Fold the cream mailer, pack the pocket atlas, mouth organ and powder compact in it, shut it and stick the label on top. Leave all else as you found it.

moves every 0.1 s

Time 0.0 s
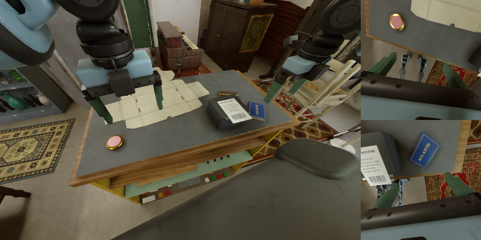C550 R582564332500600500592500538110e635526279 L469553303500600500592500539110e405511263 E477550

hold
E510498
E534493
E562486
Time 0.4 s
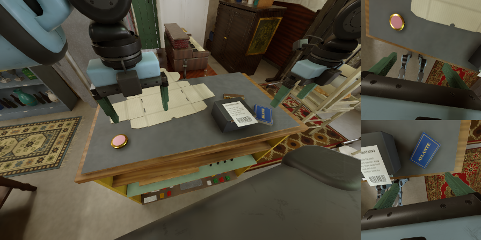C549 R589564325500600501595500531110e638527268 L475554304500600500595501532110e408511269 E482549

E580482
E577483
E553489
hold
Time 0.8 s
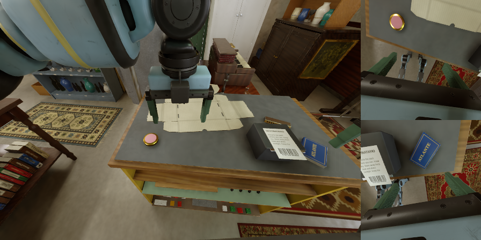C545 R613565293500600501600500501110e642528223 L497555307500600500600500502110e423513293 E499545

hold
hold
hold
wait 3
B508501499
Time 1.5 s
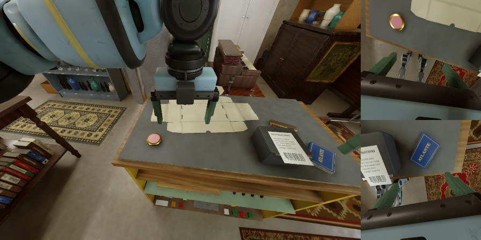C545 R614565291500600501600500499110e642528220 L499555307500600500600500500110e424513295 E500545

B523504497
B537507496
B546509495
B547508495
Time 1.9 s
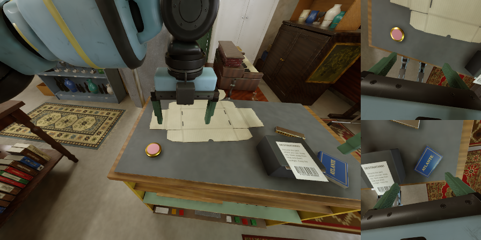C545 R614566291500600501600500499110e642528220 L499555307499600500600501500110e424513294 E500545

B540507495
B526505497
B510502499
hold
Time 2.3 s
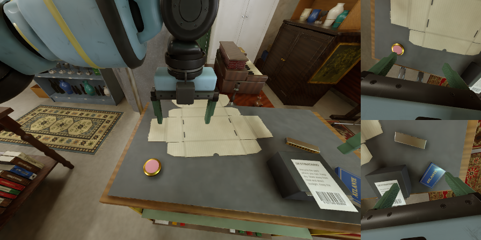C545 R614566290500600500600500499110e642528219 L499555306500600499600500500110e425513293 E500545

hold
hold
hold
hold
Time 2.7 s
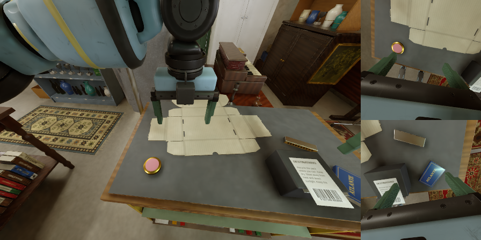C545 R614565291500600501600500499110e642528220 L499555307500600500600500500110e424513294 E500545

hold
hold
hold
hold
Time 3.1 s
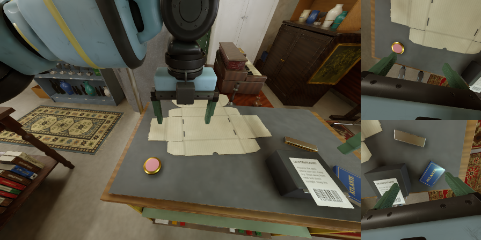C545 R614565291500600501600500499110e642528220 L499555307500600500600500500110e424513295 E500545

R500501501500501501500
R501502501500502503500
R501503501500503504500e501507500
R500504502500504504500
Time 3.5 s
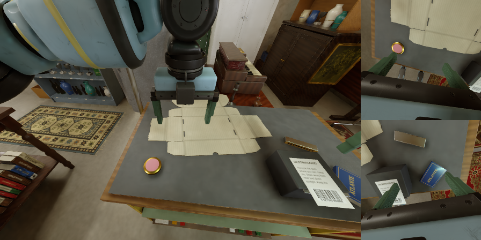C545 R614566291496600501600504497110e642530220 L499555307500600500600500500110e424513295 E500545

R500505502500504505500
R499506503500504506500
R498506504500504506500
R497506505499505507500e501511503
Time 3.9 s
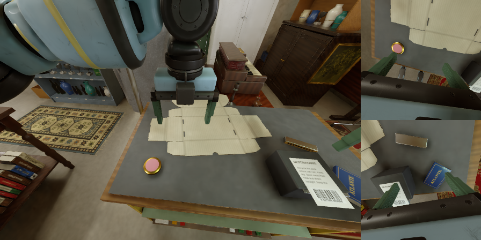C545 R614569292488599501599512490110e643534221 L499555307500600500600500500110e424513295 E500545

R496506506499505508500e502516506
R495507508499505508500
R493507510499505509500e500517508
R491507511498504509500e499516512 Le500500500
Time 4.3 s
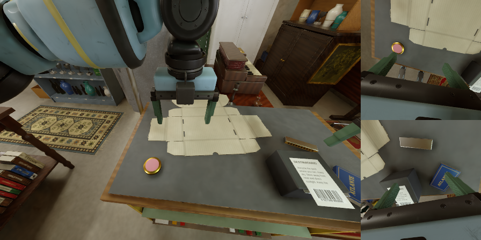C545 R612571296475597501595525483110e643541224 L499555307500600500600500500110e424513295 E500545

R489506513498503509500e498515515
R487505515498503508500e498513515
R485505515497503508500e496513519
R482502516497502508500e495511521
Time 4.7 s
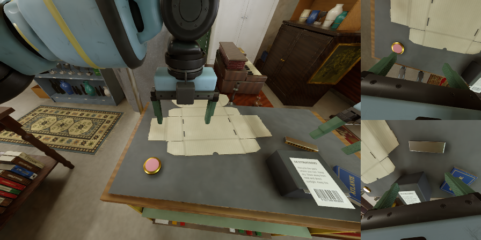C545 R606574302462593499590536477110e642548231 L499555307499600500600501500110e424513295 E500545

R481501518497501507500e494508523
R480499519497501506500e494504522
R479497519497501505500e493501524
R478495519497500504500e492499524
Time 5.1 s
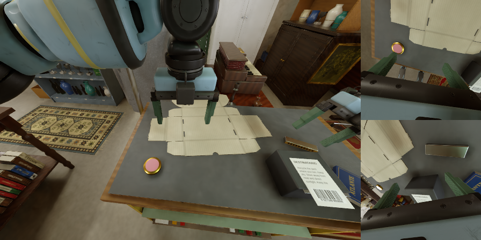C545 R597573310453588495586544474110e639550242 L499555307499600500600501500110e424513295 E500545

R478493519497500503500e490497527
R478491518497500501500e490492525
R478489517497500500500e489487526
R480487517497500499500e488487525
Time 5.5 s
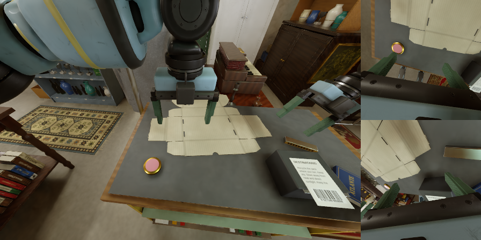C545 R588569318451587490585544472110e634547253 L499555307499600500600501500110e424513295 E500545

R481486516498500498500e488483523
R482485515498500497500e488480520
R485484514499501496500e488479518
R487483513499501495500e488478516
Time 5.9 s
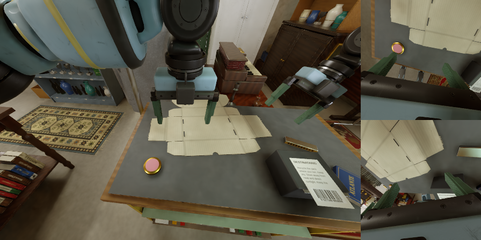C545 R580563325455589488587540470110e629539263 L499555307499600500600501500110e424513295 E500545

R489483512499502495500e488478515
R490483511500503495500e488477511 Le501499500
R492482510500503494500e489477508
R494483508500503494500e489478507
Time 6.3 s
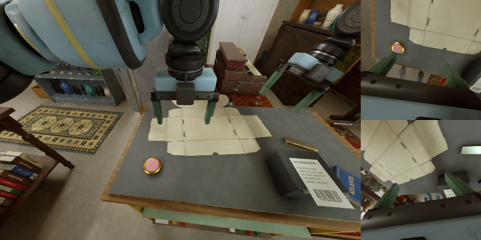C545 R576555330462592488588532466110e623529269 L499555307499600500600501500110e424513295 E500545

R496483507501503495500e490479506
R497484506501503495500e491480503
R498485505501503495500e491480503
R499487505501503496500e493485501
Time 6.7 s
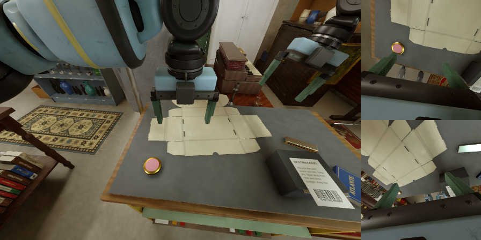C545 R574548333469595491589525462110e619519270 L499555307499600500600501500110e424513295 E500545

R499488504501503496500e493487502
R500490503501502497500e495489500
R500492502501502498500e496490500
R500495501e498493498
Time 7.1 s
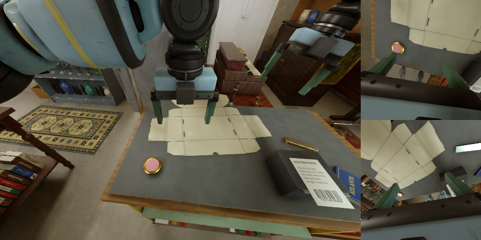C545 R574544334473596493589522459110e617514270 L499555307499600500600501500110e424513295 E500545

R500497501500501499500
hold
hold
hold
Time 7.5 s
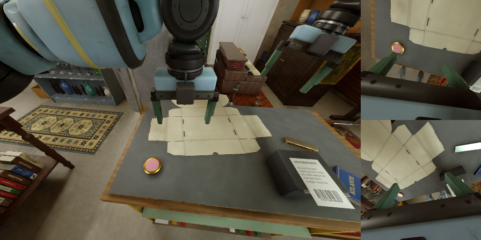C545 R574543334474596493588521458110e616513270 L499555307500600500600500500110e424513295 E500545

R489508503498502500488 L504505500500509500493
R477516506496504501470 L508510501501518501482
R467522510495506502500 L511514501501524501500
R461524511494508502471 L514516501501528501488
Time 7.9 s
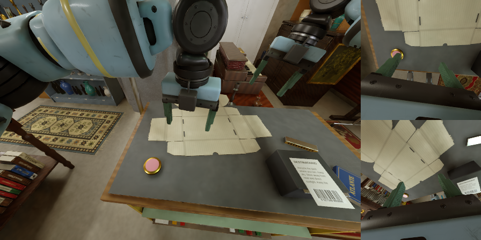C545 R563550338471595489585520451073e612515275 L503560307499600501596502472085e427516296 E500545

R458526511494509502500 L515517501502531501500
R458526511494508503477e477507519 L514518501502531501489e513509504
R459526511493508503500 L514518501502531501500
R459526511493509502478 L514517501502531502489
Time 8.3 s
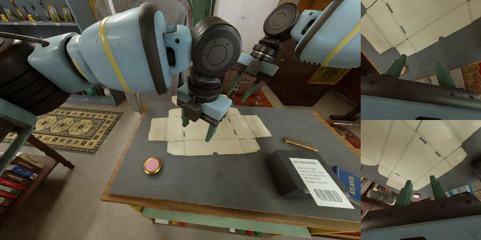C545 R544562343466593483577516438036e602518284 L509567307498600505572505431062e433521298 E500545

R459526511494509503500 L514517501501530502500
R459526511494508503480 L515518501501530501489
R460527511494508502500e469515517 L515520501502531501500
R462530511494507502489e469516514 L514523501502531501491
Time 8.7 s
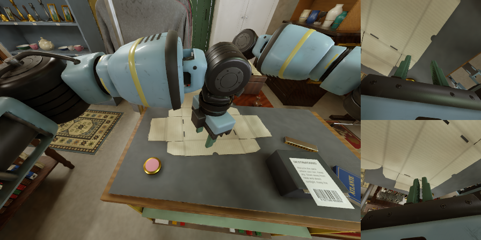C545 R526573348461589478568512428000e589526293 L516576308498600507533508406040e439527299 E500545

R471536508496506502500e476518511 L514532501501528501500
R481541505497504501500 L512541501501524501500
R491537503499502501500 L508540500501515500500
R497530501 L502534500e501515501
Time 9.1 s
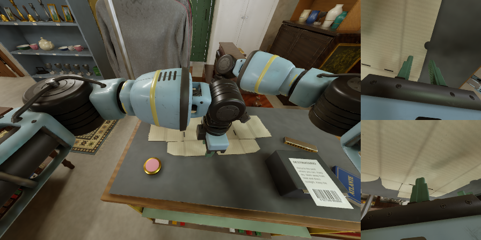C545 R519590350458588476564510424000e581535297 L520593308500600509504509400038e443536300 E500545

R500522500 L500525500e500511501
R501517500 L500517500e500509501
R501511500 L500509500
hold
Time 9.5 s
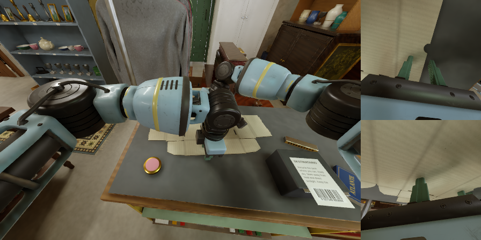C545 R519594350457588477564511424000e581538297 L520597308500600509504509400037e443538300 E500545

hold
R501509500 L499504504
R501512500 L499502508
R501513500 L499502512
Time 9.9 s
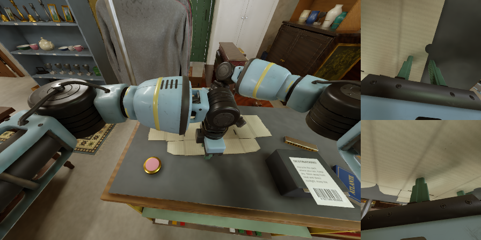C545 R519594351457587477564512424000e581538297 L520597310500600508504508400038e443538300 E500545

L499502513
L499501512
L499501510
L499499510
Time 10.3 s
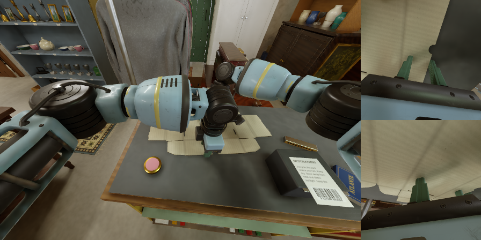C545 R519594351457587478564512424000e581538298 L520597311500600507504507400039e443539301 E500545

L499497510
L499495511
L499494511
L499492511503499500500
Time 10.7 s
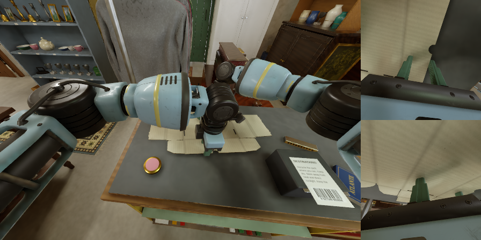C545 R519594351457587478564512424000e581538297 L520595312500600507504507400039e443538300 E500545

L499490510504499500500
L499489512505499500500
L499488513505499500500
L499486515506499500500
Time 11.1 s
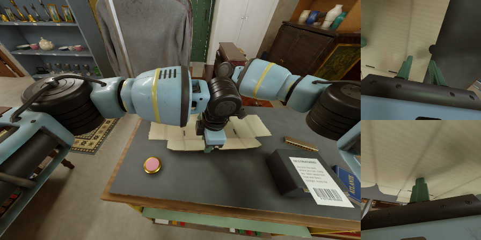C545 R519594351457588478564512424000e581538298 L520591313500599510504510401039e443536300 E500545

L499486517507499500500
L498487519508499501500
L498488521509499501500
L498491521509499500500e499487499
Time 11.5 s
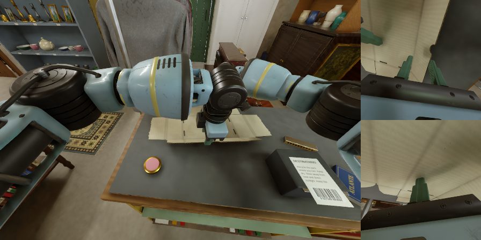C545 R519594351457588478564512424000e581538298 L519584317499598519504519402039e444531300 E500545

Re498502501 L498494518508499500500
L499495503507499500500
L500497487507499500500
L501511476506500500500
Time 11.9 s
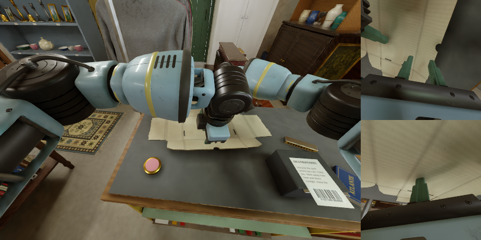C545 R519595351457587478564512424000e581538297 L519583314499596528504528404038e443527299 E500545

L501524476505500501500
L501520485
hold
L500501501
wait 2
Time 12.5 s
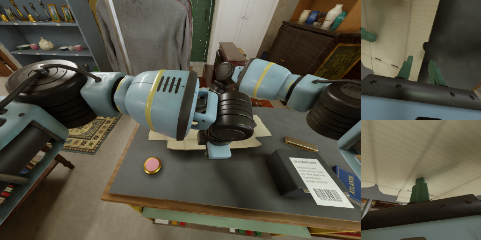C545 R519595351457587478564512424000e581538297 L519589309498595531504531405038e444530299 E500545

hold
hold
L501501503
hold
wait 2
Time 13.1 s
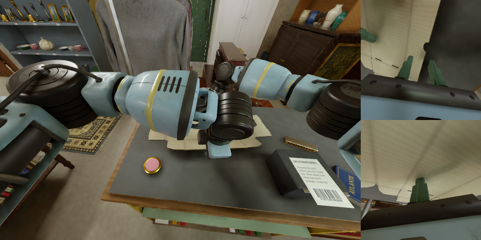C545 R519595351457587478564512424000e581538297 L520589309498595531504531405038e444530299 E500545

R500510499 L501508511
R500509499 L502513520
R500508499 L501504521500501500500
L500492517501501500500
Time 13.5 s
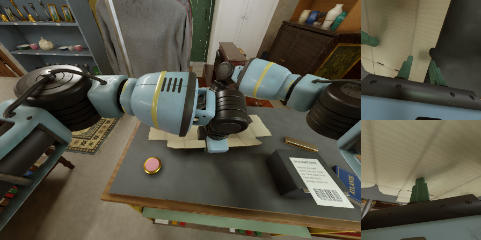C545 R519594351457588478564512424000e581538297 L520591315499595530503530405038e445532299 E500545

L499492519504500500500
L499499517506499500496
L499503515508499500500
L499505513509500500485
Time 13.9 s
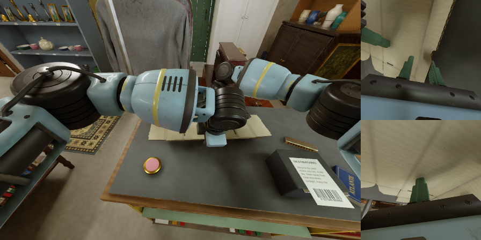C545 R519595351457588478564512424000e581538297 L520590321498592539504539408028e445531299 E500545

L499507509
R501505499 L499506504501500500489
R505492502499502499500 L499504502
R512477506500504499500 L497502501500500500490
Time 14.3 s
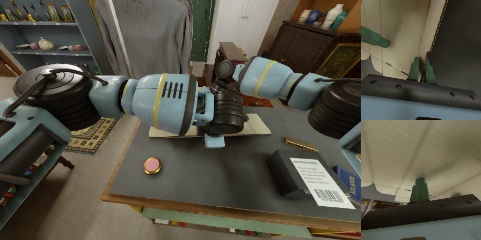C545 R521592351457588478562511422000e581537296 L520592322498591541504541409004e445531299 E500545

R526476515502508500500 L486500498500503500500
R538487522502513500500e516492494 L473499493499506500500e469493501
R542495525502515500500 L460499491499508500500
R542496526503515500500 L451498488499511500500
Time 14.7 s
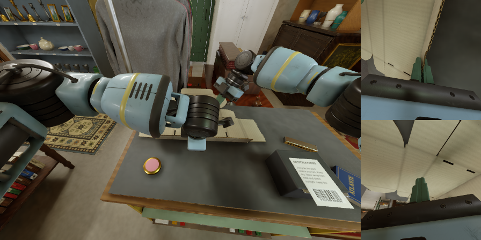C545 R537586361454588489546514412000e588534294 L506592319503591542494542409002e432529299 E500545

R543500526503515500500 L449500485499514500500
R541504524502514500500 L454500484499516500500
R527514516501509500500 L468503485499516501500
R512523507501504500500 L483505488499513501500
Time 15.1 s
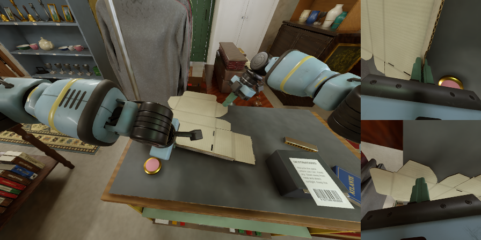C545 R551590369453588500531516406000e591537294 L489592313513591540472542414002e408530295 E500545

R503522503 L494504493498507501500
R501516500
R500508500 L501501500499501500500
hold
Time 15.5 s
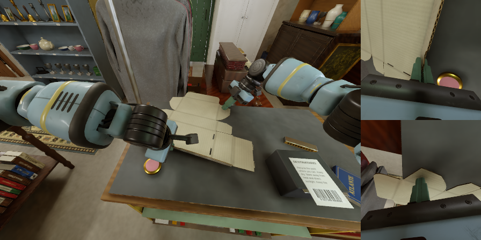C545 R552595370453588501530517406000e591540294 L488592312514591539469542415002e405530295 E500545

hold
hold
Re500502500 L501489502e500490498
Re499499501 L502476504497500501500
L504465510497500501500
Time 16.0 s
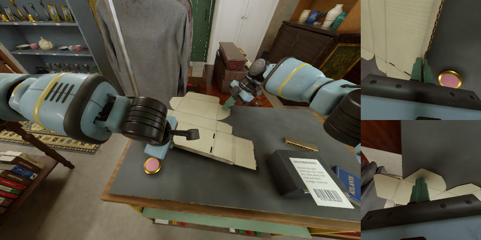C545 R552595370453588501530517406000e591540294 L489587312513592537469539414002e405526294 E500545

L506460515498500501500
R500505499499500499500 L509457523498500500500
L512459531498500500500
L515464538499499500500e520485502
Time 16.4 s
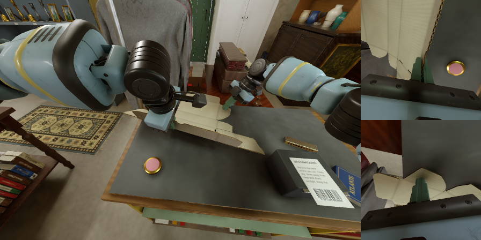C545 R553595370453588501530517406000e591540294 L491569320511594531467533412002e409519293 E500545

L518470543499499500500e526489504
L519477547499499500500e530493505
L519485548499499500500
R499505499 L518493548499499500500
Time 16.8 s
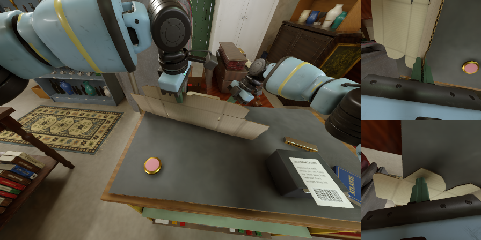C545 R552595370453588501530517406000e591539294 L498558338510596527466529410002e422515295 E500545

L518500547499499500500
L517506545499499500500
L515510540499499500500
L512513532500499500500
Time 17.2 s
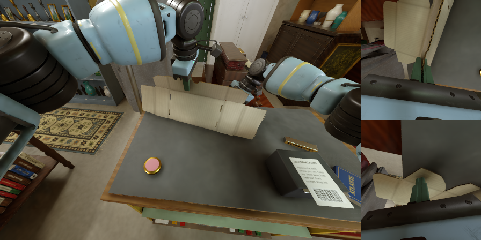C545 R552595370453588501530517406000e591539294 L505559356509597523466524409002e440519297 E500545

L508512523500499500500
L503505509499499501500
L498497494497499501500
L492491479494499502500e486489498
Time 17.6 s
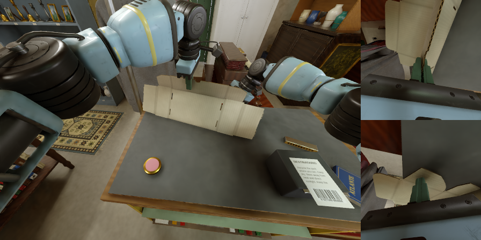C545 R552595370453588501530517406000e591539294 L506561359508598519466521408002e447521297 E500545

L488490467491499504500
L485494459487499505500
L484501455483499506500
L485509456480499507500
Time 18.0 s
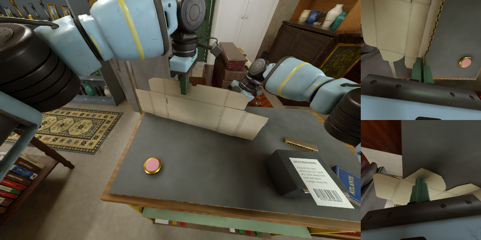C545 R552595370453588501530517406000e591540294 L500558343501600502465502406002e439518297 E500545

R499503497 L486515461479500508500e496508502
R500494485 L490517472482500506500e500504501
R500484472 L494516481486500505500e503503500
R502476466 L496515486489499504500e504502500
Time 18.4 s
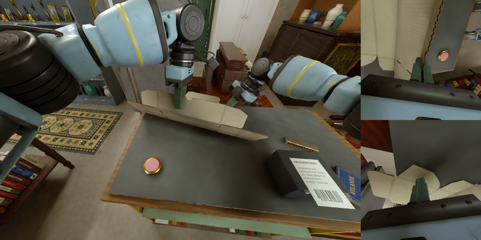C545 R552591363454589500530516406000e599536290 L495563329491597476466475409002e438520297 E500545

R501473465501498500500 L496516487489500504500e505503500
R500474463504488499500 L495523485486500505500e507511502
R499476461507478497500 L494531482482500506500e510518503
R499478465509473496500 L494537483482500506500e512523504
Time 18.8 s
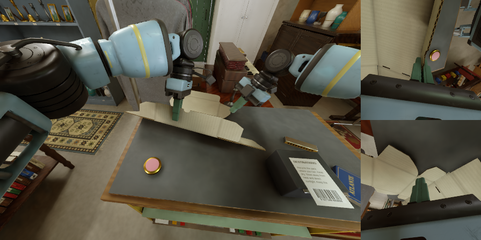C545 R552580347456590499546521414000e612528280 L492572323484589457470454417002e442523298 E500545

R498480470510472496500 L495540487484500506500e514529504
R497482473510471496500 L496539491486500505500e514531502
R498483474510471495500 L497535494489500504500e515528501
R498484473510471495500 L498527497492500502500e513521500
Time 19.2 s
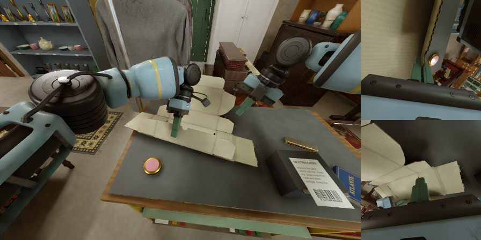C545 R551572334464593496579528445000e617524274 L491588318478576440474436428002e448536299 E500545

R498486473510472496500 L499520499e507512499
R498490476508476497500 L498509497505497499500e485494502
R499493481507481497500 L496500495513495496500e462479503
R499495483506484497500 L494496494516494495500e454474500
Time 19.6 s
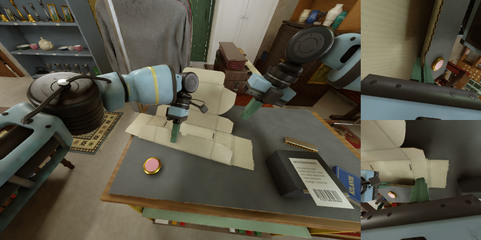C545 R550568324471596497594528482000e620522270 L490593317481581444475441423002e442534300 E500545

R499496485505486498500 L494496493516493495500e458477499
R500497489503490499500 L494497492516492496500e463482497
R500497492502492499500 L494498492515491497500e465487495
R499498493502493499500 L493498492514491497500e468486493
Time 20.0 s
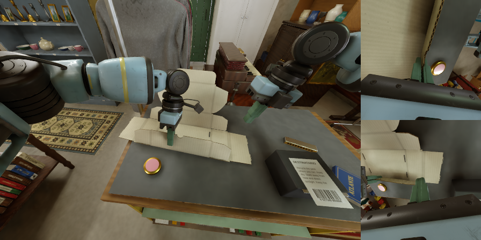C545 R550566318473596499596527500000e622521268 L487592313492593464481464409002e424526298 E500545

R499499494502495499500 L493498492515492498500
L495498492515492498500
L495500492515492499500
L495501492515492499500
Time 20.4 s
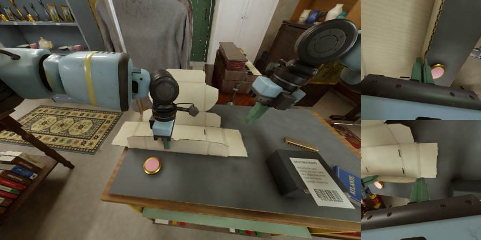C545 R550565317474597499597526505000e622521267 L485591310499599487492487401002e414518295 E500545

L494502492518491500500
L495503490524491501500e497474490
L496502491522493500500e504476491
R501500500 L498501495
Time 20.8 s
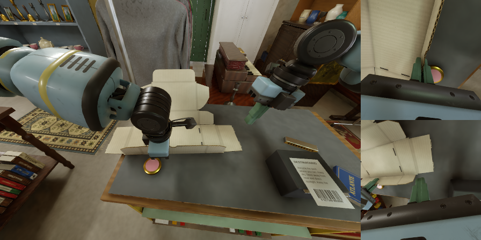C545 R550566317474597499597526505000e622521268 L483592306500598519504519402002e412509291 E500545

L500501499502499501500
hold
hold
hold
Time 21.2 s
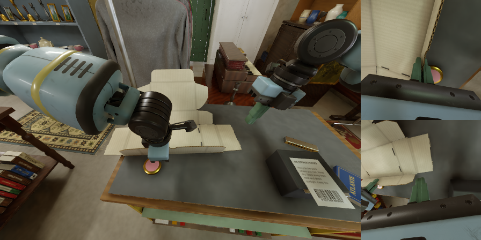C545 R550565317474597499597526505000e622521267 L483592306499598521504521402002e412508290 E500545

R489501502500500499510 L500498499504500500522
R477501504500500497525 L500492496508500500521
R468501506500500495500e474487522 L499473490506498500500
R463502507500500495522e468485524 L497457486500495497496
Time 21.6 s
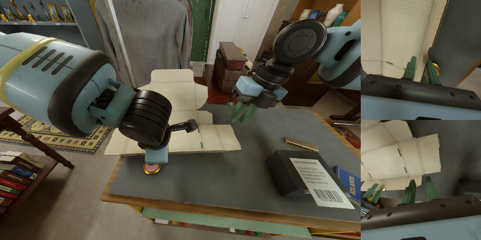C545 R540566319479598499598521504032e615518274 L483583303500596529507529405018e412504288 E500545

R462503506501500495500 L492463488493489491500e470495486
R461505505501500495511 L487479494488483487495e461512490
R461507505501500495500 L485490499485480485500e460517490
R462510504500500495509 L485495501485479484496
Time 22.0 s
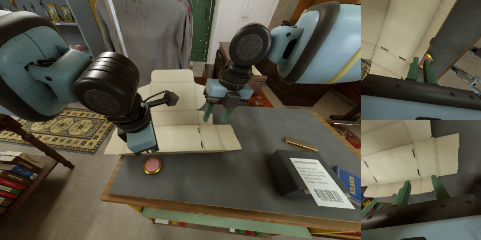C545 R523569321487599500599513505056e600514284 L477575300514598513535507407008e397505282 E500545

R463511502500500495500 L485498500485479485500
R463513501501500495509 L483500499485478485500
R463513501501500496500 L480501497486477486500
R464514501500500496507e459500512 L478503495487477487500e465518475
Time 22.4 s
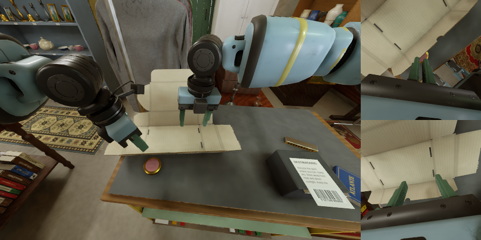C545 R506574322495600500600505504074e582514292 L469575299533594500563477426008e381515275 E500545

R466518501500500495500 L476504493487477488500
R471523500501500496500 L475505492487476489503
R481531500501500498500 L474507492487476489503
R491535500500500499500 L474506492487476489488
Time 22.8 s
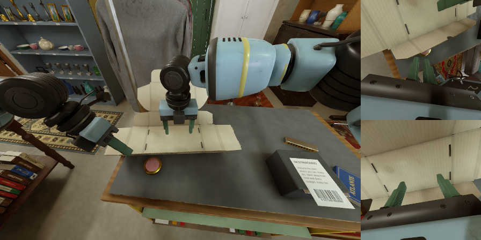C545 R496586322500600500600500504074e567517296 L458577296550586497578453460011e366524262 E500545

R497532500 L474506492487476490500
R499524500e496510503 L474506493487476490500
R500518500e498504501 L476505494489479491500
R500513500e500505501 L481504495491483493500
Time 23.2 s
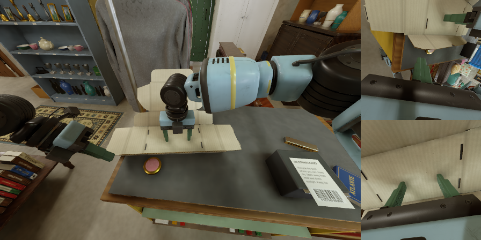C545 R495596322500600500600500504074e565522297 L447579293563578502578437497000e355534244 E500545

R501507500 L490502497495490496500
R501505500500500500503 L497501499
hold
hold
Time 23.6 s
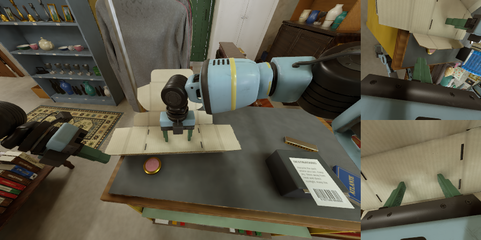C545 R495596322500600500600500504077e565523297 L445580292564577503577436503000e353536239 E500545

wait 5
L499500500
hold
hold
L500500501
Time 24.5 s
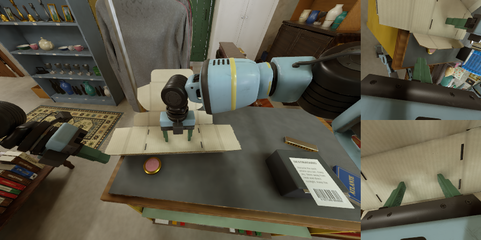C545 R495596322500600500600500504077e565523298 L445580292564577503577436503000e353536239 E500545

L501502501
R500507500 L508512501
R500508500 L516523502499501500500
L520528502e508497523
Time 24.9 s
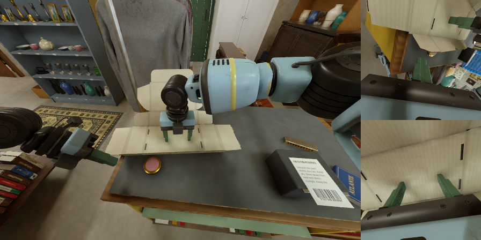C545 R495596323500600501600500504077e565523298 L450586293564577502577436503000e354536243 E500545

L520526505e508497524
L509511520e509497522
L498496536e509495520
L502488538e511492522
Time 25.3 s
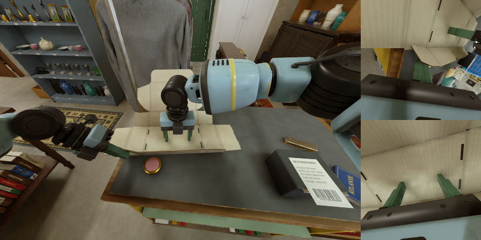C545 R495596323500600500600500504077e565523298 L453590303564577502577436503000e359534253 E500545

L513486532e515488526
L525489522
L531493513
R500509500 L532500502
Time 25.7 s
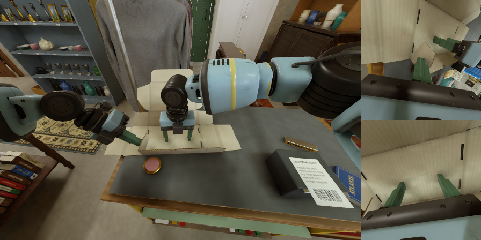C545 R495596323500600500600500504077e565523298 L464586311564577502577436503000e366530265 E500545

L524503496
L494501501500500504500
L463497511500500508500e491493486
L450496521500500510500
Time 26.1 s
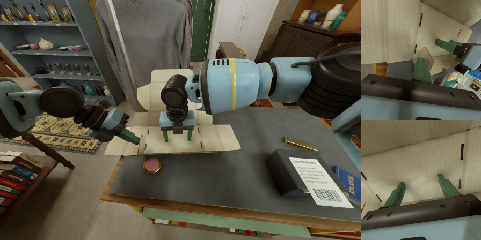C545 R495596323500600501600500504077e565523298 L458585313558582502582442502000e367528266 E500545

L451498530500500511500
L459502540499500511500
L468504549499500509500e516496520
L477507554499500505500e522499527
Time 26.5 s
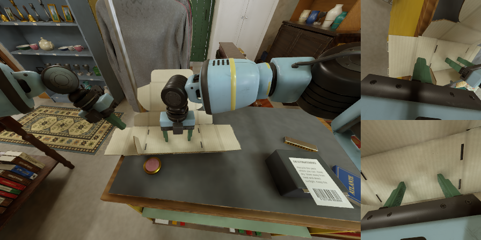C545 R495596323500600501600500504077e565523298 L442585331546589501589454503000e369526268 E500545

L484510554498500499500e523508528
L494512550496499492500e525517530
L503513545495499486500e527524529
L515515534494499482500
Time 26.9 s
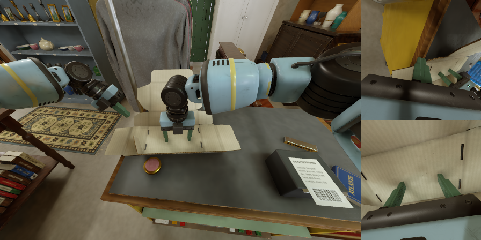C545 R495597323500600500600500504077e565524298 L441590351559581496581442507000e381533281 E500545

L530517519491498479500
L532511499489498485500e513528510
L519497479488499498500
L511485472495500505500
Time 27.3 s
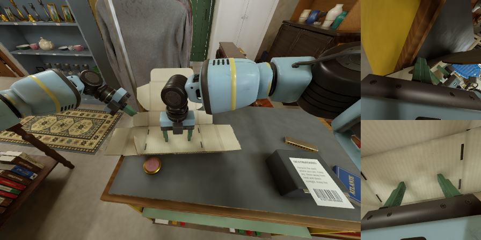C545 R495596323500600500600500504077e565523298 L451591348569571485572433519000e386542286 E500545

L514480474507501505500
L522482482515501504500
L530487490517501503500
L533495498513501502500
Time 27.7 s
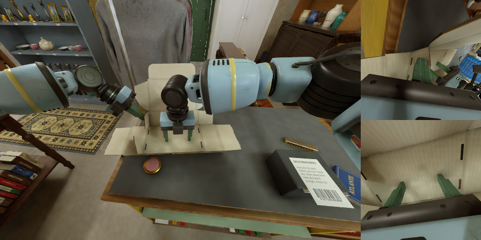C545 R495596323500600501600500504077e565523298 L462585341564576500576436504000e379535280 E500545

L530504505
L513500503501500501500e508494506
L485485492500500503500e488487489
L470473483500500506500e481480480
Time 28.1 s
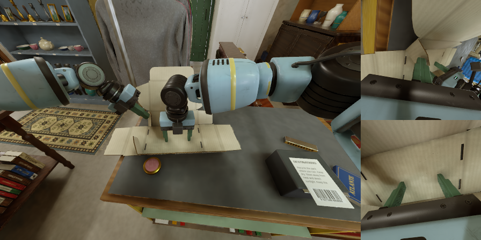C545 R495596323500600500600500504077e565523298 L462581339561579503579438502000e380532281 E500545

L473471481499500510500
R501496500 L491477482499500514518
R501475501 L513485485499500517500
R509456498500501503486 L530492484498500519537
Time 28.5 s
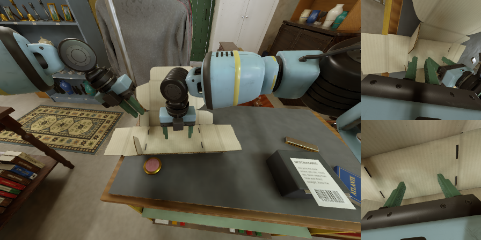C545 R495589322499600500600501504076e566521297 L462572331543590502590457503025e380520277 E500545

R522454489500501510500e543478488 L537497483498500521500e546465521
R534462482499500515477e563485482 L540506484499500522532
R541470477499500517500 L540517486499500522500
R543480475499500519479 L535531490499500519520
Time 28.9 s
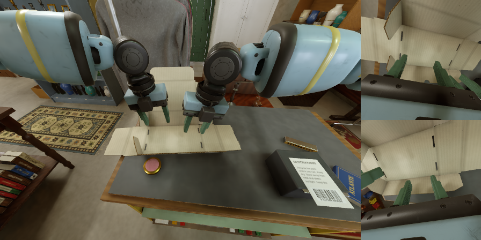C545 R510573314477597500597523504039e591515289 L479577324511599500599489503071e403508287 E500545

R544489473498500520500 L527544493500500514500
R544500471498500521480 L517546496500500509500
R543511470498500521500e567535445 L507539498e518514510
R539517472499500519486e556534442 L502529500
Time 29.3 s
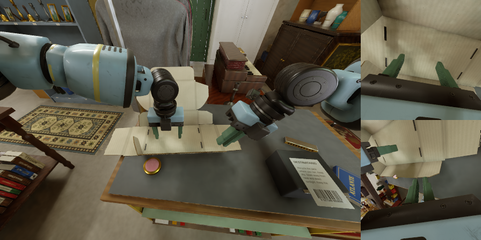C545 R530575301448585499585553503004e623528269 L485595323500600500600500504076e419513294 E500545

R533516476499500517500e542530446 L500519500
R523512483499500512500 L499511500
R510506493
hold
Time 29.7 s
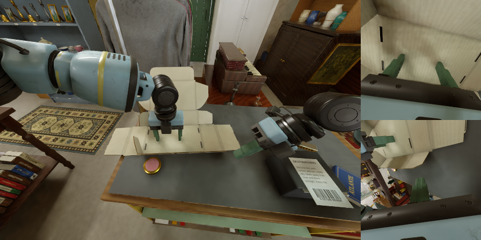C545 R537579295436577499577564503000e635537251 L485597323500600501600500503076e420515295 E500545

hold
R500500501 L500506500
hold
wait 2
R492512501 L500507500
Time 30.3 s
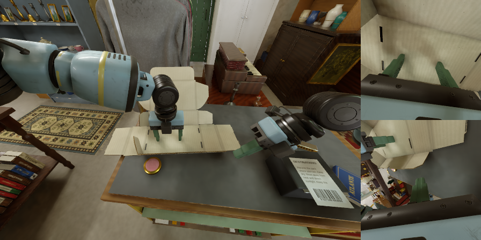C545 R538579295436577498577564503000e635537252 L485597323500600500600500503076e420515295 E500545

R483524500500499500500
R478529499
R479525503
R490511519
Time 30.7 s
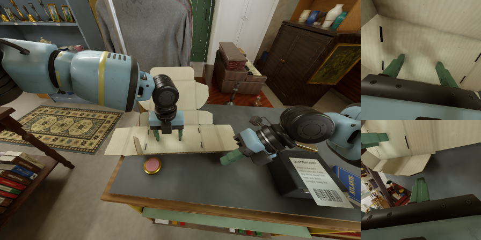C545 R529589296436577498577564504000e631540260 L486597323500600500600500503076e420515295 E500545

R499496535e490496516
R495488537e487492519
R484486530
R473488520
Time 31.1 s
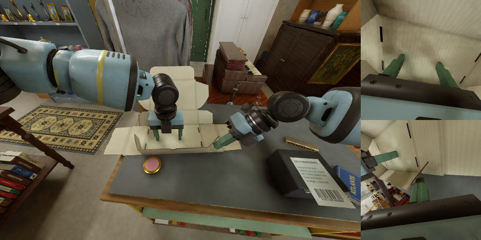C545 R526585309436577497577564503000e625537269 L485596323500600500600500504076e420514295 E500545

R468493511
R468499500
R476503494
R507501502500500496500e500492499
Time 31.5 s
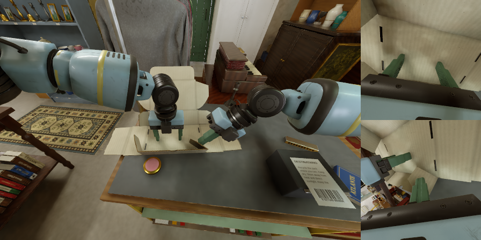C545 R513584310436577498577564503000e617536277 L486597323500600500600500504076e420514295 E500545

R538497516500500491500
R550496529501501488500
R547500538500500487500
R538502549500500487500
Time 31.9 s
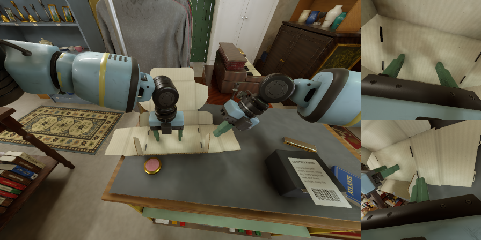C545 R531584322450586498586550504000e619534275 L485598324500600501600500504076e420515295 E500545

R528505555500500488500e477493521
R516507551496500493500e470498525
R507508545493500498500e467506526
R502509540492500501500e464510526
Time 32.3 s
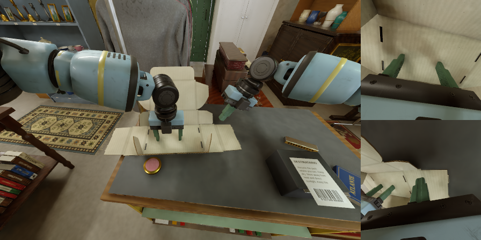C545 R540585343459591493591542501000e607533284 L486597323500600500600500503076e420514295 E500545

R497509532491501504500e466512521
R492509525490502506500
R490510522490502507500
R485510518489503510500
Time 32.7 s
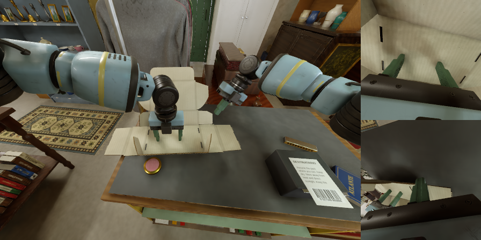C545 R537589355451585481587549493000e591540294 L485597323500600500600500503076e420515295 E500545

R476512508488505516500
R474510498490505518500
R485502489497503510500
R495494483503501502500
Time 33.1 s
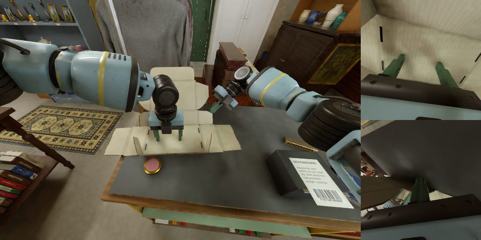C545 R528592355433570474575564481000e586548295 L486597323500600500600500503076e420515295 E500545

R499490480506500500500e538489486
R496489480508500499500
R490485479513499499500
R481483480516499499500
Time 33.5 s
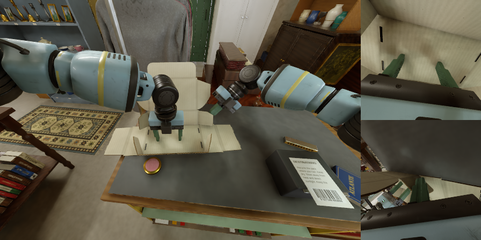C545 R526587345435574484576565490000e601543289 L485597323500600500600500504076e420515295 E500545

R471486485517499499500
R472492492514499499500
R485497497
hold
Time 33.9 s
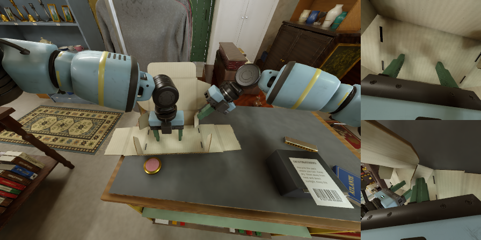C545 R516583341436577498577564503000e605539287 L486597323500600500600500504076e420515295 E500545

hold
hold
hold
R500502501
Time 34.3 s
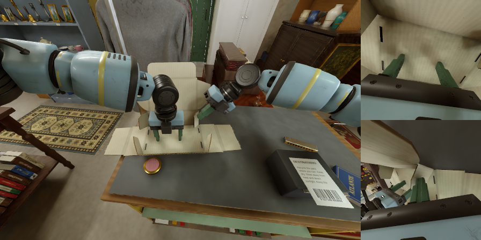C545 R516583341436577498577564503000e604539287 L485597323500600500600500504076e420515295 E500545

R500503501
hold
hold
hold
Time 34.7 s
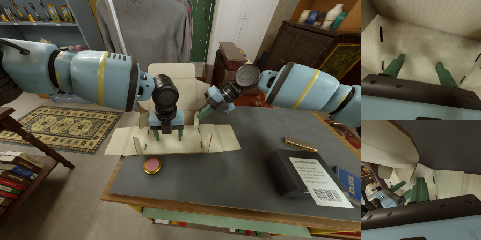C545 R516583341436577498577564503000e604540287 L485597323500600500600500503076e420515295 E500545

R487505504e491498505
R480507506
R503496497500500498500
R533483487501500495510
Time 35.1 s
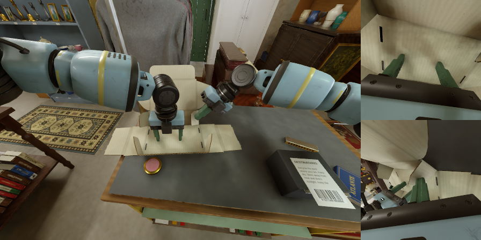C545 R516582340438578498578562503000e603538288 L486597323500600500600500503076e420514295 E500545

R546480484501500490509
R543485485500500485515e519476484 L500503500
R532493489500500485500e510478489 L499483500e500500501
R522499492500500488510 L497460500500500499496e492481491
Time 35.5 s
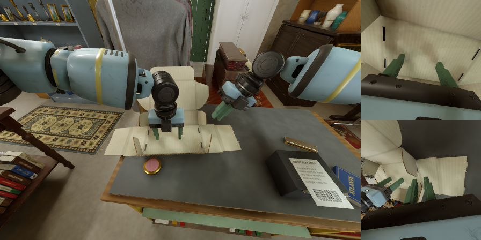C545 R532578334454589499589546504021e612530280 L485592323500600500600500503076e419515294 E500545

R517501492500500489500 L485449500500500497500e480473484
R517499492500500489508 L472452499500500496490e466479481
R517500492500500489500 L459463501500500495500e455489479
R517501493501500490507 L450475501500500495493e450497477
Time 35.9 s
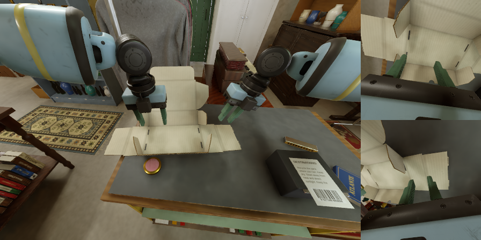C545 R540577330469595499595531504036e613526279 L471573323506600501600494503059e405505286 E500545

R517503493501500490500 L445490500500500496500e449506476
R517504493500500490506 L444501499500500496491e451512475
R517507493500500490500 L443511498500500497500
R517510494500500490500 L445516498500500497494e456527475
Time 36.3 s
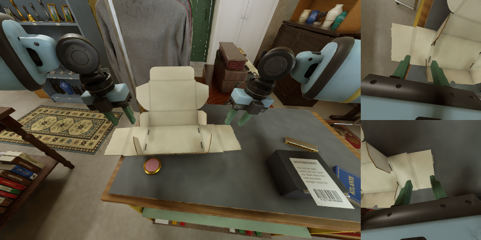C545 R547580327483599500599517504043e614523277 L446575323512599501599488503044e383510275 E500545

R513516496500500492500 L449524498500500495500e459534475
R509520499500500495500 L456529499500500491500e464532473
R506518500500500497500 L471532500500500489500
R505514500500500498500 L486531500500500488500
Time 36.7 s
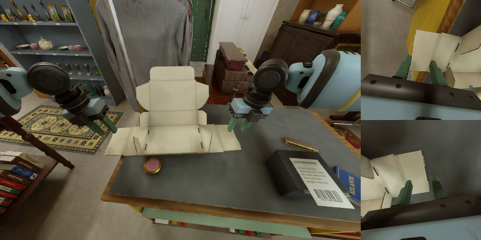C545 R551587327491600500599509504043e614525277 L431588322527596501596473503044e368524264 E500545

R502507500 L496518500501500492500
R501503500500500499500
L501500500
hold
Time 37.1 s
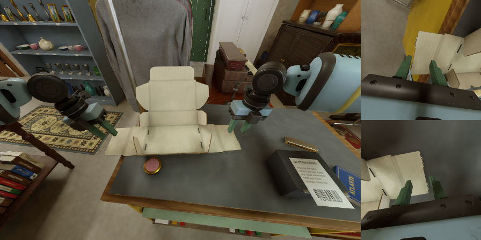C545 R551589327492600500600508504043e614525277 L430590322531595501595469503044e365528262 E500545

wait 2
R499499499
hold
R500499500
hold
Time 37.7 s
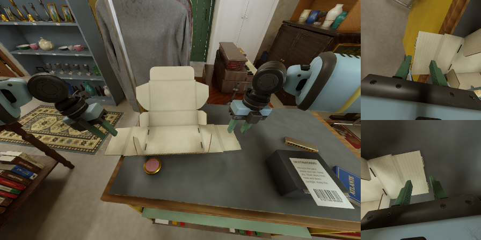C545 R551588326492600500600508504043e614525277 L430591322531595501595469503044e365528262 E500545

hold
hold
R500512500 L502511500
R500523500500499500500 L503522500500499500500
R500523500e500508502 L502520500
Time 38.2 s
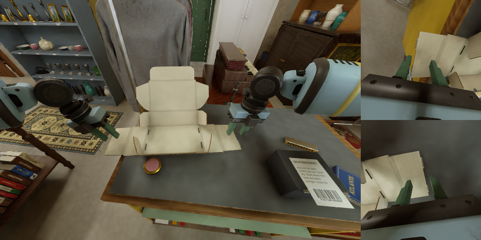C545 R551593326492600500600508504043e614528278 L431595322531595501595469504044e365530263 E500545

R500515500e500504501 L501511500
R499507499e499501501 L500505500
hold
hold
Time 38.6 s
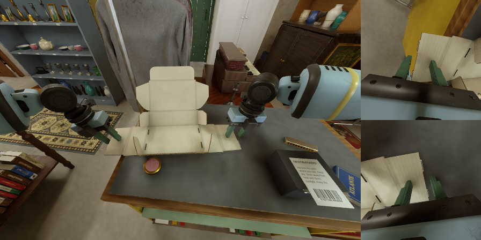C545 R551596327492600500600508505043e614528278 L431598322531595502595469504044e365531264 E500545

hold
R495503499 L505500500
R490503499 L509500500
R487503499 L509500501
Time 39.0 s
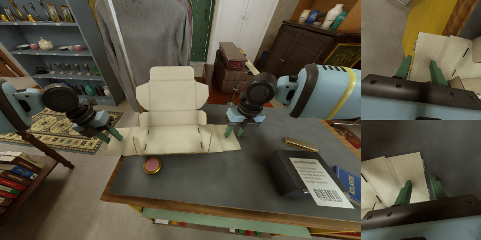C545 R550596327493600500600507505044e612528279 L433598322531595502595469504044e366530265 E500545

R488503499 L506501501
R491502499 L503501500
R492501499
R492494499 L503499500
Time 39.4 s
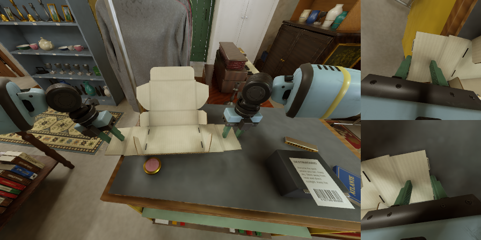C545 R548596327494600500600506504044e611527280 L434598322530595502595470504045e367530265 E500545

R492486499
R489480499500500505500
R486478499500500507500
R482479499500499507500
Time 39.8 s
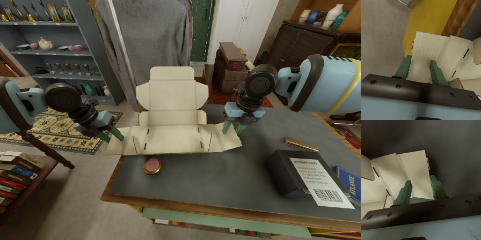C545 R546589326491600500599509503044e611525280 L433598322529596502595470504045e367530265 E500545

R482482499500499507500e498494500 L505500500
R497490499500499509500e510501492 L502500500
R515500500499499511500e521508484 L498500500
R522515501499500512500e525519482 L496499500
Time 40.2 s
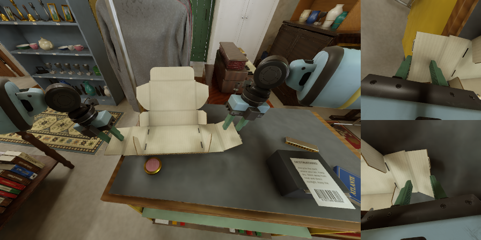C545 R546584326480598499598520505043e615525276 L433598322531595502595469504044e366530265 E500545

R517526501500500511500e521523485 L496499500
R508521500500500507500e512515491
R502507500 L499501500
hold
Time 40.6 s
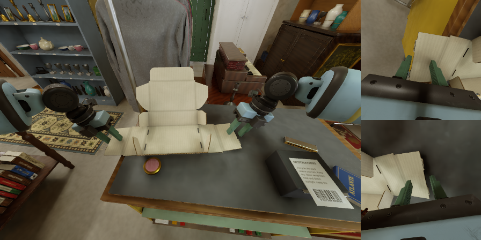C545 R551592326469595499595531504043e621532272 L432598322531595502595469504044e366531264 E500545

hold
hold
hold
R493505500 L502501500
R487508501 L504501501
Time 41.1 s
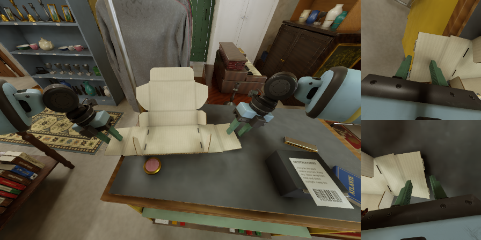C545 R549593327469595499595531504043e620532273 L432599322531595502595469504044e366531264 E500545

R488504500 L505493501
R490496500 L506483501
R488487499 L511476500e504487502
R485484499500500502490 L515476500500501499489
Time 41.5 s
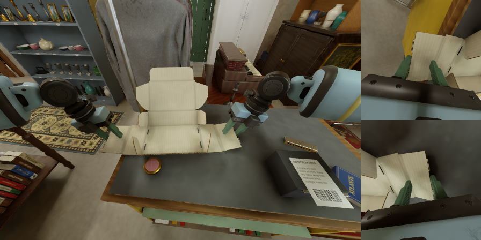C545 R546591327471596499596529504045e618531275 L433593323530596502595470504045e367528265 E500545

R483491499500499504500 L518487500500501496500
R488499500500499505467 L514500501500500494470
R491504500499500508500 L510507500500500492500
R494506499499500510479 L507507500500500490480
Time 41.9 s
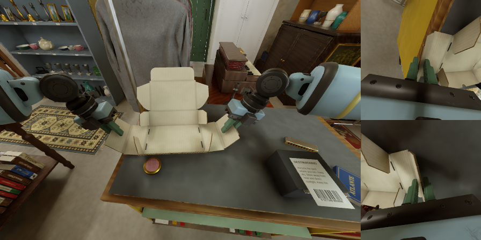C545 R541589326464593499593536504011e617532276 L439590323537593502593463504011e368528266 E500545

R498506499 L503506500
R502504500 L498505500500500500500
hold
hold
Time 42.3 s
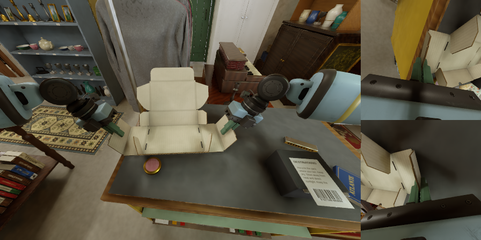C545 R539591326458591498591542504002e618534275 L441591323543590502590457504002e367530265 E500545

hold
R501494501501500492500e493487506 L501499500500500508500
R500487501501499487500e485478510 L504492500500500514500e506490507
R496480501501499485500 L508482501500500516500e520476517
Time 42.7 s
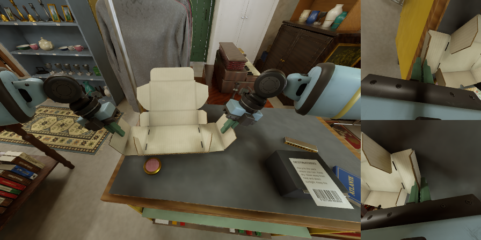C545 R539588326467594499594533504002e615529277 L442589322534594502594466504002e369527268 E500545

R491476500501500486500 L511476501499501514500e524471518
R484471500501499488500 L518471501500501512500e526471517
R479475499500498491500 L524475498499500509500e527477517
R475478500501498493500 L531478500499500506500e529479517
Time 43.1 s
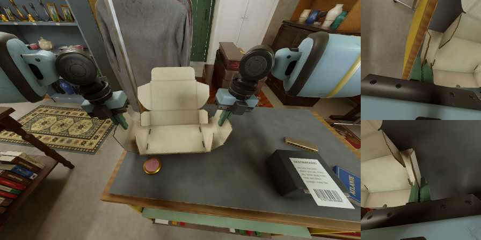C545 R534577326486599499599515504002e604519283 L449578323515599501599485505002e380515275 E500545

R473483500501498495500 L535483500500500504500
R473490500 L535490499500499502500
R474495500500498501500 L534495500
R480499500500498503500 L528500500500499497500
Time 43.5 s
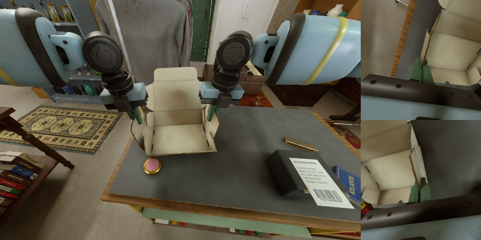C545 R522572326491600499599509506002e594515288 L463573323509600501599491507002e393509282 E500545

R488501500500498505500 L521504499500499495500
R502501501500498506500 L505505497500499494500e494504498
R517500502500498507500 L489505495500499494500e481505490
R529502503499498510500 L475507494500500491500e466512482
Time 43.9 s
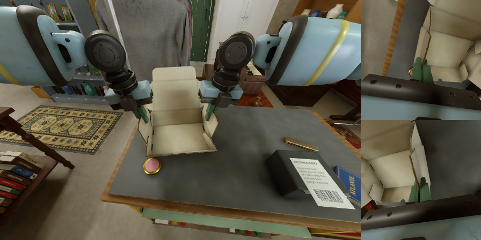C545 R523572327484599499598516509002e597517286 L466572322517599502598483509002e391510281 E500545

R535505503498498513500 L468511493501500488500
R534511503498499515500 L468516494501500485500
R528514503498500516512 L472517496502500483512
R518509503499500512500 L482510499501500488500
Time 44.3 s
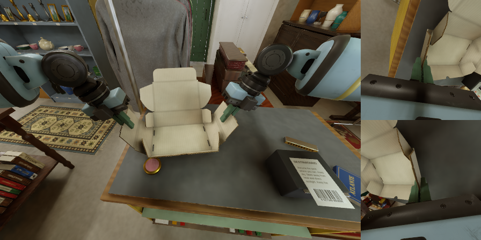C545 R537576328462593496592538509003e614527278 L453577320538592504592462509006e373521270 E500545

R509500501499501506521 L491501500500500493511
R509481501498504501500 L494491500
R511466502497509498509e501483495 L491485499500500499503
R505468501495517495500e496478498 L490482499
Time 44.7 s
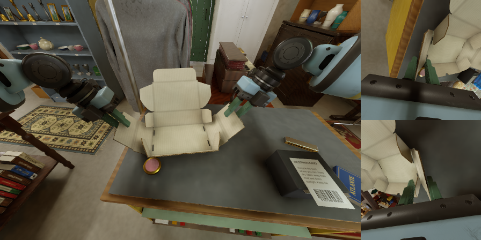C545 R542569329458591497591542502033e617526274 L449575320544590504589456509020e368523266 E500545

R495480499492523493509e491479502 L489482500501500500505
R490490500491525493500e488482505 L485486503502499500500
R489493500491525493510 L483489505503499500503
R489495500491525493500 L482493506504498500500
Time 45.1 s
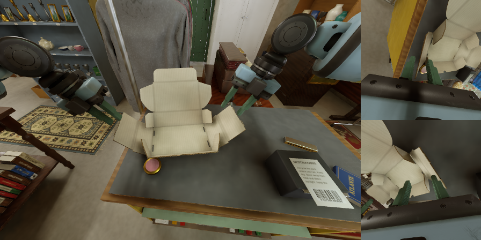C545 R539563329467594498588531464052e612518276 L443568321544589507589455509028e366523262 E500545

R489496500491526494512 L481497508504498499505
R490498500492526495500 L481501509505498499500
R490500501492526495513e485487505 L482505509505497499504
R490502501491526495500e484487505 L488510508504497499500
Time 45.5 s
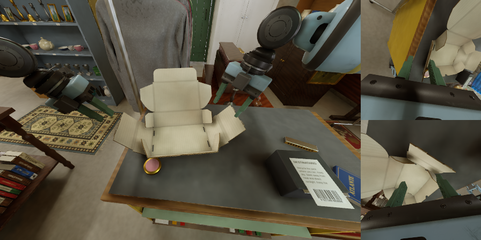C545 R534562329474596497569516429077e606513279 L435568325545588515588453509037e362526257 E500545

R490503501492526495515 L493516506503499499503
R491504502492526496500 L499519504502500499500e498504498
R491506503492527496515 L503521501501500499503e500503501
R491510502492527496500 L506520500500500499500
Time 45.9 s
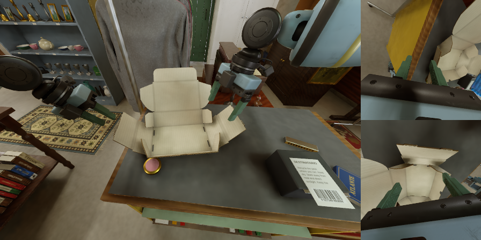C545 R530564330479598494535502406106e599509282 L434576327546587519587452508043e361528256 E500545

R491514502493524497500 L505520500500499498500
R494522501495516498500 L504517501
R497525500498507499500 L503512501
R500517500 L502506500
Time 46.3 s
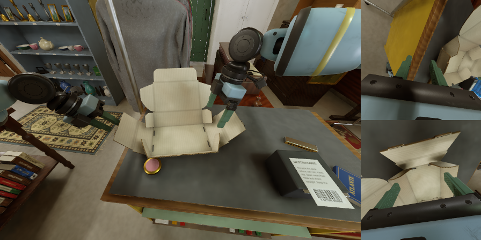C545 R527572330480598491511493401106e596511285 L436583327548586519586450509043e361531257 E500545

R501505500500501500500 L501502499500500500503
hold
hold
hold
hold
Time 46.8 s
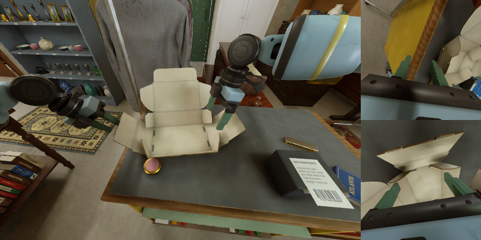C545 R527574330480598491510493401106e596512285 L436584327548586519586450509046e361531257 E500545

R501507501
R502513501e500503501
R502512500
R501508498
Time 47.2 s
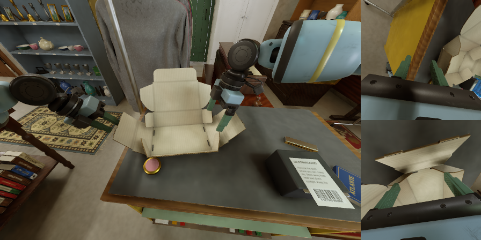C545 R528576331480598493509495401106e596512285 L436584327548586519586450509046e361531257 E500545

R500507492498500500500
R500507488
R500509490501499500500
R500511495505499501500
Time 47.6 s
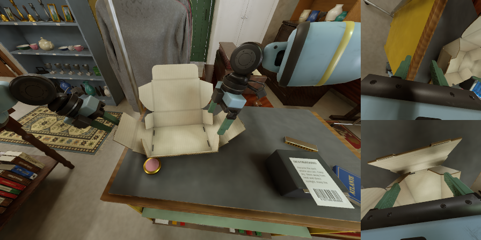C545 R529577328480598495509497400106e599512283 L436584327548586519586450509046e361531257 E500545

R499511498503499501500
R499509499499499500484
R498510499
R498510499498500500475 L501500502
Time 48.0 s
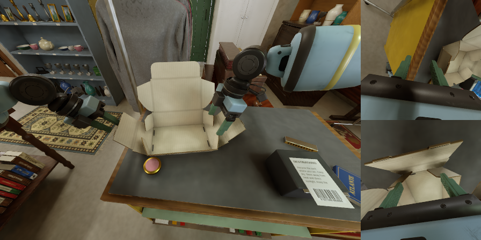C545 R529578328480598500509502400090e601512283 L436584327548586519586450509046e361531257 E500545

R495510499 L508498503500501500500
R493510499498499500476 L516495504
R491512499 L520489504503499500500e508490510
R491512499499500500476 L522485504507496500500
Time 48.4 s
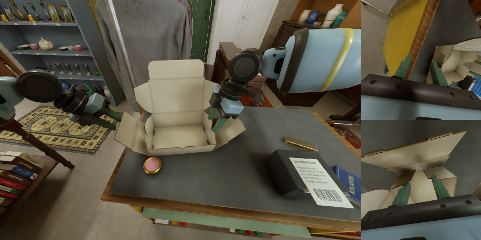C545 R526580327479598499509501400051e599512284 L442581328548585521586450508046e364529261 E500545

R492513499 L526485503510494501500
R493511499499499500483 L528487503511494501500
R496510500 L530490503511494501500
L529494503510494501500
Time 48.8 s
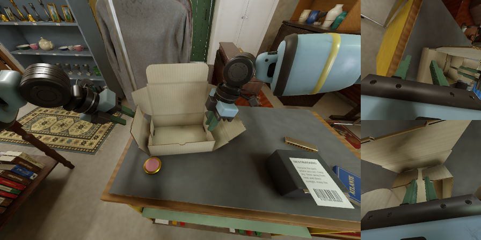C545 R524582327480598499510501400019e597513285 L454575329544581538586450508046e367524264 E500545

L526499502509494501500e514490515
L522502502508495500500e514492514
L513502502505497500500
hold
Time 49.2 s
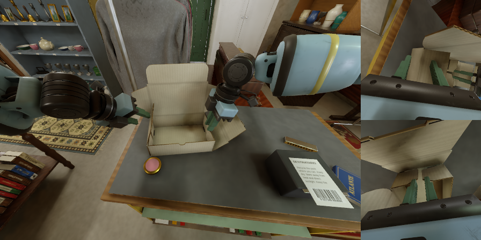C545 R524582327479598499510501400019e597513285 L463575330540576551586450508046e372521270 E500545

hold
hold
R500506500494500499500 L508504503505497501500
R500508500489500499500 L515508504510495501500
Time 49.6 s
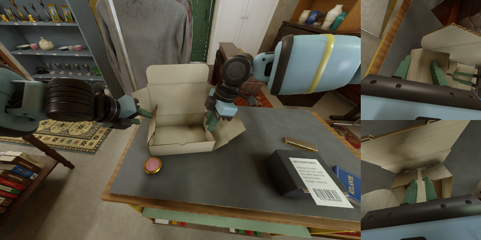C545 R524582327480598493510495401019e597514286 L465576330537574556586450508046e374521271 E500545

R500508501492500499500 L515512503510495501500
L511513502508495502500
L512511502505497506500
L514511502503498512500e531490523
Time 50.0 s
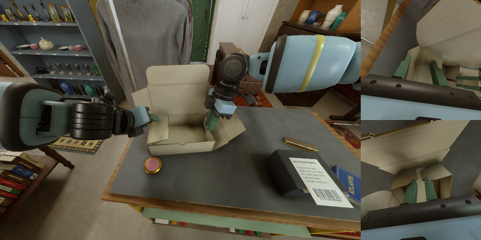C545 R524583327480597489510491401018e595515288 L471580331529569566589455508046e380524279 E500545

L511515502500499522500e542480526
Re498500501 L506519501497500528500e550478525
L502520501497500526500
L499520502498500521496
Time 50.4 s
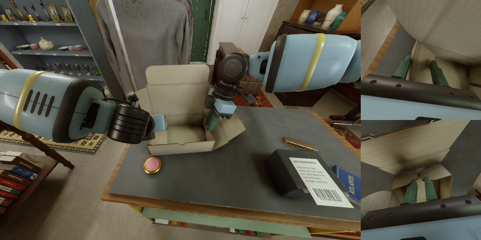C545 R524582327480597489510491401018e594514287 L473587331502575566599490509046e399516289 E500545

L496518501498500515500
L495513501498500509488
L493510501498500504500
L493507500499500501490
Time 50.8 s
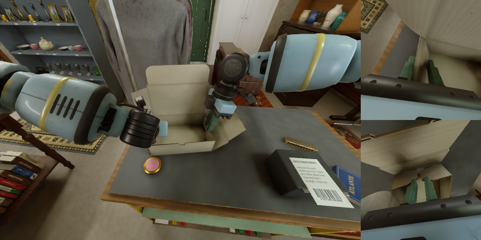C545 R524582327480597489510491401018e594514287 L471591331493576564600502509027e406516292 E500545

L493508500500500501485
L493511500
L495512501
L495513501
L495513501497499502500
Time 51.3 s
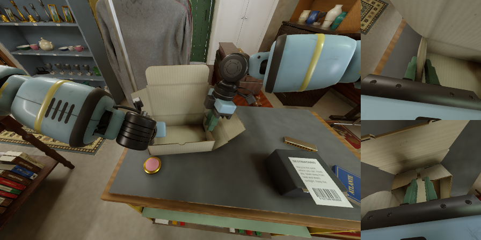C545 R523582327480597489509491401019e594514288 L470591331494575566600500508019e403517291 E500545

hold
L495512501497499503490
L495509501
L497505501497500502493e504496500
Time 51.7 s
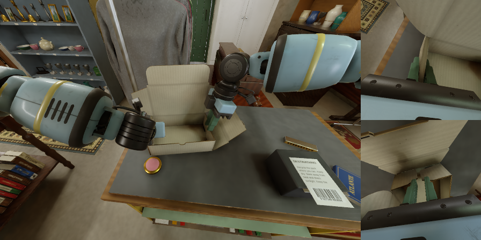C545 R524582327480597489509491401019e595514288 L469592331494576565600501509009e403517291 E500545

L499502501e504496500
L500501501
hold
L500501501499500501497
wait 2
L500509501
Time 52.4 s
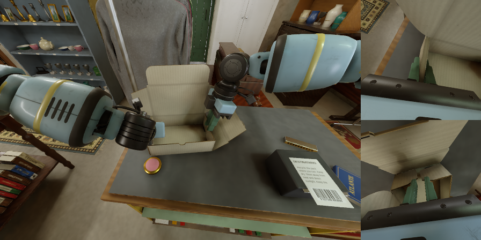C545 R524582327480597489510491401019e594514287 L469592331493576565600501509009e404516291 E500545

L500518501
L500530501
R500507502 L500541501498500502509e509520510
R500502504 L500502503500500500500
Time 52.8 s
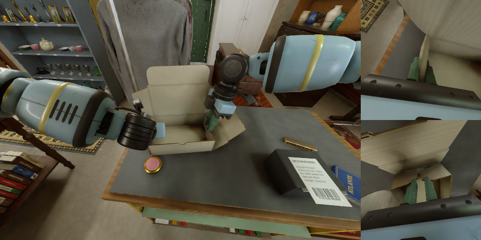C544 R524583327480598490509492401019e594515288 L469594331494577564600501509009e404518292 E500545

R501502504499500500500 L500501504501500500500
hold
L501501505
hold
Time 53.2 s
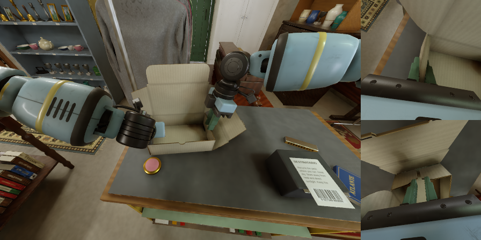C545 R524582327480597489509491401019e594514287 L469593331494577563600501509009e403518291 E500545

L501501502502500500510
R500493499 L501502502502500500504
R500477496500500500503 L500504501
R506466495503494502500 L500505501
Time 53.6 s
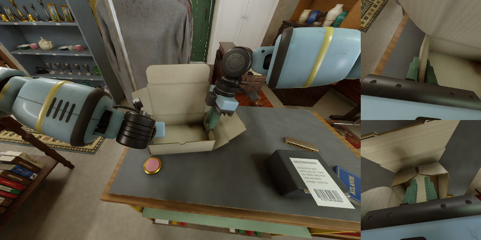C545 R524577326480597489509491401020e595512286 L469593331494577564600500508013e403518291 E500545

R516465498506484505504e520490485
R523474502508477507500e525499485
R525487505510474507503e526506486
R526496506510472507500
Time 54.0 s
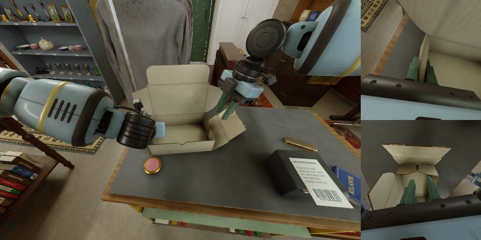C545 R533566326474596494539505408027e605512280 L469594331494577563600500508013e403518291 E500545

R526496506510472508503
R526498507511473508500
R525501508512473507504
R525506509513473506500
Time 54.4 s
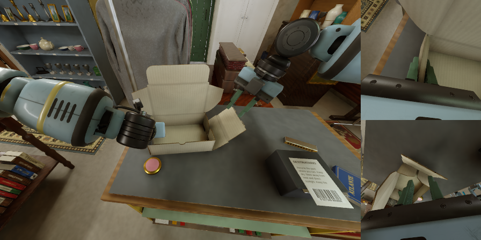C545 R544565329465594498571526435034e616519274 L469594331495577563600500508013e403518291 E500545

R524511511514473506505
R524516513516474506500e516516488
R523520514517475505505
R520523514517476505500
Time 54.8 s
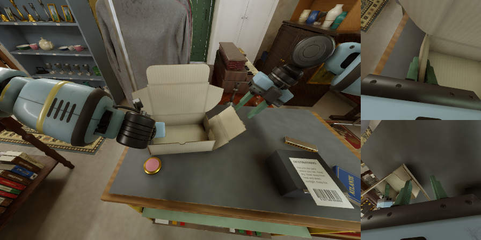C545 R555571334456590505587543475044e623527269 L469593331495577563600500508013e403518291 E500545

R515527514517476505500
R503527510514481504500
R487524503507490502500
R483516500
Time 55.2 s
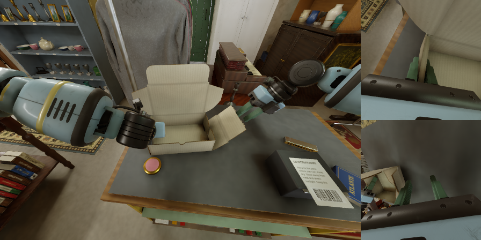C545 R556582338449586509586550508044e625535268 L469593331495577563600500508013e403518291 E500545

hold
R499502500
hold
hold
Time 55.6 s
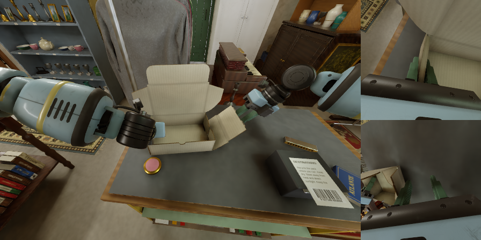C545 R554584338450586509586550508044e624536269 L469593331495577563600500508013e403518291 E500545

hold
hold
R500501502
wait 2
R499499500
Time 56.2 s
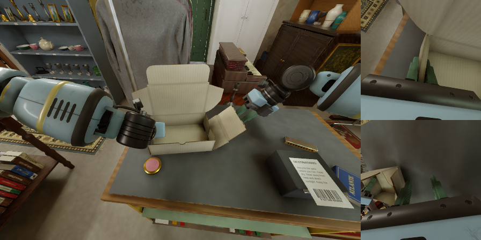C545 R554584338449586509586550508044e624536269 L469593331494577563600500508013e403518291 E500545

R495495500
R490489501501501500500
R484485500504503501500e498491502
R479483499507504501500e499488499
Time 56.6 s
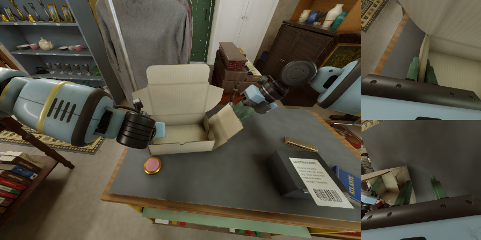C545 R548579338449585514586550507044e624534270 L469594331494577563600500508013e403518291 E500545

R475484498509505501500
R472486498511506501500
R472491498512507501500
R472495497511506501500
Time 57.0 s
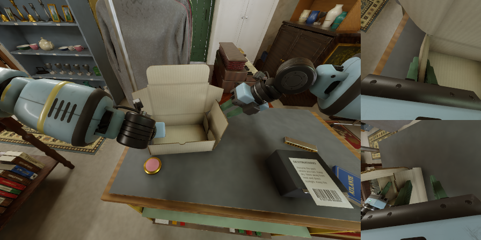C545 R536574337451581533586550507044e623530270 L469594331494577563600500508013e403518291 E500545

R474499498510505501500
R477502499509505501500e494495506
R480505498509506501500e494495506
R483508498510506502500
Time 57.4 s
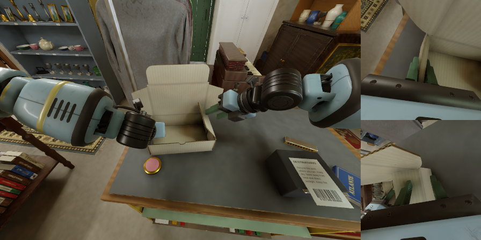C545 R527575336454574549587550507044e620528272 L469594331494577563600500508013e403518291 E500545

R486510498510505502500
R489513498508504500500
R488512498507503495500
R487511499505502488503
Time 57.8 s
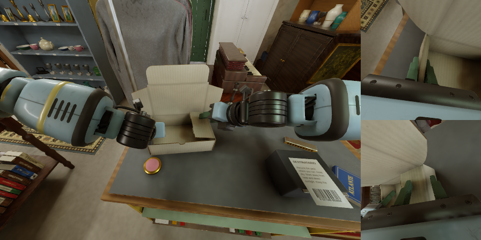C545 R521579335460569561589545508045e617531276 L469594331494577563600500508013e403518291 E500545

R490514500504501479500e466486525
R495519501503501472500e459482527
R497523501501500474500e458487524
R499524501500500479494
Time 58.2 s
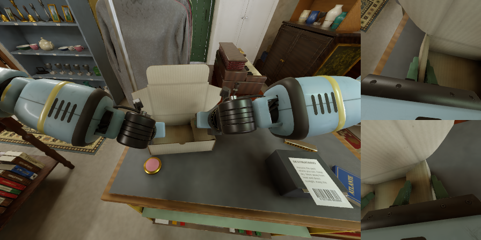C545 R520585335488575565599509508048e601524287 L469594331494577563600500508013e403518291 E500545

R502520502500500486500
R505515502500499491484
R506513501499499495500
R505511500498500499490
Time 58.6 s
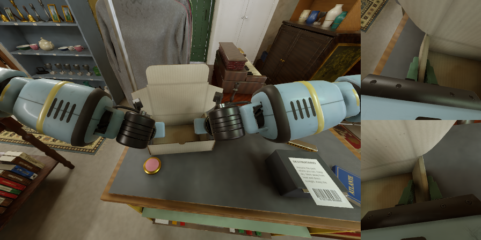C545 R522590335496576565600497508027e596524290 L469593331495577563600500508013e403518291 E500545

R506511501499500500490
R505513501499500499490
R505514501
hold
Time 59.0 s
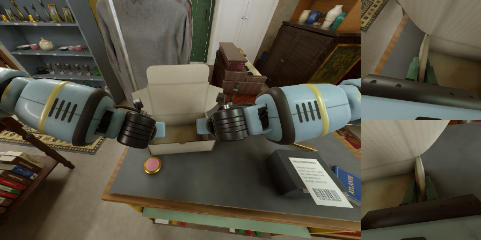C545 R523590335494575566600500509020e599525289 L469594331494577564600500508013e403518291 E500545

hold
hold
hold
R503509501497501496490
R503505501
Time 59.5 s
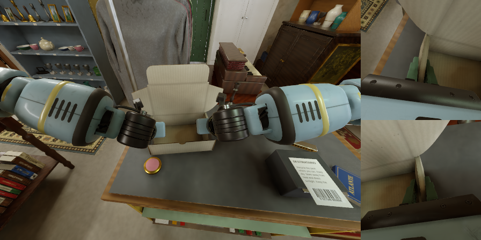C545 R523590335494575566600500509019e598525289 L469594331494577563600500508013e403518291 E500545

hold
R500505500499500497493
R500505500499500497500
hold
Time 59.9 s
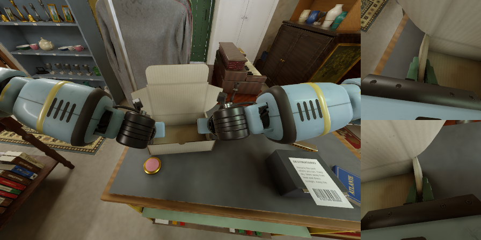C545 R524590335495575566600499508009e598525288 L469593331494577563600500508013e403518291 E500545

hold
R498504500498500498497
R498509500
R498518500e493505505
R498529500e491512507
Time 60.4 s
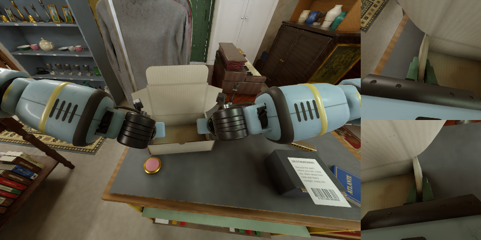C545 R524591336495575566600499508009e598525289 L469594332494577564600501509013e403519292 E500545

R498542500e491520509
R499546500497500498509
R499502503500500500500 L499502503500500500500
R499500504
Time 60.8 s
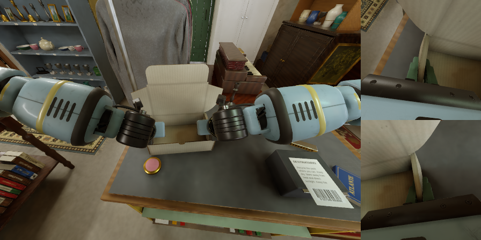C545 R524592335495576565600500508010e598526288 L469593331494578563600500509014e403518291 E500545

hold
L500502502
hold
R500502501501500499510
R500504501501500499503
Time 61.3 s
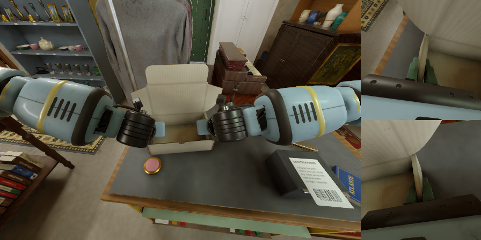C545 R523592336495575566600499509017e598526289 L469593331494577563600501509013e403518291 E500545

R500505501
R501506501500501500500
hold
hold
hold
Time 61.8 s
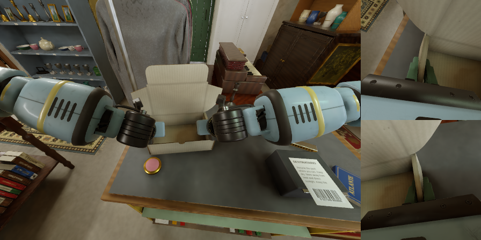C545 R523592336494575565600500509013e598526289 L469593331494577563600501509013e403518291 E500545

hold
R501502500500501498507 L500500502501500501506
R501496499499501497511 L500495503502500502509
R501481500500500497500e499484497 L500483503
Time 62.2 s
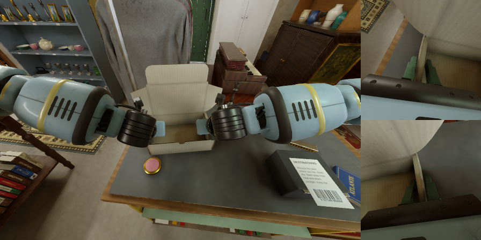C545 R523590335496577564600498508024e598525288 L469592332493577564600502509022e403517291 E500545

R503465500500501499507e501478493 L500469501501500501506
R508454496499502500500e509475487 L498458498499500500500
R518452491498504501508e517476481 L494454496497500499512
R534469481496508502500e529485475 L481461489491501497500
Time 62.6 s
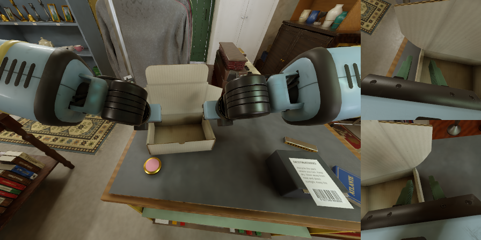C545 R529571332499578563600499504039e602515283 L466574330494579561600502508040e400508285 E500545

R549488473493511503508e538496469 L467472483484502494512
R556498470492513503500e543504465 L459482479480502493500e447515468
R556501469492513503507e543509461 L457488477479501493507e452522470
R557502469492513503500e541514457 L463492481482501494500
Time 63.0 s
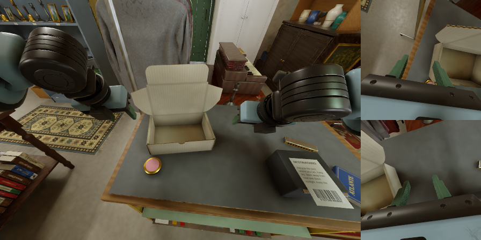C545 R553570319505584554599503485054e620515267 L449566321504593536600493506060e379511272 E500545

R557502469491514502508e539520456 L473494486486501496500
R557502468491514503500e536528453 L486497492492501498500
R557502468492513503508e531532450
R557502468492513502500
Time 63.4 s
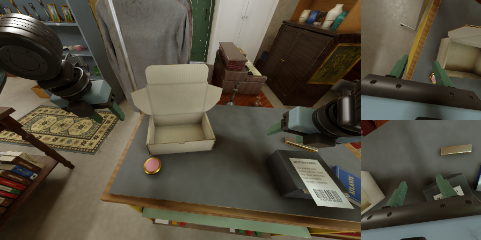C545 R577570304510590542594505466070e636527246 L444565318507596527599491506060e372514266 E500545

R557502468491514502508 L500501500
R556502468491514503500
R556502469492513503508
R557503469492513503500
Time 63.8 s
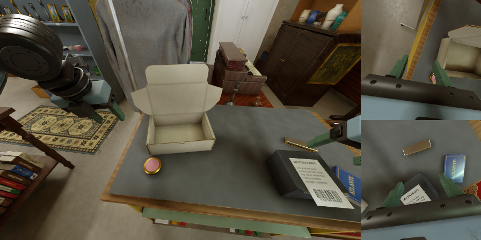C545 R602571291513595528585504448086e643539222 L444565318507596527599491506060e372514266 E500545

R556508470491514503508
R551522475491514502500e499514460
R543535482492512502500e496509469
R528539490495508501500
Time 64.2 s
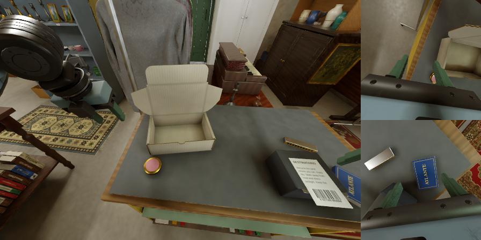C545 R622582281512598515574501433094e642547205 L444565318507596527599491506060e372514267 E500545

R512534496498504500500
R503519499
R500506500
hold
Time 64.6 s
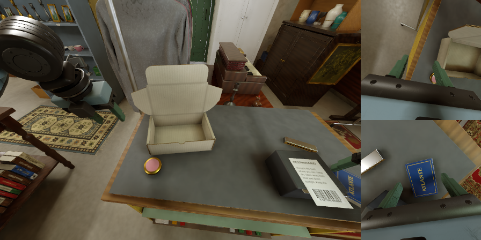C545 R623589281513598513572500431094e642548202 L444565318507596527599491506060e373514267 E500545

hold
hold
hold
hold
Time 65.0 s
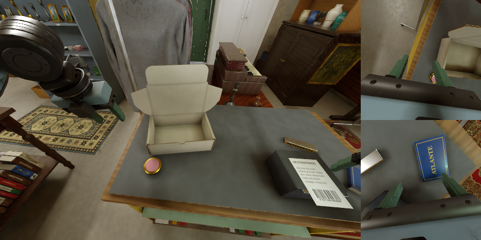C545 R623589281513598513572500431094e642548202 L444565318507596527599491506060e373514267 E500545

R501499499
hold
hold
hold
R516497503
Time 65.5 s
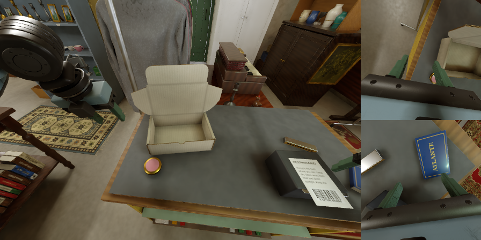C545 R623589280513598513572500431094e642548201 L444565318507596527599491506060e373514267 E500545

R531495506499500501500
R532499506
R525503505e500502499
R514503502e500503499
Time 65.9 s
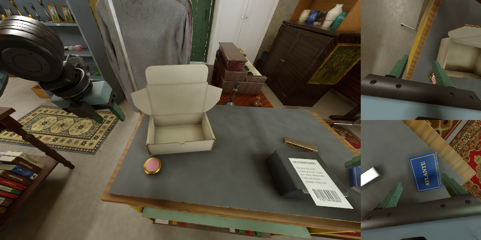C545 R636588283511599513573500431094e642548201 L444565318507596527599491506060e372514266 E500545

R505501500e500501499
Re500500499
hold
R500501500
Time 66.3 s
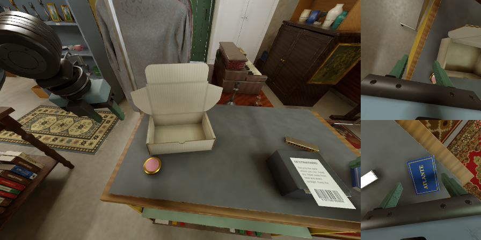C545 R637588282512599513572500431094e642547201 L444564318507596527599491506060e373514266 E500545

R501505497500499500500
R502511494500498500500
R502514495
R501514498
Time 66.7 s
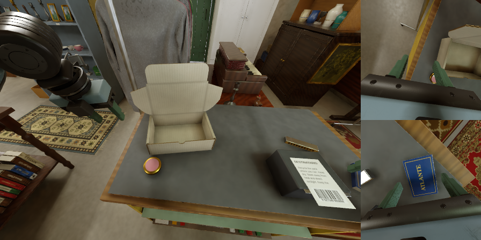C545 R638592281511599513574500432094e641548198 L444564318507596527599491506060e373514266 E500545

R500511500
R500507500500500500472
R500503500
hold
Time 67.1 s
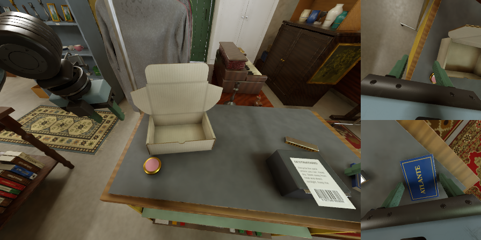C545 R638595281511599513574500432078e641548197 L444564318507596527599491506060e373514266 E500545

hold
hold
hold
R499498500
R499484500e500502502
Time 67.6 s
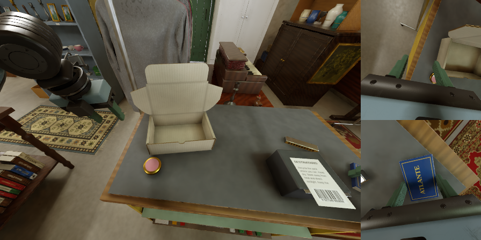C545 R638594281511599513574500432069e641548197 L444564318507596527599491506060e372514266 E500545

R495469502500499500500e501503508
R480463505500496500500
R464463509500493500500
R454467511500491500500
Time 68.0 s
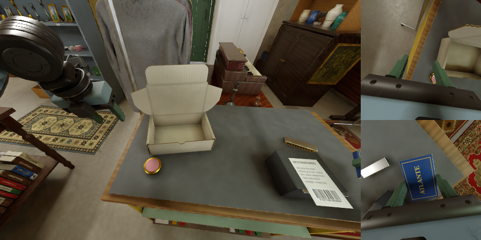C545 R627579284511598514579500438069e642548204 L444565318507596527599491506060e372514267 E500545

R449472512499491500500
R447479514499490500500
R446485516500490501500
R445492518500490501500
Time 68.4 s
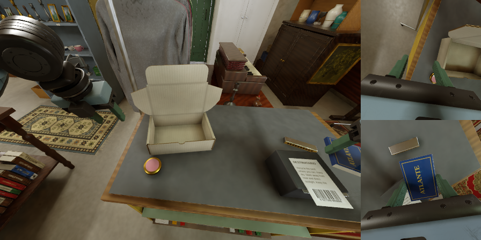C545 R603571290509599515587500451069e643540221 L444565318507596527599491506060e373514267 E500545

R444497520500490501500
R444499521500490501500e489480549
R444500521501490501500e483480551
R445499521501490500500e479480551
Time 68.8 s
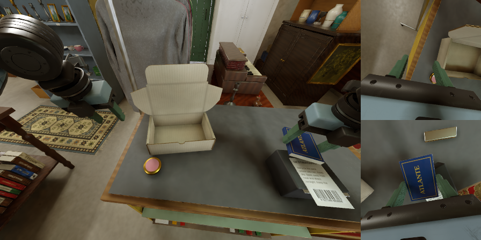C545 R579570299506599516594500465069e638531243 L444565318507596527599491506060e373514266 E500545

R445500520500490500500e473482552
R445500521500490500500e470483549
R444500521500490501500e465485547
R444499520501490501500
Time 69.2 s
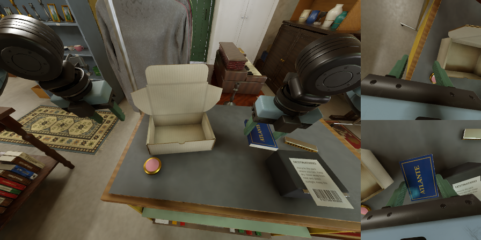C545 R554570308504599516598500479069e624524266 L444565318507596527599491506060e373514267 E500545

R445500520501490501500
R445500521500490500500
R445500521500490500500e453493534
R445500520501490500500e454493528
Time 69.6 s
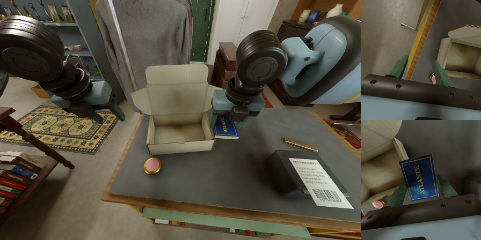C545 R529570317501599516600500494069e605521283 L444565318507596527599491506060e373514266 E500545

R445499520501490501500e452497525
R446501521501490501500e451500522
R449506520501491500500e453502518
R467517514501494500500
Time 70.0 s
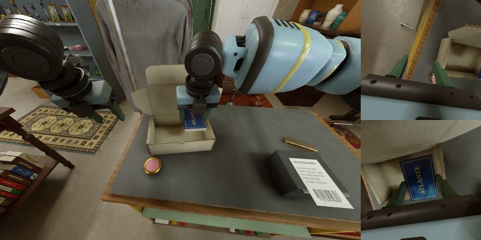C545 R507572326499599517600500508069e583520293 L444565318507596527599491506060e373514267 E500545

R486523508
R498517504500499501500
hold
hold
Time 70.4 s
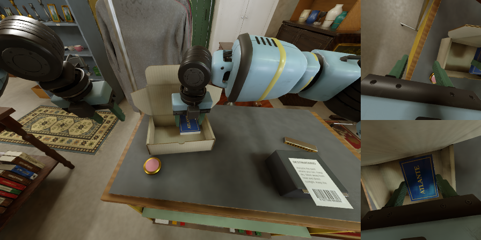C545 R505578327498599517600501510069e579524295 L444565318507596527599491506060e372514267 E500545

hold
R502518502
R503536503501501499500
R502539503e499516503
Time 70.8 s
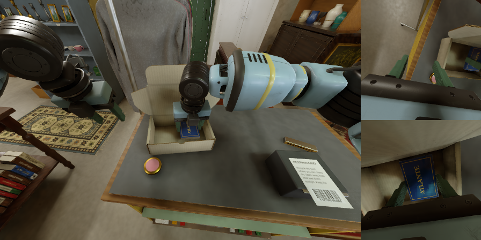C545 R506588328499598518600500509069e580528296 L444565318507596527599491506060e372514266 E500545

R500531502 L502500498500500500504
R500519501 L510502489499499501500
R500508501500500500515 L520505480498499502506
R500503500 L530511474497499502500
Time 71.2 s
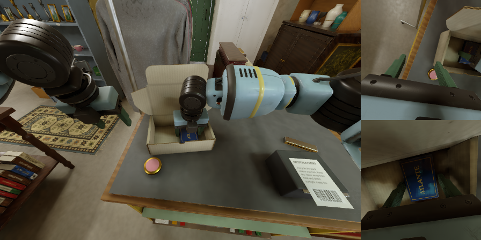C545 R506595329499598518600500509084e579532297 L450567312505597525600493507070e375513269 E500545

R500498499 L536516470496499503506
R500483498 L538522472496499503500e533490525
R501466498 L538526475497499503506e537491526
R503452496 L537529477497500502500
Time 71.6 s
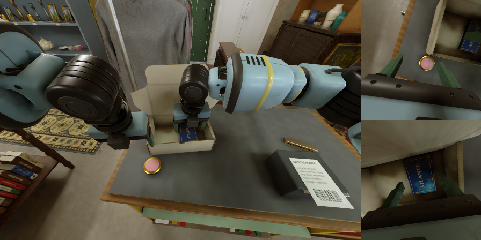C545 R506585328499598518600500509084e580529296 L466577300500598520600499509082e389508279 E500545

R508445494500498500496 L533532480497500502500
R524454492500493500500e525477487 L520532487497500501500
R542468490499488500495 L508527495
R553478489499485500500 L502516499
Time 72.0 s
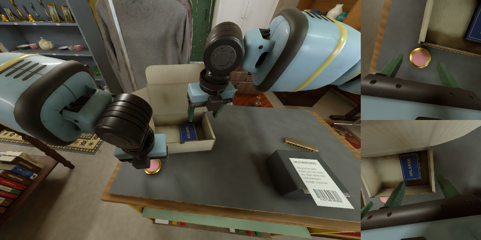C545 R519567324496598517598500522075e591520290 L474589296498598517600500509082e401513288 E500545

R557486489500484500496
R559495490500484500500e553508469
R560502492499484500496e549510466
R559508495499484499500
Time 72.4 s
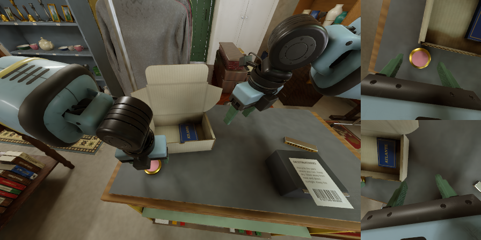C545 R545565320492598516589500545067e614523277 L474590296499598517600500509082e401513288 E500545

R559512497499484499496
R559514497500484500500
R559514497500484500496
R559514497500483499500
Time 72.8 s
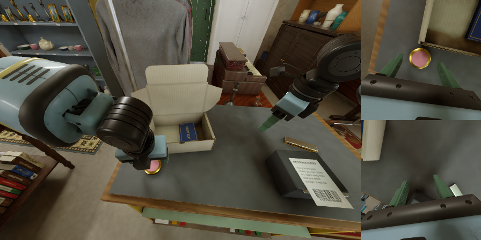C545 R571572318488598513575500566059e630532260 L474590296499598517600500509082e401513288 E500545

R559514497500483499496e520510464
R559514497500484499500
R559513497500484500496
R558516497499484500500
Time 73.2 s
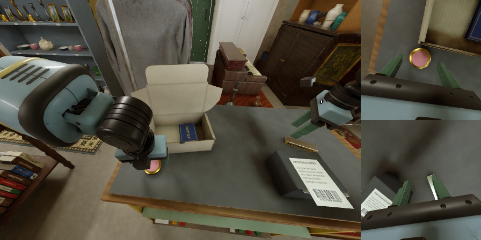C545 R597577317485598510557500582051e638537245 L474590296499598517600500509082e401513288 E500545

R554519497500485499500
R535525498500490499500
R515527499500495499500
R504518500
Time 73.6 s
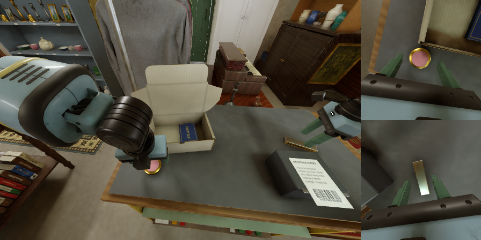C545 R610588316485599508546500589051e640540238 L474590296499598517600500509082e401513288 E500545

hold
hold
hold
hold
L499505500
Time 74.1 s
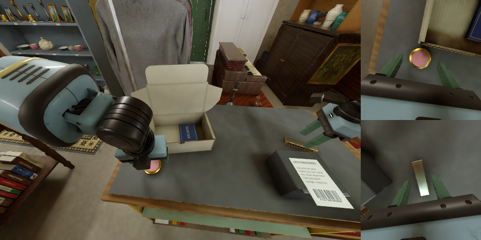C545 R610588316485599508546500589051e640540238 L474590296499598517600500509082e401513288 E500545

L499511500
L499514501
L500514500
L500511500
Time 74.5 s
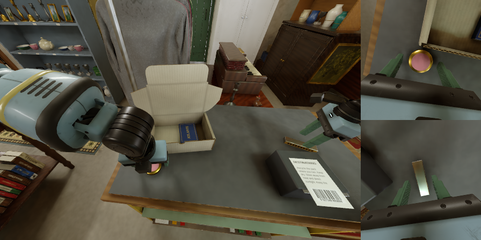C545 R610588316485599508546500589051e640540238 L473596296499598517600500509082e401517290 E500545

L500508500e504499501
Le503497500
hold
hold
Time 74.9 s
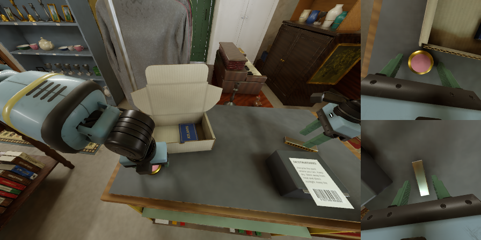C545 R610588316485599508546499589051e640540238 L474597296499598517600500509082e402516290 E500545

L500500500500499500471
hold
hold
hold
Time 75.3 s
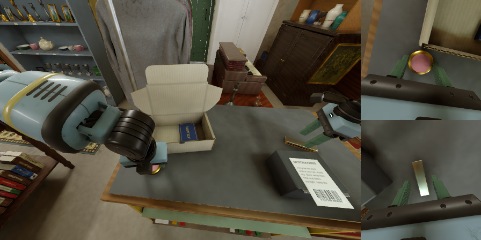C545 R610588316485599508546500589051e640540238 L474597296498598517600500510057e402516290 E500545

L500498500
L500485499
L502470498
L512460491
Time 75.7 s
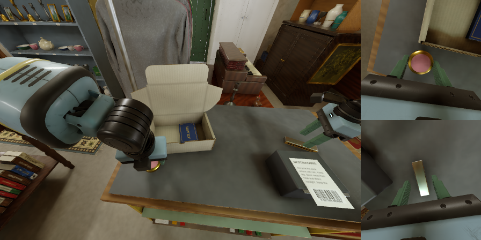C545 R610588316485599508546500589051e640540238 L474588295499598517600500510057e402513288 E500545

L522458487
L530465497
L535474513e532486504
L533485531e531495507
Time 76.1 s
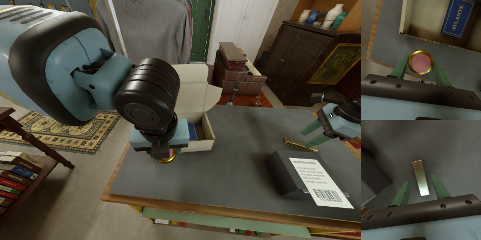C545 R610588316485599508546500589051e640540238 L488574297498598517600500510057e412505289 E500545

L529492543e527504509
L526496548e527509510
L525498549501500500500e529509509
L526500550
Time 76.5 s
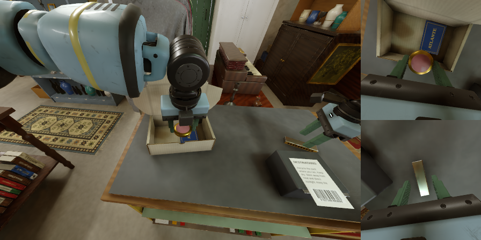C545 R610588316485599508546499589051e640540238 L500572317498599517600500510057e425507292 E500545

L524505547
L515515532
L506522515
L501516505
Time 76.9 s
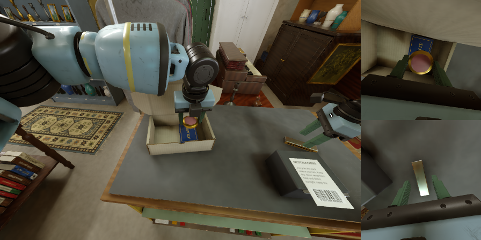C545 R610588316485599508546500589051e640540238 L506579329498599517600500510057e434514296 E500545

hold
hold
hold
R502506499500499501500 L498512500
R503512499 L496524501e498509503
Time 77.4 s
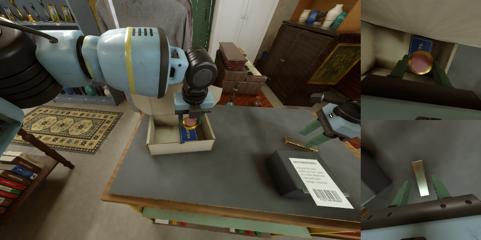C545 R611589316484598508545500589051e640541238 L505581329498598517600500510057e434516296 E500545

R502514499 L497530502e500510503
R501514500 L499528502e501514504
R500512500 L500519501e501511503
R500507500500500500471 L500509500500500500515
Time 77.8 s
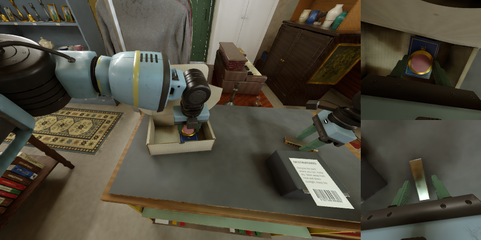C545 R611595316484598508545500589051e640542237 L505593330498598517600500510057e434521298 E500545

R500503500 L500502500
hold
hold
R500498500 L500498500
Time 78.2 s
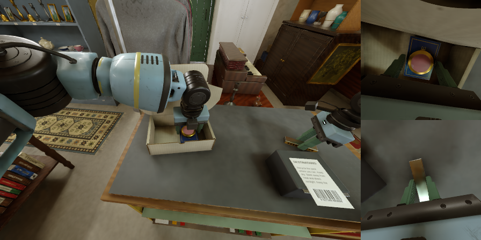C545 R611596316484598508545500589026e640542237 L505593330498598517600500510072e434521298 E500545

R499484500 L500483499
R494470500500501500500 L499466497
R475469500500505500500e497490508 L494453495e491475492
R456475502500510500500 L486450493501500499497e483472490
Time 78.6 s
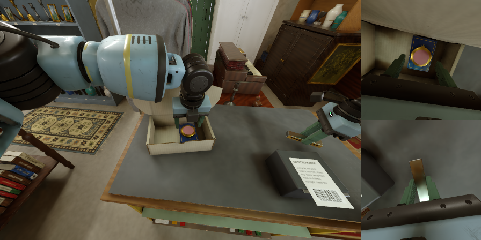C545 R606586316484598509548500588026e640540239 L504580329498598518600500510072e432515296 E500545

R446482503500512500500 L468463491e464477488
R443489502500513500500 L450481490502500498500e448487487
R441491502500513500500 L442490490502501498500e439495484
R441490502500513500500 L441493490502501498495e439500480
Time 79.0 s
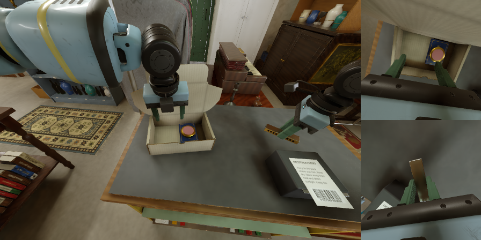C545 R582580317487598511564500577026e636536250 L485569324501598521600497509069e411508290 E500545

R442491502500513501500 L442494489502500498500e441502475
R443491502500513501500 L441494489502500499500e443503470
R443490502500513501500 L441493490503501499500
R443491502500513500500 L443494490503501498496
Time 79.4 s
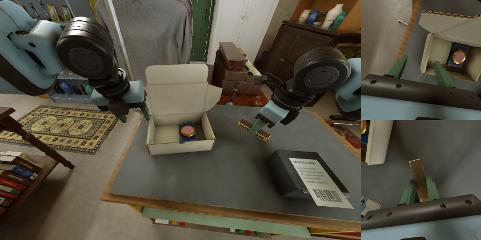C545 R556576318489598514578500563026e625532267 L459566320504597525599494508064e385510277 E500545

R442492502500513500500e463484537 L453495491
R442491502500513500500 L465497494501500499500
R444491502500514501500 L482498497
R444492502500513501500
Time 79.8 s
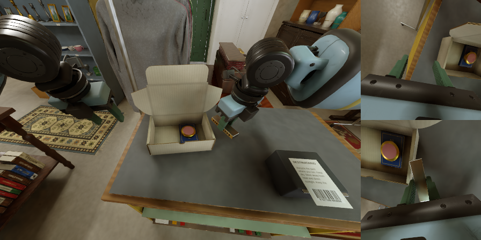C545 R531573319492599515589500546026e607526283 L443565317507596527599491507060e372515266 E500545

R443493504501513500500e448486526 L500500500
R443496506501513500500e446487522
R442498507500513500500e445491518
R442499508500513501500
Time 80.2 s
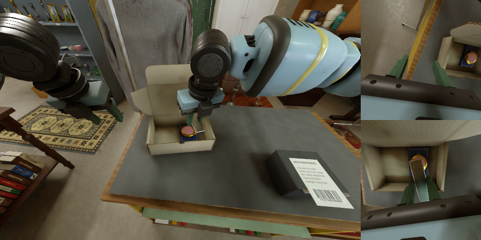C545 R506570321496599516596500527026e582520294 L443564317506596527599491507060e372515266 E500545

R443501508501513501500
R448505508501512500500
R466516506501508500500
R485524504e485511503
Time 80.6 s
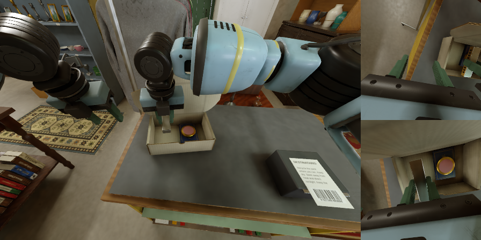C545 R484573324499598517599499510026e560521297 L443564317506596527599491507060e372515266 E500545

R497517503e498505501
hold
L500500500
R500500500
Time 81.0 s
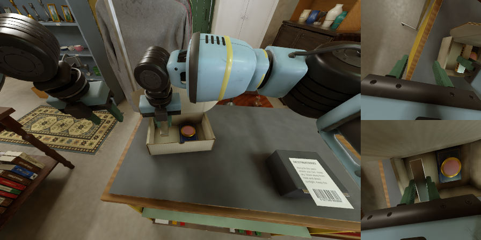C545 R483578325498598518599500510026e559523298 L443565317506596527599491507060e372515266 E500545

R500503501
R500519502499501500500
R500536503
R500539504500501500500
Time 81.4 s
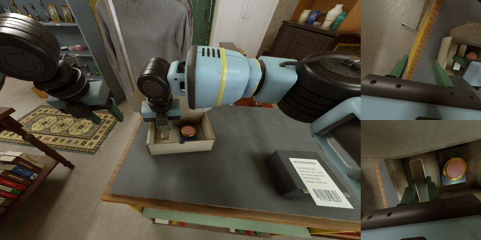C545 R483586326498599517600500509026e558528299 L443564317506596527599491507060e372515266 E500545

R500531503
R500518501
R500509500500500500515
hold
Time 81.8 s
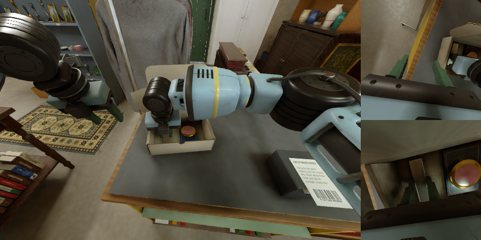C545 R483595327498599517600500508032e558533299 L443564317506596527599491507060e372515266 E500545

hold
hold
R500497499
R500484498e500489499
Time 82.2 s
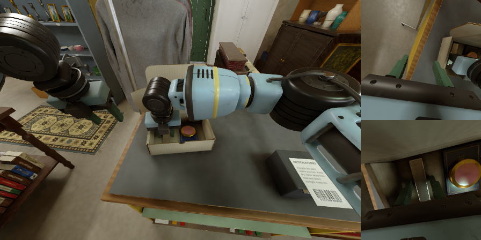C545 R483594327499599517600500509041e558533299 L443564317506596527599491507060e372515266 E500545

R500468498e502480497 L501498501500501500506e500497499
R501454497e504474495 L506489507501506496500
R505447497500499501507e508471494 L513480515503513492511
R516450500501495504500 L518473521504518489500
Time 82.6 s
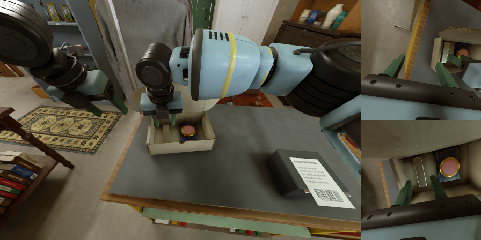C545 R485573325496598518599502510048e560522297 L447558321518594528598483494075e372515266 E500545

R528454504502492507513 L523466525505522486509
R540464505501490509500 L526467527505523485500
R544468507502488511509 L526469529505522486500
R546470508502487512500 L521485527504515491500e515501517
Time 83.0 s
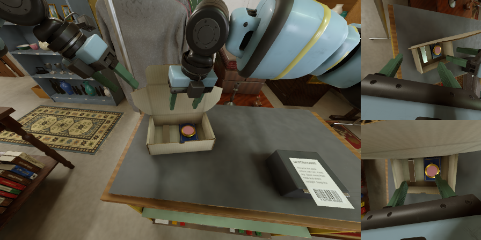C545 R502557328479596519595516527066e582519293 L457545333546586523585465461084e375517271 E500545

R546471508502487511509 L516501523502507496500
R546472509502487511500 L509505514
R545475513502487511509e541509480
R544479521503487512500
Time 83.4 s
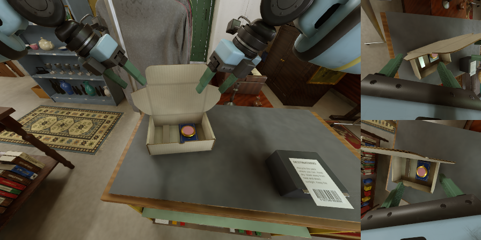C545 R522545333459590517583530546084e603523285 L461546338548585522583464458084e379517276 E500545

R539486527503487511500
R521499528501491507500
R501508524501496503500
R494508513
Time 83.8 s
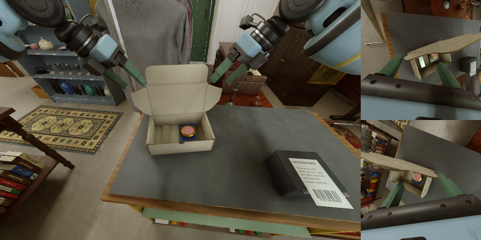C545 R530545343448585513574537556084e607529284 L461546338548585523583464458084e379517275 E500545

R496503504
R500499500500500500500
hold
hold
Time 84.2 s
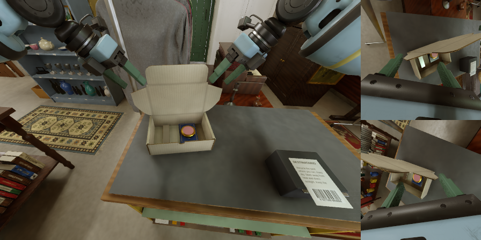C545 R529545344448585513574537556084e606529285 L461546338548585523583464458084e379517275 E500545

R491512501 L507513503
R484522503 L515525505
R483525504498503500500 L516527506498497499500
R486520502496508501500 L513520504495492497500
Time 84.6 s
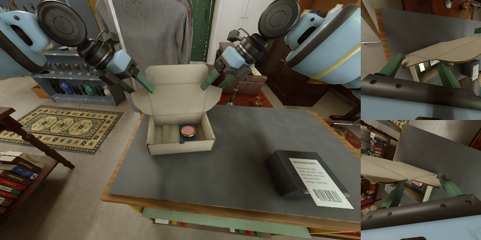C545 R523554345449585513576538552084e604532286 L466555340548585522584462462084e382520278 E500545

R493511495490517503500e502500499 L508511497490483495500
R498502489485525504497e507495495 L504503490486475493497e498494496
R499500487483528504500e508495495 L504500487484472493500e497490494
R495503486484527504485 L507502487485473493485
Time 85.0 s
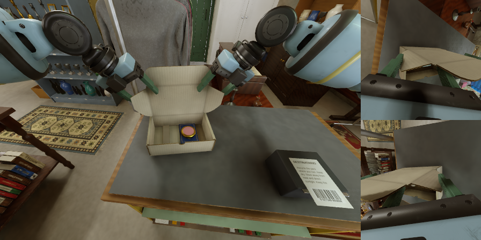C545 R522556341449585514586550513074e605532285 L469557336548585522587450503074e382519278 E500545

R489505486490517503500 L513504489491483495500
R483505487497505501481 L519505491497495498481
R478504492501497500500 L523505496501503500500
R480500498501494501488 L520501501501506499488
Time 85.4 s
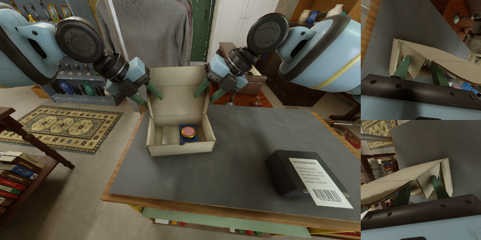C545 R515558337449585513586551504042e604531286 L476559334548585522585449511042e384517280 E500545

R502489500492498507500 L497489499493502491500
R526478501481505514506 L474477496484495483506
R541476509477514515500e519504488 L457476501480486482500e470512477
R543482517478520511507 L454482509480480485507
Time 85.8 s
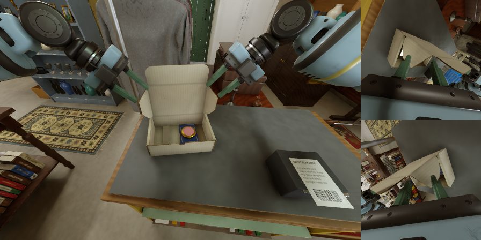C545 R527549339435576500574563478048e608533284 L464551334564576511569437536048e377521275 E500545

R530494524479523505500 L466493519480477490500
R511506526479523501514 L484505524480478495514
R489514514480518499500 L508514516481482497500
R474516498483512498514 L526516502483488498514
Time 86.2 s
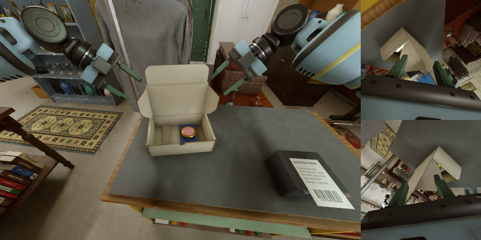C545 R529552346433574496560551439069e605533285 L461553341567574508548449571069e377523275 E500545

R472511486490506499500 L531511491490494499500e514495512
R476505481 L528505486497498500500
R481503483e502499499 L522503487
R485505487500500500487e501497499 L517506490500500500487
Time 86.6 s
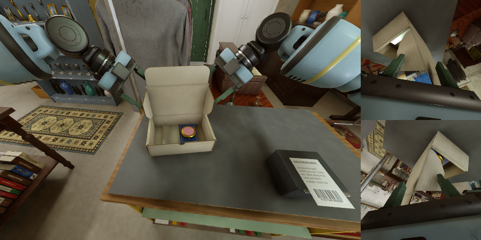C545 R518554340433574494559547434076e604533287 L472556336566575506546453576076e381521278 E500545

R493511485e507503496 L509512487
R500517481501500500475 L503517482500501500479
R505527478500500500500 L500527477
R505529478500499500493 L500527478501500499493
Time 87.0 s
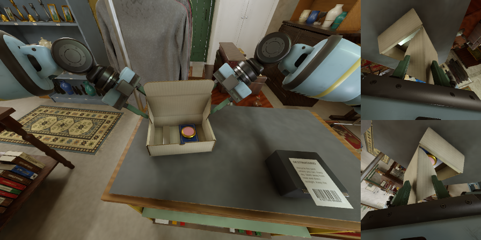C545 R519563332433574495558548434045e609537283 L474565328567574506546453575044e378524277 E500545

R504533482 L499532482
R503531488 L499531489
R501520494 L500520495e498505499
Re502500499 Le500498501
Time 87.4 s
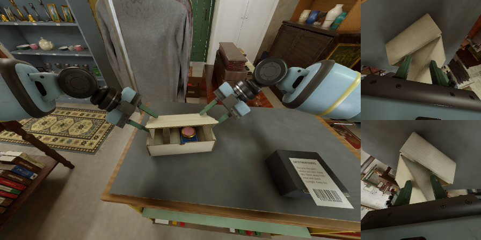C545 R520573327433574494559548434044e614543280 L473575323567574506546452575044e375528274 E500545

hold
hold
R500501500
R500501500500500500497 L500501500500500500497
R500502500500500500508 L500501500500500500509
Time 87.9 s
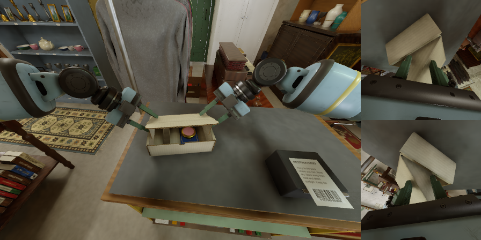C545 R520574327433574494559548435044e614542280 L473575323567574506546452575043e375528274 E500545

R500499501 L500499501
R499484507 L500484506
R498469512 L499468512
R502473511 L494471512
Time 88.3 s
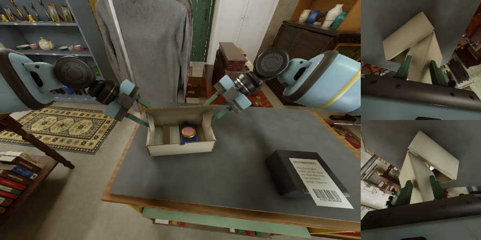C545 R519567330433574494559547435042e612539281 L473568326567574506546452575043e376526275 E500545

R510486509500500500514 L487483507499500497519
R524489509 L485485499497500486500
R534486509499501499514 L486480494496500476500
R523481502495506495500e506484494 L488478490495500471500e477528476
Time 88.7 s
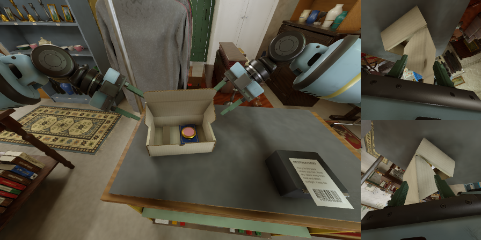C545 R529561333434575494559547434070e614538280 L467560326580560504536447577062e370532269 E500545

R502477494491511491505 L490479488495500470491e481531478
R478476488489514488500 L491479488495500470500e485538480
R463479486488514486506 L490480489494500471491e489535482
R465483488490512488500 L492483491495500476500e492528484
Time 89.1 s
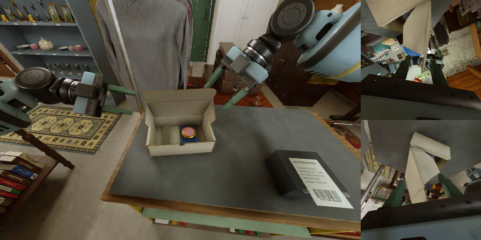C545 R522551329446584493551525418081e607525283 L463551321598520500511443582044e362546260 E500545

R474487491493510492500 L495487493497500482500e497531489
R479489491494508493500 L498489494498500485500e502537493
R477488491493508493506 L499490494497500485492e505539494
R467484489491511490500 L507491496497500487500e509533500
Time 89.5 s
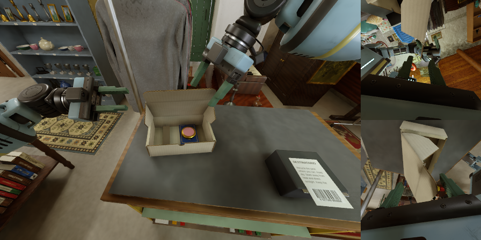C545 R511545325455589490541510409087e595517287 L461545318600495500497446584036e362561256 E500545

R458480485489514487506 L516493498498500489500e512525507
R455478483488516486500 L513495500
R457479484488516487505 L505499500500500498500
R464482486490513489500
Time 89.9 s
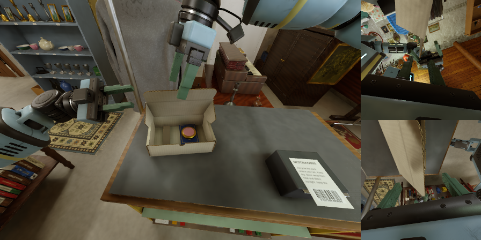C545 R492536318471594481519486403098e572505290 L466543318599485500492448585036e366567258 E500545

R473487489492509492500
R486493494496505496500
hold
hold
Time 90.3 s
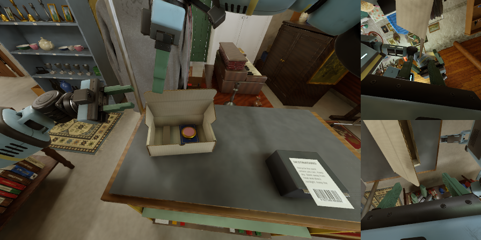C545 R485532315476594477508478403098e561502290 L466543318599485500492448585036e366567258 E500545

hold
L511498498498501500500e506505506
L523497497496502500494e512510512
L525498499496501500500e514512513
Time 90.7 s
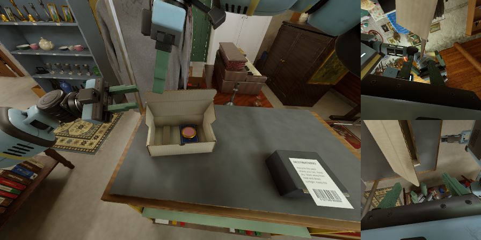C545 R485533315476594477509478403098e561502290 L471543317599485499493451587032e368570261 E500545

L519499501498500500477e513512511
L510500501e507507506
R499499500 L503500500
hold
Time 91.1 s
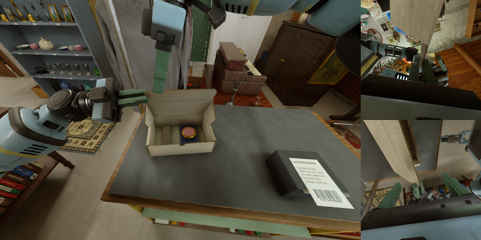C545 R485532315476594477509478403098e561502290 L476542317599485499493452588009e372573264 E500545

L500501498503500500491
L501507490515500501500e505515495
L502514481527500502500e509528491
L502518479533500502500e508527489
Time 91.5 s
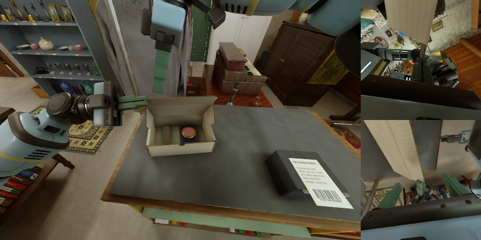C545 R485532315476594477509478403098e561502290 L477545313599487497494434575001e373578261 E500545

L502520480534500503500
L501521482534500503500
L501523484535500503500
L501524486536500503500
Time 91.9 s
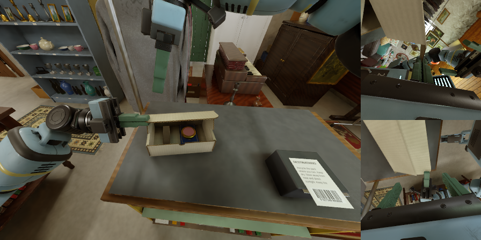C545 R485532315476594477509478403098e561502290 L477554304600494492498406534001e375586256 E500545

L501525488535501503500
L501525490535500503500
L501524492535500503500e502510489
L500520497534500503500
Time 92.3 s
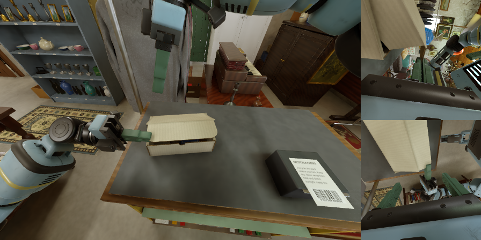C545 R485532315476594477509478403098e561502290 L478565300600503491501402482001e376592251 E500545

L500514503534500503500
L500511506535500503500
L500510507535500503500
L499509508534499503500
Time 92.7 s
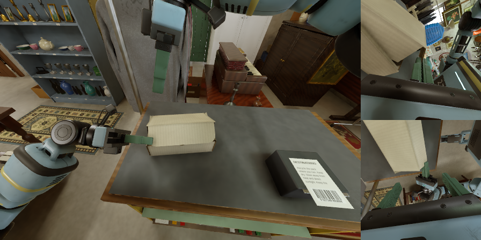C545 R485532315476594477509478403098e561502290 L477571302599511494505424435001e379595250 E500545

L499508510534499503500
L499506511535500503500e504505500
L500505510532500502500e504504500
L500502505516500501500
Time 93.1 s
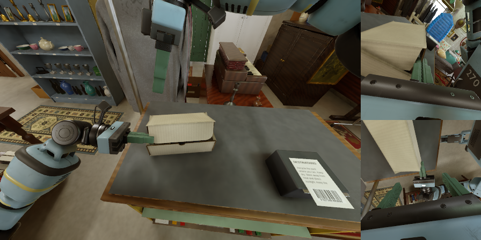C545 R485532315476594477509478403098e561502290 L477574306599517501507465407001e381598250 E500545

L500499499498500499500
L501497494482500498500
L501494490471500497500
L501492490467500497500
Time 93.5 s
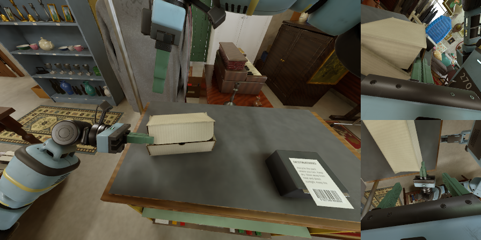C545 R485532315476594477509478403098e561502290 L477573304599515498507444417001e380596250 E500545

L501490491467500497500
L501489493468500497500
L500489495472501497500
L498491497480501498500
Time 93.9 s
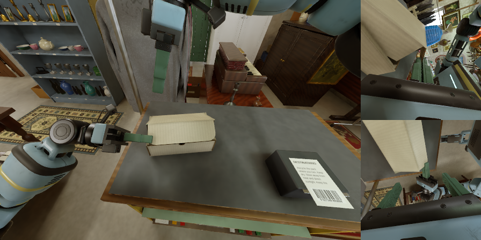C545 R485532315476594477509478403098e561502290 L477568301599509493504412453001e378594251 E500545

L493494498487500499512
L475496499491500500500
L459499504492500501500e480486485
L465506527493499506500e490483506
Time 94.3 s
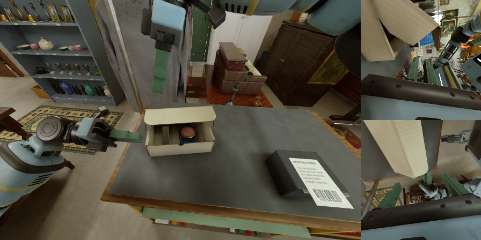C545 R485532315476594477509478403098e561502290 L467566302599507492504405468013e372590247 E500545

R500501500 L480512550493499512500
R501506503 L491515562493499515500
R501513504500500500503e502504502 L495517565494498516500
R500518504e502505503 L496517565494498516500
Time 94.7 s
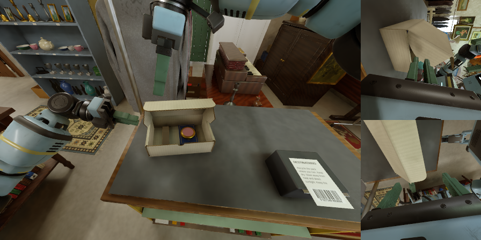C545 R485535316476594477509478403101e561503290 L461572326596526492524405478013e378583264 E500545

R499520505e503509504 L499517561494498517500
R499522506500501500500e502510505 L516521548493498518500
R500522506e503509504 L533525532493498518500
R500518504 L539524516495498515500
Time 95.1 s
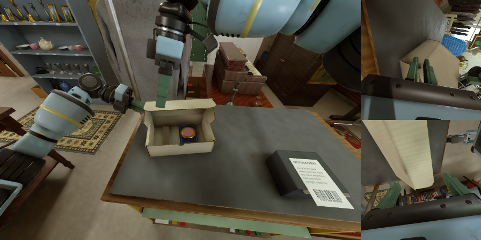C545 R485545318476594477508478403101e562507292 L467581347587549489548413489013e394573283 E500545

R500512502 L535519504497498512500
R499506501 L521510500
R500502501 L507503500
hold
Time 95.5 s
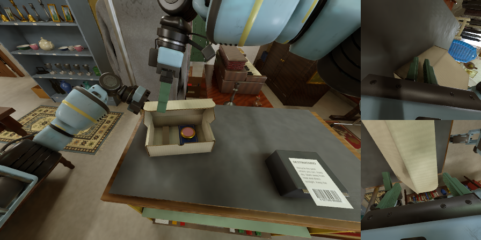C545 R484548319476594477508478403101e563509293 L477586349581557489557418492013e400572287 E500545

R500500500
hold
hold
L501500499
hold
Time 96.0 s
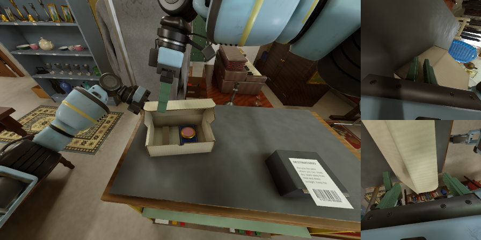C545 R485548319476594477508478403101e563509293 L477586348581557489557418492013e400573287 E500545

hold
hold
R498499509 L502500495
R496500515 L504500490
R497511503 L503500488
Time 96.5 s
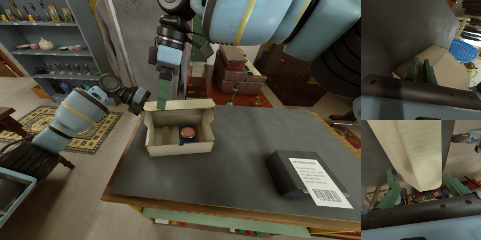C545 R484548323476594477508478403101e560510293 L478586346581557490557418492013e399573286 E500545

R500523488 L502500489
R503527482 L501499493
R503525483e515505501 L501500497
R501524485 L500500499499500500500
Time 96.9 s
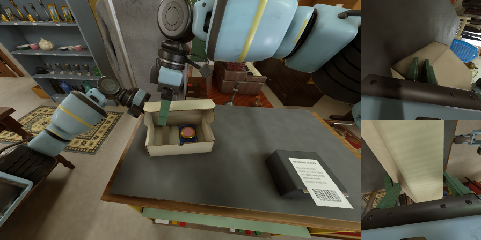C545 R484558317476594478508479403101e565513294 L478586343581557490557418492013e397575284 E500545

R500524487
R500518494505500501500
R500516502509499501496 L500501500500500500500
R499517507512499501500
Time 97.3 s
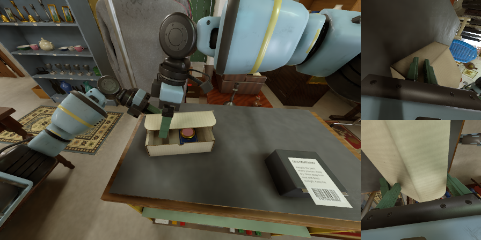C545 R484564314475596488508490401101e570512294 L478586343581557490557418493013e396575285 E500545

R499520510513499501494
R499520511511500501500
R499519509506500500492e501501500
R499514507502500500500
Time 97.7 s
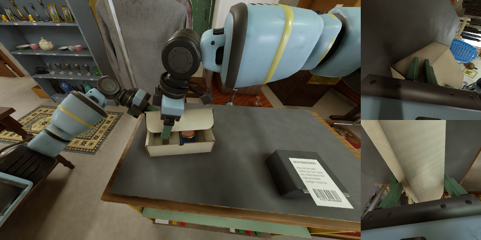C545 R484568318472596510508512401091e573509292 L478586343581557490557418493013e396575284 E500545

R500516504500500499490
R500517500502500499490
R501521493502500499490
R501520491494500499500
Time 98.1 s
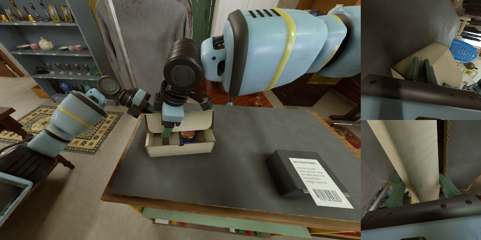C545 R484572319472594521508524403075e573508291 L478586343581557490557418493013e396575284 E500545

R501516490485500498500 L499499500
R501512487484500498503 L489492503
R501510483487500499511 L477485506500500500507
R501515480 L467478508
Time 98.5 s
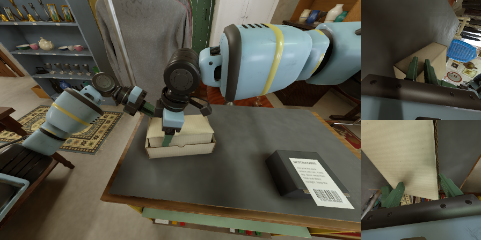C545 R484576314473596505508508401086e573513293 L473583344581557490557418493020e395573284 E500545

R501518482498500499479e500502501 L462474510500500500519e488480501
R501513489e499499500 L463475512
R501503496e500500500 L467478514500500500525
R502490499e502496498 L472481515
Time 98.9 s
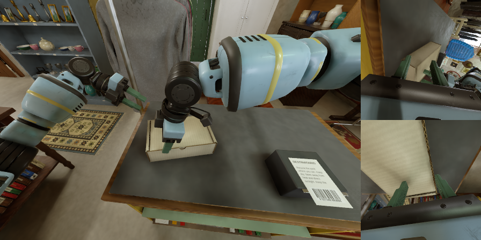C545 R485580309473596505508507401065e574513294 L458572349581557490557418493054e391565285 E500545

R506475499499500499500e507488494 L475483514500500501516
R524469499502502499500e522483488 L480486510
R544475497503503497500e537484483 L485490507
R555484496504503496497e545488479 L493495504500500500500
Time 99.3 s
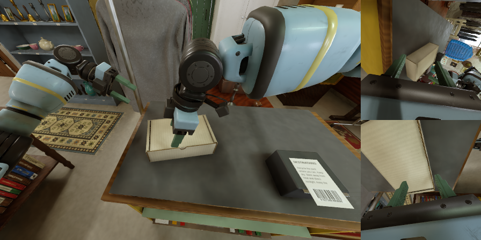C545 R495570308476597508506509401065e583506288 L448566354581558490557418493070e392558288 E500545

R558490497505503495500e546492477
R559492497505504495500e546495474
R558492496505504495500e546498471
R559493495504504495500e545503469
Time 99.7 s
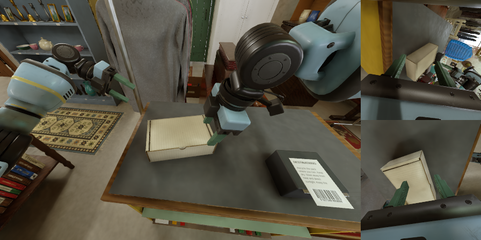C545 R521566306483597516501517401062e604504276 L448565354581557490557418493070e392558288 E500545

R559493496504504495500e545514470
R559492497505504495500e543523471
R559492496505504495497e541528469
R559492496505504495500e537530467
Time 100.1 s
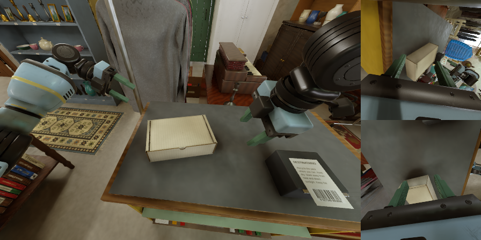C545 R547562304491597524497524403061e623513262 L448565354581557490557418493070e392558288 E500545

R559493496504504495500e534528463
R559492496504504495500
R557492496505504495500
R548493497504503495500
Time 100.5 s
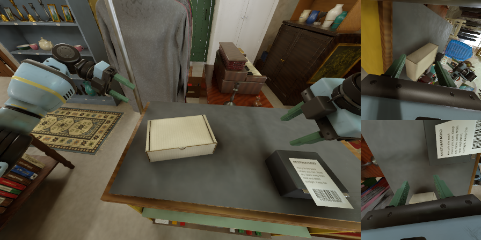C545 R572559302499595532493531405059e636525245 L448566354581557490557418493070e392558288 E500545

R536495498503502496500
R519497500
R506499501
hold
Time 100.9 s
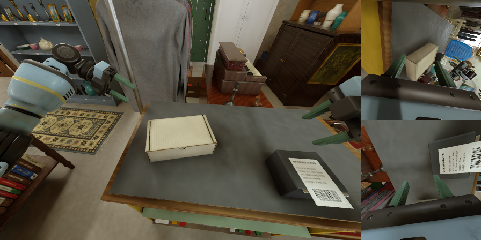C545 R582558301502594534493534406059e639529238 L448566354581557490557418493070e392558288 E500545

R500500500
B499500500
B491500500
B476500500
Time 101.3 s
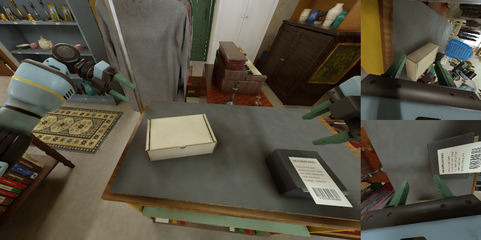C545 R582558301502594534493534406059e639528238 L448566354581557489557418493070e392557287 E500545

B461500499
B452500499
B451500500
B458500500
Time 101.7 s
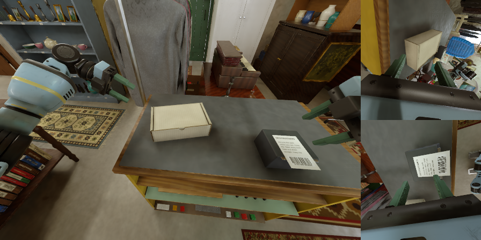C545 R582558301502594534493534406059e639529241 L448565354581558490557418493070e392558291 E500545

B472500500
B489500500
hold
hold
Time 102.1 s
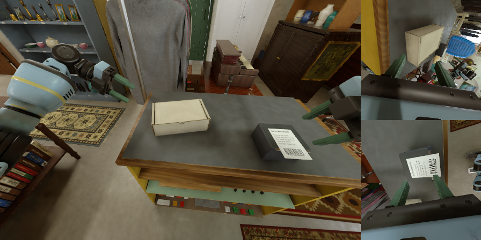C545 R582558301502594534493534406059e639528237 L448566354581558490557418493070e392558287 E500545

hold
hold
hold
hold
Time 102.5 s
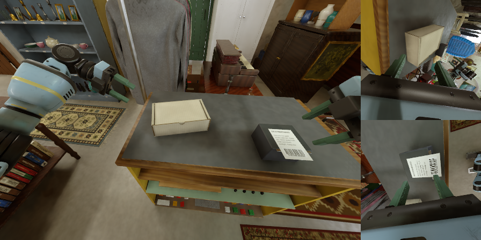C545 R582558301502594534493534406059e639528238 L448566354581557490557418493070e392558288 E500545

hold
R500513491
R499525484
R499530488
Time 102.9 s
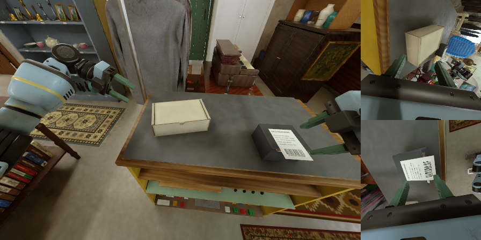C545 R582565297503594534493534406059e640531235 L448566354581557490557418493070e392558288 E500545

R500528496
R500517499
hold
R500500500
R500500500
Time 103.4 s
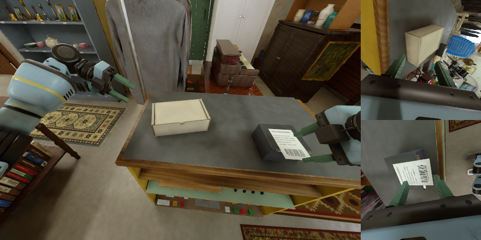C545 R582571297503594534493534406059e641534233 L448566354581557490557418493070e392558288 E500545

R500502500
R502511500500501500500
R503519500
R502521502
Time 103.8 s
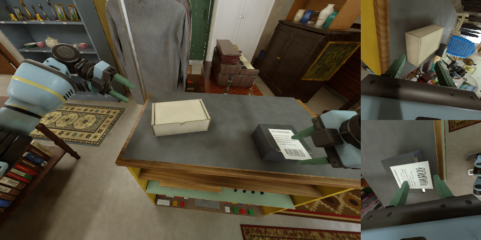C545 R582575297503594534492534406059e641536232 L448566354581557490557418493070e392558288 E500545

R501517505
R501508507
R500499506
R500492500
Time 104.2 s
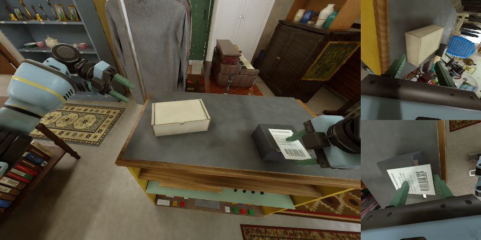C545 R583579299503594534492534406059e641536233 L448566354581558490557418493070e392558288 E500545

R500489494500501500476
R500488493
R499489496500500500460
R500491503500500500466
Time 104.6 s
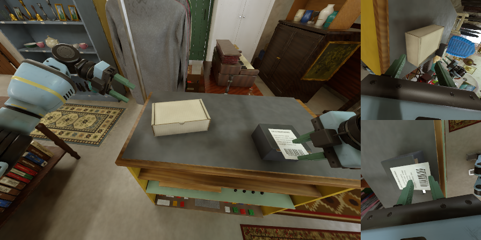C545 R583574297503594534491534407029e641536232 L448566354581557490557418493070e392558288 E500545

R500494507500500500471
R500497505
hold
hold
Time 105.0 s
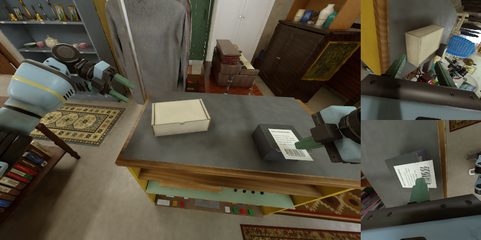C545 R583573299503594534491534406000e641535234 L448566354581557490557418493070e392558288 E500545

R501498501
R501486503
R500474506
R500466511e495483511
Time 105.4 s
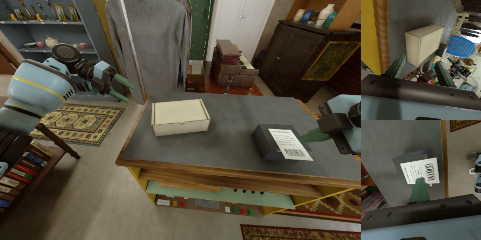C545 R583565301503594534491534406000e640533236 L448566354581558490557418493070e392558288 E500545

R501463513
R501464511
R498468509500498500500
R484475512501491500500e491490520
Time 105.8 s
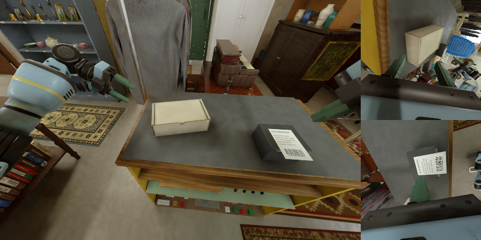C545 R582550306502594535494535406000e638526241 L448566354581558490557418493070e392558288 E500545

R468484517501483501500e488489526
R456493522501476502500
R450497525502472503500
R447500525503470503500
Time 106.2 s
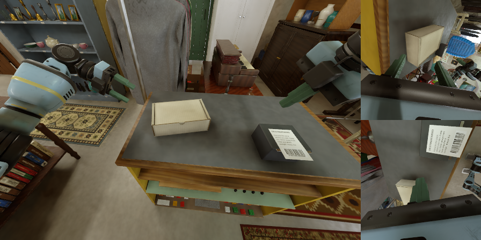C545 R562546315486593534528537411000e631521254 L448566354581558490557418493070e392558288 E500545

R446500525503470503500
R446501525502470503500e474496535
R447500525502470503500e471496534
R448500524503470503500e468499534
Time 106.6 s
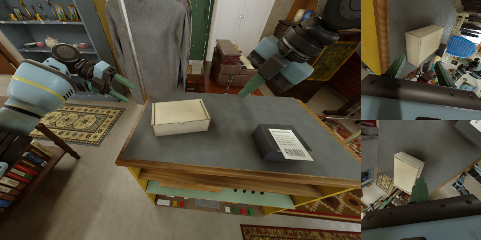C545 R539546326468591526563541434000e620519270 L448566354581558490557418493070e392558288 E500545

R448500524503470503500e465502534
R448500524503471503500e460503534
R448500523503471503500
R448500522503470503500
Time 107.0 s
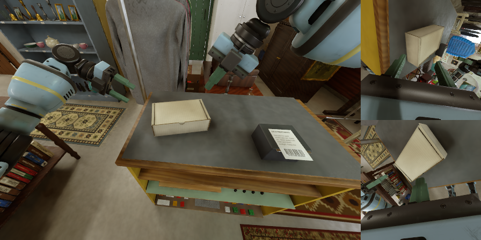C545 R516546337455589512583546470000e602521285 L448566354581558490557418493070e392558288 E500545

R449501522502470503500
R452502522502472502500
R455504521503474502500
R468513515503481502500
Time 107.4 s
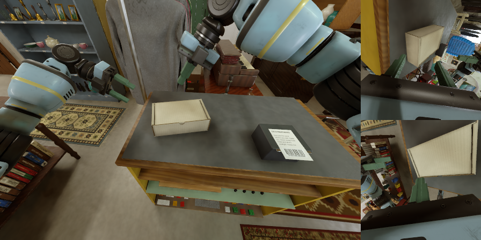C545 R495548346451587495587550507000e576524296 L448566354581558490557418493070e392558288 E500545

R484522507502490501500e483510504
R496518503e497507502
Re500502501
R501501500500500500500
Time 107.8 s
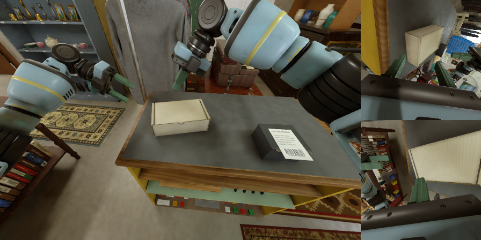C545 R492553347451587493586550512000e571527298 L448565354581558490557418493070e392558288 E500545

hold
R501500500500501500510
R512500495500507500507
R526502487499515499512
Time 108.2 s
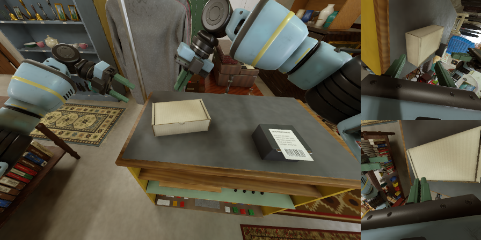C545 R496554346451587496587550505005e575527297 L448566354581557490557418493070e392558287 E500545

R539504479498522498500
R546504475498526498508e561494477
R549504472498529498500
R551504471497530498508
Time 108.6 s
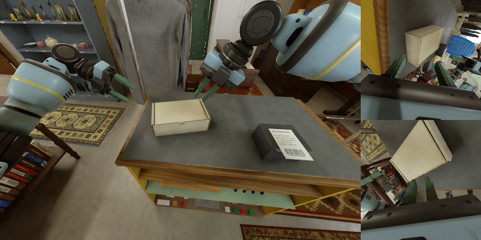C545 R516556334455588514583547469027e600525287 L448565354581557490557418493070e392558288 E500545

R552504471497530497500
R552505471497530497507
R552505470497530497500e540496461
R553505470497530497508e536496459
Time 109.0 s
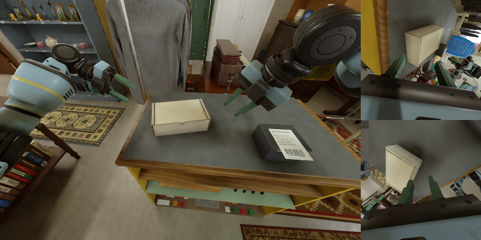C545 R539558321468591528561542433042e620524271 L448565354581557490557418493070e392558288 E500545

R553504470497530497500
R553505470497530497507
R554504470497530497500
R554504470497530497508
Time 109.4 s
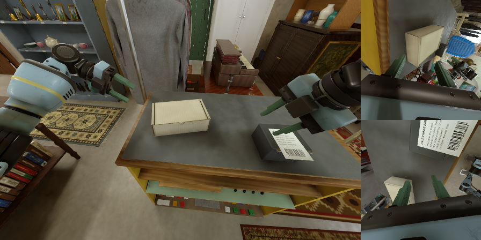C545 R563560307486593535526538411057e633527252 L448565354581557490557418493070e392558288 E500545

R553506469497530497500
R553509469497530497500
R539517478498522498500
R519525491499511499500
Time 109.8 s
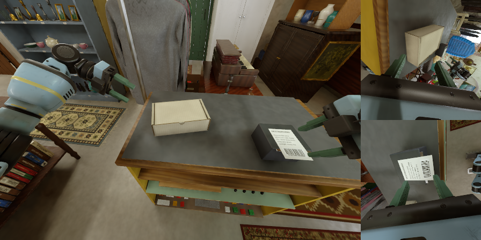C545 R582566297502594535492535407058e641534235 L448565354581557490557418493070e392558288 E500545

R507521498
R502509500499500499500
hold
hold
hold
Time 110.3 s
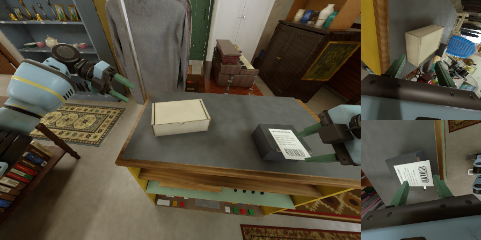C545 R583570296503594534492534406058e641536233 L448565354581557490557418493070e392558288 E500545

hold
hold
R499500501
hold
hold
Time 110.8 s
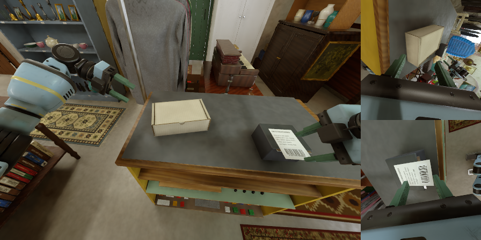C545 R582570297503594534492534406058e641535233 L448565354581557490557418493070e392558288 E500545

R501512500
R501522501
R501523503
R500517506
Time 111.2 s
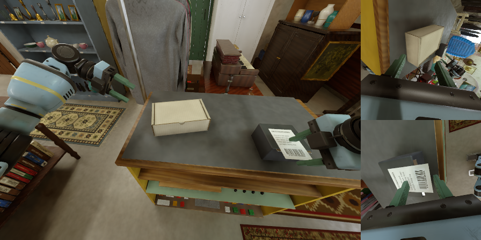C545 R583578298503594534492534406058e641537232 L448565354581558490557418493070e392558288 E500545

R500509510
R501501511
R501491508e498494505
R501484507501500500491e498492503
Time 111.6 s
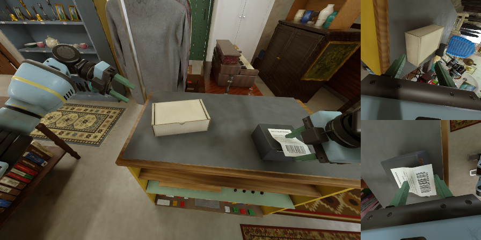C545 R583578302503594534492534406057e641537235 L448566354581557490557418493070e392558288 E500545

R500486502
R500491498500500500479
R500494496
R500497495500500500474
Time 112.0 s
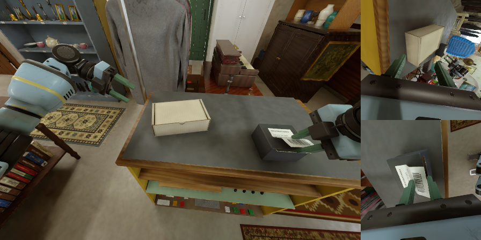C545 R583573301503594535492535407023e641535235 L448566354581557490557418493070e392558288 E500545

R500501496
R500499496499500500484
hold
R500499499
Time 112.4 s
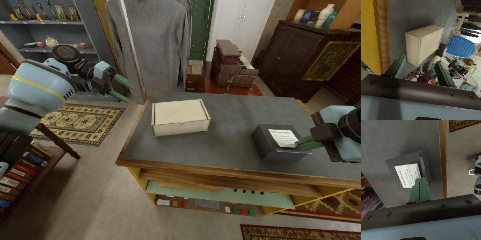C545 R583573299503594534492534406000e641535234 L448566354581557490557418493070e392558288 E500545

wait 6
R500500499
hold
hold
R500486502
R500472506
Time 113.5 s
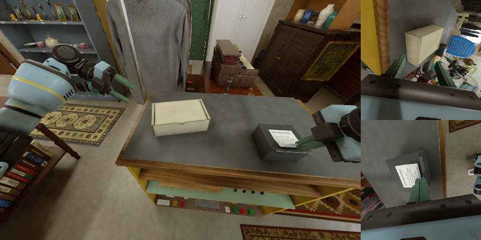C545 R583571299503594534492534406000e641535235 L448566354581558490557418493070e392558288 E500545

R500465510
R501463513
R501464512
R498467509501499500500e494485511
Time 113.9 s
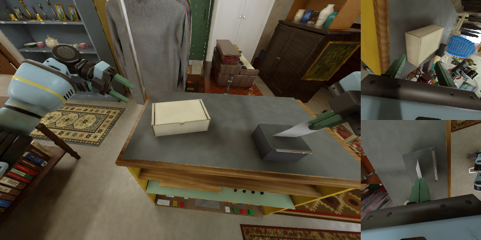C545 R583555304503594534492534406000e639529241 L448566354581557490557418493070e392558288 E500545

R484475512501492501500e492484515
R468483517501483501500e488485524
R456492522502476502500e485487528
R449498525502472503500
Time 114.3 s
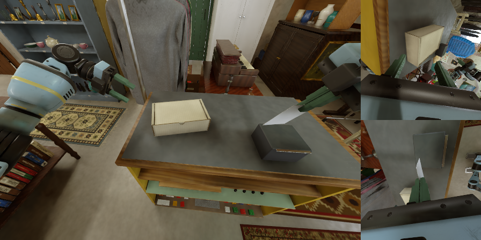C545 R571546311493593535513536407000e634523250 L448566354581558490557418493070e392558288 E500545

R447501526502470503500
R447501526503470503500
R447500525503470503500
R447500524503470503500e471496534
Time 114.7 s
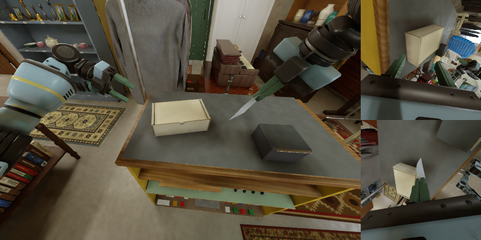C545 R548546322474592530551540424000e623521266 L448565354581558490557418493070e392558288 E500545

R447500524503470503500
R448500524503471503500
R448500524503471503500
R448500524502470503500
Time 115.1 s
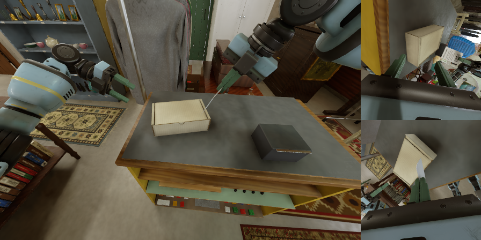C545 R524546333459589519577545455000e607521282 L448566354581558490557418493070e392558288 E500545

R448500523502470503500e451505530
R449501523503471502500e445503527
R452501522504472502500e442504523
R455504521503473502500e440505517
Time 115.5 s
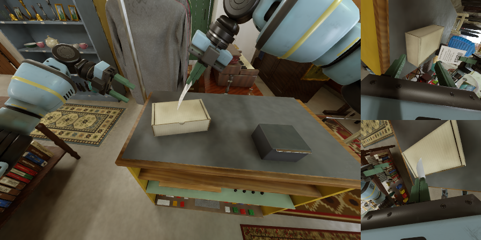C545 R502546343452587501587548494000e583523294 L448566354581558490557418493070e392558288 E500545

R468512515502481502500
R484522507501490501500
R496519503
hold
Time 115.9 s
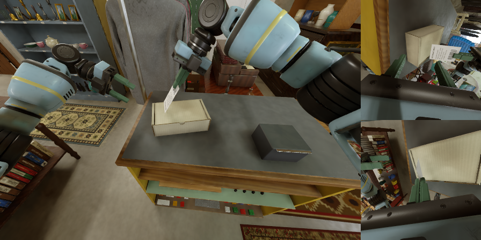C545 R493553348451587493586550512000e570527298 L448566354581558490557418493070e392558288 E500545

hold
hold
hold
hold
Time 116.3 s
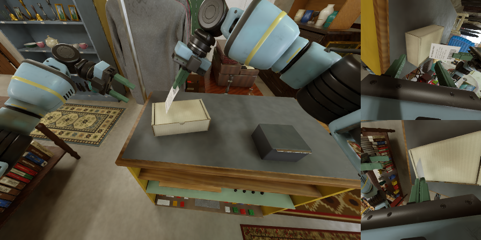C545 R493553348451587493586550512000e571528298 L448566354581557490557418493070e392558288 E500545

hold
R501500501
hold
hold
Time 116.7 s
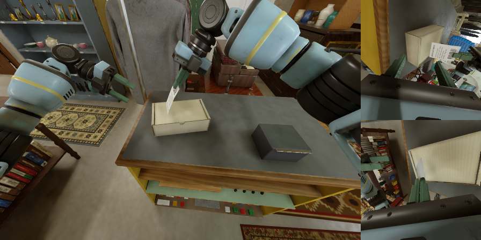C545 R493553348451587493586550512000e571528298 L448566354581557490557418493070e392558288 E500545

hold
R504510500
R509519501
R515522503
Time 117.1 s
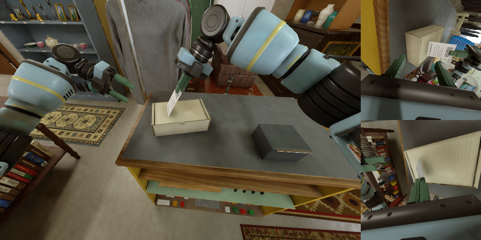C545 R496558348451587493586550512000e573530298 L448566354581557490557418493070e392558288 E500545

R519521504
R519524502
R516526502e516512497
R511526501e513511497
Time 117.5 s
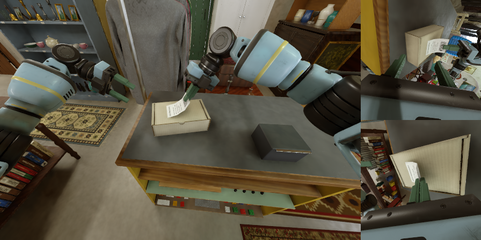C545 R503569350451587493586550511000e580536297 L448566354581557490557418493070e392558288 E500545

R506522500e507511499
R502514500e502507500
hold
hold
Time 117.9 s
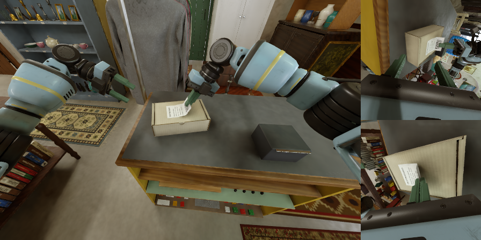C545 R504574350451587493586550512000e582539297 L448566354581557490557418493070e392558288 E500545

hold
R501503500
R501505500
hold
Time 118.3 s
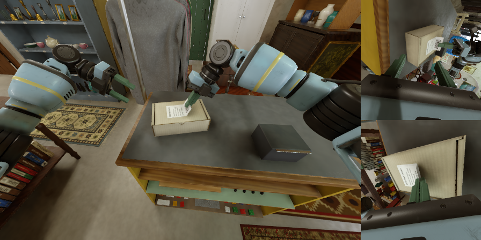C545 R504575350451587493586550511000e582540297 L448566354581557490557418493070e392558288 E500545

R500501500500500500516
R499497500
R500494500
R504488501
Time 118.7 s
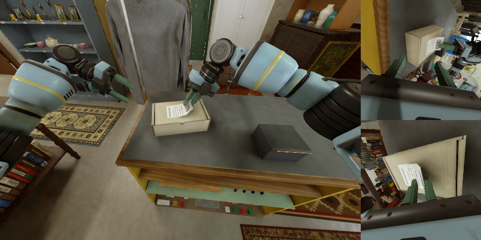C545 R505574350451587493586550511016e582539297 L448566354581557490557418493070e392558288 E500545

R509483502500500500504
R511480502
R510481501500500499500
R498491500501500492500
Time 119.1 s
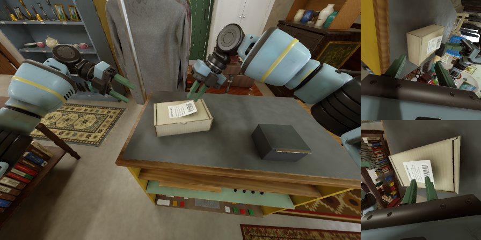C545 R509566350452588494587548511020e583536296 L448566354581558490557418493070e392558288 E500545

R485500498502500484505
R477505497503500479500
R475507497504500477503e452479503 Le500500501
R475510496504500477500e445482502
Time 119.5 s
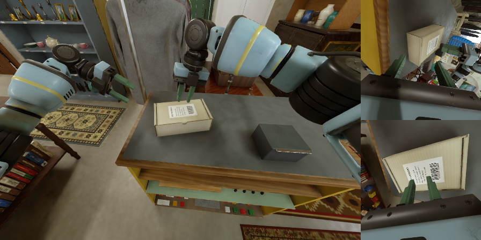C545 R499568349482598498598518513028e567528298 L448566354581558490557418493070e392558288 E500545

R476514496503500478500
R482522497502500486500
R489528499501500494500
R497525500
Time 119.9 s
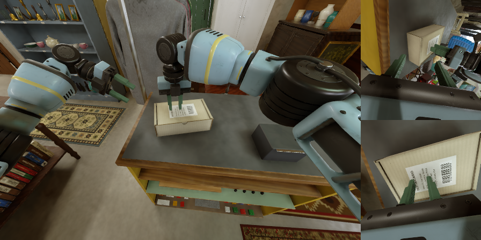C545 R492578348500600500599500513028e550528298 L448566354581558490557418493070e392558288 E500545

R499517500
R500508500
hold
hold
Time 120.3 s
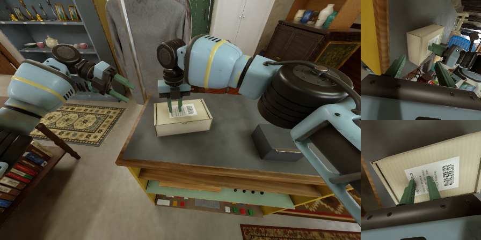C545 R492580348500600500599500513028e550530299 L448566354581558490557418493070e392558288 E500545

hold
hold
R500498500
R504491500
R517490502
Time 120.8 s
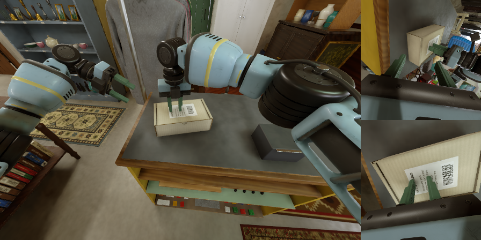C545 R493579348500600500599500513028e551529298 L448566354581557490557418493070e392558287 E500545

R529496503e528495501
R523507503e521501501
R510514502e511505500
R501512500
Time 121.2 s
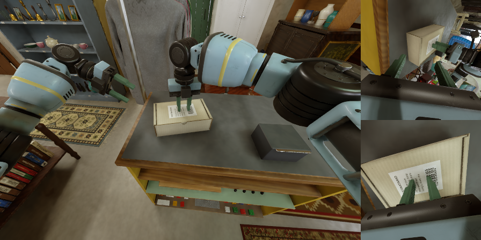C545 R501580349500600500599500513028e559529299 L448566354581558490557418493070e392558288 E500545

R500506500
hold
hold
R500490500499500499510
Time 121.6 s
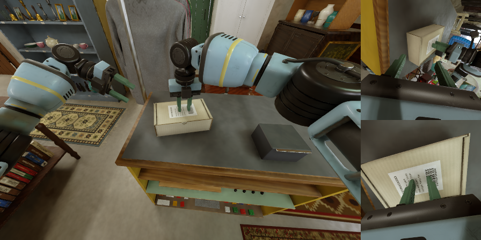C545 R501580349500600500599500513028e560529299 L448565354581558490557418493070e392558288 E500545

R503473501499500499524
R516461501500500500500
R532462500500500500521
R546471500e536483494
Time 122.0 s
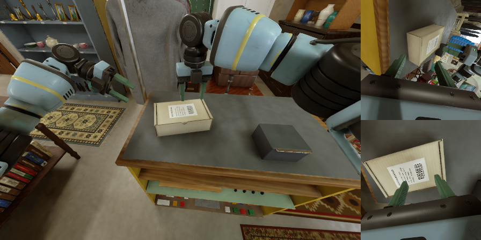C545 R511564349500600500599500513063e564523297 L448565354581557490557418493070e392558288 E500545

R553482501500500500511
R556486501
R555487501499500500506
R546488501
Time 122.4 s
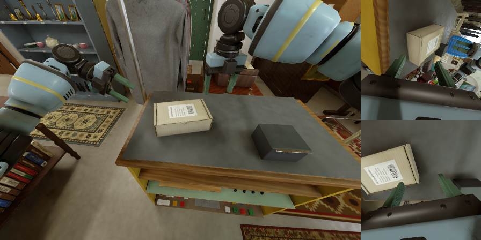C545 R535558349500600500599500513080e583520293 L448566354581557490557418493070e392558288 E500545

R533492500e521494491
R517496500e511495494
hold
R500500501
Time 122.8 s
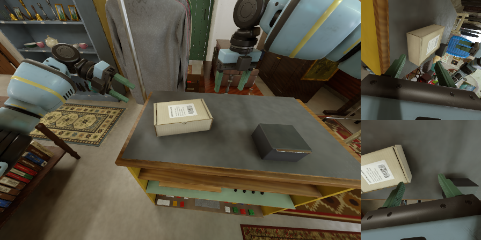C545 R542556349500600500599500513080e589518291 L448565354581557490557418493070e392558288 E500545

hold
hold
hold
hold
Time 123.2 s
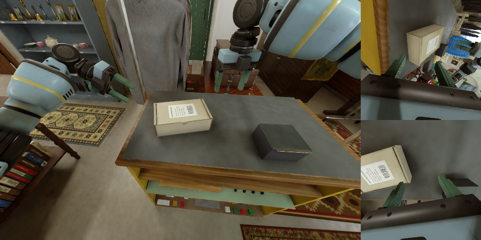C545 R542556349500600500599500513080e588518291 L448565354581557490557418493070e392557288 E500545

hold
hold
hold
hold
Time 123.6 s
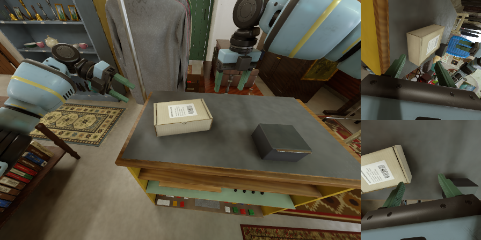C545 R542556349500600500599500513080e588518291 L448565354581557490557418493070e392557288 E500545

done
